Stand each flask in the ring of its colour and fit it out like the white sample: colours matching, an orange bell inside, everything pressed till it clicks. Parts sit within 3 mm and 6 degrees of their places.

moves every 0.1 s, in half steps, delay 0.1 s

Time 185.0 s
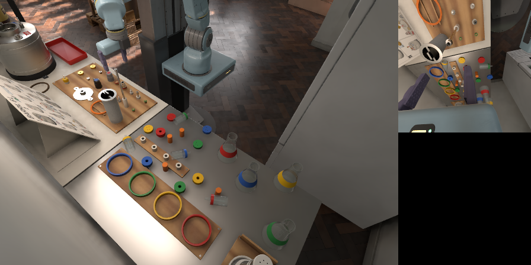C552 R435627428501600500563499577072e489539478

hold
B500500496
B500500486
B500500472
B500500458
B500500446
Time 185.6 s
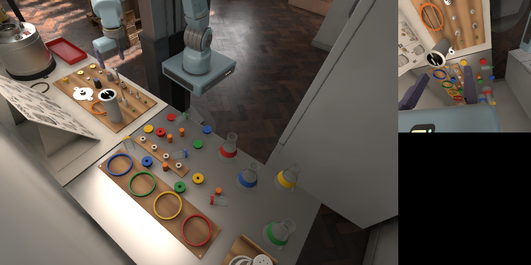C552 R430627432501600500568499574072e488539478

B500500437
B500500431
B500500427
B500500425
B500500429
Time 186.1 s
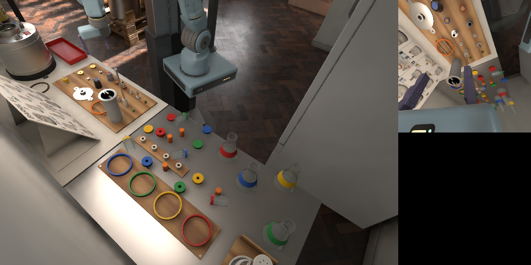C552 R412627451501600500584499554072e480539481

B500500434
B500500443
B500500454
B500500466
B500500480
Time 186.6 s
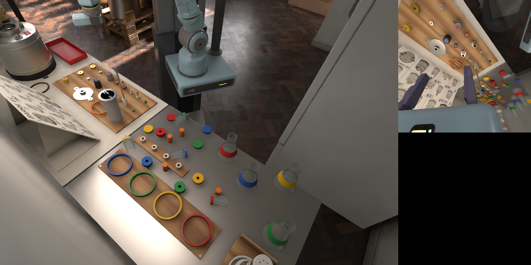C552 R400627470501600500594499535072e473539485

hold
hold
R510502493500498500473 B500500500
R526502482
R548504464502494501500
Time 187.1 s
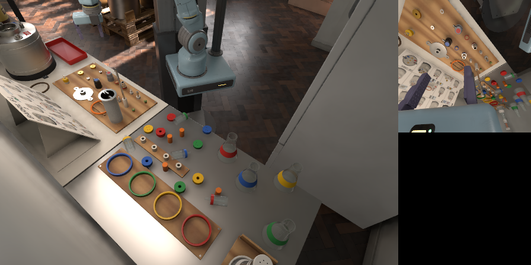C552 R401627471501600500594499533064e472539486

R566506450505486503500
R585510436509480503500
R595512429510474505500
R600512425512468507500
R601512427513464509500
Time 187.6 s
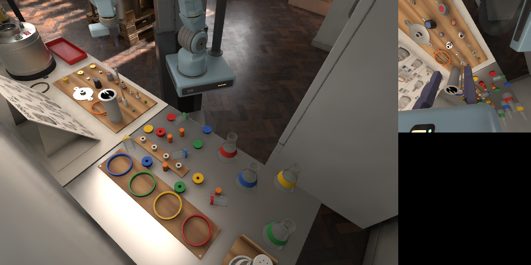C552 R422629456497600507587500549045e484536488

R598514424514458510500
R595514427514456510500
R596514424514452512500
R598514424514450517500
R594514425510450518500
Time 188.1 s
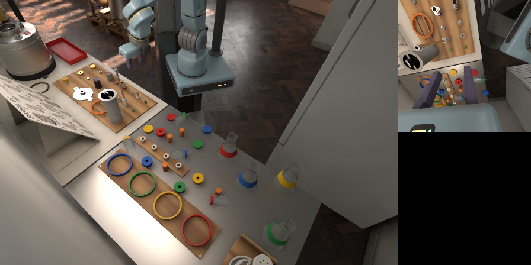C552 R449633435480597516560499580045e492536487

R594516425510448518500
R597516422508446520500
R595516421505448522500
R595516421503448522500
R596518418501448523500
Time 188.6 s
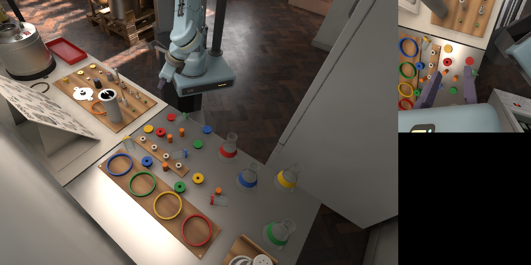C552 R475637415456589507514500599045e495537475

R599518419500450521500
R597518420498452520500
R599518419495456518500
R601520419495458516500
R601522419494462514500e541538431
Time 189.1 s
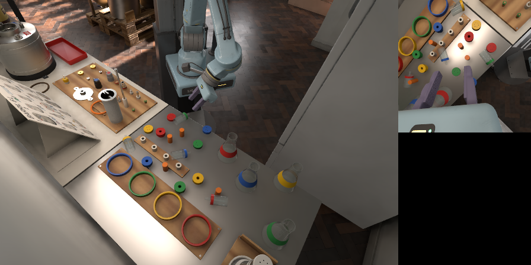C552 R502642393442579482469500595045e504544457

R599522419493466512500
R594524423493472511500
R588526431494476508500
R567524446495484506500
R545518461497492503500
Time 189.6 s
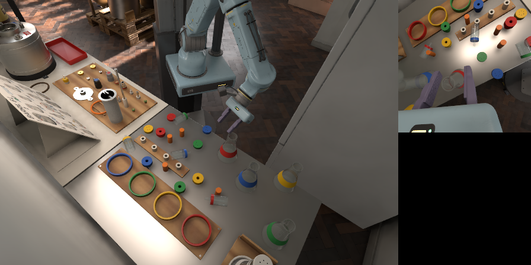C552 R528649373442572462444500583045e517555440

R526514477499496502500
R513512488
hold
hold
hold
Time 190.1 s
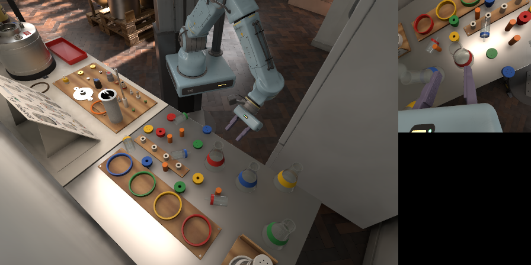C552 R534652368442571459442500582045e522560435

hold
hold
R493500496
R482498489
R469496480
R459496475
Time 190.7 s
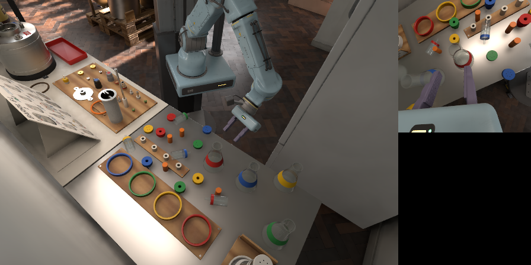C552 R531651367442571459442500582045e521560434

R454500472
R456506474
R471520480e482510483
R484534490500498500500e489516478
R495546497
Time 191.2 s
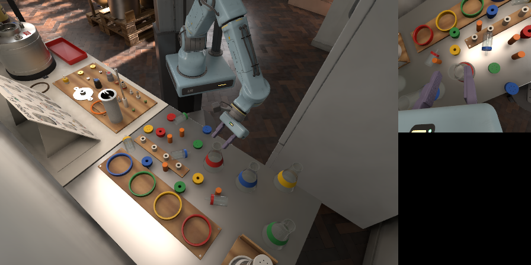C552 R521654360442571459442500582045e516561431

R499550498
R503540497
R503522497
R502510499
hold
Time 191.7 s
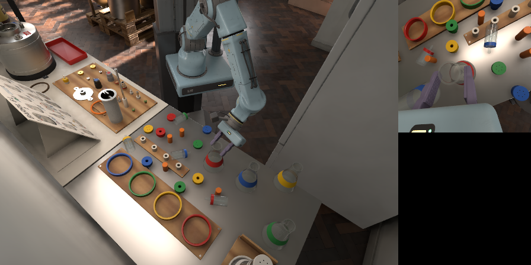C552 R521664360442571459442500581045e517567426

hold
hold
R500500500500500500460
R500500500500500500460
R500500500500500500460
R500500500500500500463
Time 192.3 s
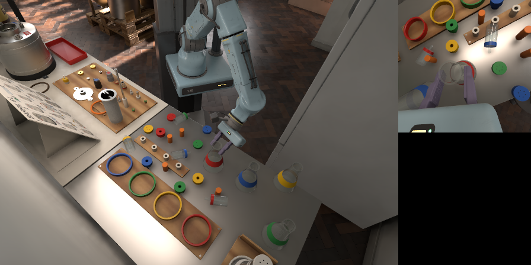C552 R521664360442571459442500581035e518567426

hold
hold
R500494500
R500484500
R498466494
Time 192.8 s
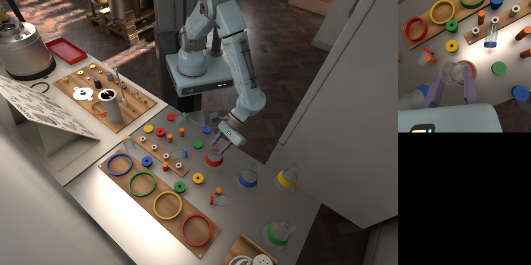C552 R521663360442571459442500581035e517567426

R495450483500498500500
R490440459500496500500
R483438432500494500500
R479446410500490500500
R475458397498486501500
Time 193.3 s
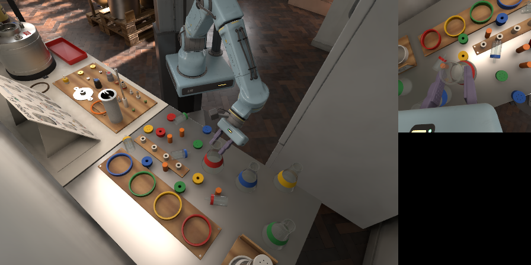C552 R518649348444571457439499579035e514564428

R473470391498484501500e473538458
R474484389498484501500
R473496385498484501500
R476508388498484501500
R476518394500486500500
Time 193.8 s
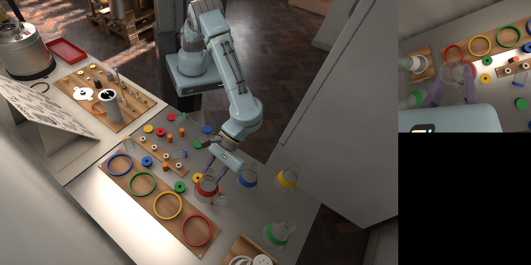C552 R511644318451571450428500570035e509575417

R479528404500488500500
R487530423498492501500
R492530446498494501500
R496522468
R499514484
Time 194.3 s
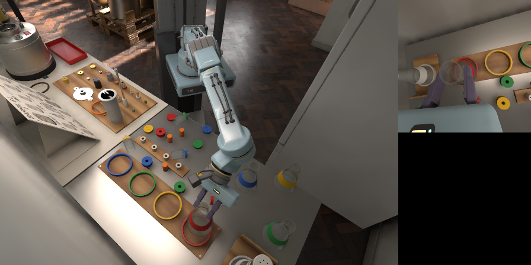C552 R507651298455571446423500564035e508598404

R501508491
hold
hold
hold
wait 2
R494504500
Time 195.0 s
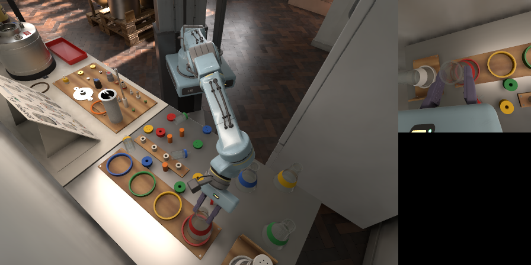C552 R507653296455571445423500564035e509603402

R487510500
R489520499
R496530499
R498532501
R498526501
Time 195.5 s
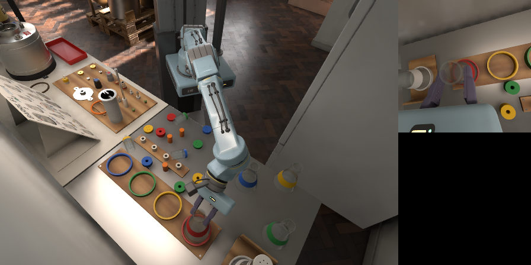C552 R505658296455571445423500564035e508604402

R500520500
R500518500
R500510500
hold
hold
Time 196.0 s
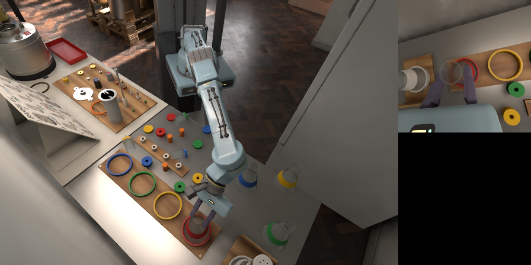C552 R505662296455571445423500564035e508606401

R500500500500500500510
hold
hold
hold
R503496503
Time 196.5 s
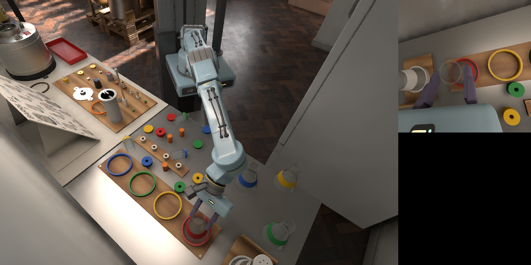C552 R505662296455571445423500564045e508606401

R504486507
R509470514
R513454521e493454519
R522450525500498500500
R533458519498494501500
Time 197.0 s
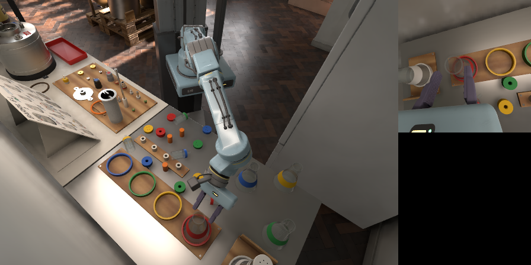C552 R507655300455571445423500563045e507600403

R557468510496486501500
R584476495495474504500
R609482485493460504500
R619486478491450505500
R621492473489446505500
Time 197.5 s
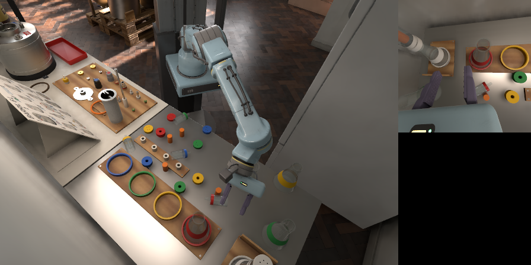C552 R528648299469567432410501543045e513593407

R622502469487446504500
R620508469488450502500
R606514470490458501500
R587516471492470500500
R564518476496482499500
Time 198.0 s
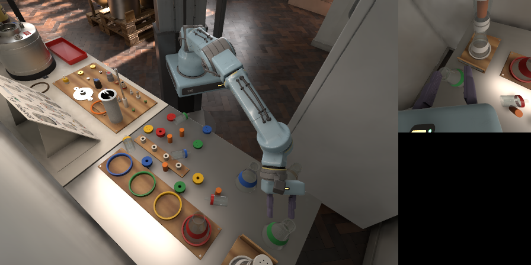C552 R559649292500559419400500500045e521601405

R538514482498490499500
R515510487
R506506492498498501500
hold
hold
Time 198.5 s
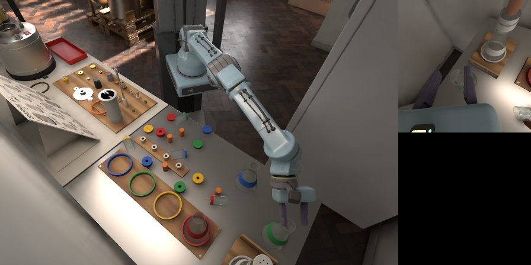C552 R567652288506557418400500493045e527614403

hold
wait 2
R499510502
R499522502
R499538502
R501550502
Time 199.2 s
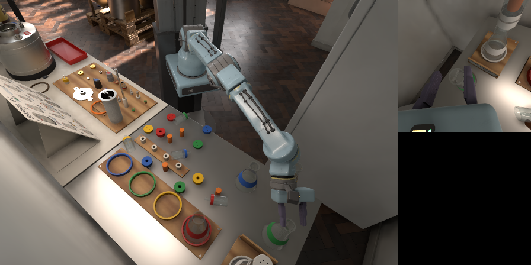C552 R567654288506557418400500493045e526614402

R504544501
R506528500
R504512501
R500504500
hold
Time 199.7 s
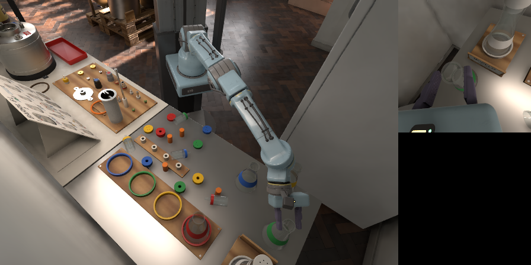C552 R567663289506557418400500493045e527617402

hold
R500500500502500499460
R500500500502500499460
R500500500500500500460
R500500500500500500464
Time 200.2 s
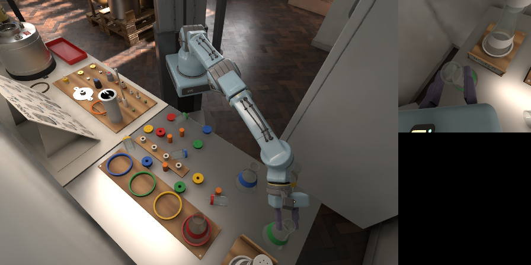C552 R567663289506558418400500493035e527618402

hold
hold
R500492500
R500482500e492494500
R496470507498500501500
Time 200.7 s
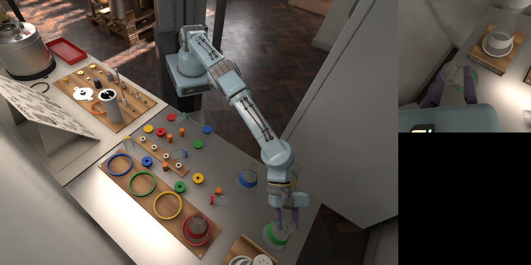C552 R568662289506558419400500493035e527618402

R487464519
R472456532
R448452541500504500500
R427450548502512499500
R410454553502522499500
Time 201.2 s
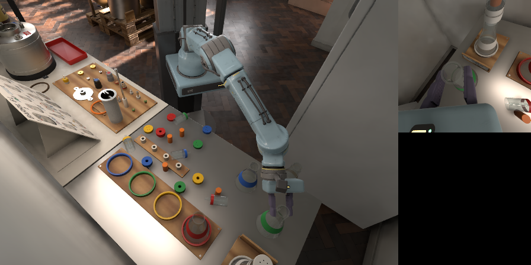C552 R559651296504557418400500495035e520600405

R394458551500536500500e467414542
R382462551500548500500e476428539
R379470550501554498500
R379476550500562500500
R377482548500566500500
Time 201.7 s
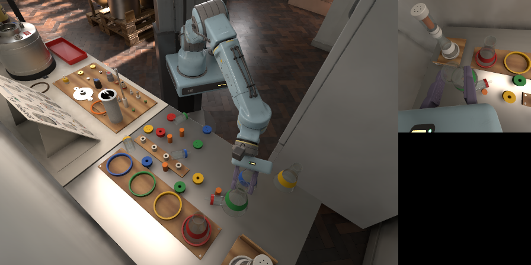C552 R529641310472557423406501534035e512577416

R379488548500566500500
R375494549502566499500
R375500551502564499500
R377506548500558500500e475504493
R381514547500550500500e466506492
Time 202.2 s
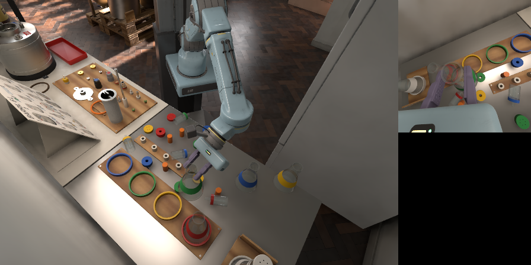C552 R495639323434558452441500581035e511573419

R380524545500540500500
R393534539500526500500
R411540531500514500500
R438542521
R466534512
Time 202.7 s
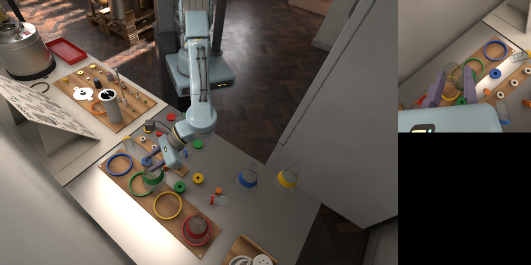C552 R467648333423557471465500594035e501574418

R485524507
R494514502
R500506500
hold
hold
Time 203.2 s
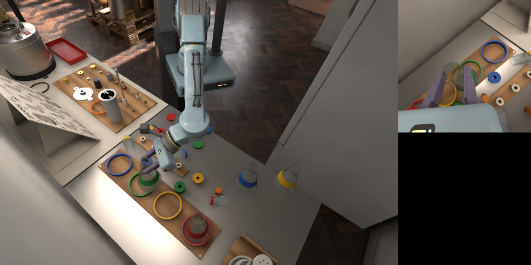C552 R464652335423558471465500594035e499575416

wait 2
R490500501
R480500502
R468504504
R464508505
R470516503
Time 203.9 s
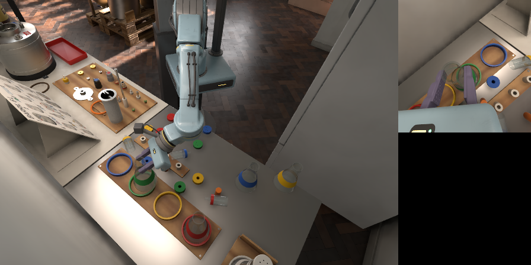C552 R459653335423557471465500594035e497575417

R484524503
R496528501
R500524500e495514491
R502520499e493512492
R500516500
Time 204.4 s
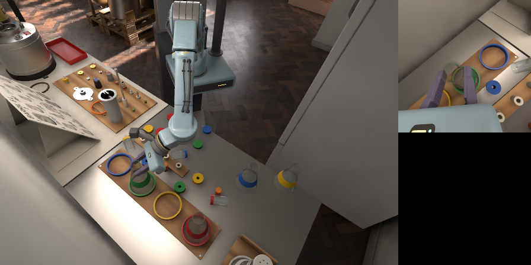C552 R456659335423557471465500594035e494578415

R500508500
hold
hold
R500500500500500500514
hold
hold
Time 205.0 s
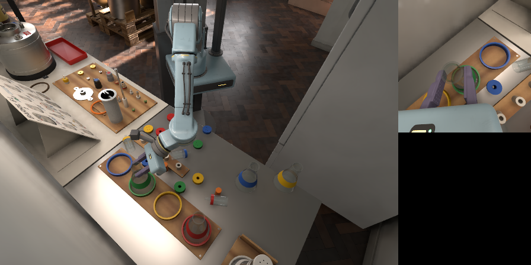C552 R456661335423557471465500594037e494579414

hold
R502494501
R508486506
R518472511
R526460515
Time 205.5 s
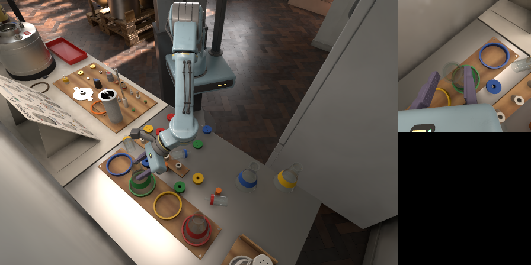C552 R457659336423557471465500594049e494578415

R527462527501502498500
R523478547501506496500
R520498571502514493500
R519518597505522488500
R517534610505528482500
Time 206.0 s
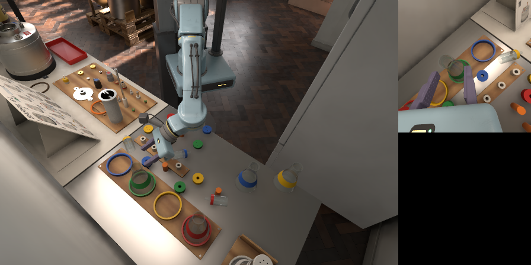C552 R463653347424560475469500595049e498568422

R516544614504532478500e481474527
R514552615503536476500
R512560615503538474500
R513562605501534477500
R511562597500530481500
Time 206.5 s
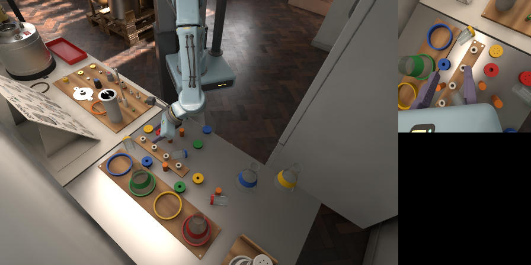C552 R467665378433575499499501600049e493562429

R510556579500522485500
R506548555499514490500
R504534532
R501522516501502498500
R500512506
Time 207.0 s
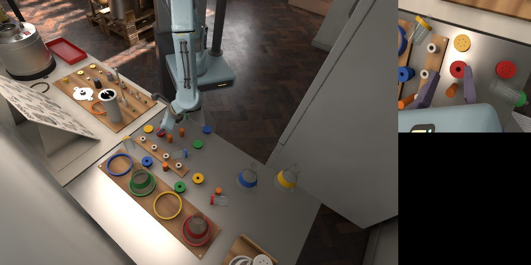C552 R469678396443582509516500599049e490563428

hold
R500500500
hold
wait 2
R500506500
R498516501
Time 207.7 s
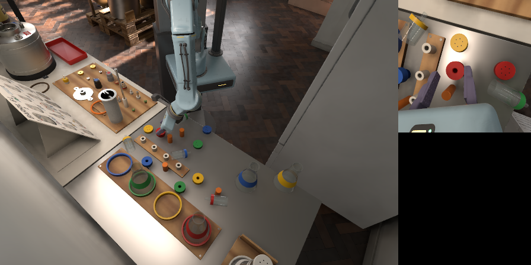C552 R469679397443582510516500599049e490564427

R498528501
R498534499
R499528496e492522481
R498516494
R499508498
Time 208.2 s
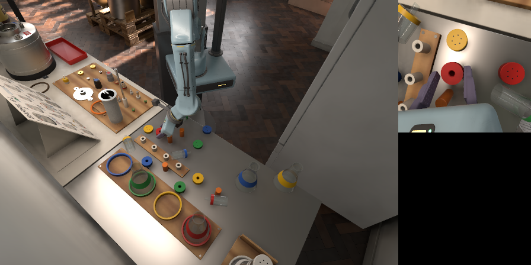C552 R469686396443582510516499599049e489568423

hold
hold
hold
R499500498500500500481
hold
R500500500
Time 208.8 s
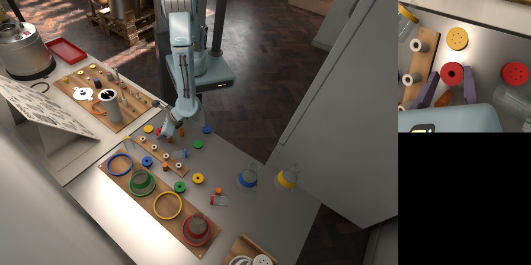C552 R469687396443582510516500599049e489569422

hold
hold
hold
R500492500
R500480500
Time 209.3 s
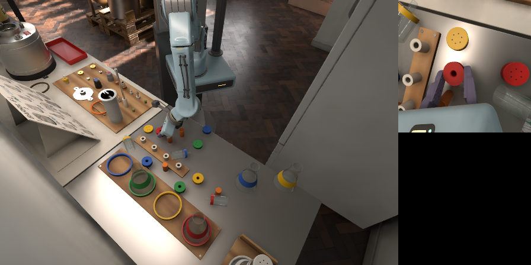C552 R469687396443582510516500599035e489569422

R504464493500498500492
R510448478500494500500
R519434454500488500500
R532426427500478500504
R539428409500468500500
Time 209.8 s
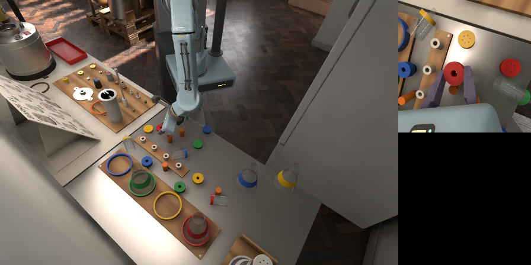C552 R471675391443582507511500599034e490563428

R542430397501460502500
R544436392501454502500
R548442389498450501500e505504494
R546446385498448501500
R546454385500446500500
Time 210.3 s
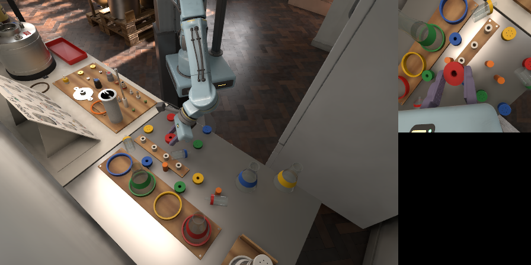C552 R483657363445582485473499596035e495561430

R551460382500444500500
R550462382498446501500
R550468382498448501500
R551474380498452501500
R549484387500460500500e499568444
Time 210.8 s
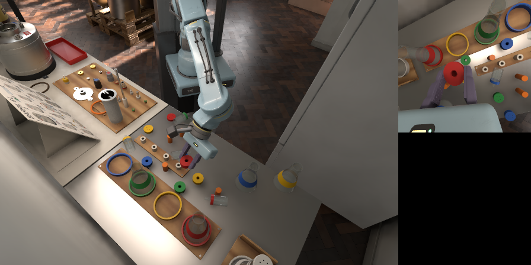C552 R497646331459582460430499572035e495569422

R544494397500468500500e505578442
R534500408498476499500
R528508427498484499500
R519512446498492501500
R511514467500496500500
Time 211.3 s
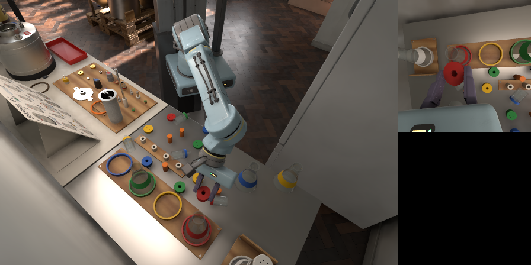C552 R508644305471582450414500550035e499588408

R504510486500498500500
R499504496
hold
hold
R500500500
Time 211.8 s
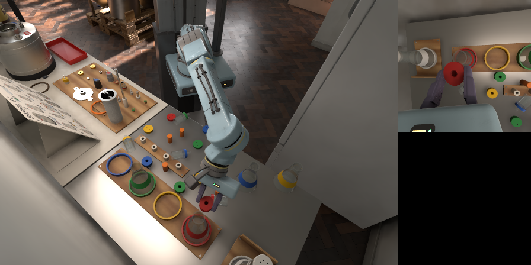C552 R509646301472582450413500548035e501595405

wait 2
R494500494
R488500487
R479504479
R475510474
R481520481
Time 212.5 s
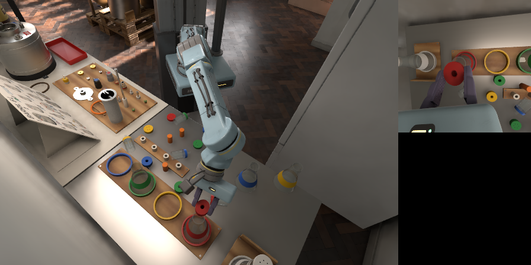C552 R506647297472582450413500548035e501599403

R491526490
R497526497500500500500
R499526498
R500524500502500499490
R498524501
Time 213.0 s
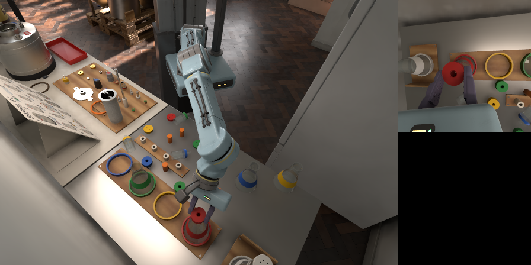C552 R504654295473582450413500548037e501605401

R501526502502500499500
R499528504504500501500
R499534502508500500500
R499540504
R499538504
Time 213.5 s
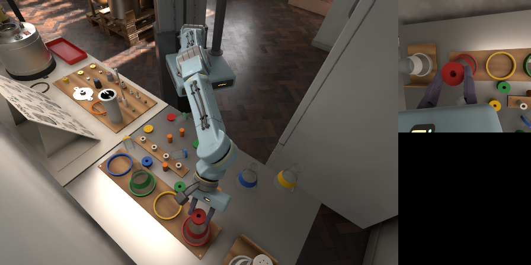C552 R504656295474583450413502549039e501607400

R499534502
R498524501
R498514501503500503500
R498506501
R498500499501500502500
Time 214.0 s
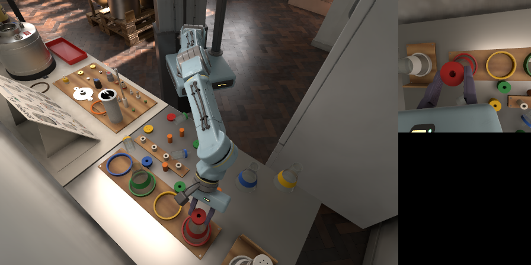C552 R504656295473583450413501549039e501607400

R498498499
hold
hold
hold
R500498500501500502510
R500498500501500502509
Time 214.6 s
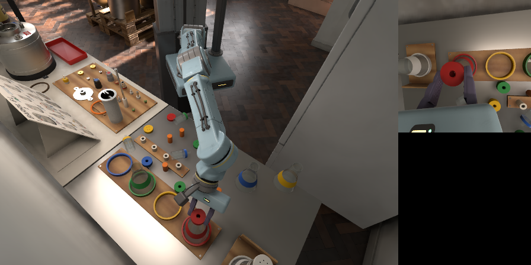C552 R504656295473583451413500549039e501607400

hold
hold
R501496502
R500486508499500498500
R502476514
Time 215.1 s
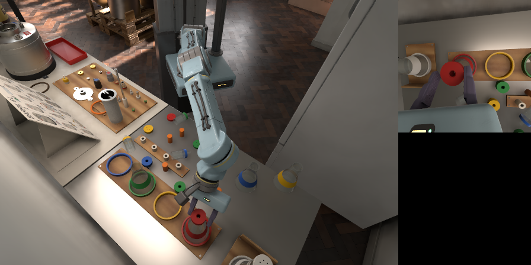C552 R504655296472583451413500549048e501607400

R506472521
R524474530
R548478542502498499500
R574482550e516446526
R591486551503498497500
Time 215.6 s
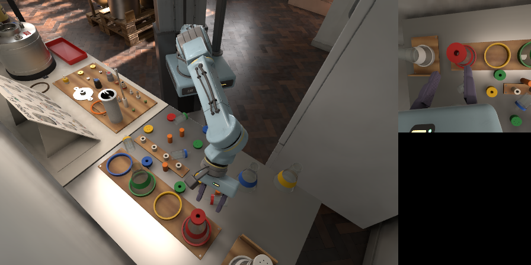C552 R511648304473583451412500548048e501593406

R602490552505498496500
R606494553508496498500
R608498553508496498500
R605500549507496496500
R607502549507496496500
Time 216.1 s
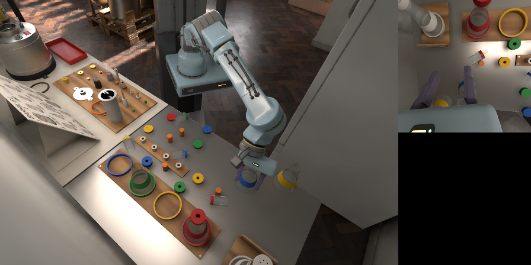C552 R539646318477586454411500545048e511584412

R609504548510496497500
R609506548508496498500e554510506
R606510547505498496500
R603512544505498496500
R598516539506498498500
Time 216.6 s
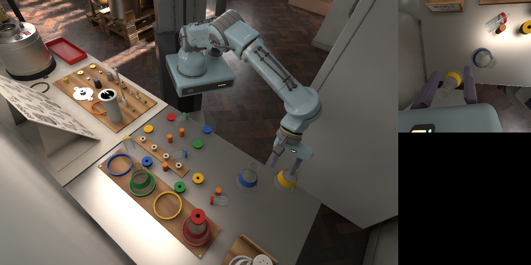C552 R569648332481589459410500543048e526585415

R581520532504498499500
R557518522
R535516512
R520512504
R506506500
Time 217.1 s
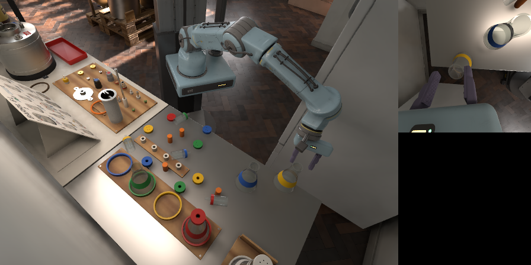C552 R585653338482590461409500542048e539590416

hold
R500502500
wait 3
R501506502500500500497
R499514502
R499528502502500499500
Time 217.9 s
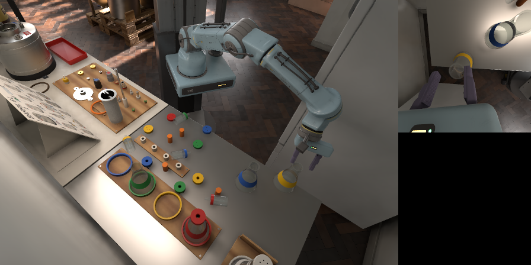C552 R586654338482590461409500542047e539591416

R501538502
R501544502
R500540500
R501526498
R505516496
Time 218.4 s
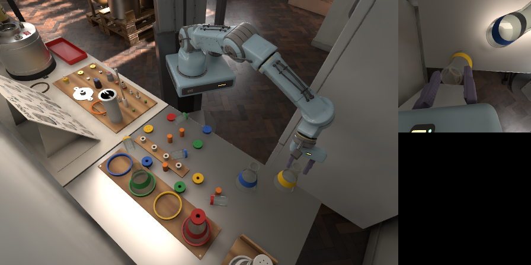C552 R586663339482591462409500542045e540594415

R504506499
hold
hold
hold
R500500500500500500460
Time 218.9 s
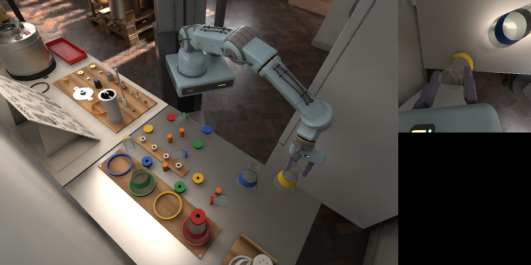C552 R586665338482591462409500542045e540596414

R500500500500500500460
R500500500500500500460
R500500500500500500465
hold
hold
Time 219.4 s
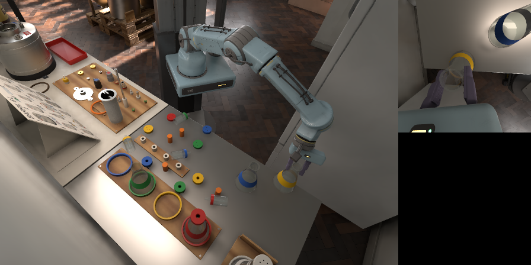C552 R586665338482591462409500542034e540596414

R500498500
R500488500
R498472501
R493446504e485474507
R485424505
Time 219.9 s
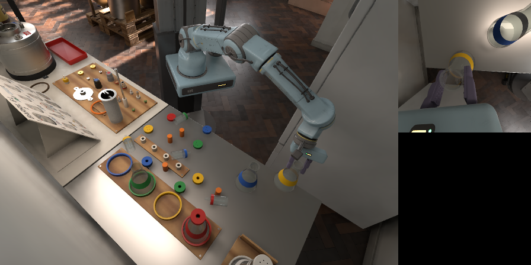C552 R586661339482591462409500542034e540594415

R469406501
R453398498500502500500
R435400493500506500500
R426408489500510500500
R418416485500512500500
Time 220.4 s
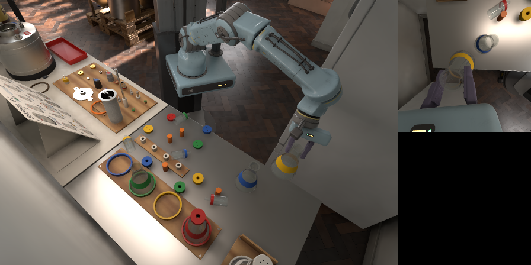C552 R574636338481591462410500544034e532581419

R409422484500514500500
R400436481500514500500
R395448478500516500500
R390462477500518500500e448488495
R388476476500518500500
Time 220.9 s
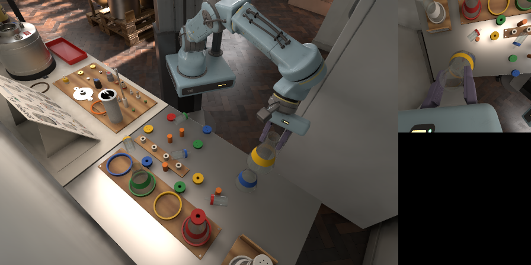C552 R547618332476591465417500556034e520573422

R384492475500518500500
R383504473500518500500
R385520473500518500500
R389536471500518500500
R394552474498518501500
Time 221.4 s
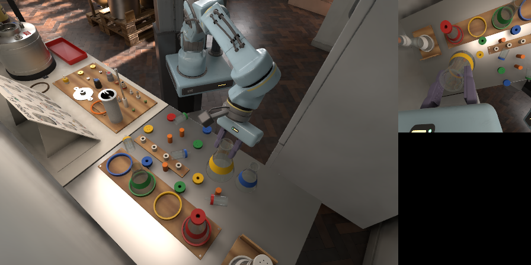C552 R516619325471591470428500569034e506573419

R401562476498516501500
R410574480500514500500
R423582480500514500500e456538474
R436590482500512500500
R451586484500508500500
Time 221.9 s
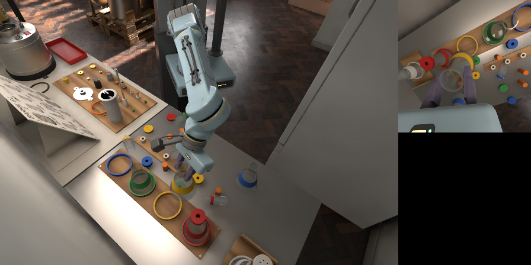C552 R491639319467591474439500579034e494581413

R470572490
R484552495498502501500
R493532498
R499518498500500500500
hold
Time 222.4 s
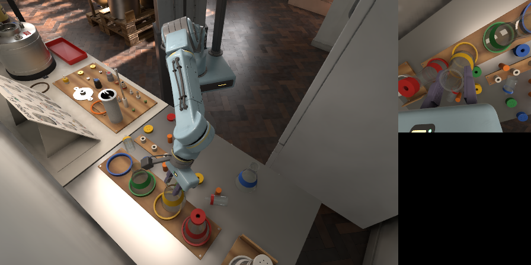C552 R485654317466591475442500581034e489588409

hold
hold
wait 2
R493500498
R486502496
R477508494
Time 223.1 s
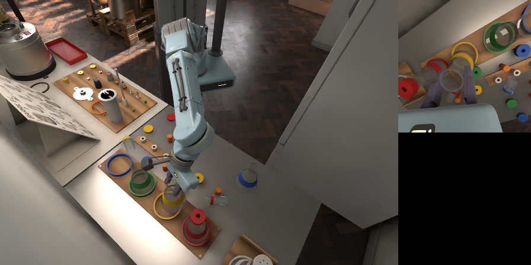C552 R485654317466591475441500581034e489589408

R475512493
R482520495
R493524498
R500526500
R500524500
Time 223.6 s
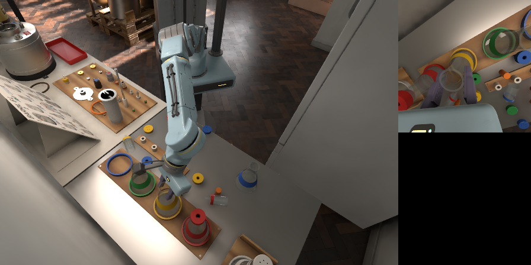C552 R480659315466591475442500581034e487592407

R500518500
R500512500
R500506500
hold
hold
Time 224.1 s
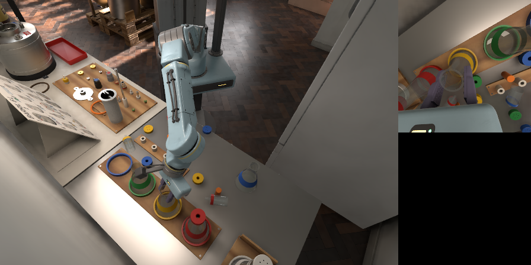C552 R480663315466591475442500581034e487594406

R500500500501500502510
hold
hold
hold
R502494501
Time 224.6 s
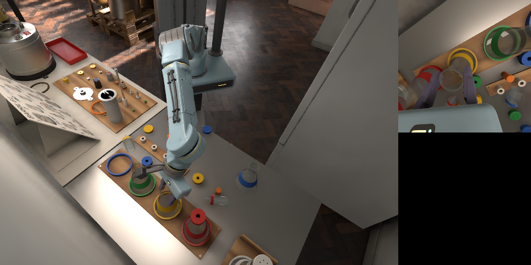C552 R480663315465590476442499581044e487594406

R503484503499500498500
R507468508
R508450512
R519446515
R532454517
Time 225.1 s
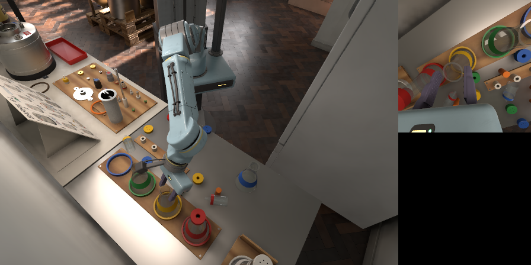C552 R481657317466591475442500581044e487589408

R555466523
R582472529e533466519
R605478535e543470518
R609488535e551476516
R614494536e557480514
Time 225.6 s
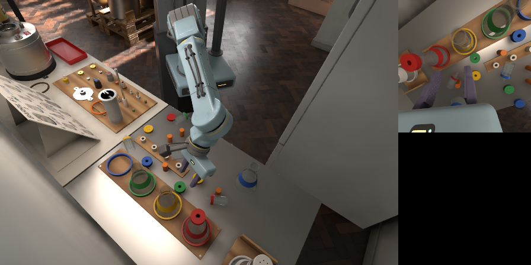C552 R499647324466591475442500581044e495580413

R611498535e557486510
R611504533e559494507
R615508534e561500506
R611512533e560506505
R602518531e557512503
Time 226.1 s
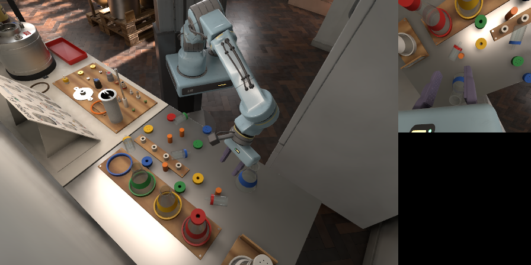C552 R530647334466591475442500581044e511577416

R581520525e546514500
R560522519
R536518510
R518514505
R507508502
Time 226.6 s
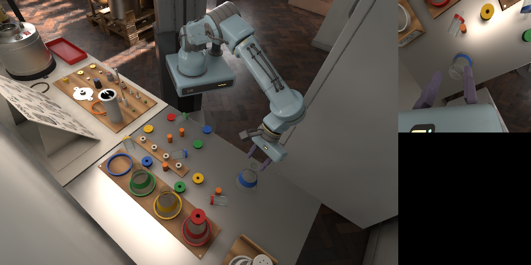C552 R550652340465591476442499581044e522580416

hold
hold
hold
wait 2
R500512500
R498524499
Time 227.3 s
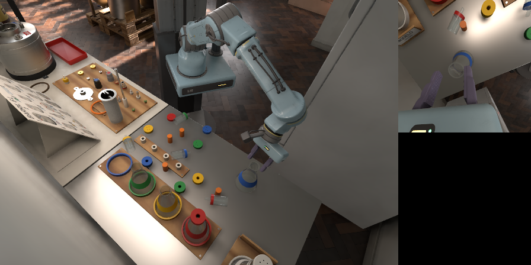C552 R551653340465591476442500581044e523581416

R498542499
R498550501499502498500
R501544498
R503528495
R503512497
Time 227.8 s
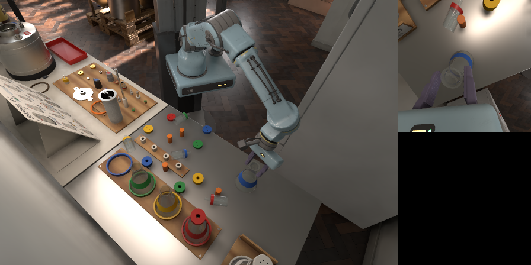C552 R550663340466591476442500582044e523585414

hold
hold
R500500500500500500460
R500500500500500500460
R500500500500500500460
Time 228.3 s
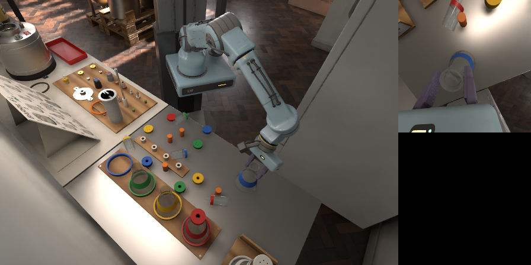C552 R551665340466591476442500582042e524586413

R500500500500500500490
R500500500500500500490
R500500500500500500490
R500498500
R500488500
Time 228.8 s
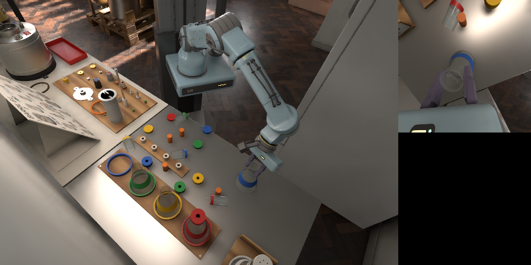C552 R551665340466591476442500582034e524586413

R500472500
R498446501
R492420502
R482398503
R474388504
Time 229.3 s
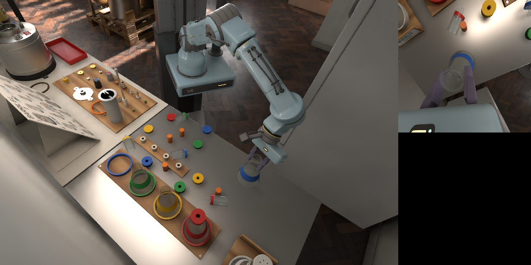C552 R549651340466591476442500582034e523581416

R464386505e473454529
R454386508
R444392509500502500500
R438398509500506500500
R428402510498510501500
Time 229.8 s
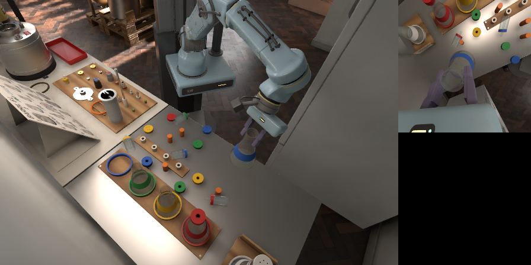C552 R538621341466591476443500582034e516568425

R420408512500512500500
R414418514500514500500
R405428512501516502500
R396440515501516502500
R390452515500518500500
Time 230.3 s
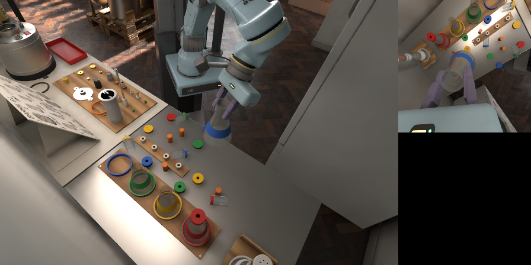C552 R514598344463591480454500589034e508560432

R382470517500520500500
R381488516500520500500e446488515
R383508515500520500500
R383524515500520500500
R392540516501518502500
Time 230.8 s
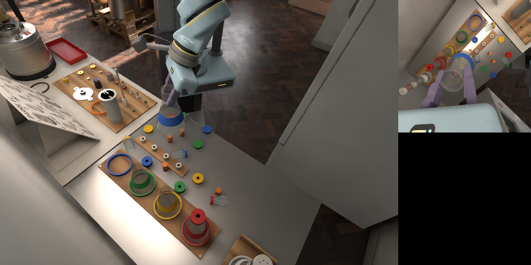C552 R482595349460591488471500596034e495556436

R394556516499518502500
R400570514498518501500
R409580511500516500500
R419588510500512500500
R431594509500508500500
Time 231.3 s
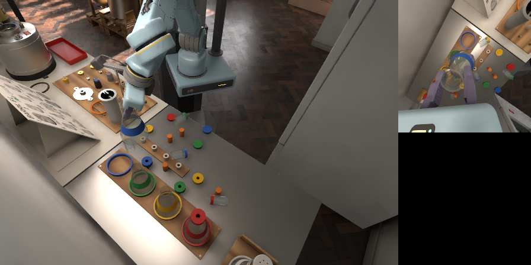C552 R455613352458590494487500599034e483556437

R438602509500506500500e456524486
R447606506
R458608505
R470602503
R480584502
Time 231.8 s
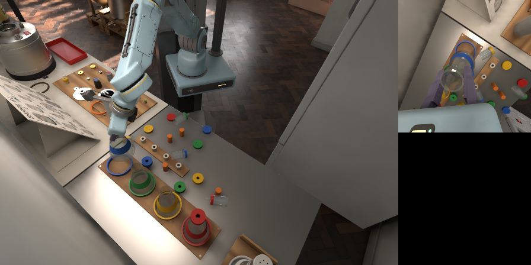C552 R440641354458590496490500600034e473563433

R490560501
R498536501
R500522500
R500510500
hold
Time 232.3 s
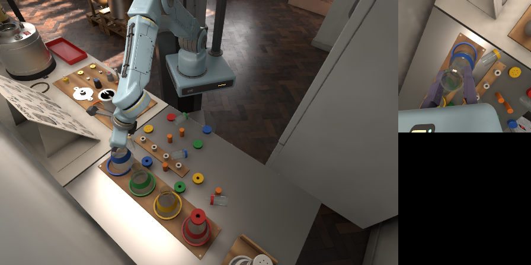C552 R438654354458590496490500600034e470568428

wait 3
R492500500
R484502503
R476508503
R476512503
R482518503499500498500
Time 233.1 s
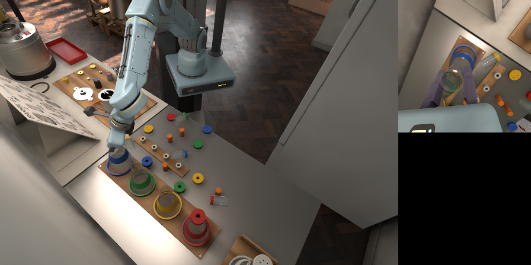C552 R435655355458590496490500600034e468569428

R492524502
R498526501
R499524498
R500518500
R500512500
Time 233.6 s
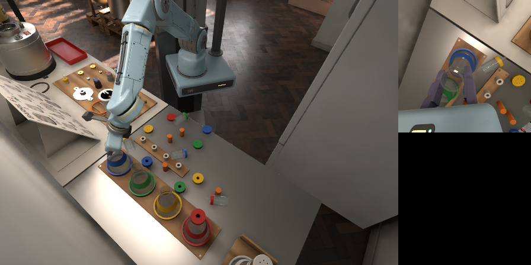C552 R432661355458591496490500600034e466572427

R502506499
hold
hold
R500500500
R500500500500500500515
hold
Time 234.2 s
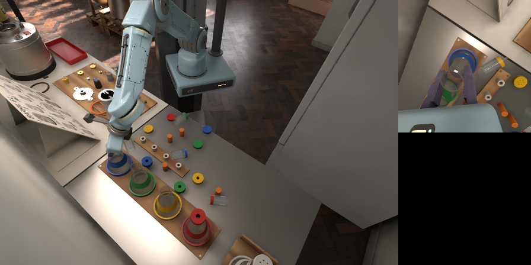C552 R433663355458591496490500600034e466572426

hold
hold
hold
R502488501
R507474504
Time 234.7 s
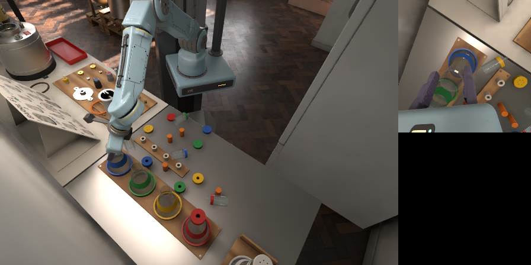C552 R433663355458591496490500600050e466573426

R512456507
R519450507500498500500
R530472508501492502500
R540502509499486504500
R550538508497472511500
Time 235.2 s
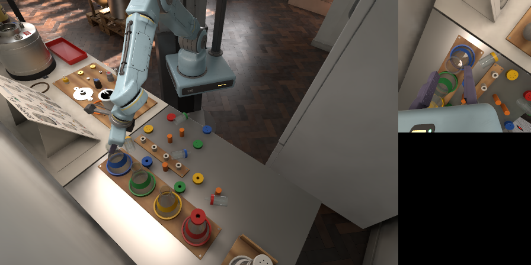C552 R437654357458591494487500599050e469567430

R558564505496458516500e529496493
R561580502495450516500
R555582502494450514500
R547572502495462512500
R530556501495478506500
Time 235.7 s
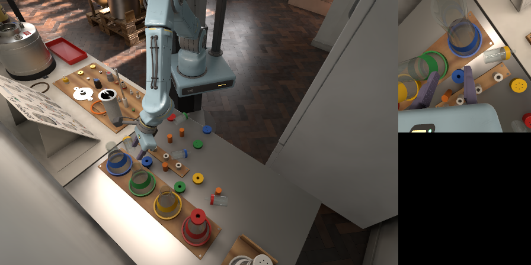C552 R452670358452584473451500587050e479566427

R513534500497490503500
R504520501500496500500
R502508499500498500500
hold
hold
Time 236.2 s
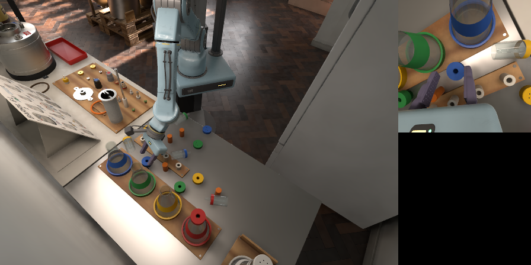C552 R456679358453582467442500582050e483570423

hold
hold
R500508500
R500518500
R500530500
R500536500
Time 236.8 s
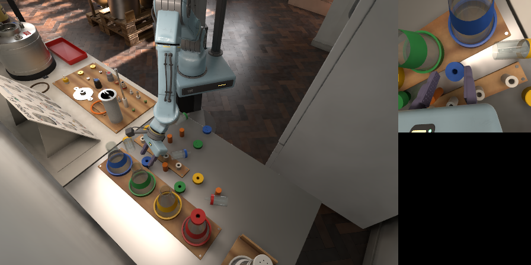C552 R456682358453582467442500581050e483571422

R501530498
R501518496
R501506498
hold
R500500500
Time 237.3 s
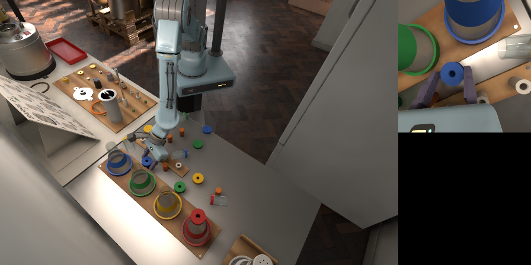C552 R456687358453582467442500581050e484575418

hold
R500500500500500500480
R500500500
hold
hold
hold
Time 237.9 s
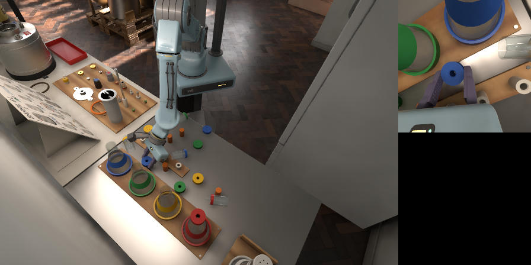C552 R456687358453582467442500581039e484575418

hold
R500498500
R500486500
R498470501500500500493
R492444500500504500500
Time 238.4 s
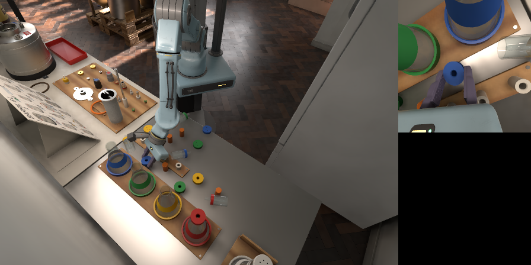C552 R456686358453582467442500581035e484575419

R481420500500510500500e485456540
R468398497500520500500e477452549
R457390496500526500500e477458549
R455392495500526500500
R453400496500522500500
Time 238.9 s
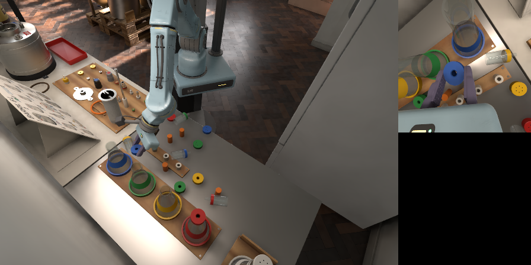C552 R450664357449582473453500588034e480564429

R459424496500516500500
R467450495500510500500
R480480496
R489498499
R496504499
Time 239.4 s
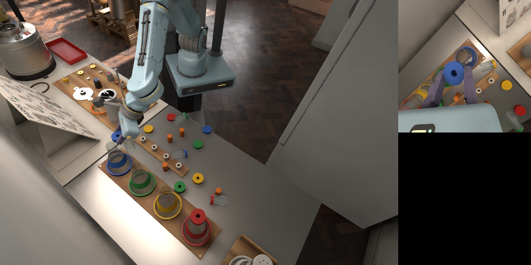C552 R440646356446582480465500594034e477560435

hold
hold
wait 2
R491500499
R480502498
R468506497
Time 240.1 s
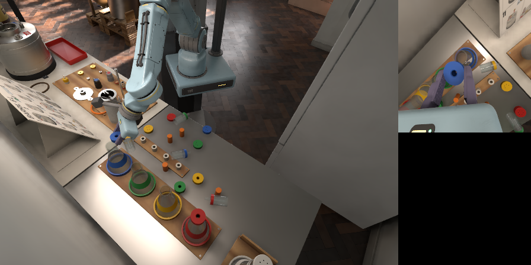C552 R439647356446582479465500594034e476560435

R463510497
R472518496
R487526498
R496526499500500500504
R500526500
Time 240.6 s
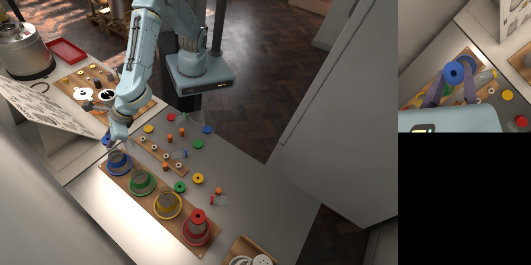C552 R432651355446582480465500594036e473563433

R501526502502500499490
R501524502
R501522504504500499500
R501528504
R501528504
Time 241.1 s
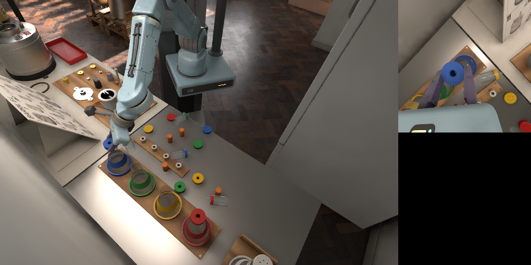C552 R432655355446582479465501594038e473565431

hold
R499518502
R499512502506500498500
R498508501504500499500
R498502501502500499500
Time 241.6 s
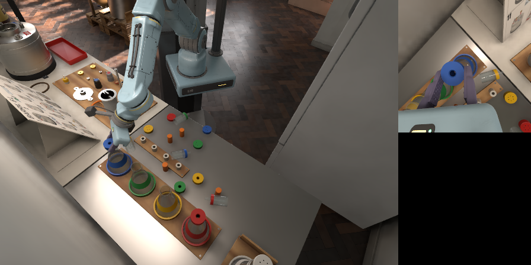C552 R432656355446582480465501594038e473565430

hold
hold
R498502501502500501511
hold
hold
hold
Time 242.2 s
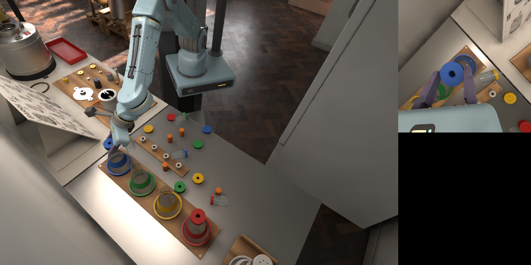C552 R432656355446582480465499594050e473565430

R502494501
R506484505499500498500
R513474509
R519470509
R539476503500498500500
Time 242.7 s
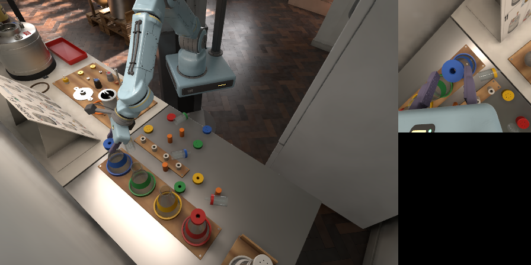C552 R433653356447582480465500594049e473563432

R561490496499496498500
R584508487501494496500
R600522480503492495500e528506483
R610534477505488494500
R612540476504486493500
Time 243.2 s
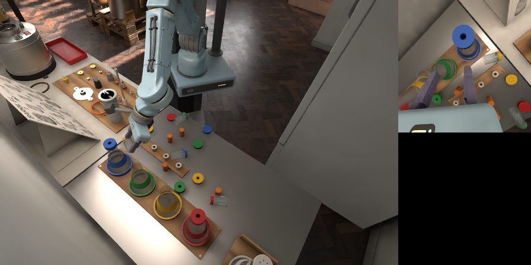C552 R451652354450584478461500592049e480561432

R611544474505486490500
R609546473505486490500
R605550474504486493500
R606554476504486493500
R597554476504486493500
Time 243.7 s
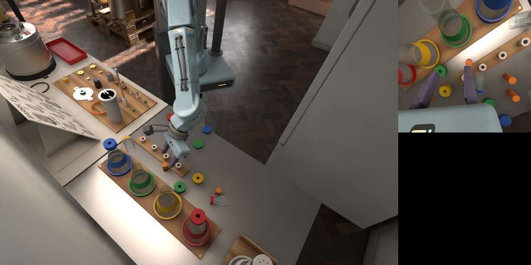C552 R481664348459588476449500586049e490568423

R589554477504490493500
R572548482503494495500
R553540488501496498500
R531528493
R514518498
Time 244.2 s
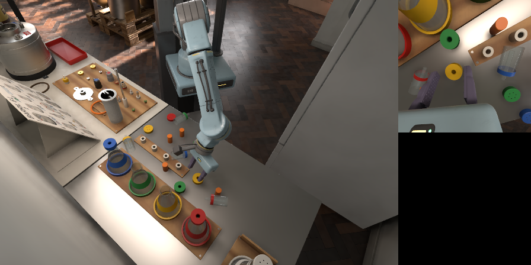C552 R503677342465591476442499582049e499578414

R506510498
hold
hold
hold
hold
hold
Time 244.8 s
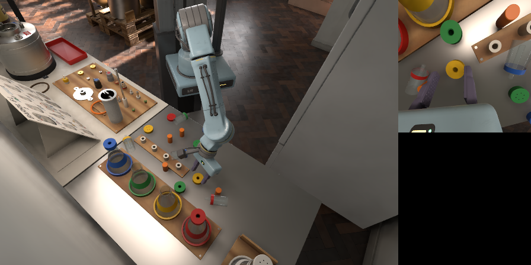C552 R505680342465591476442500582049e500580413

R498506501
R499516502
R499530502500498500500
R500536500e496522487
R501530498
R503518495
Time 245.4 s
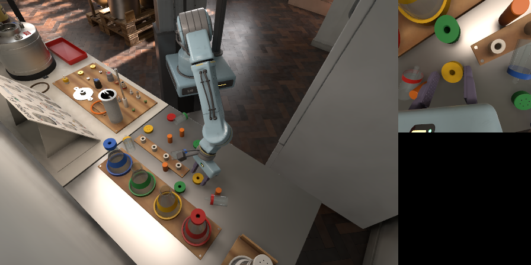C552 R505685342466591476442500581049e500583411

R503508497
hold
hold
hold
R500500500500500500480
hold
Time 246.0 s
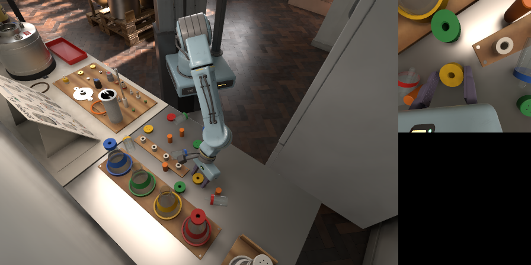C552 R505688342466591476442500581049e500585410

hold
hold
hold
hold
R500494500
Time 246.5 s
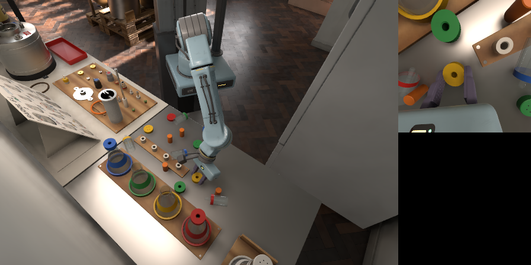C552 R505688342466591476442500581034e500585410

R500482500500500500494
R497464497
R491444490
R483424478
R472410465
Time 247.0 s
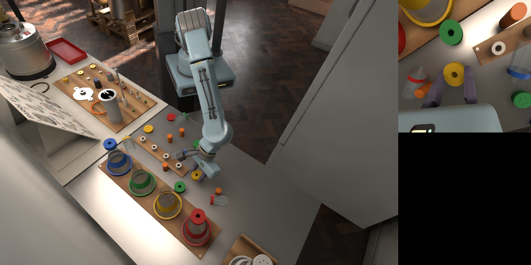C552 R504680341466591476442500581033e499581412

R461406454
R456404446
R456412445
R459426448
R463440453
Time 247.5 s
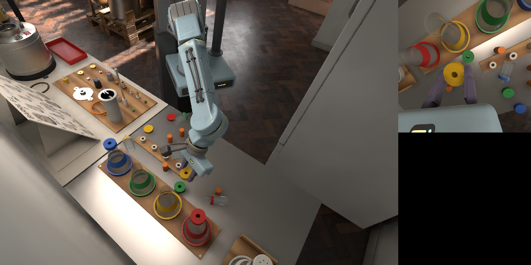C552 R495656328466591476441500581033e494578415

R470460463
R479482473
R489498485
R496504493
hold
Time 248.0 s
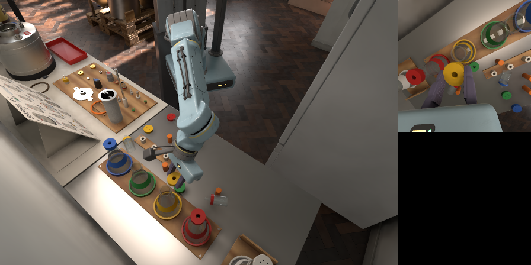C552 R487647319466591476441500581033e493584411

hold
hold
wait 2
R493500498
R486502494
R474506489
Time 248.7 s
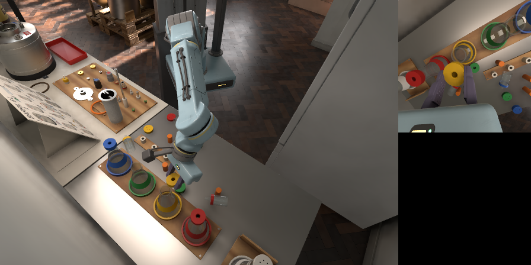C552 R486647318466591476441500581033e492584411

R469508487
R474516489
R486522494
R495524497
R498524501
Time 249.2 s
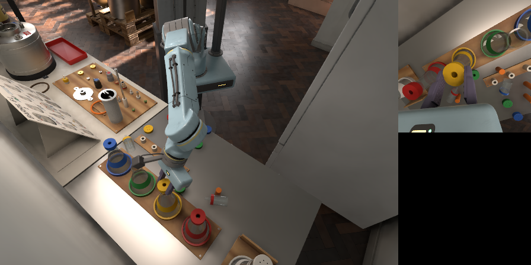C552 R481651316466591476442500581034e490588409

R500524500
R500524500
R501524502502500499500
R501522504504500499490
R501530504506500498500
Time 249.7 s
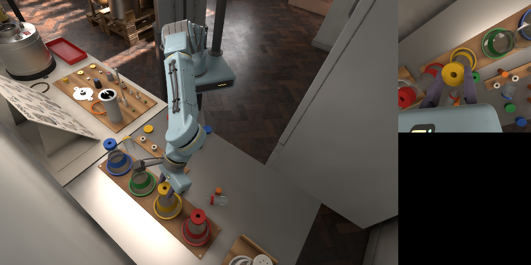C552 R480656316466591475441500581036e489590408

R501534504
hold
R501532504508500500500
R501524502506500500500
R501516502504500501500e493510496
R499510502e493506498
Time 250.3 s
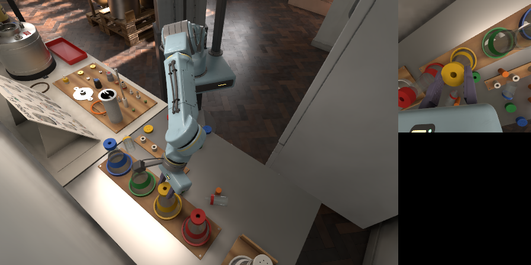C552 R481656316466591475442501581037e489590408

R498506501502500499500
R500504500
hold
hold
R500500500500500500500
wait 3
R500500500500500500512
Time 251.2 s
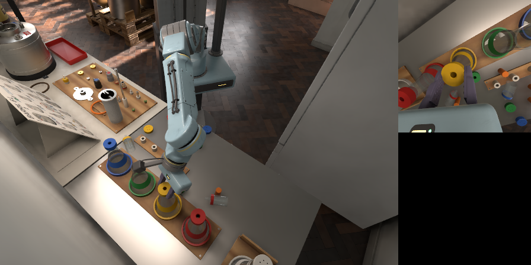C552 R481656316466591475442500581037e488590408

hold
hold
hold
R500496500
R501488504
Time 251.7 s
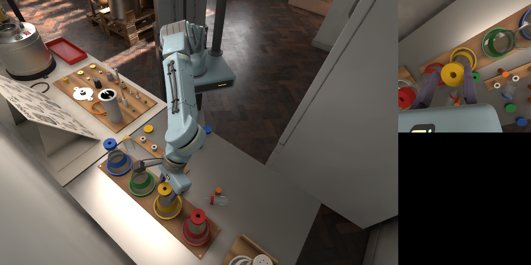C552 R480656316466591475442500581049e488590408

R504474511
R508454520
R511450528
R515464535
R516494537
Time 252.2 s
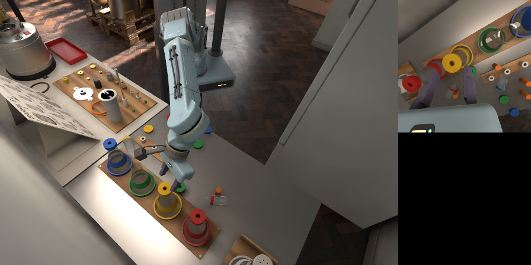C552 R482646321466591475442501581049e489583412

R517530536
R517562535
R518590532
R516602526501502502500
R512600519
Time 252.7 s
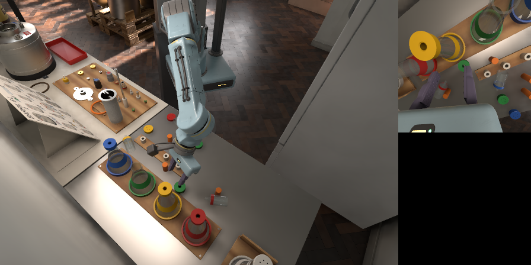C552 R487661331466591475442500581049e489577416

R509586514
R505562509e497526484
R503544503
R501526502
R500512500
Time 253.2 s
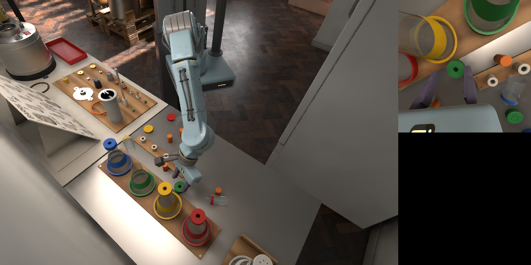C552 R489679333465591476442500582049e490584411

hold
hold
R500500500
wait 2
R500508500
R500518500
R500530500
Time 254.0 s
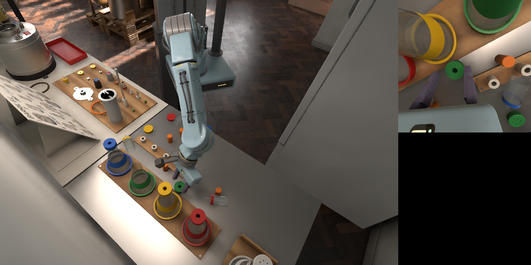C552 R489681333465591476442500582049e490585410

R500536500500498500500
R503530497
R505518496
R503508497
hold
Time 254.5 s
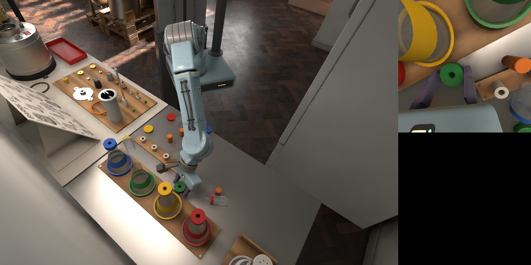C552 R489688333465591476442500581049e491590408

hold
hold
R500500500500500500481
hold
hold
hold
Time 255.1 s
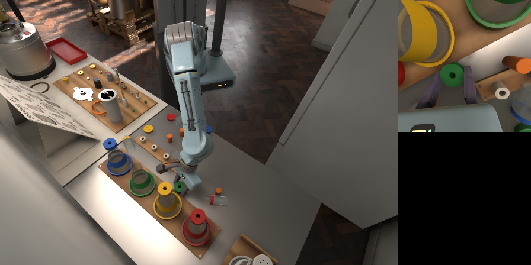C552 R489688333465591476442500581040e491590408

hold
hold
R500494500
R501482502
R501462502500500500492
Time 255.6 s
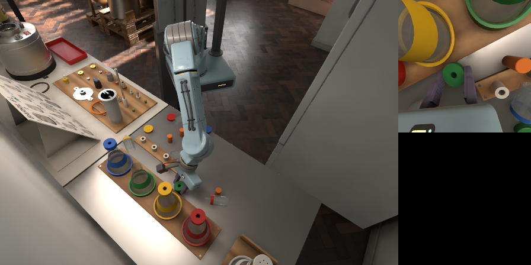C552 R489687333465591476442500581035e491590408

R498442501
R488424502
R473416506
R453410510500500500504
R437406513
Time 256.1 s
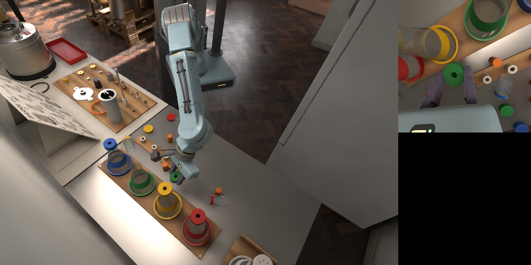C552 R485669334465591475442500581035e489580414

R428410516500502500500
R425420515
R433438514
R445458511e465484523
R463480507
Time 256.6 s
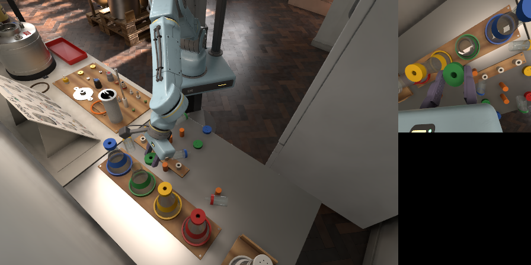C552 R467648337466591475442500581035e480569424

R478498505
R494506502
hold
R498502499
hold
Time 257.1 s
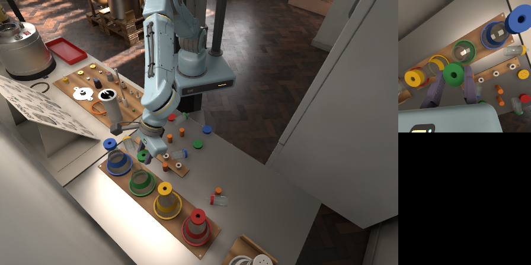C552 R463647338465591475442500581035e476568426

R500500500
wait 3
R491500497
R481502493
R470506490
R465510488
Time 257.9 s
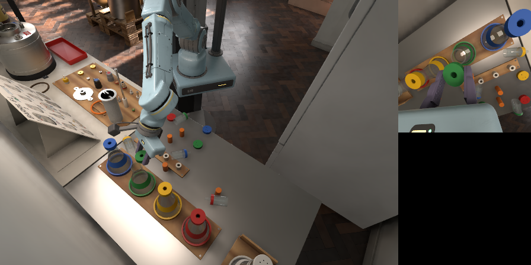C552 R461647337465591476442500582035e475569426

R474520489
R488528495
R498526499
R498526501500500500490
R500528500502500499500
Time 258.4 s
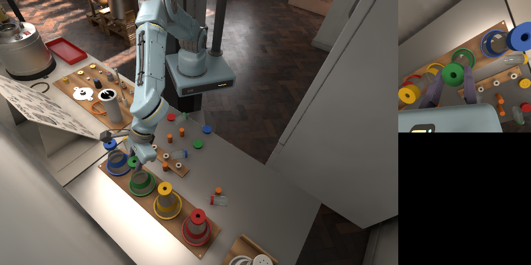C552 R456653335466591475442500581037e472573423

R501526502
R499522504504500499500
R500528506
R500530506
R499526504
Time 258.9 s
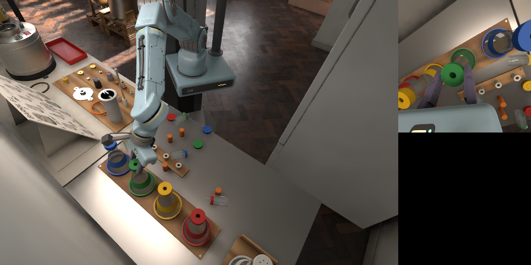C552 R456656335466591475442501581039e472574422

R499520504
R499514502
R499508502504500501500
R499504502502500501500
R499502502
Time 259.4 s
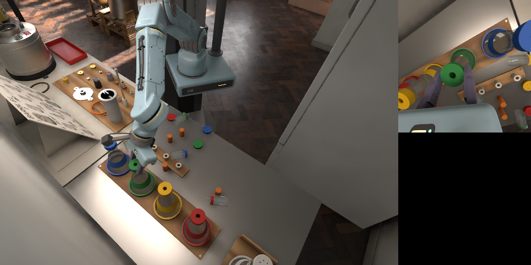C552 R456656335466591475442501581039e472574422

hold
hold
R500502500502500501510
R500502500502500501508
hold
R500500500500500500500
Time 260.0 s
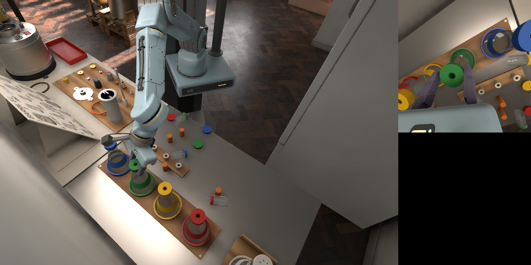C552 R455656335466591476442500582048e472574422

R501494502
R504482505
R507470510
R509462516
R520470525501502498500
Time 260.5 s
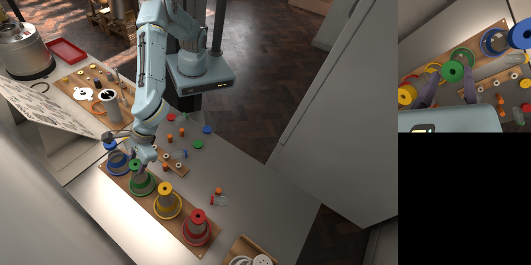C552 R456653337466591476442500582048e473572424

R538488541503506495500
R556514554506510492500
R571536566509516487500
R578554570509520483500
R578562570511520480500
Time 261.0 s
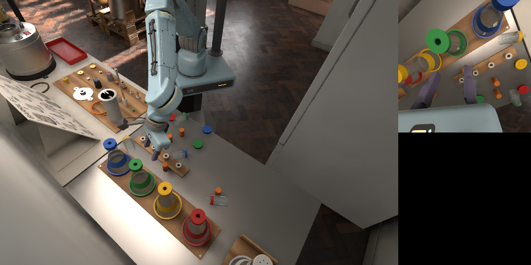C552 R468653349470594482449500586048e477564430

R572568566511520480500e501504496
R564570558507518483500
R552564547507514488500
R535550531504508493500
R520536519
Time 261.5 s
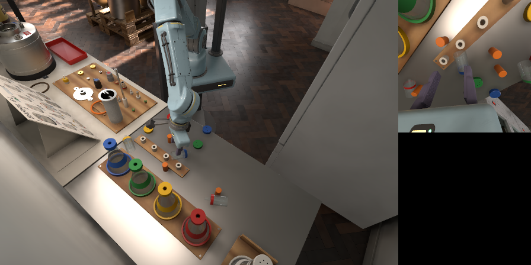C552 R486670366483598493464500593048e479565428

R509522508
R503510503
R500504500
hold
hold
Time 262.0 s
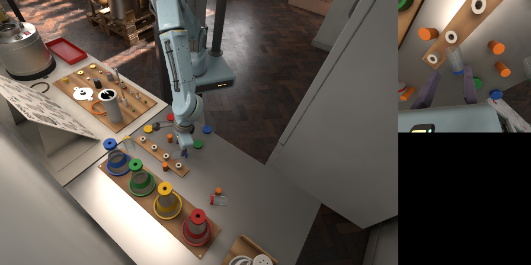C552 R489676368484599494465500594048e480566427

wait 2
R500506500500500500497
R500516500
R500530500
R500542500501500498500
R500546500
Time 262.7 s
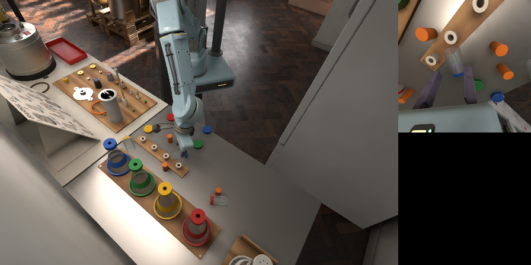C552 R489679368484599494465500594045e481568425

R499542498
R501532498
R501518496
R501508498
hold
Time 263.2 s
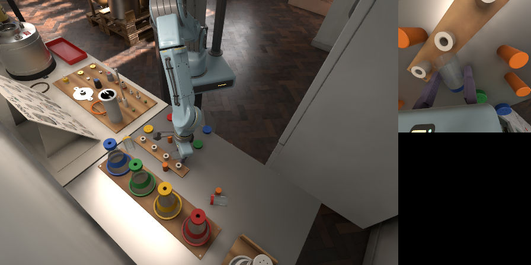C552 R489689368485599495465499594045e481574420

R502500499
hold
hold
hold
R500500500500500500460
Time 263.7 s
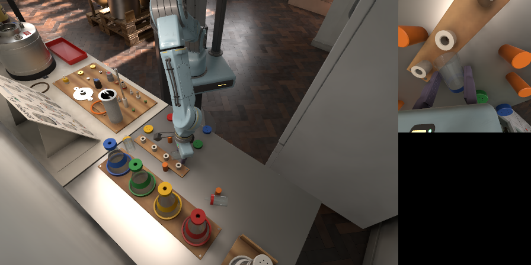C552 R490689368485599495465499594045e481574419

R500500500500500500460
R498500501500500500460
R498500501500500500463
R500500500
hold
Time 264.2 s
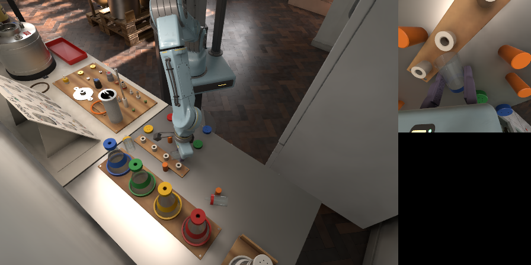C552 R489689368485599495465500594034e481574420

R500492500
R500480500
R500464500
R498448501501502502500
R481434500497504511500
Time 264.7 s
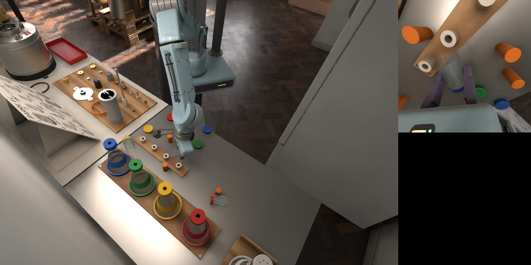C552 R489683368485599495465500594034e481572422

R455426497491504524500
R436424495486506538500
R422426492484510551500
R420432491483512560500e565482514
R422436492482512564500e563494501
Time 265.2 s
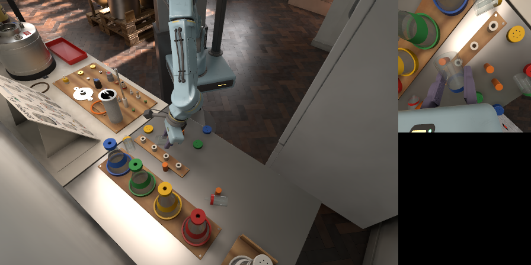C552 R474663366454588487472500596034e490561431

R425440494484512564500
R425442494485512565500
R425446494486512565500
R423444494489512566500
R419444496490510564500
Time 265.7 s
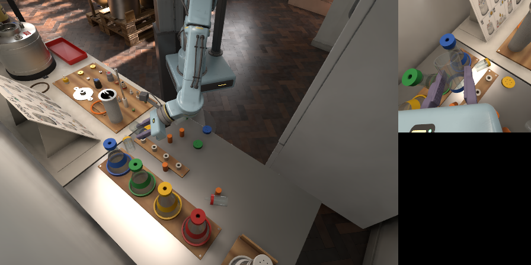C552 R453647365412545485483500599034e505563428

R415444495491510559500
R417452494494508550500
R431470494498506534500
R453486498498502520500
R475500499499500509500
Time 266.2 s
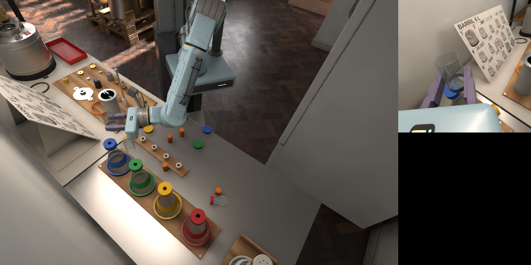C552 R433636363400503491491500600034e510574419

R489504499499500504500
hold
hold
hold
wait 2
R500500492
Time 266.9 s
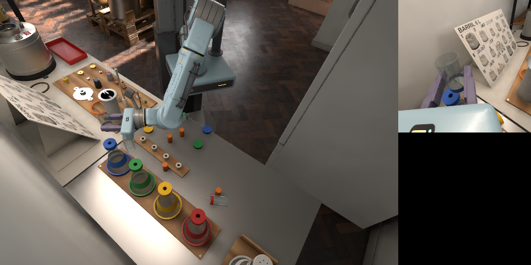C552 R430636363400500491491500600034e509576417

R499502482
R499506469
R500510460502500499500
R501520468e488524483
R500526487
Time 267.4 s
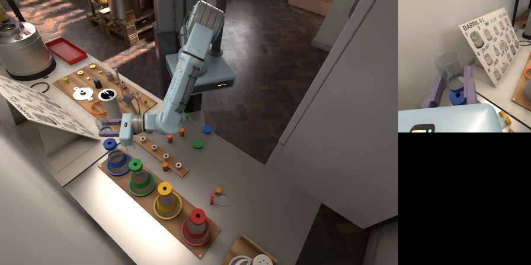C552 R430637357400500491491500600034e508580414

R499528496
R501528498
R500528500
R501526502
R501522502501500498500
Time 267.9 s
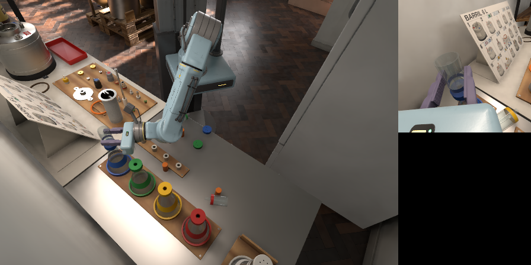C552 R430645355400500491491499600034e507585410

R502520499503500497500
hold
hold
R500514500
R500510500
R498504501504500499500
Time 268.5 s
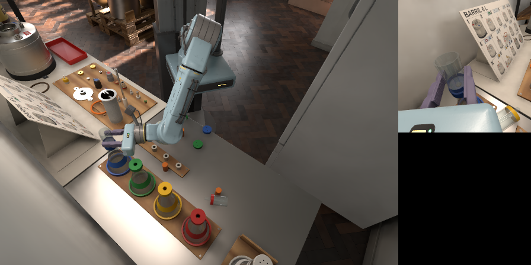C552 R431646355400500491491500600034e507586410

R498502501502500499500
hold
hold
R500500500500500500500
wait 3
R500500500500500500510
R500500500500500500508
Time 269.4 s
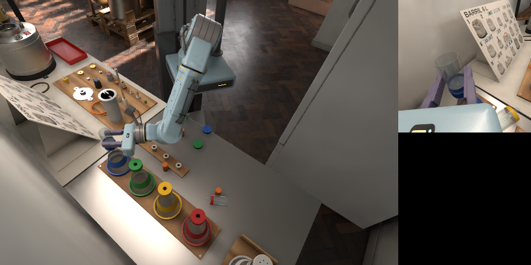C552 R431646355400500490490500600034e507586410

hold
hold
R504500501
R516500504
R534502508
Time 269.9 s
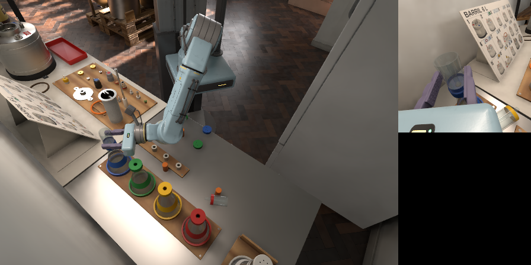C552 R431646355400500490490500600042e508586410

R557502514501500496500
R572508524502498487500
R584522541504492472500
R584536554505488455500
R578542556508486443500e469418562
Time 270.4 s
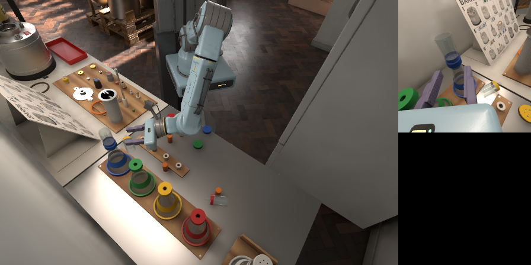C552 R449650362402516486486499599042e515579416

R571548554511484440500e452424561
R567552555514484437500
R567554555515484439500
R566558553514484443500
R561560550514488452500
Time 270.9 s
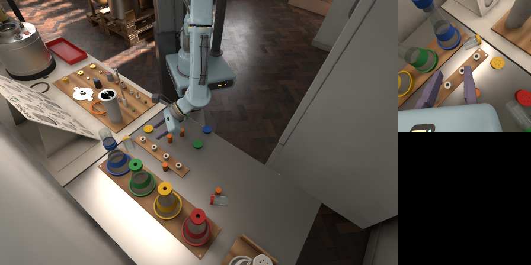C552 R469663378428566478471500596042e504560431

R545554538510492465500
R529542525506496479500
R514528512503498491500
R506516506503498495500
R501508502
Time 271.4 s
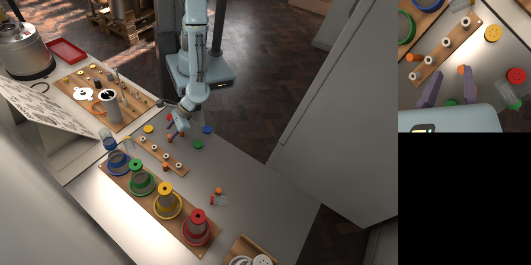C552 R478674386446582480465500594042e500559432

hold
hold
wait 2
R498506501500500500487
R498514501
R498526501
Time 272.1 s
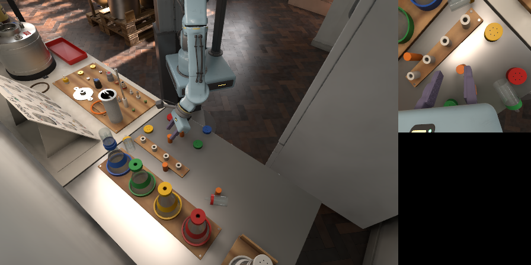C552 R478675386446582480465500594040e499559432

R499534498
R501528496
R501516496
R501506498
hold
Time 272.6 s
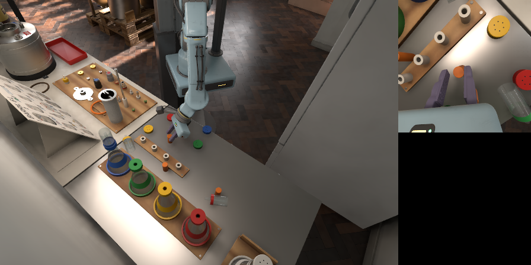C552 R477682385446582480465500594029e500564427

hold
hold
R500500500498500501489
hold
R500500500500500500500
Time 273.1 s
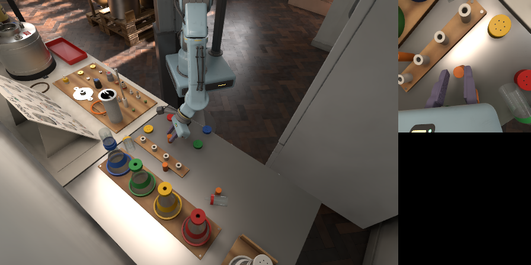C552 R478682385446582480465500594027e500564426

hold
R500494500
R500482500
R495466497
R487446491
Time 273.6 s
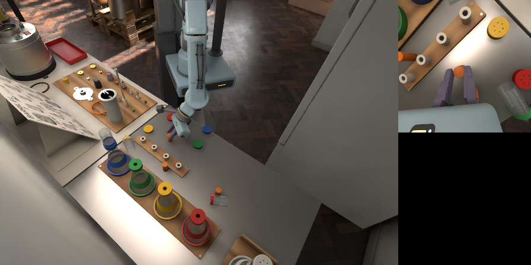C552 R477680385446582480465500594020e500563428

R476428482500496500500
R462414472500492500500
R450406461500490500500
R445408458500488500500
R443410457501484502500e459476544
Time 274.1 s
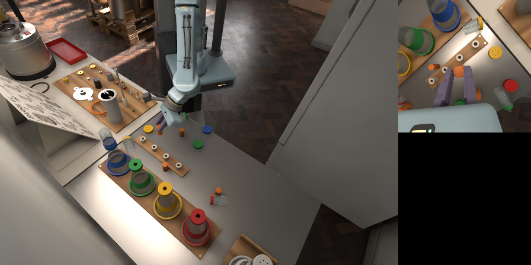C552 R468658378448582477460500591020e494553440

R438408454501484502500
R435412453500484500500
R437414450500484500500
R437416450500486500500
R440426454500490500500
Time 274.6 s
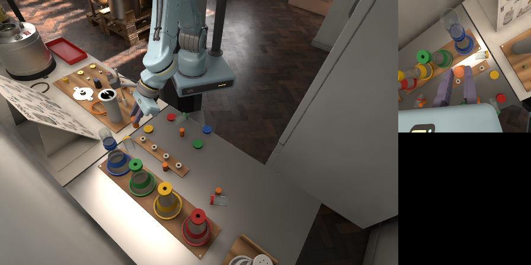C552 R451634365452582469447500585020e484548450

R444442461501492502500
R457462469
R472480477
R484496488
R492502494
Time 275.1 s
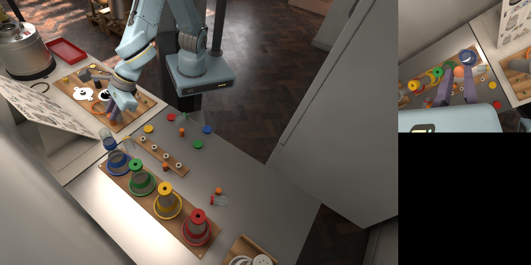C552 R440623356453582467443500582020e478550448

hold
R500500500500498500500
hold
R500500500
hold
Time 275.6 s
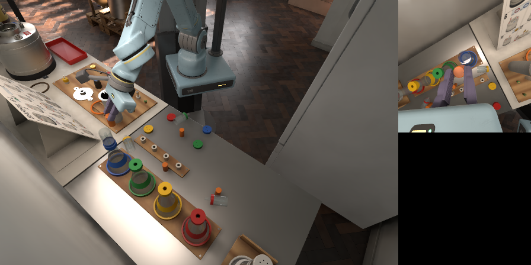C552 R439623355453582467442500582020e477551448

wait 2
R493500498
R486500496
R474504491
R469508487
R474518489
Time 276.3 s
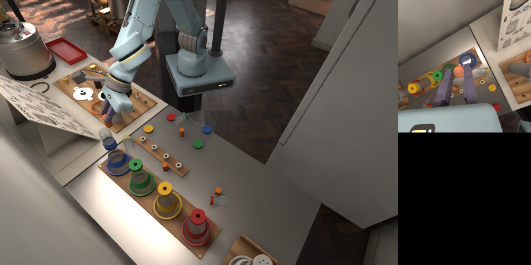C552 R436623354453582467442500582020e475552447

R484524495498500501500
R493530498
R498534499
R500532500
R500530500
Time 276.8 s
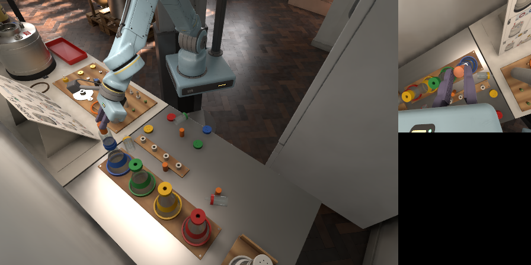C552 R432630353453582466442500582020e473555443

R500524500
R500516500
hold
hold
hold
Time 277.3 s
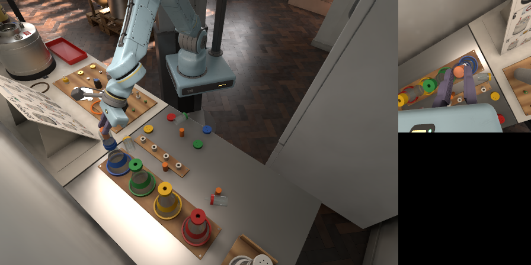C552 R432635353453582466442500582020e473556441

R502500499500500500527
hold
R500500500
hold
hold
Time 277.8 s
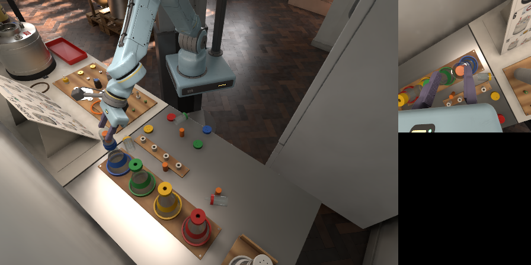C552 R432635353453582466442500582048e473556441

hold
R500494500
R501484504
R505474509
R510472514
R523484526503500497500
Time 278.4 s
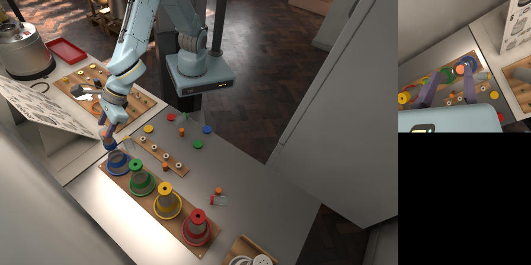C552 R433632353453582466442501582047e473555443

R539502545505500496500
R554520561508498493500
R568536571514496490500
R574548578519496488500
R575556581524496484500
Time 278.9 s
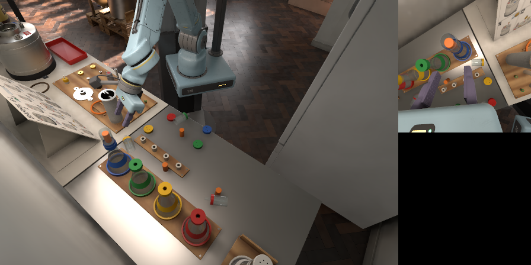C552 R444634367458586471441498581047e478549451

R573558580526498484500e500492515
R573560580526498484500
R575564580528498481500
R572566578528498481500
R570568577526498484500
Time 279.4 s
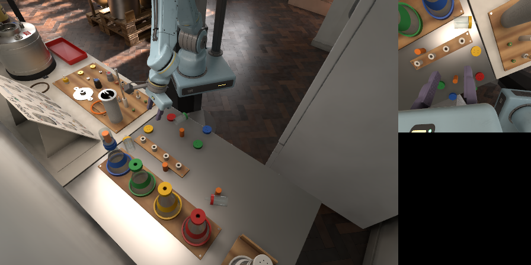C552 R465650389472596491437489577047e480546455

R572570576525498486500
R565568570521500487500
R559564563518500490500
R547558552512500492500
R536546535507500496500
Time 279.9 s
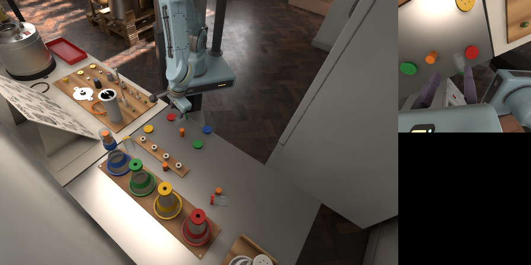C552 R483668409483598511435480573047e481550448

R519532521503500497500
R510520512
R504508505
R502502501
hold
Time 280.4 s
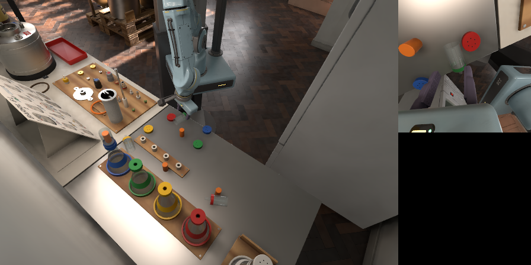C552 R488676415486598515434480572047e482553443

hold
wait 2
R499510502502500499497
R495522506
R494540506
R492548507500502500500
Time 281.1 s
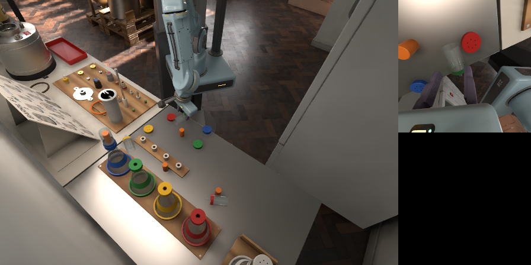C552 R487679415486598515434479572044e482554441

R495542504
R501526502
R502512499
hold
hold
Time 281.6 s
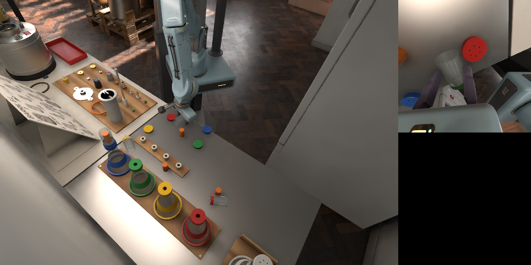C552 R487687416486598516435479573044e482559434

hold
R500500500500500500460
R500500500500500500460
R500500500500500500460
R500500500500500500465
hold
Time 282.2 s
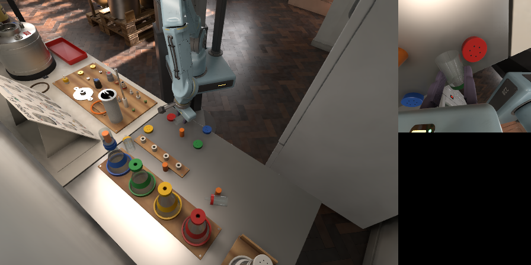C552 R487687416486598516435479573035e482560434

hold
R500498500
R500486500
R499474498
R495462489497500503500
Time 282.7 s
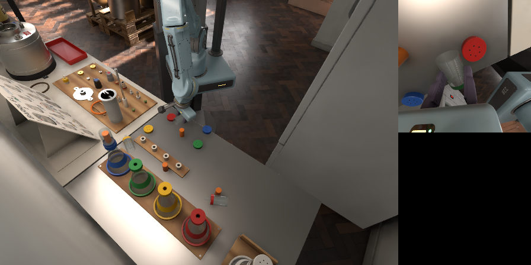C552 R487686416486598516435479573034e482559435

R487450473492500507500
R478438448482502516500
R466432425472502525500
R460432412465502536500
R458436410459504542500
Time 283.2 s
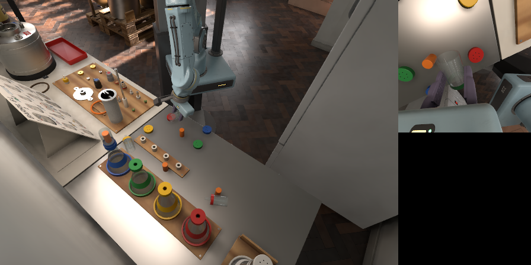C552 R482671405475597503438482576034e487551444

R461440414457506545500
R462444418458506546500
R462446418459506550500
R465450421459506550500
R465450421461508552500e544534453
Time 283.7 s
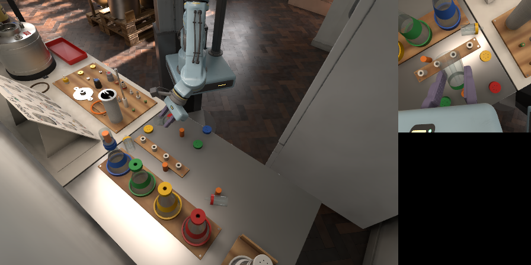C552 R471656382438573473449488585034e503551443

R464448417462508554500
R461448414464510553500
R460448412466510552500
R462454409472510546500
R463460413479508540500
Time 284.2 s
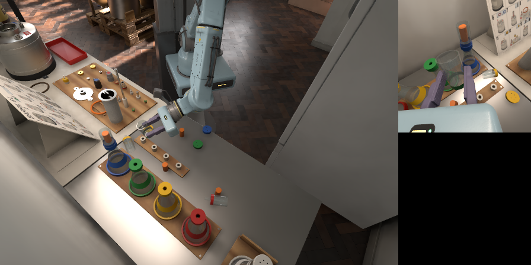C552 R460642359411526462460497592034e514563429

R470474430485506527500
R478488450493502517500
R489498470497500509500
R493504485
hold
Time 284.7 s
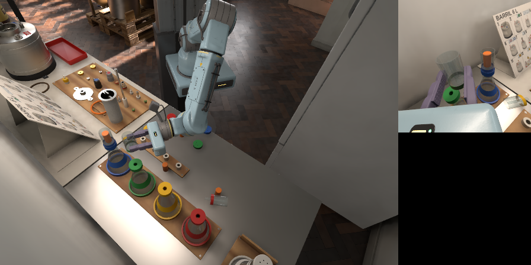C552 R453635343406501465465500594034e518577417

R500504500500500500500
hold
hold
hold
R503500491
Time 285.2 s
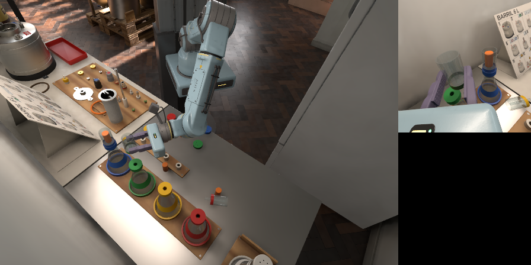C552 R453636342406500465465500594034e518578416

R506502479
R510508470
R513514467
R509522476
R505526490
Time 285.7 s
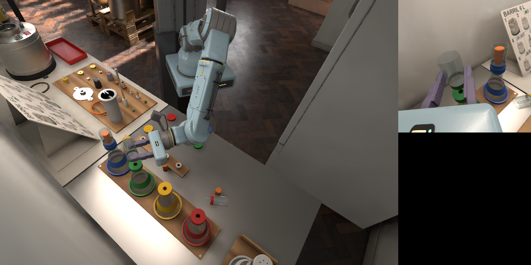C552 R456638336406500465465500594034e518583414

R501528498
R500528500
R500528500e495516489
R500526500
R500524500502500499500
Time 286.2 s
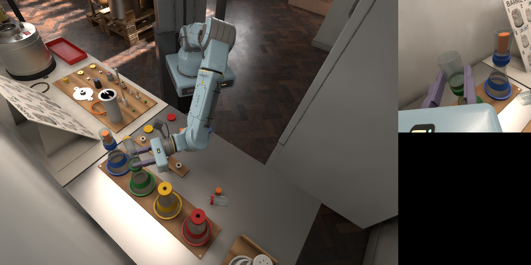C552 R456646335406500465465500594034e518588410

R502524501506500498500
R502526501
R502524499
R502520499
R502514499503500497500
R502508499
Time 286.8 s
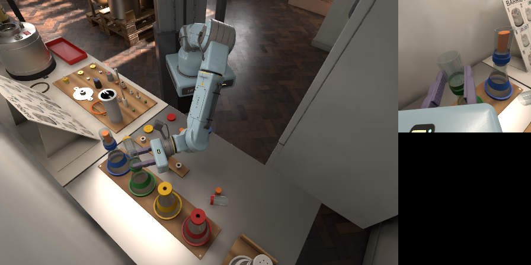C552 R456646335406499465465500594034e518589410

R500504500
hold
hold
R500500500500500500500
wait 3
R500500500500500500516
hold
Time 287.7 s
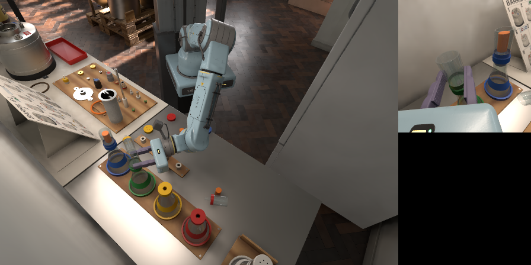C552 R456646335406500465465500594034e518589410

hold
hold
R504502501
R515502508
R532502517501500498500
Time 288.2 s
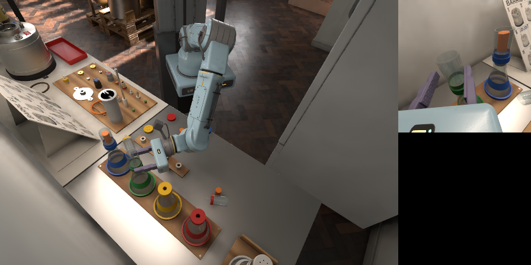C552 R456646336406500465465500594050e519589410

R549504529
R562508544502502493500
R571518562506504486500
R575526581508508477500
R576536592511510467500e504446541
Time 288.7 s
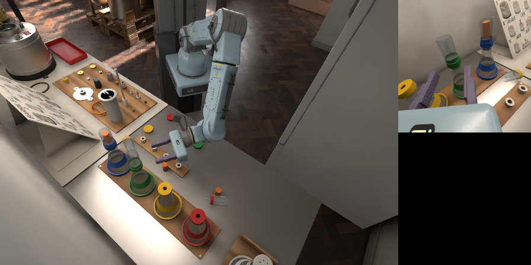C552 R472649348406508467467500594050e526583416

R577542594513512460500
R576544596513514454500
R576548596512514450500
R576550596511516448500
R577554595511516448500
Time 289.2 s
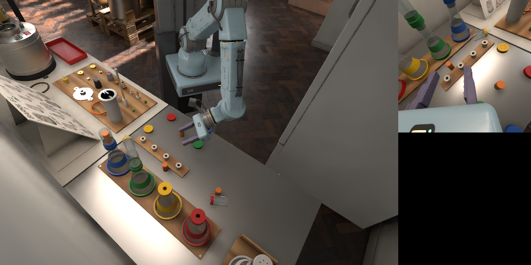C552 R493661374414547480477500597050e525569427

R577556595510514451500
R574556592507512456500
R570556585505510463500e482492503
R561554575503510470500
R544546555502506480500
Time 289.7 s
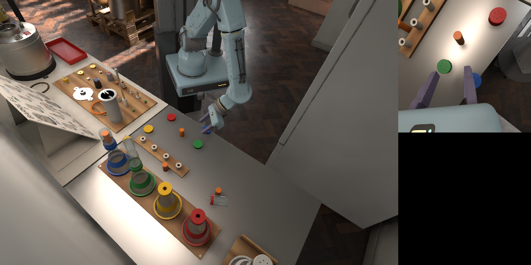C552 R512675398437577492488500599050e520562431

R530534535503504489500
R514522517
R506514506
hold
hold
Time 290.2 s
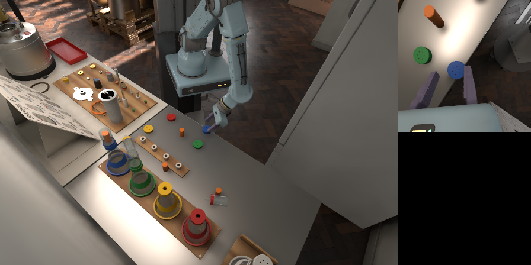C552 R518682405443582495490500600050e522565429

hold
R500500500
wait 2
R498506501
R497516503
R497528503499500498500
R498534501
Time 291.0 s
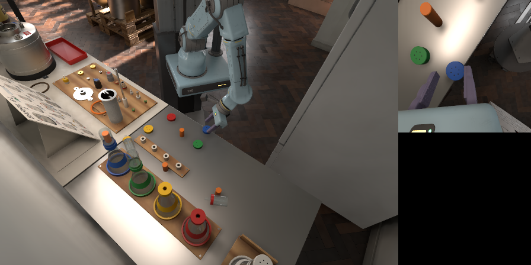C552 R517684406443582494490500600050e522566428

R499526496
R501518496
hold
hold
hold
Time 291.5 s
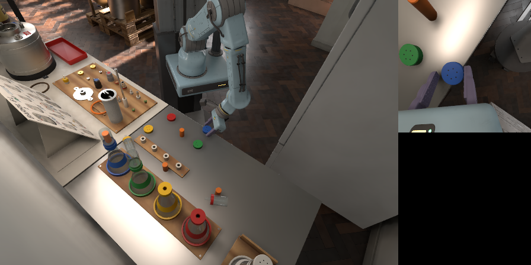C552 R517690405443582494490500600050e524570425

R500500500500500500460
R499500498500500500460
R500500500500500500460
R500500500500500500460
R500500500500500500490
R500500500500500500490
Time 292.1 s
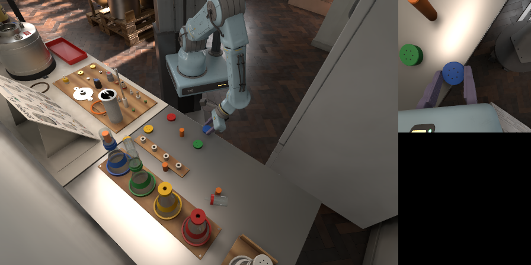C552 R517690405443582494490500600040e523570425

R500494500500500500490
R500482500
R493466498
R482452489
R461442476
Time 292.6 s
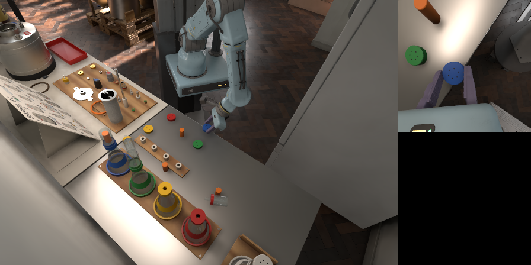C552 R517686405443582494490500600040e522567427

R440432460
R424424450
R416424446
R412428445
R409428442501500502500
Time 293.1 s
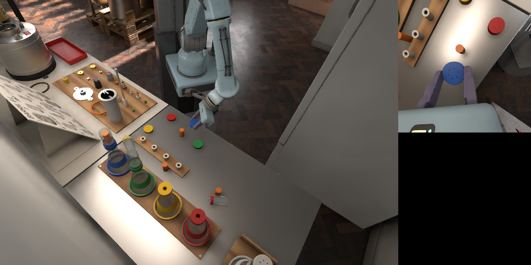C552 R501667394444583494490500600040e509556436

R409430442
R411434442e454490512
R408436440e454496506
R406436439e459502502
R408438438499500502500e463506495
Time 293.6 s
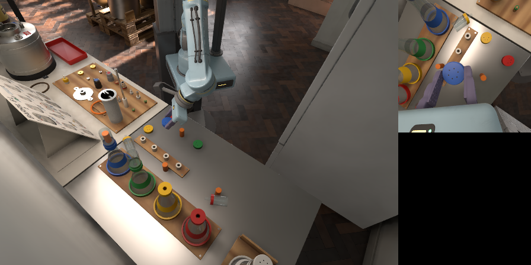C552 R476649378444582495490500600040e496552441

R406442439
R406446439
R409450442
R421460449
R438476461
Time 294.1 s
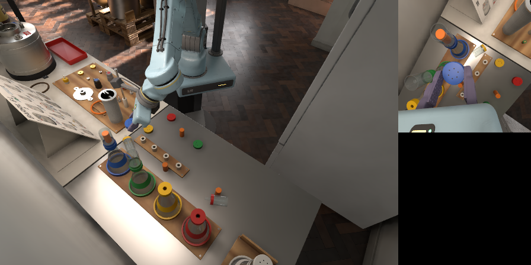C552 R451633361443582494490500600040e486556438

R460488472
R476498484
R492502494
R498502499
hold
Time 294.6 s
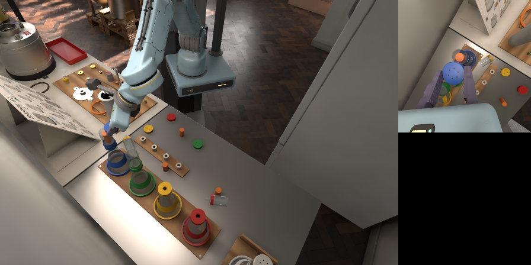C552 R441630354443582494490500600040e481560433

hold
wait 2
R494502500
R484502503
R473504506
R465506509
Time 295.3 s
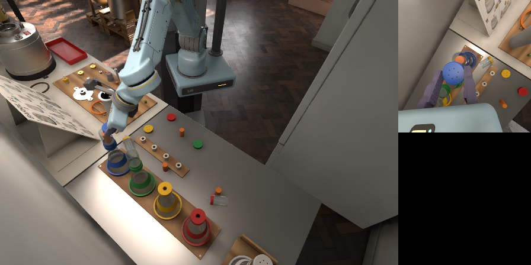C552 R438631354443582494490500600040e481560433

R471514507501500498500
R482522503
R492524500
R500524500
R502524499502500499500
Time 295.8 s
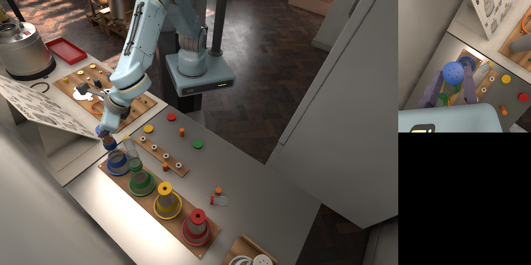C552 R433636356444583495490500600040e477561433

R502522501
R501520502502500499500
R501522502503500497500
R501524502
R501522502
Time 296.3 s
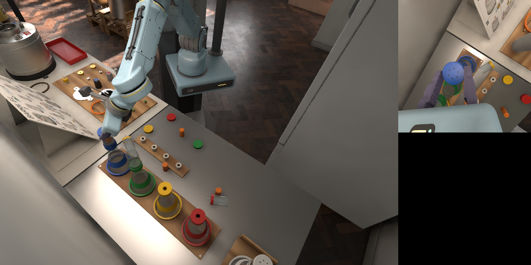C552 R433638356444582494490501600040e477562432

R501516502
R498512501
R500508500504500499500
R500506500502500499500
R500504500
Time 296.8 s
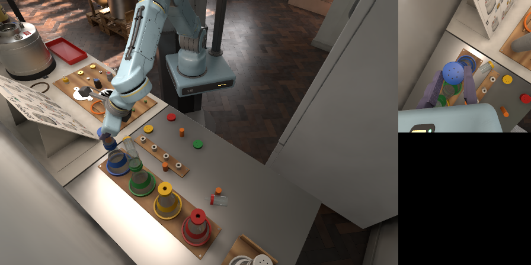C552 R433638356444582495490500600040e477562432

hold
hold
R500500500500500500500
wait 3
R500500500500500500510
R500500500500500500508
hold
hold
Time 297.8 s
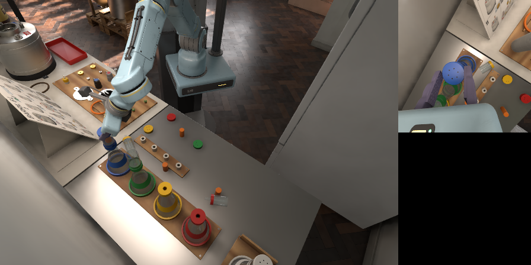C552 R433638356444583495490500600046e477562432

R502498499
R505488503
R511480509
R522478516
R535488525
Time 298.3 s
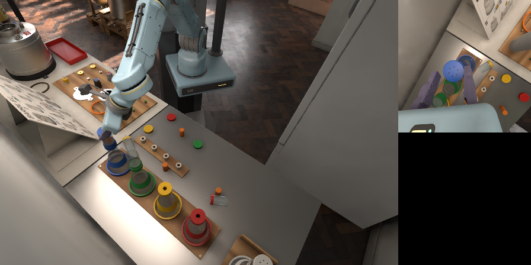C552 R434635356444583494490500600048e478561433

R554504538
R569524548
R581540553
R586550555
R584556556
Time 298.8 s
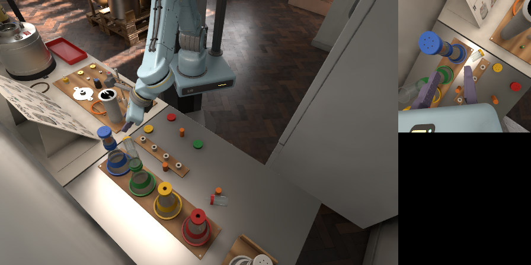C552 R450639367444582494490500600048e486554440

R585560558
R582562554
R579566553
R579570551e530512482
R575570548
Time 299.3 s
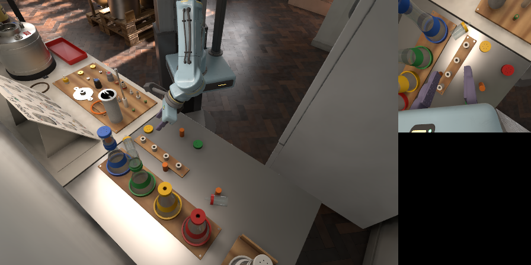C552 R472655383443582495490500600048e496552441

R569568546
R557560537
R540548528500500500500
R524534516
R513522509
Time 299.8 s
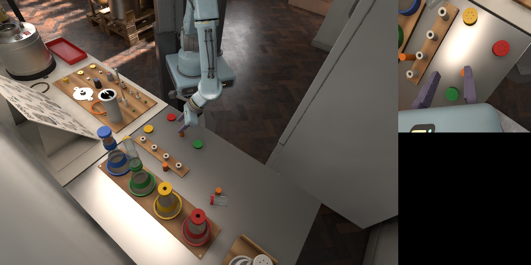C552 R489671394443582495491500600048e505557434

R505512503
hold
R500502500
hold
hold
hold
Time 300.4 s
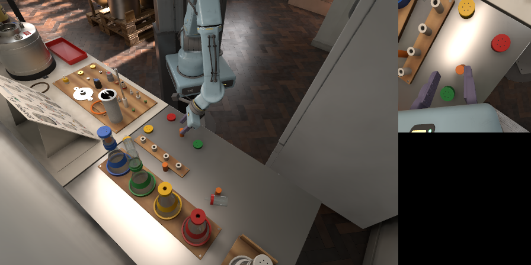C552 R490675395443582495490500600048e506559432

R500506500500500500481
R500516500
R498526501
R499532498
R501528496
R501518496
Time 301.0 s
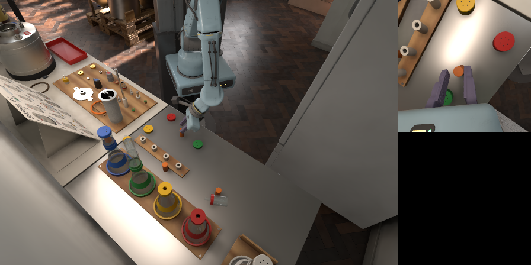C552 R490680395443582495491500600029e507562429

hold
R499502498
hold
R500500500
R500500500500500500490
hold
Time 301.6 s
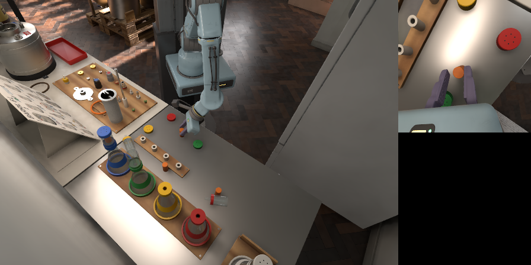C552 R490682394443582495491500600029e508564427

hold
hold
R500498500500500500497
R501488502
R500476500
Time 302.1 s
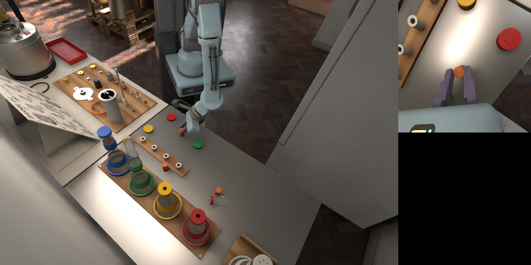C552 R490682394443582495491500600020e508564427

R495460491500498500496
R490446480500496500508
R482430462500492500500
R474420443501488502500
R469418432501482502500
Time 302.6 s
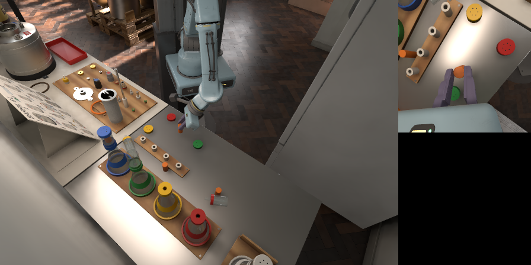C552 R488670390443582493487500599020e505557434

R464416425500478500500
R463418421500474500500
R465420421500472500500e467490514
R465422419498472501500e465494509
R462424418498474501500
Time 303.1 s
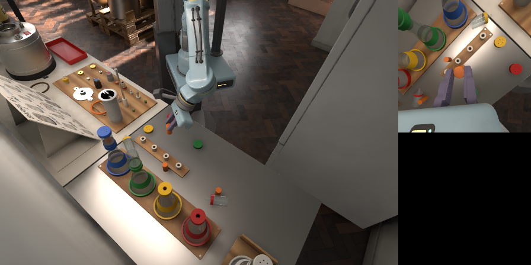C552 R479648369446582481466499594020e497552441

R461426416501474502500
R463430415501476502500
R463436419500480500500
R465448427500486500500
R473462439498490501500
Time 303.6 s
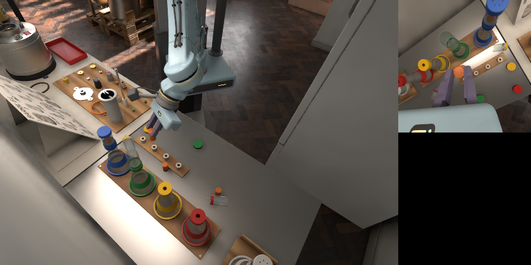C552 R469628346452582470446499584020e489555438

R481480458498494501500
R489492476
R494500487
R498504494
hold
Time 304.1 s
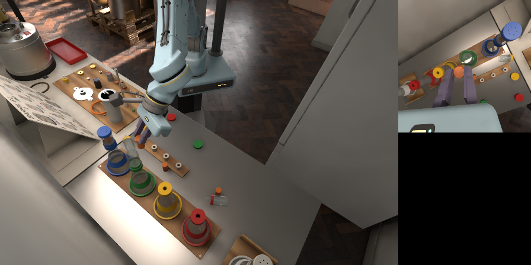C552 R464623336453582467442500582020e486560432

hold
hold
hold
R493500498
R486502496
R472504492
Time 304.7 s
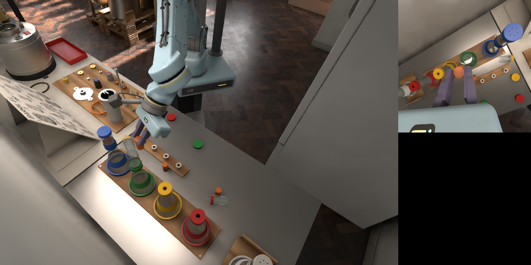C552 R463623335453582467442500582020e486560432

R465508490
R470516490
R484524495
R493528498
R498532499
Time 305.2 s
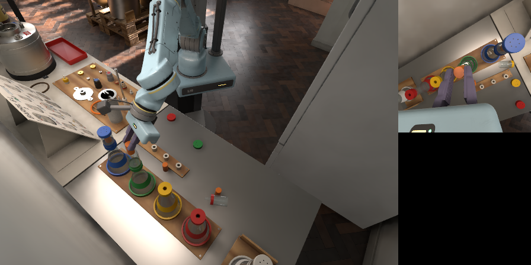C552 R457627333453582467442500582020e483563430

R500534500
R500532500
R502522499
R502514499501500498500
hold
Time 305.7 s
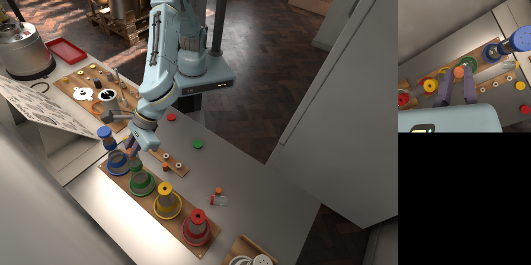C552 R457635333453582467442500582020e483565428

R498502501
hold
hold
R500500500500500500528
hold
hold
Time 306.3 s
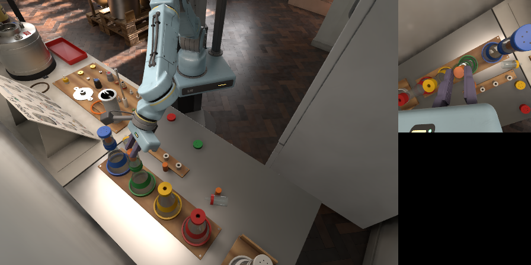C552 R457636333454583467442500582024e482565427

hold
hold
hold
R500498500
R502490501
R503480503
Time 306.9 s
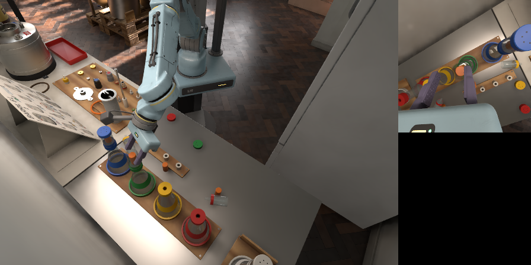C552 R457635333454583467442500582048e482565427

R509472503
R516474504500502500500
R538492501501504498500
R560514496505508494500
R583534491507514489500
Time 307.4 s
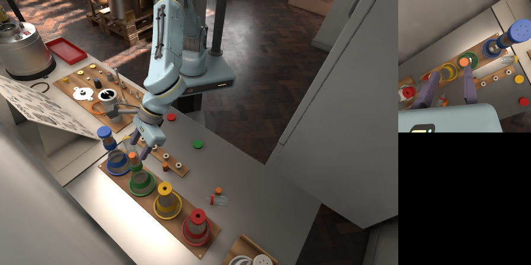C552 R463631334455583469444500583048e485563429

R597548489510522484500
R603556487511528480500e533552450
R603562487511532476500
R599564488510534472500
R601566488508536470500
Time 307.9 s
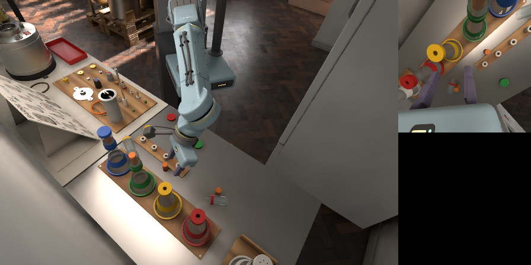C552 R489645331465593487466500594048e494574417

R598566486506536471500
R598570485506536471500
R597570483504532472500
R595570481501528475500
R585566482498524480500
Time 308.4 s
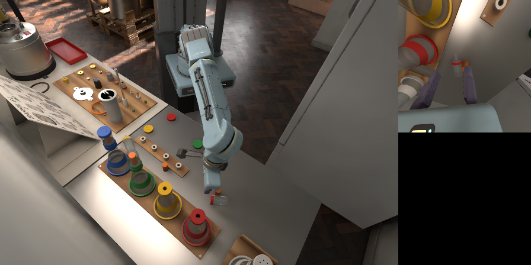C552 R517664327489599500498500600048e502593406

R574562481499518484500
R556550485499512490500
R538538486498506494500
R520520490
R508512493499502498500
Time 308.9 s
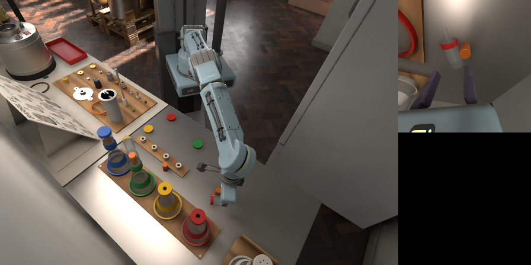C552 R532677323499600500511500599048e510608401

R503506497
hold
hold
hold
hold
R500506500500500500496
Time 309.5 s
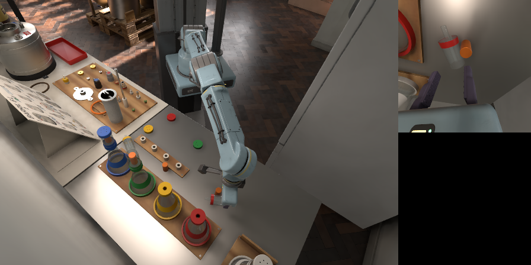C552 R533678323500600500512500599048e511611400

R502514499
R502528501
R502538501
R500542500
R499540498
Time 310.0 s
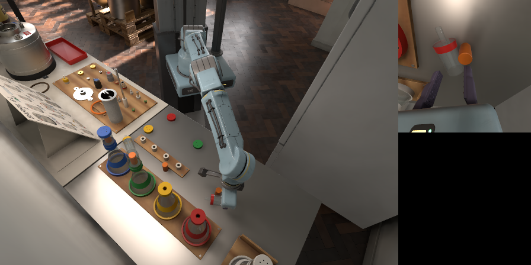C552 R533685323500600500512500599044e511613399

R499528496
R499516496
hold
hold
R502500499
hold
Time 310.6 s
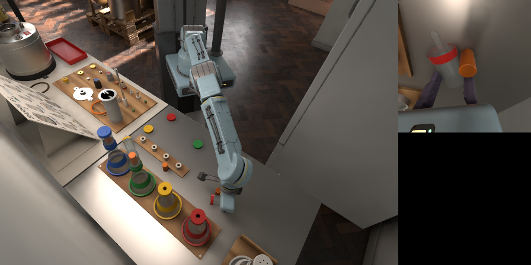C552 R533690322500600500512500599044e511618398

hold
R500500500501500502460
R500500500501500502460
R500502500500500500460
hold
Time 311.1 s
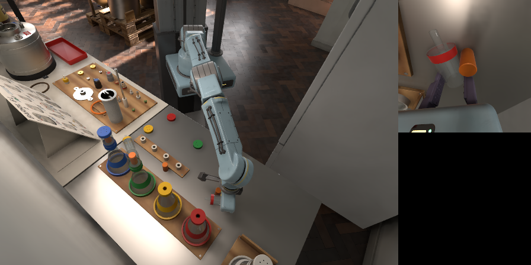C552 R533690322499600500512500599035e512618398

hold
R500500500
R500498500
R500488500
R500474500
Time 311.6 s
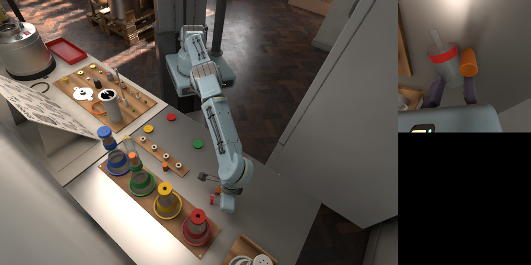C552 R533690322499600500512500599034e512618398

R500456500
R499444502
R496440516
R494442527499502498500
R490428530500514494500
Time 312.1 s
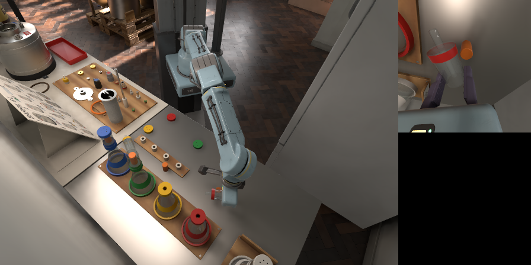C552 R533678323499600500512500599034e511609400

R489414526498528488500
R491416517494542481500
R494426506491552478500e457434530
R496434499490556476500
R494440495486554475500
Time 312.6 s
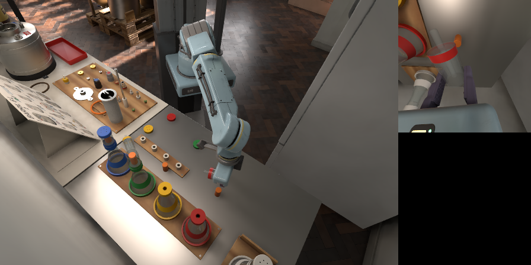C552 R531657329512599494541501591034e502588408

R495442489482554476500
R492444488478556477500
R493448485477554480500
R491448484476554482500
R492448481473554485500
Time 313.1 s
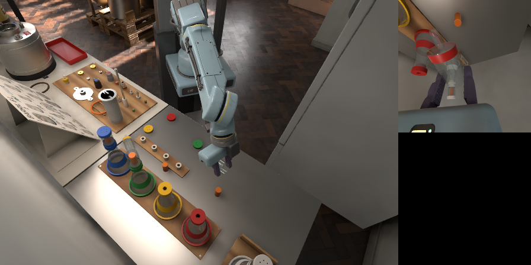C552 R529642326523592468581500558034e496573419

R492448480469552487500
R489448476467552489500
R484448474467552494500
R485448473465548496500
R485452473466542500500e587496524
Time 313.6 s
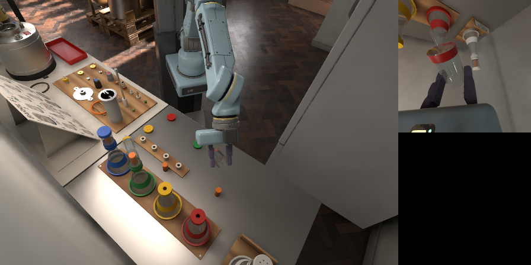C552 R526628320508576435599500512034e507562429

R483456472467540502500e588510515
R484458467468538504500e594524507
R483460464467536508500e597540497
R480462454464538511500e599564482
R475468445462538514500e596590466
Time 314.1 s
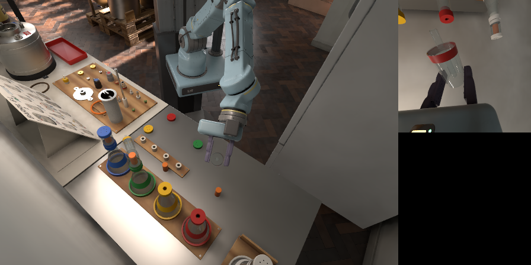C552 R521616311479552417597500475034e531565432

R475488439462534518500e588616452
R479514438462530520500e568634441
R483546445463526522500e551648440
R486570456465522521500e534650448
R494572473474514518500e522624462
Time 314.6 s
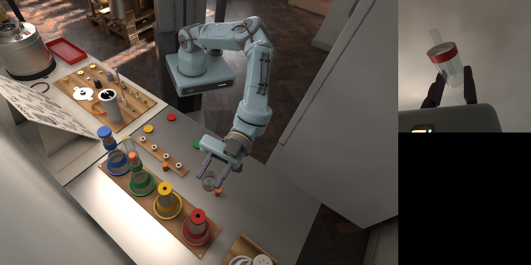C552 R514616296449517416585500448034e549595420

R498560486485508513500
R499540496492504507500
R499524498
R500512500
hold
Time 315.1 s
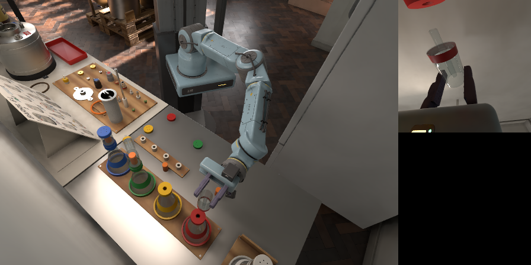C552 R513629292442500419581500442034e553616414

hold
hold
hold
R494500495
R488500489
R484508482
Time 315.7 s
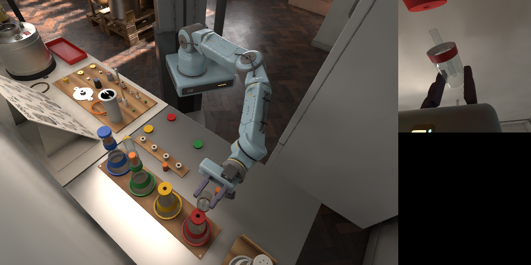C552 R512630292442500419581500442034e553616413

R484514482499500498500
R490520486
R496522495
R499526498
R500526500
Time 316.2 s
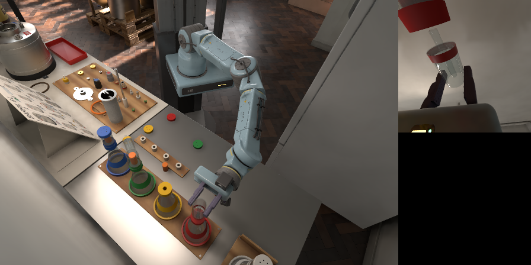C552 R510635289442501419581499442034e548620410

R500524500
R500522500
R500524500502500499500
R500524500
R499530498504500499500
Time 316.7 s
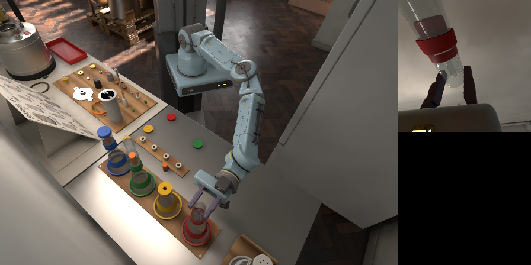C552 R510639289442500419581500442034e549624410

R499534498
hold
hold
R499526498
R499518498
R499510498501500496500
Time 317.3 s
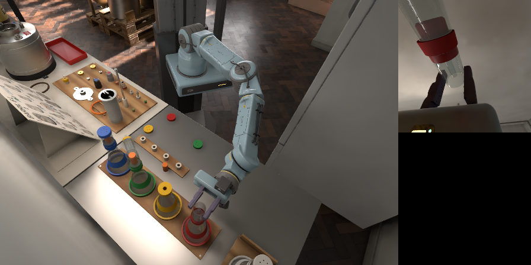C552 R510640289442500419581501442034e548625409

R500504500499500496500
hold
hold
R500500500500500500500
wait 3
R500500500500500500516
hold
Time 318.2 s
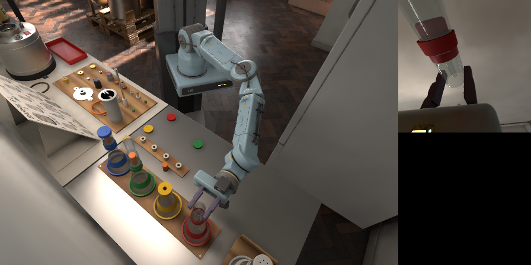C552 R510640289442501419581500442034e549624410

hold
hold
R503500503
R512502513
R523502526
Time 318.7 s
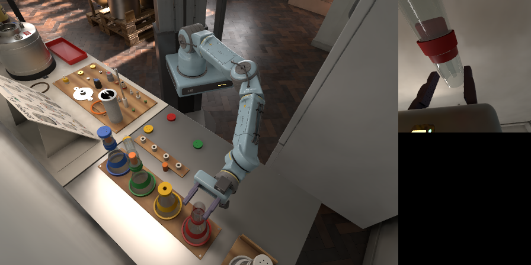C552 R510640289442501419581500442050e549624410

R534502544501502498500
R535504560510504491500
R524510585524508482500
R505520597535512472500
R496530595543516464500e481364541
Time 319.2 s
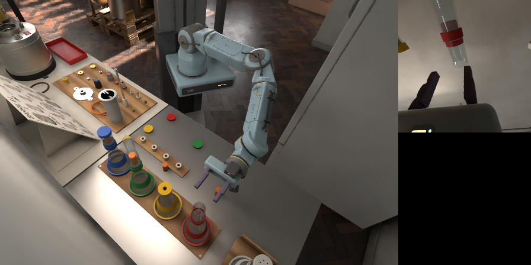C552 R517641303440512421580500439050e562614421

R492536588548518458500e443364526
R492536582549518456500
R492534576549516454500
R492532569544516453500
R493532565544516451500
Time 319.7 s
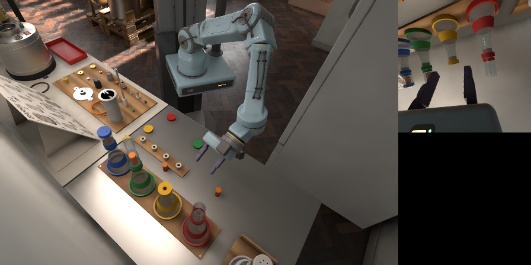C552 R515650327444562446569500428050e547581427

R495534564543516449500
R494534562540516448500
R497536564540516446500
R495534564537516445500
R497538564535518443500
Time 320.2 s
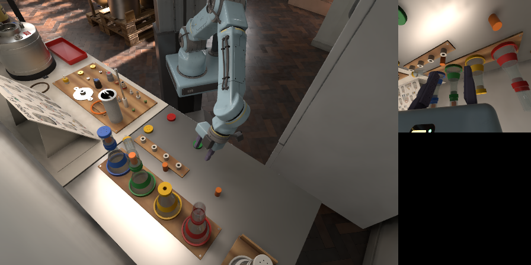C552 R514659344476595483557500418050e522570425

R496538562532518442500
R497542564532516442500
R495546566529514443500
R493556567527514444500
R492558561522514449500
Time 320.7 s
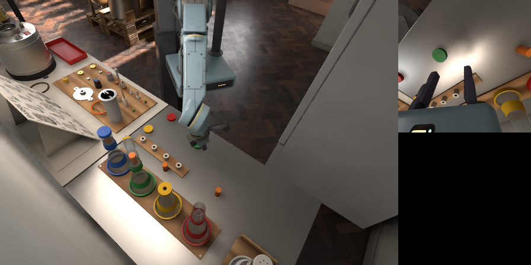C552 R514670362526596512543500410050e497570421

R493550544514510464500
R495538531508506479500
R496526516503504489500
R497516505501502496500
hold
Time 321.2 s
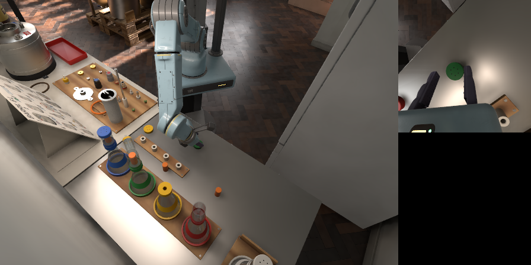C552 R512682373553582519535499406050e481577417

hold
hold
hold
hold
R500508500e491506497
R501518502
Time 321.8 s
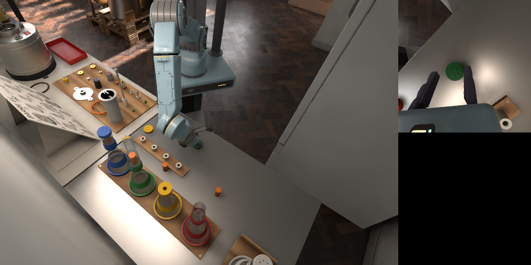C552 R512683373554582519535499406050e481578417

R499528502
R498532501
R497524503
R497514505
R499506502
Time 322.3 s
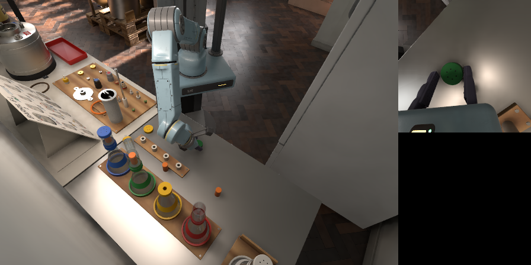C552 R512689374554582520535500406050e479582414

hold
hold
R500502500500500500460
R500502500500500500460
R500502500499500498460
R501502498498500499460
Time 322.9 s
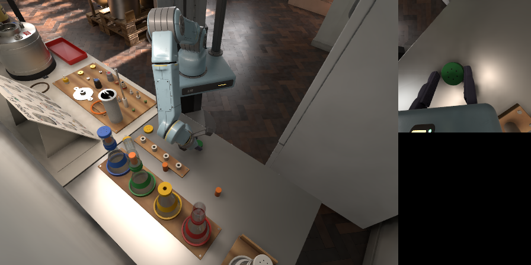C552 R512690374554582520535500406046e479583414

R501502498498500501490
R502502499498500501490
R502500499498500501490
R502490499
R499474498
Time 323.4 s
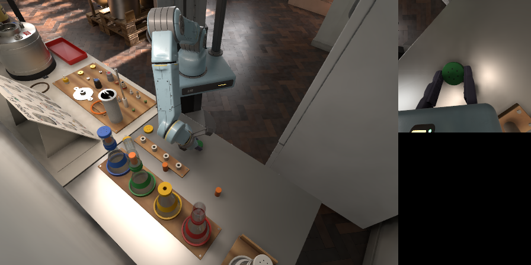C552 R512690374554582520535500406040e479582414

R489450493499506498500
R476430484500512500500
R458414473500520500500
R446406462502528499500
R434406455501538498500
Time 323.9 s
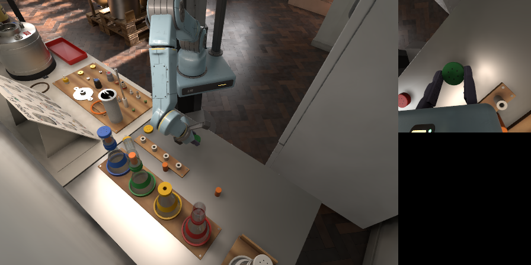C552 R507675371555582514526499403040e478573421

R429410453499544498500
R426414451500548500500
R423418446500552500500
R420422443499554498500
R416426444500552500500
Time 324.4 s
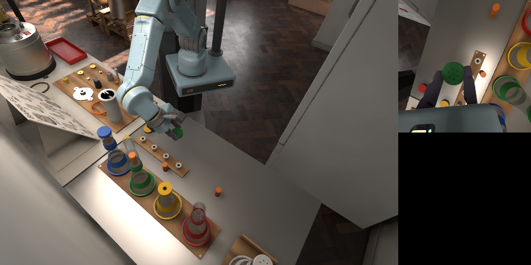C552 R487650357557582491484500401040e475565430

R411430444498548501500
R411436442498544501500
R411450442500536500500
R414460445500528500500
R430480457498520501500
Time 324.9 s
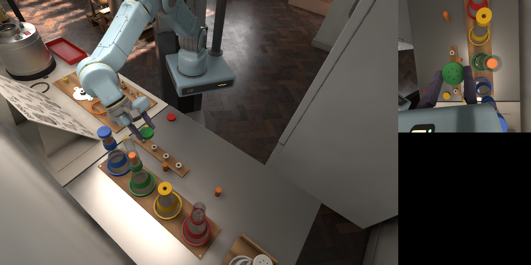C552 R464632341548582469445501417040e472567429

R453498469498510501500
R474508483498504501500
R489512493500502500500
hold
R499502498
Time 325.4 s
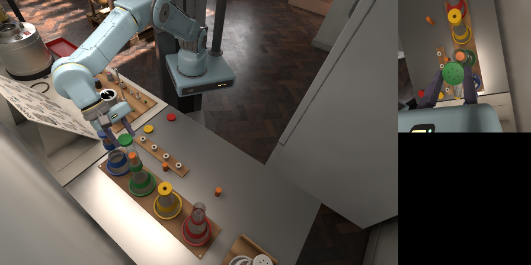C552 R452631334544582464436500423040e466574424

hold
hold
hold
R505502494
R510504486
R515506474
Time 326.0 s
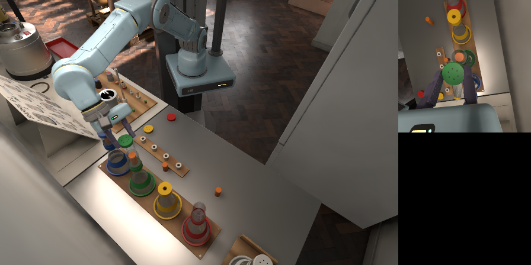C552 R452631333544582464436500423040e467575424

R520506469
R517514474
R512520484
R504522493
R501522498
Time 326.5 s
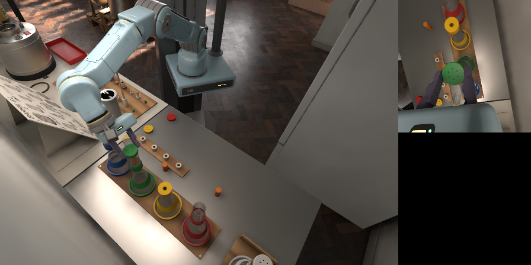C552 R456635327544582464437500423040e468580419

R500524500502500499500
R498528501
R498522501502500501500
R498526501
R498526501504500501500
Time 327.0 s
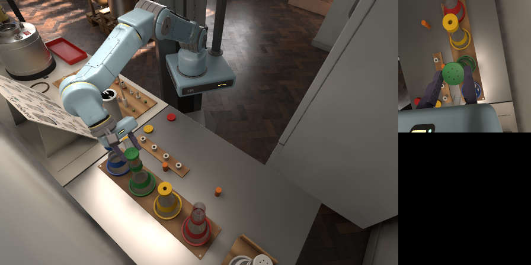C552 R456638327545582464436501423040e468581418

hold
R499520498503500503500
R499514498501500504500
R499510498
R499506498499500502500
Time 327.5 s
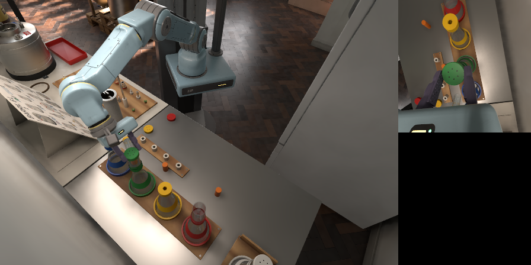C552 R456638327545582464436501423040e468581418

hold
hold
R500500500500500500500
hold
hold
hold
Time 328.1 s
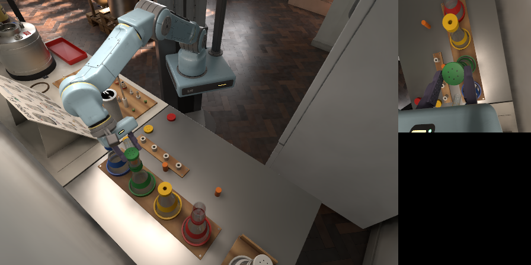C552 R456638327545582464436501423040e468581418

R499500498500500500510
R499500498500500500508
hold
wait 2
R496492501
R491482505
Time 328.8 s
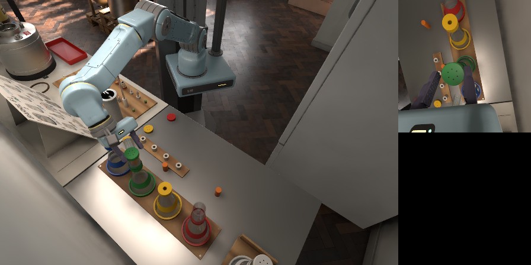C552 R456638327545582464436501423048e468581418

R490466509
R493454512
R516458512
R544472507
R577494499498496499500
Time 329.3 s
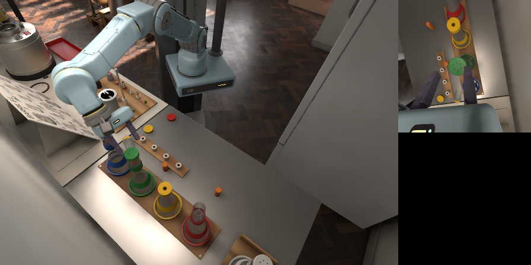C552 R456629329545582464436501423048e468577421

R598514493497494497500
R610532489496490495500
R614544488494488494500
R607554486494486494500
R604560485495484491500
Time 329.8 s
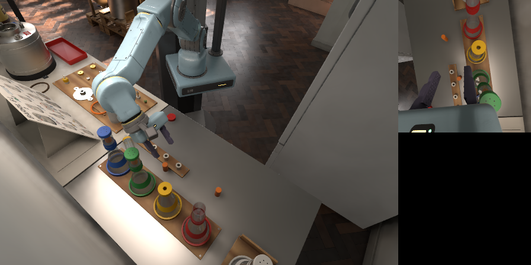C552 R482634327550579465442500419048e480572421

R602568485495484491500
R598572486493484492500
R595576488495486491500
R590582487496488493500
R580584488496490495500
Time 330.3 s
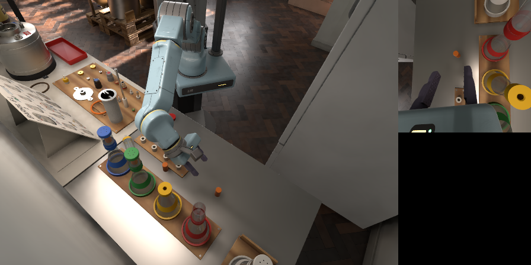C552 R510653324561573469454500411048e487580414

R568582490
R548570492499498498500
R530554495
R511534496
R504520499
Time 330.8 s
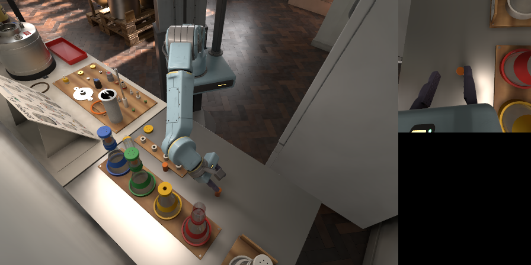C552 R526673321564571471458500409048e492593406

R502508501
hold
R500500500
hold
hold
R501508502500500500481
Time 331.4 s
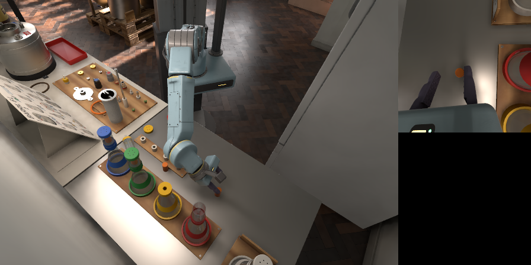C552 R526675321564571471458500409048e492594405

R501516502
R499526502
R498530501
R501524502
R503514503
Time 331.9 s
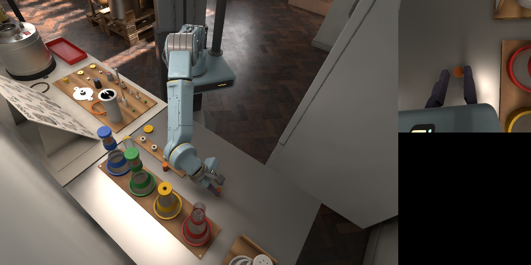C552 R526680322564571471458500409029e491597404

hold
R499504502
hold
R500500500
R500500500500500500490
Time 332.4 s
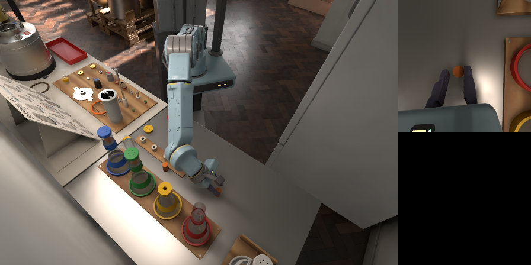C552 R527682323564571470458500409029e491598404

R500500500
hold
hold
R500500500500500500497
hold
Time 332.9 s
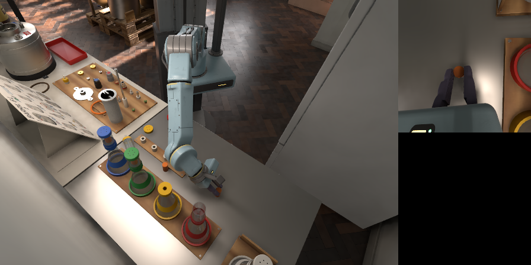C552 R527682322564571470458500409020e491598404

R500498500
R500490500
R500476500500500500496
R494450495500504500508
R486428488500510500500
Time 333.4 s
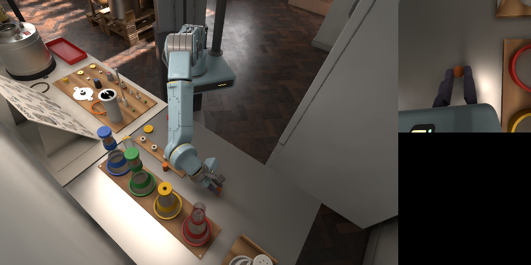C552 R527680322564571470458500409020e491596405

R476406478500522500500
R470398470500532500500
R464390463499538498500
R460392460499542498500
R457394457500544500500
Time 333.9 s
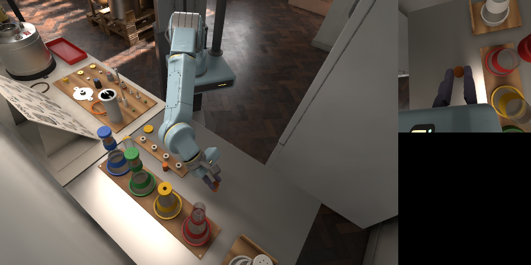C552 R520655316556571457439500421020e494583411

R455396457498544501500
R455404457498538501500
R461416462500530500500
R469438466500520500500
R477460472498510501500
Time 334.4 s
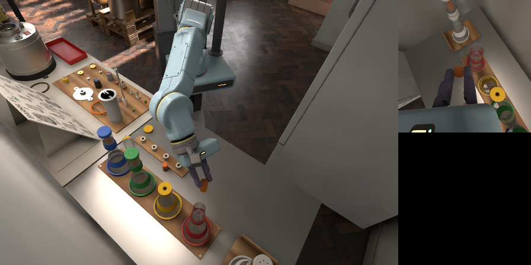C552 R508628304537571440415500448020e501577415

R485482479498504501500
R492496488500502500500
hold
hold
hold
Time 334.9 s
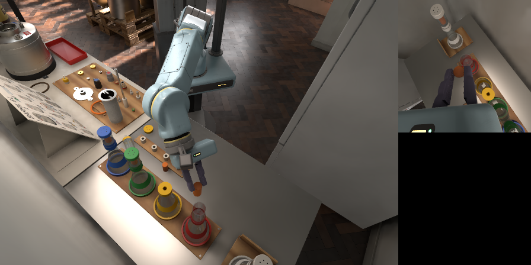C552 R504623299534571438412500453020e500582412

hold
hold
R502502493
R504502484
R506504471
R506506465
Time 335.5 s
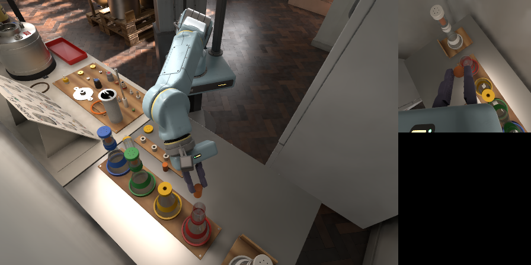C552 R505623298534571438412500452020e500584411

R505516469
R504524480
R503528491
R501534496
R502532499
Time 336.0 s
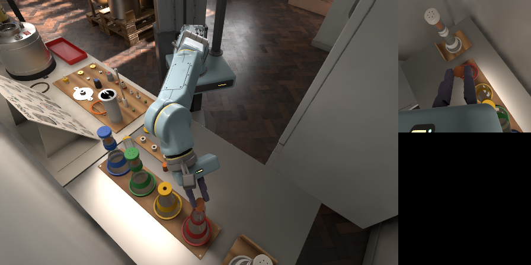C552 R506628291534571438412500452020e498596404

R500532500
R500524500
R500514500
R500506500
hold
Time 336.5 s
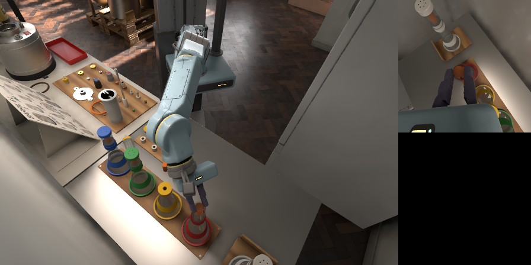C552 R506635291534571438412500452020e499596404

hold
R500500500500500500530
hold
hold
hold
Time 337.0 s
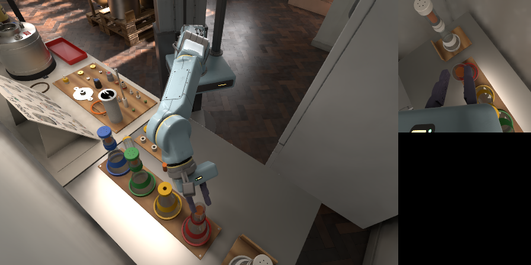C552 R506635291534571438412500452035e499596404

hold
hold
R500498500
R499488502
R497478505
R494476514500498500500
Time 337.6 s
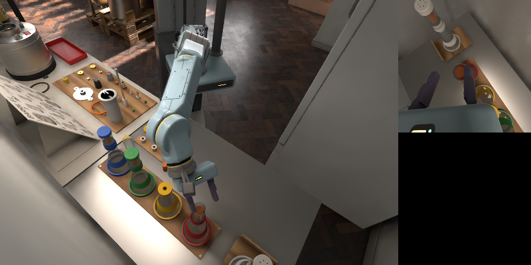C552 R506635291534571438412500452050e499596404

R492482530500494500500
R491494551500486500500
R490506568500480500500
R489518585502468499500
R491528605502452501500
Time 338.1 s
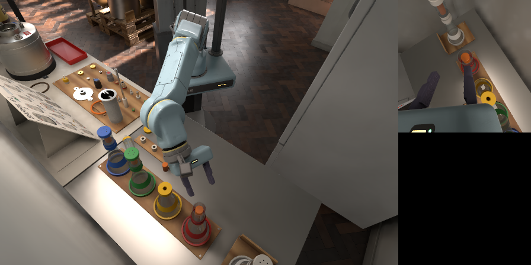C552 R504631302539570441417500445050e497582412

R490534612501442502500
R491536605502436499500
R490536597502434499500e440496514
R488534591502436499500e446506508
R490532589502436501500e454512501
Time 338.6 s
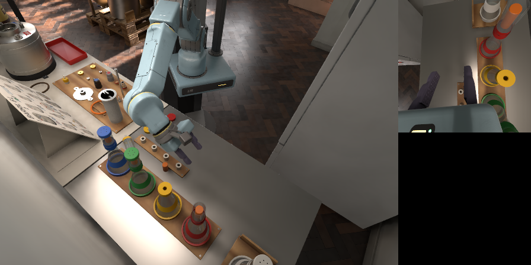C552 R501640330563571468456499410050e482572421

R490532583502436501500e463516497
R487532579502434499500
R485532580502434499500
R484532578502436501500
R486532577502436501500
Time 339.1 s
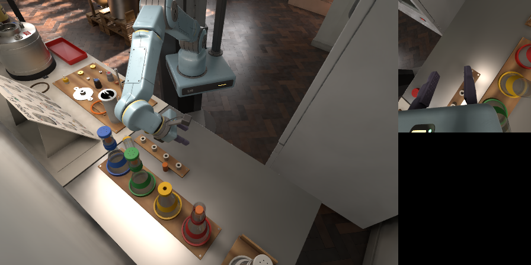C552 R498648353570571510515499401050e473575421

R484536578502436501500
R482536579502434501500
R482534577502436501500
R480536577502436501500
R479540582501434502500
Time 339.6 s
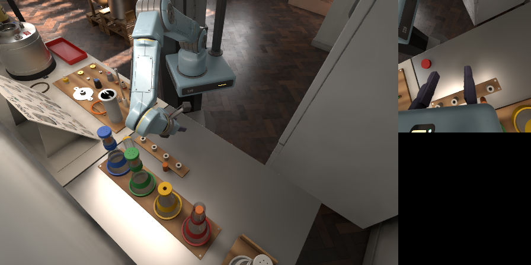C552 R494656374552571548568500426050e470577420

R477542582501436502500
R476544587501436502500
R476548591501436502500e509488508
R475554596501440502500
R474558594501448502500
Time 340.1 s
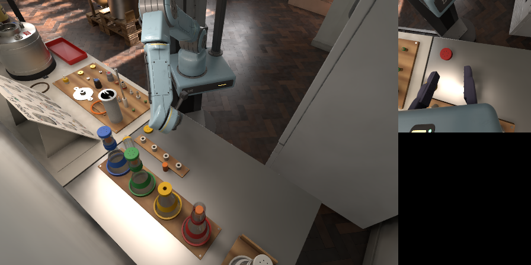C552 R489668398516571569597499477050e473575422

R482550579501462502500
R489542558501476502500
R492530534501488502500
R495518516500494500500
R498510507
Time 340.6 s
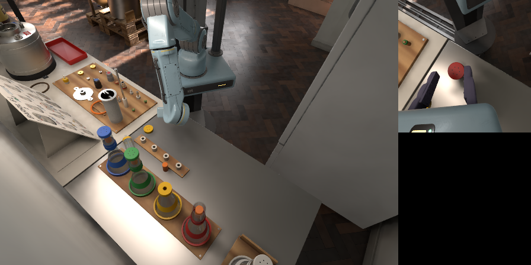C552 R484680416494570571600500508050e474574422

hold
hold
hold
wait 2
R498506501
R498514499
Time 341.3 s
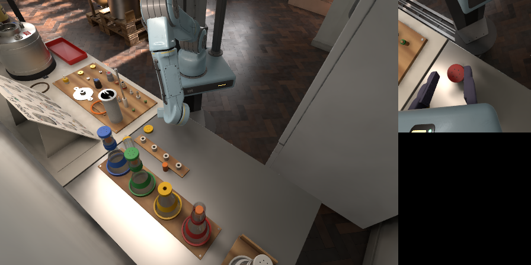C552 R484682417494571570600500509050e474574421

R499526498
R500534500
R498530499
R496518499
hold
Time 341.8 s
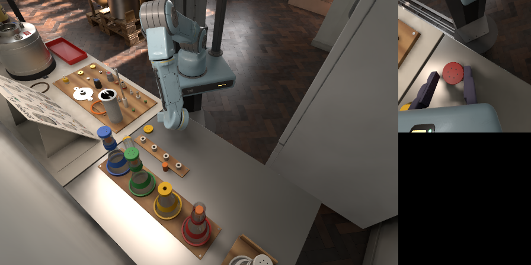C552 R483689417494570571600500509050e473579418

R498502501
hold
hold
R500500500500498500460
R500500500500498500460
R500500500500500500460
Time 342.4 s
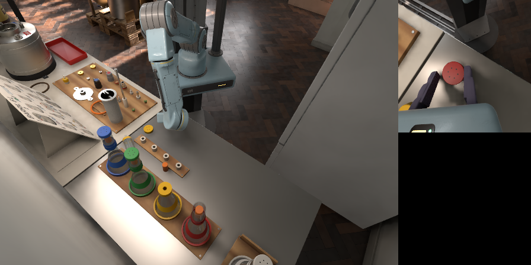C552 R483689417493571570599500510046e473580417

R500500500500500500460
hold
hold
R500498500
R500486500
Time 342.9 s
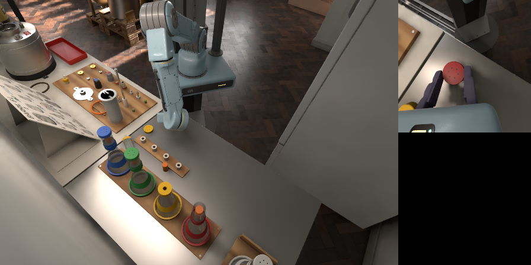C552 R483689417493571570599500510040e473580417

R501472498
R504460484500496500500e504478513
R506452467501488502500e514478510
R513444441501476502500
R518436417500462500500
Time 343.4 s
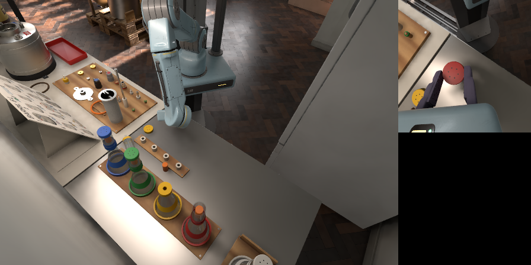C552 R484679412488571570599500517040e475575420

R519434404500448500500
R519436400500440500500
R519442400501436502500
R515450407501434502500
R515454412501432502500
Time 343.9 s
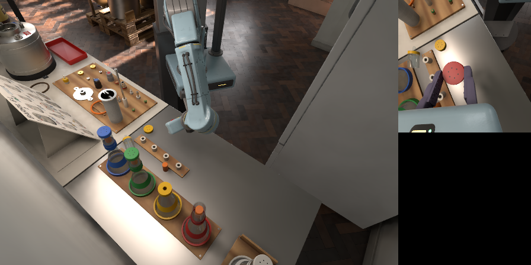C552 R489663386455571555578500563040e491573418

R515456414501432502500
R517460413501432502500e534498502
R517462413501434502500
R517460411500432500500
R519462413500432500500
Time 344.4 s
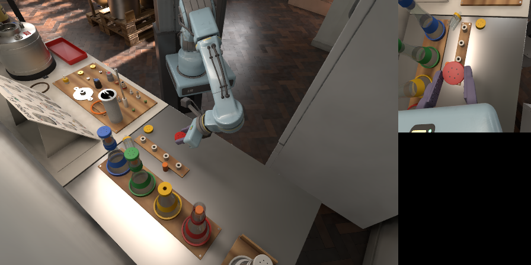C552 R494651362432570519526500596040e502573418

R520462410498432501500
R522462408498432501500
R524460407500432500500e488498502
R526460402500432500500e482504497
R528460393500432500500e484512488
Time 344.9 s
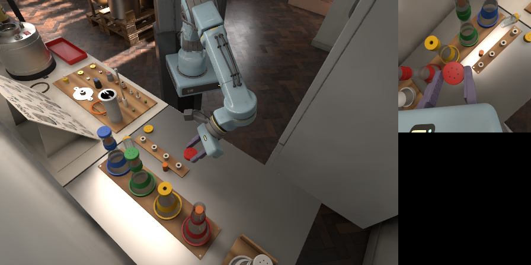C552 R500641338434571475464500593040e504571420

R532458388498434501500e485522479
R532462386498442501500e491540469
R529466391498452501500e498554461
R524476409500466500500e509560460
R517488434500480500500e517556466
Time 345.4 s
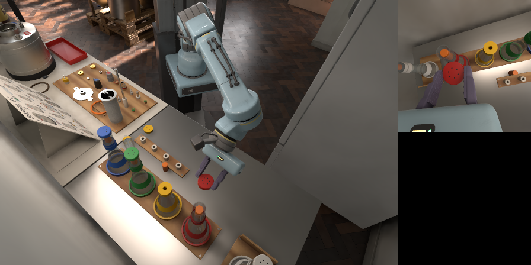C552 R508630309455571446423500564040e501580413

R510498459498490501500e514542477
R504504478498494501500
R501502491
hold
hold
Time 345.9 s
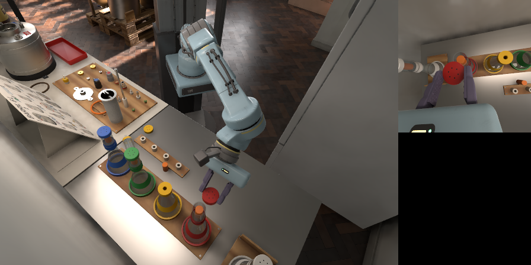C552 R510630301459571442418500558040e504589408

hold
hold
R494500494
R486502488
R475506480
R470510478502500499500
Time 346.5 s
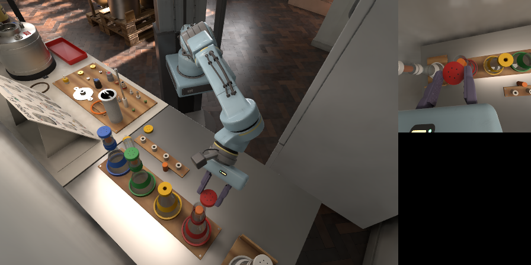C552 R508630299459571442418500558040e504591407

R476520482
R488528489
R496526495
R498528499
R500526500502500499500
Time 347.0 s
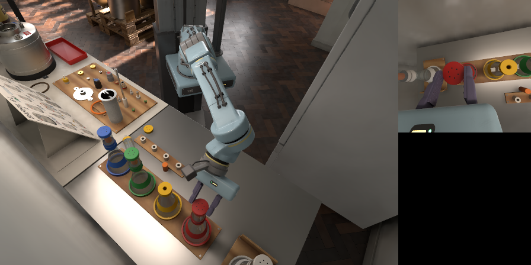C552 R504636296459571443419500558040e503597404

R502530501
R502526501504500499500
R502532501
R502530501508500500500
hold
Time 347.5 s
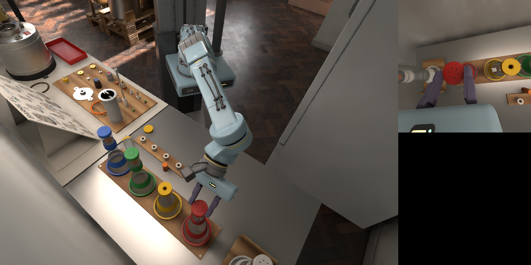C552 R504638296459571442419501558040e502597404

R502522499506498500500
R502514499504498501500
R502508499
R502504499502500501500
hold
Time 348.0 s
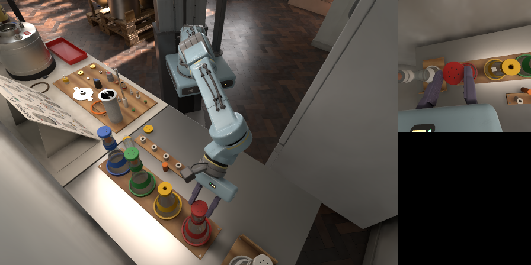C552 R504638296460571443419501558040e503598404

hold
hold
R500500500500500500500
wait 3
R500500500500500500510
R500500500500500500508
hold
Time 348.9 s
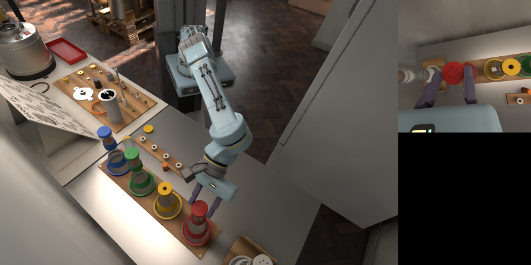C552 R504638296460571443419501558047e503597404

hold
R501496502
R502488508
R502476520
R500466540
R493460559
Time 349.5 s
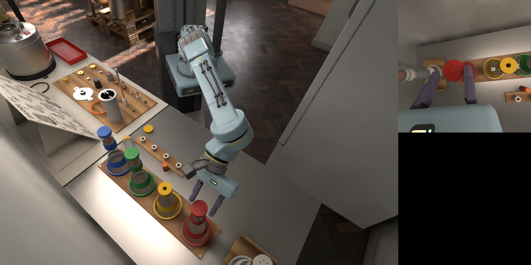C552 R504636298460571443419501558048e502594406

R481458575
R470460585502506499500
R454468596506522492500e463422564
R443480599507540483500e465440557
R438494592508552477500
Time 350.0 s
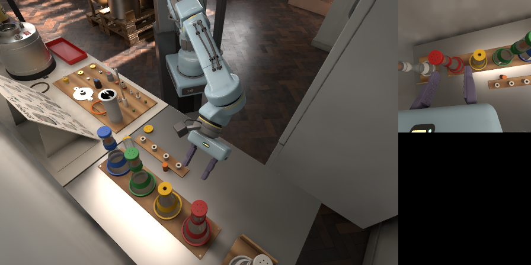C552 R498625318457573446423501563048e493569422

R444504582507558475500
R446514571504562474500
R450520561503562474500
R456524555498560473500
R460526552496558474500
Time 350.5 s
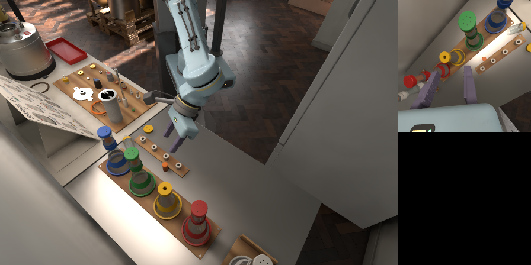C552 R482626340454585474467511594048e486561431

R458528548492558475500e465494515
R458534546489558476500
R459536544487558477500
R461536543483558480500
R460542541482558483500
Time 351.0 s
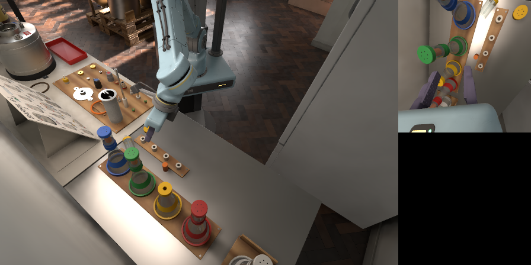C552 R471634353465593488524521595048e478559436

R459548542478558484500
R455558543477558486500
R453566546476554491500
R450580547477550494500e480502508
R448590547482542495500
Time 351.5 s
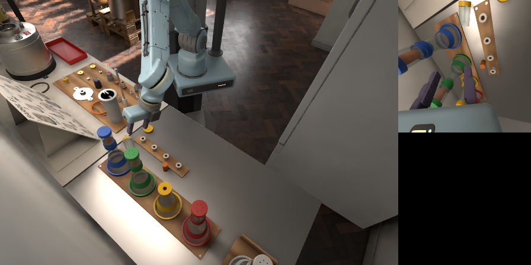C552 R459649365471595487572531562048e472556442

R452598542489524497500
R464596534496508499500
R479576521
R488554510
R495534504
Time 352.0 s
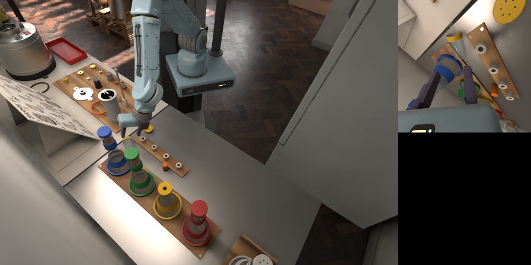C552 R448673375470594484583534544048e467562437

R496518501
R500508500
hold
R500500500
hold
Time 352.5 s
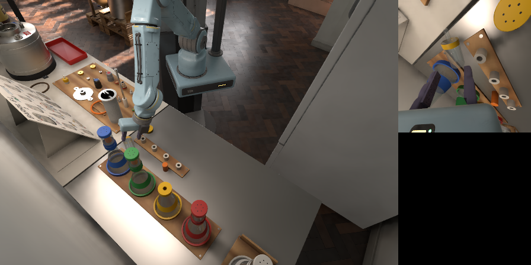C552 R448678376470594484583534544048e467565434

hold
R498508499500500500493
R493516496502502501500
R490526495
R489532493
R488536493
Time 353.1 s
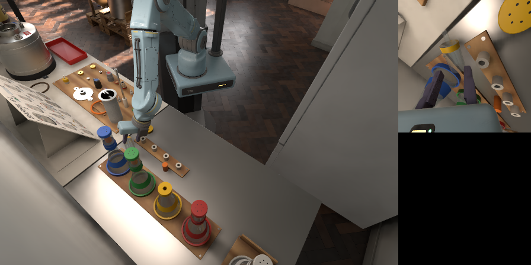C552 R446682375469594485583534543041e467567431

R488534495
R490528495
R492518494
R495508497e491508497
hold
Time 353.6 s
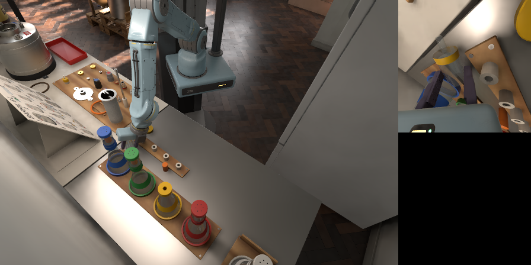C552 R443689373469594485583534543041e466573426

hold
R500502500
R500500500500500500460
R500500500
hold
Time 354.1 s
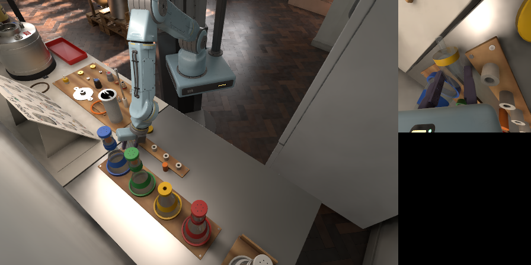C552 R443690373469594485583534543035e465573426

hold
R500498500
R500486500
R500468500
R500440500
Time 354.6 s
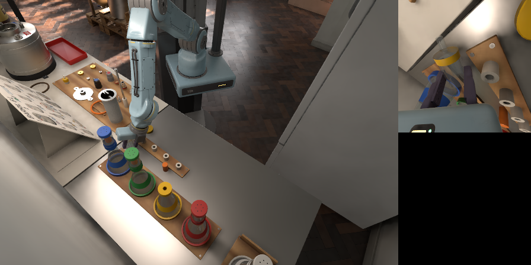C552 R443688373469594485583534543034e465572427

R502414499
R507392496
R512380490
R514376485
R520378483498504499500e515460550
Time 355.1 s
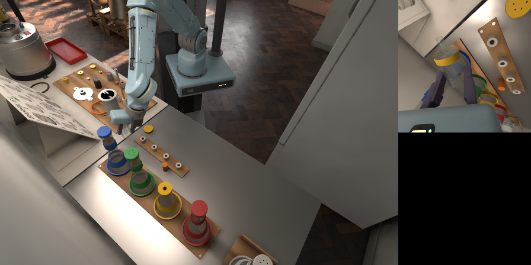C552 R445661372469594485583534543034e466560440

R525376478489512493500
R527382473481520485500
R530382468468528478500
R533386465458534479500
R534394462452538481500
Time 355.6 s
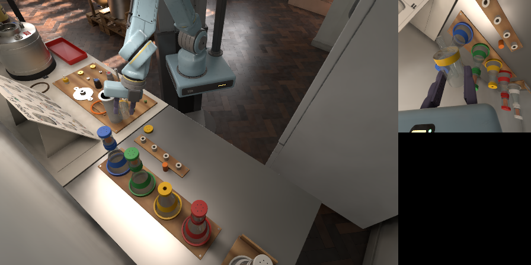C552 R452628365477593472593530521034e471550453

R534406460452540486500
R530416461451540490500
R531426463453538496500
R528436462454538501500
R527444465459534504500
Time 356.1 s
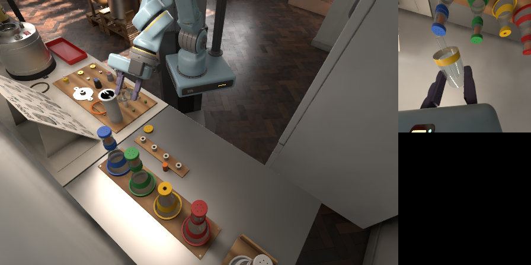C552 R461604354469576444595520474034e483543462

R527452465462532505500
R527456465465532509500
R531464459464534511500
R537470451462538514500e542522447
R542482445462540518500
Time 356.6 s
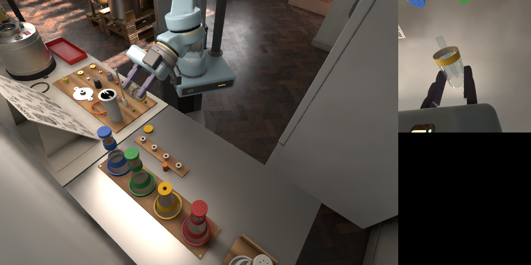C552 R469593344444551435580513441034e496543458

R544502438461544524500
R548522437463544528500
R544542438467542529500
R538554446473538527500
R534574448480532523500e559618398
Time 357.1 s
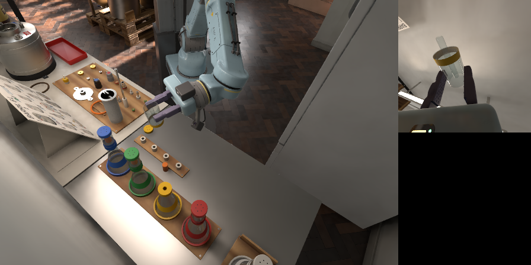C552 R481597328414515452549504413034e513560433

R532592446487524519500e545626407
R522600449493516511500e530624422
R520606448497508505500e518618436
R511594455
R504576465
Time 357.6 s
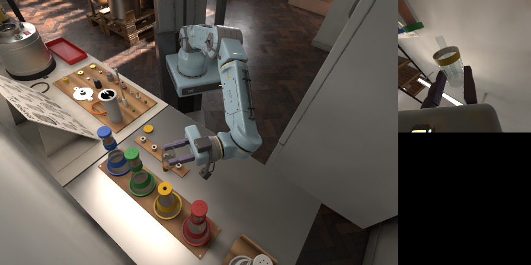C552 R488621314406500466534500406034e524592410

R502550479
R500530487
R500516494
hold
hold
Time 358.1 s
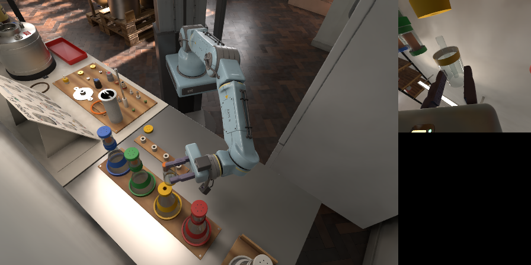C552 R488632310406500465535501406034e524606404

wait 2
R493500498
R484502495
R479510492
R479516492499500498500
R486522496
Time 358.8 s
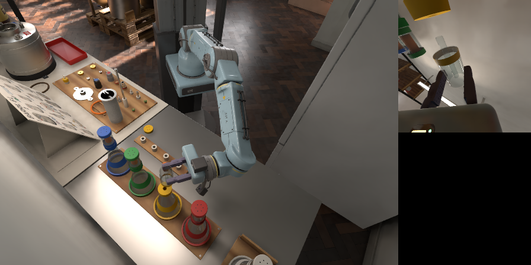C552 R486632309406500465535500406034e523607403

R493526498
R500526500
R500524500
R502524499
R499528498
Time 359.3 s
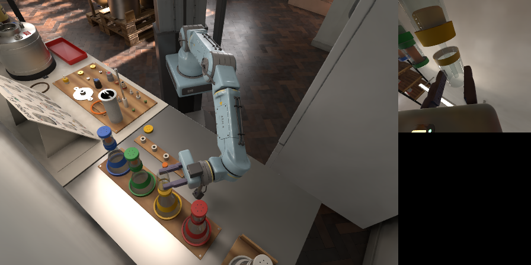C552 R484638308406501465535500406034e522610402

R500524500
R501524502502500499500
R501530502505500496500
R500532500
R500534500
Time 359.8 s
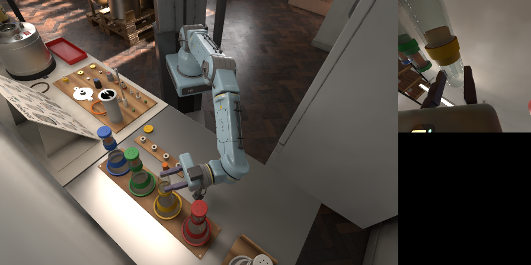C552 R484642308406500465535501406034e522613402

R500532500
R500526500
R500518500501502496500
R500510500499500496500
R500504500498500499500
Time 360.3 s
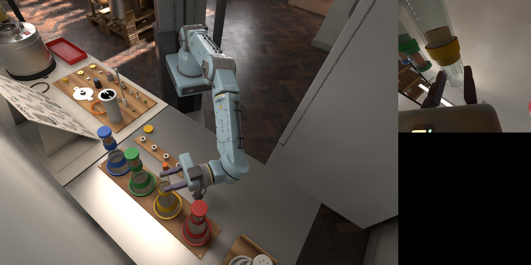C552 R484642308406500465535501406034e522613401

R500502500
hold
hold
R500502500498500499510
R500502500498500499508
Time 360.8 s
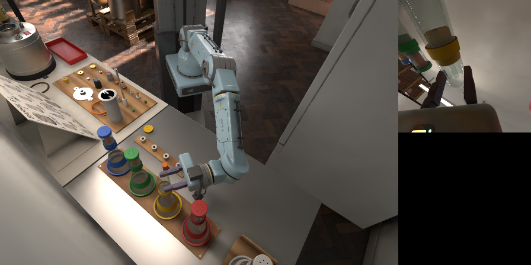C552 R484642308406500465535501406034e522612402

hold
hold
R506500500500500500500
R520500502
R534500508502498499500
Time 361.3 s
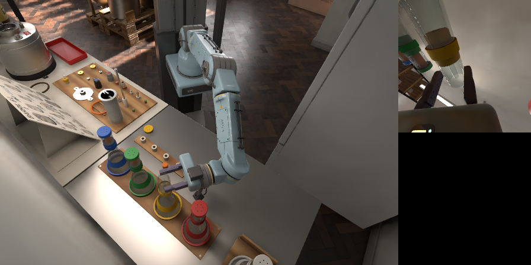C552 R485642308406501465535500406042e523612402

R543500516501496498500
R542496523503492491500e514450519
R538494528507482483500e497412530
R525492534511474476500
R516492539518466469500
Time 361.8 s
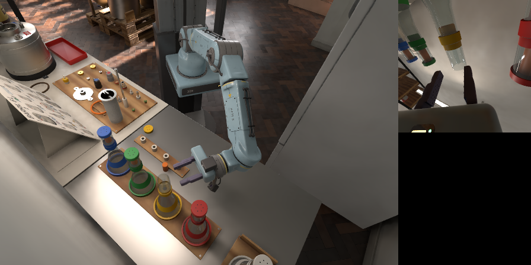C552 R495642314411510456544500410042e526601406

R510492541521462466500
R502494539525460465500
R497500537531456465500
R492506536534456469500
R490512535537456472500
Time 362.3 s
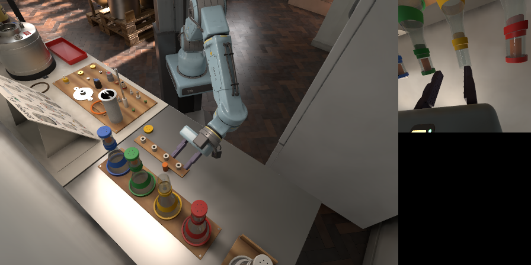C552 R496640324441547435574500432042e510571421

R489516531539458476500
R487516527537460478500
R489518524535462483500
R487518521534466488500e410508507
R489520518532468490500e408522499
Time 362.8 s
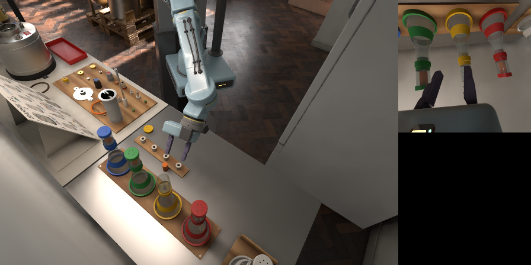C552 R494644333477577441593501464042e489561430

R486520517532468490500e419528494
R487522521536466493500e429534488
R486524521538464495500
R486526523541462498500
R487528525544458501500
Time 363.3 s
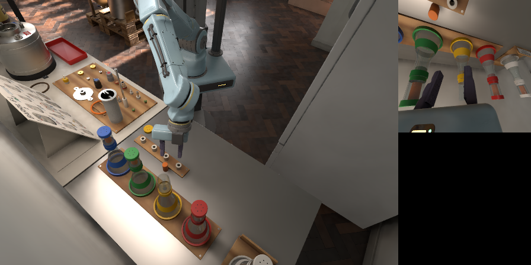C552 R491650338498594465600501496042e468569428

R485530526545456503500
R482530524546458507500
R482532524546456513500
R484534524543456516500
R480536523542456521500
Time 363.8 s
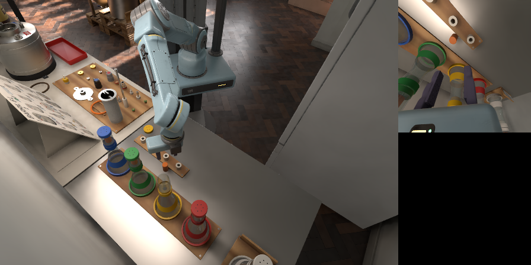C552 R487658345497600506593500536042e467581419

R477538522541456523500
R479542519539458526500
R480544517534460527500e546542467
R483546514527464527500
R484540509519474521500
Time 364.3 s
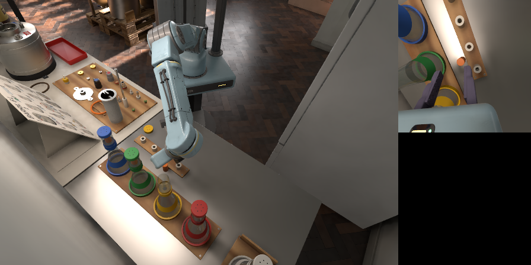C552 R482669351468589534572500569042e479592409

R489532505512484513500
R496522501506490506500
R498512501
R500506500501498502500
R500502500
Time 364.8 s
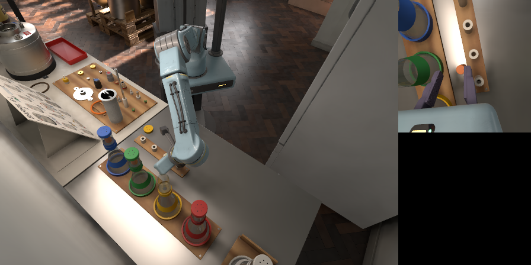C552 R480675352456582536564500577042e484597405

hold
hold
hold
R501506502500500500487
R501516502
R502526501
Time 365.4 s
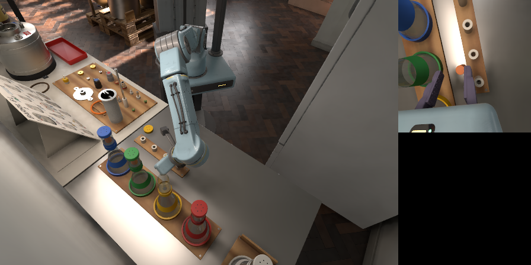C552 R480676352456582536563500577037e484597405

R502530499
R499526498
R496516495
R497508497
hold
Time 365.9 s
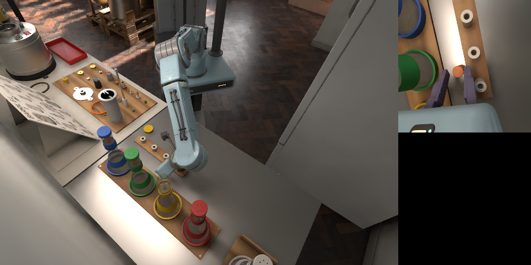C552 R480682352456582536563500577029e484601404

hold
R500498500500502500489
hold
R500500500
hold
R500498500
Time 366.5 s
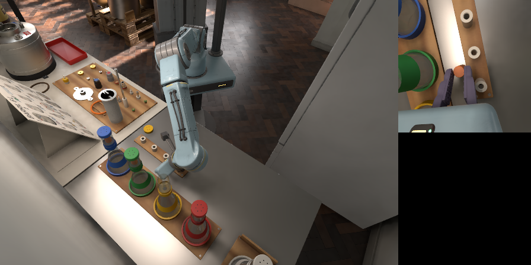C552 R480682352456582537564500577020e484602403

R500490500
R500474500500498500500
R501448498500492500500e500468513
R502424493500482500500e503454518
R502400485500468500500
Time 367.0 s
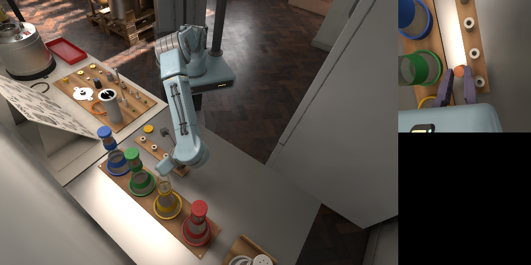C552 R480674351455582535561500579020e484598405

R506388477501454502500
R508390470501444502500
R507398469501440502500
R508404466500438500500e502446535
R510406464500438500500e496452535
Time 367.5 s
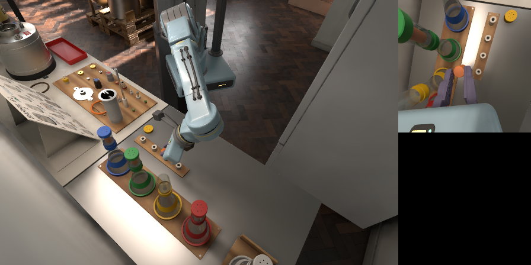C552 R481646344444582510517500599020e489581413

R510410459501438502500e497462530
R516410451501438502500
R520414442500442500500
R520424435500448500500
R520454435500460500500
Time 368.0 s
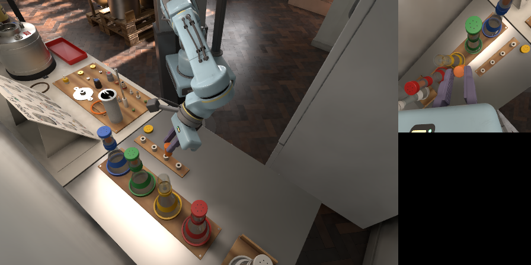C552 R485621330447582478461500592020e489572420

R517490440500472500500
R512516450500482500500
R504528465498488501500
R502524480
R501516491500498500500
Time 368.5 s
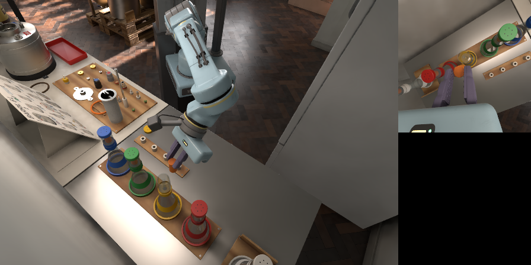C552 R489622317453582467443500582020e492580414

R501508498
hold
R498500501498500501500
hold
hold
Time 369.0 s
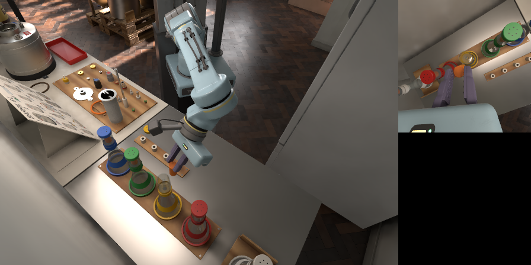C552 R489623317453582467442500582020e492581413

hold
R493500498
R484500495
R474504491
R468508491502500499500
R472516492
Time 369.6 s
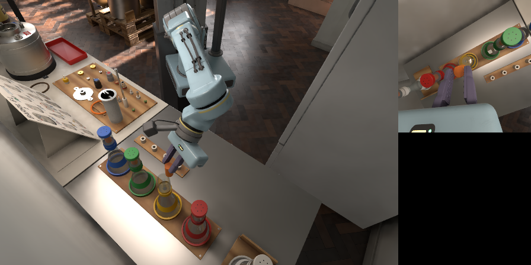C552 R486623316453582466442500582020e491582413

R484524495502500499500
R495532497e484512495
R498534499
R498534499
R502530499
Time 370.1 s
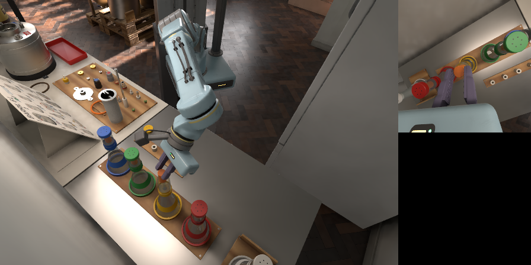C552 R481630314453582468442500582020e487585411

R502524499
R500516500
hold
hold
hold
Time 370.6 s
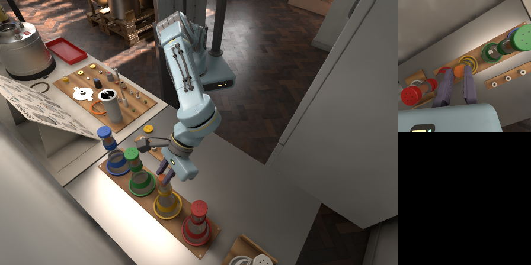C552 R481636314453582468442500582020e486586410

R500500500499500498530
hold
R500500500500500500500
hold
hold
hold
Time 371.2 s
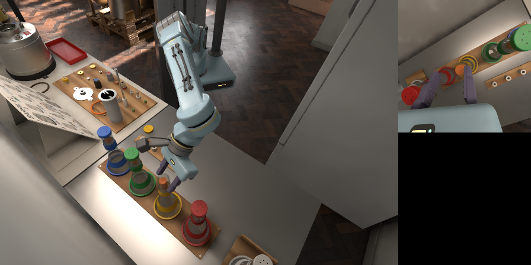C552 R482636314454583467442500582051e486586411

R501498502
R501488502
R502476506
R501470516
R497470532500502500500
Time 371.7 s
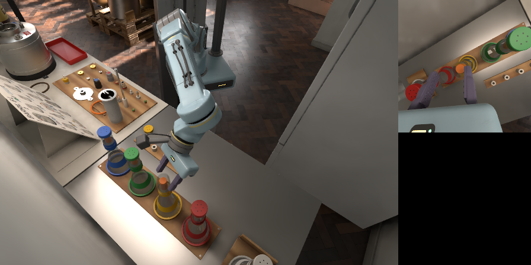C552 R482632315454582467442500582050e486585411

R488482556500504500500
R480498577500504500500
R470516593500508500500e453436565
R467530604500510500500e455442566
R466540607502512499500e465448563
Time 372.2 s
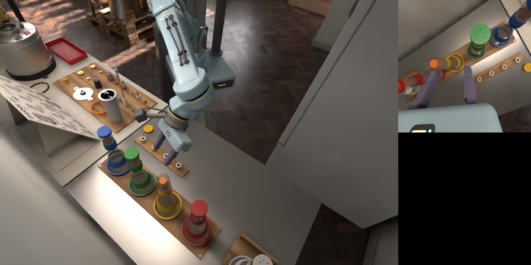C552 R477631335452582469446500584050e479569424

R465546605502514499500e473458556
R464554601500516500500e477466549
R464560601500518500500e479474542
R466562600500518500500e481480535
R465564597502516499500
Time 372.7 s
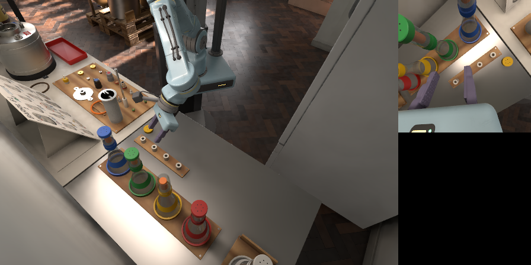C552 R467645363448582476459500591050e471558439

R466568594502516499500
R466572594500516500500
R467574592500514500500e476508503
R470576587500512500500e469516495
R474576577500510500500
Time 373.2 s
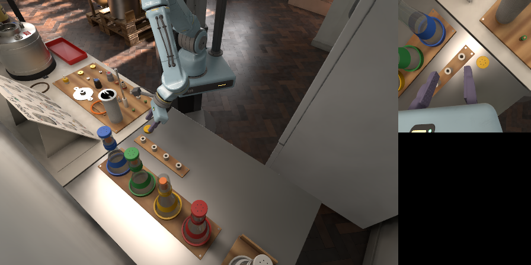C552 R458664388445582484472500596050e466557444

R477574568500510500500
R482562551
R489546533
R493530519500502500500
R496518507
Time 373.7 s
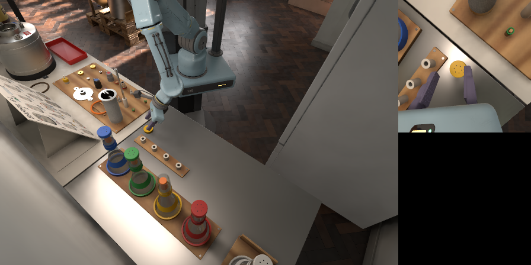C552 R453680403444582487477500597050e460564439

R499508502
hold
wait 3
R499506498
R499516498
R499528498e484526482
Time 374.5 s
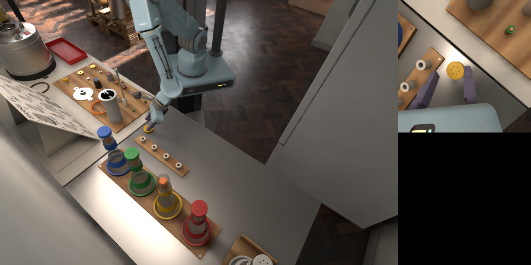C552 R453682403444582487478500597050e458566437

R499534498
R501530496
R503518495
R501508498
hold
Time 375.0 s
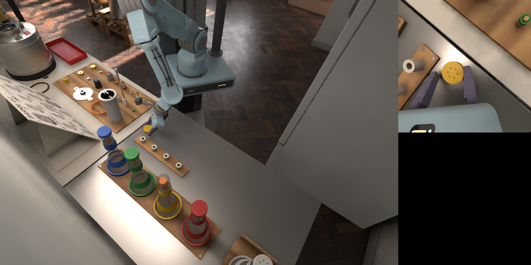C552 R453689402444582487478500597050e456573432

R500500500
hold
R500500500502500499460
R500500500502500499460
R500500500500500500460
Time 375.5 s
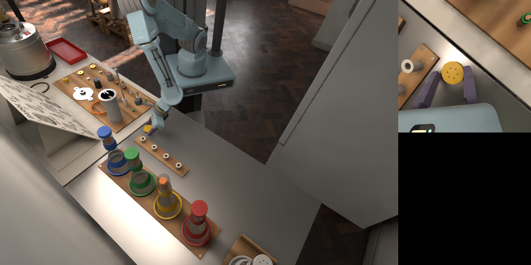C552 R453690402444582488478499597043e456573431

R500500500500500500490
R500500500500500500490
R500500500500500500490
R500498500
R500486500
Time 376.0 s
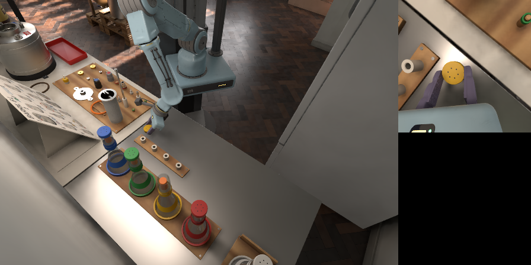C552 R453690402444582488478499597040e456573431

R501470498
R509452487
R514434471
R524420449500498500500e533454534
R531412430500496500500e534462527
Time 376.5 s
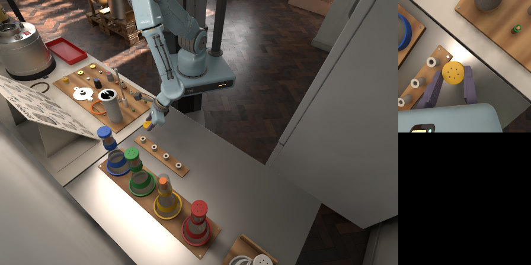C552 R455677398444582487477500597040e461565437

R535412418500496500500e536472516
R539414410500496500500e535482504
R541422408500496500500e531494491
R542426405500494500500e528502483
R543428401500494500500e529510472
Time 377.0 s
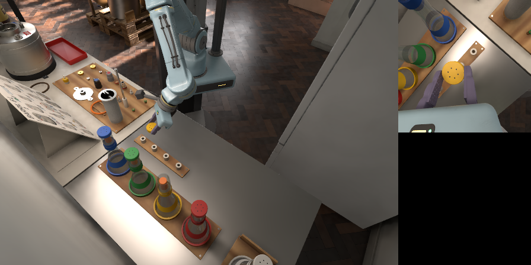C552 R465654374445582485473500596040e470558440

R543432401498494501500e529518466
R544436397498494501500e533526456
R544442397500494500500e537534449
R542448399500494500500e541540443
R543454401e547550442
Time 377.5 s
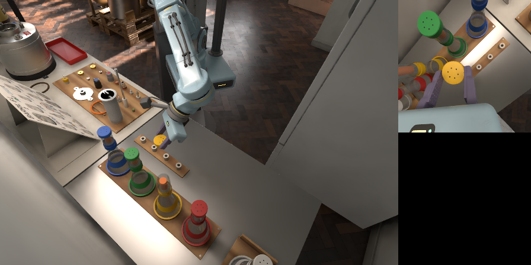C552 R477637347446583482468500595040e478564430

R539464409498496501500e549554441
R532474415e549560443
R527480425e550566445
R524490434e549568449
R518500449499498502500
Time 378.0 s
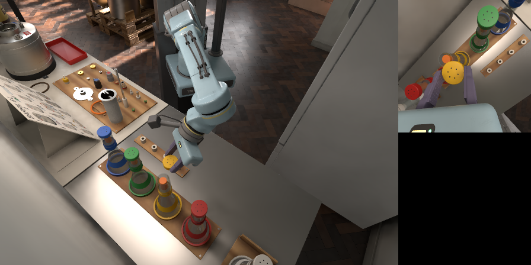C552 R487629323447583481466500594040e491580414

R508504466
R503506482
R498504494500500500500
hold
R500500500
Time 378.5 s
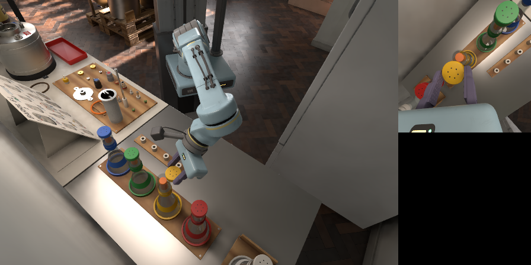C552 R489630317446582480465500594040e498590407

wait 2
R498500501
R492500500
R483502499
R472506498
R466510498
R475516499498500501500
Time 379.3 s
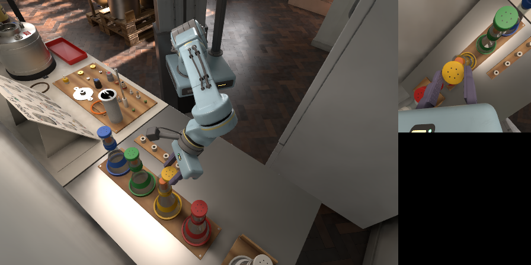C552 R485631317446582480465500594040e496590407

R487524500
R496526499
R499526498
R502524499502500499500
R501526502
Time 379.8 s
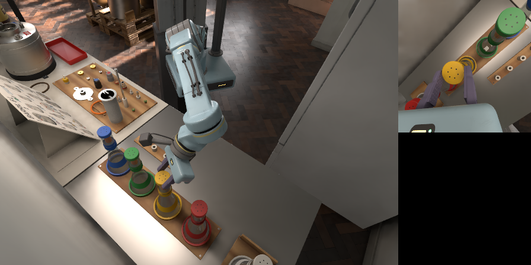C552 R481637317446582480465500594040e493590408

R501522502504500499500
R501526502
R502526499
hold
R500520500
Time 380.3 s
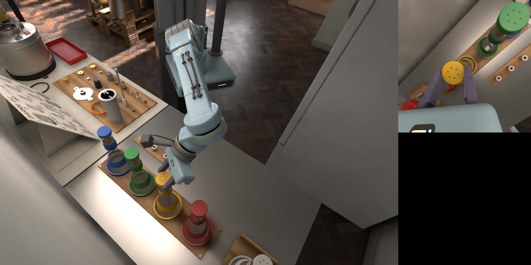C552 R482638317446582479465501594040e492590407

R500514500504500499500
R500508500
R500504500
R500504500502500499500
R500504500
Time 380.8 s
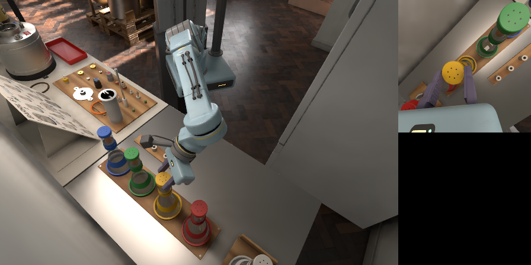C552 R482638317446582480465500594040e493590407

hold
hold
R500500500500500500500
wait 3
R500500500500500500517
hold
hold
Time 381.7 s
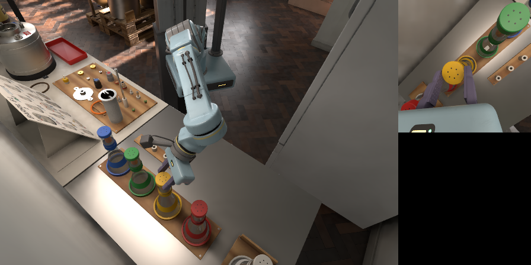C552 R482638317446582480465500594042e493590408

hold
hold
R503492503
R507482508
R513468521
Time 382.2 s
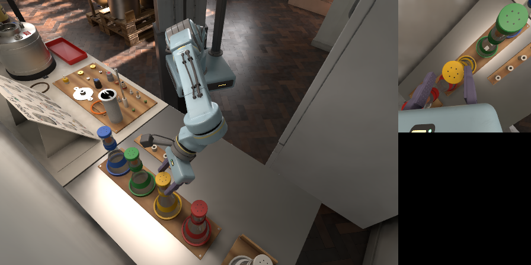C552 R482637317446582480465500594057e493590408

R521460535
R537452553
R555446571
R565446581
R566456580e511434557
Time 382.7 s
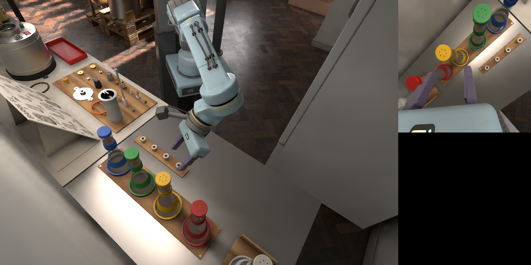C552 R492625331446582479465501594057e494574417

R559468568
R542478550
R528488531
R515494516
R506498506
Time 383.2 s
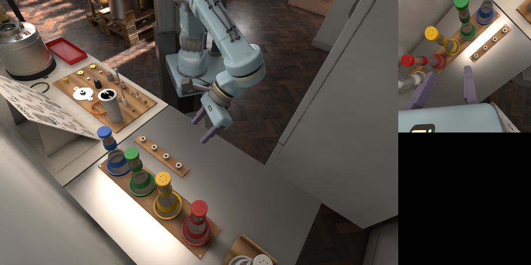C552 R504618345446582479465501594057e497562429

hold
hold
hold
hold
hold
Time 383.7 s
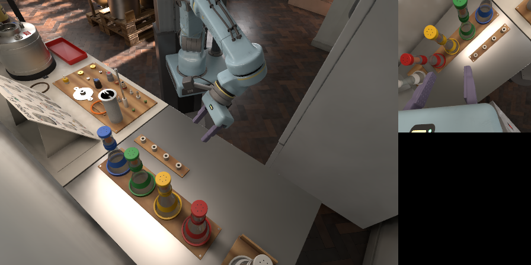C552 R504618346446582480465500594057e497561429

hold
hold
hold
hold
hold
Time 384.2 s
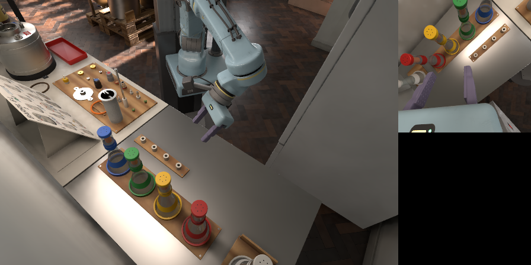C552 R504618346446582480465500594057e497561429

done
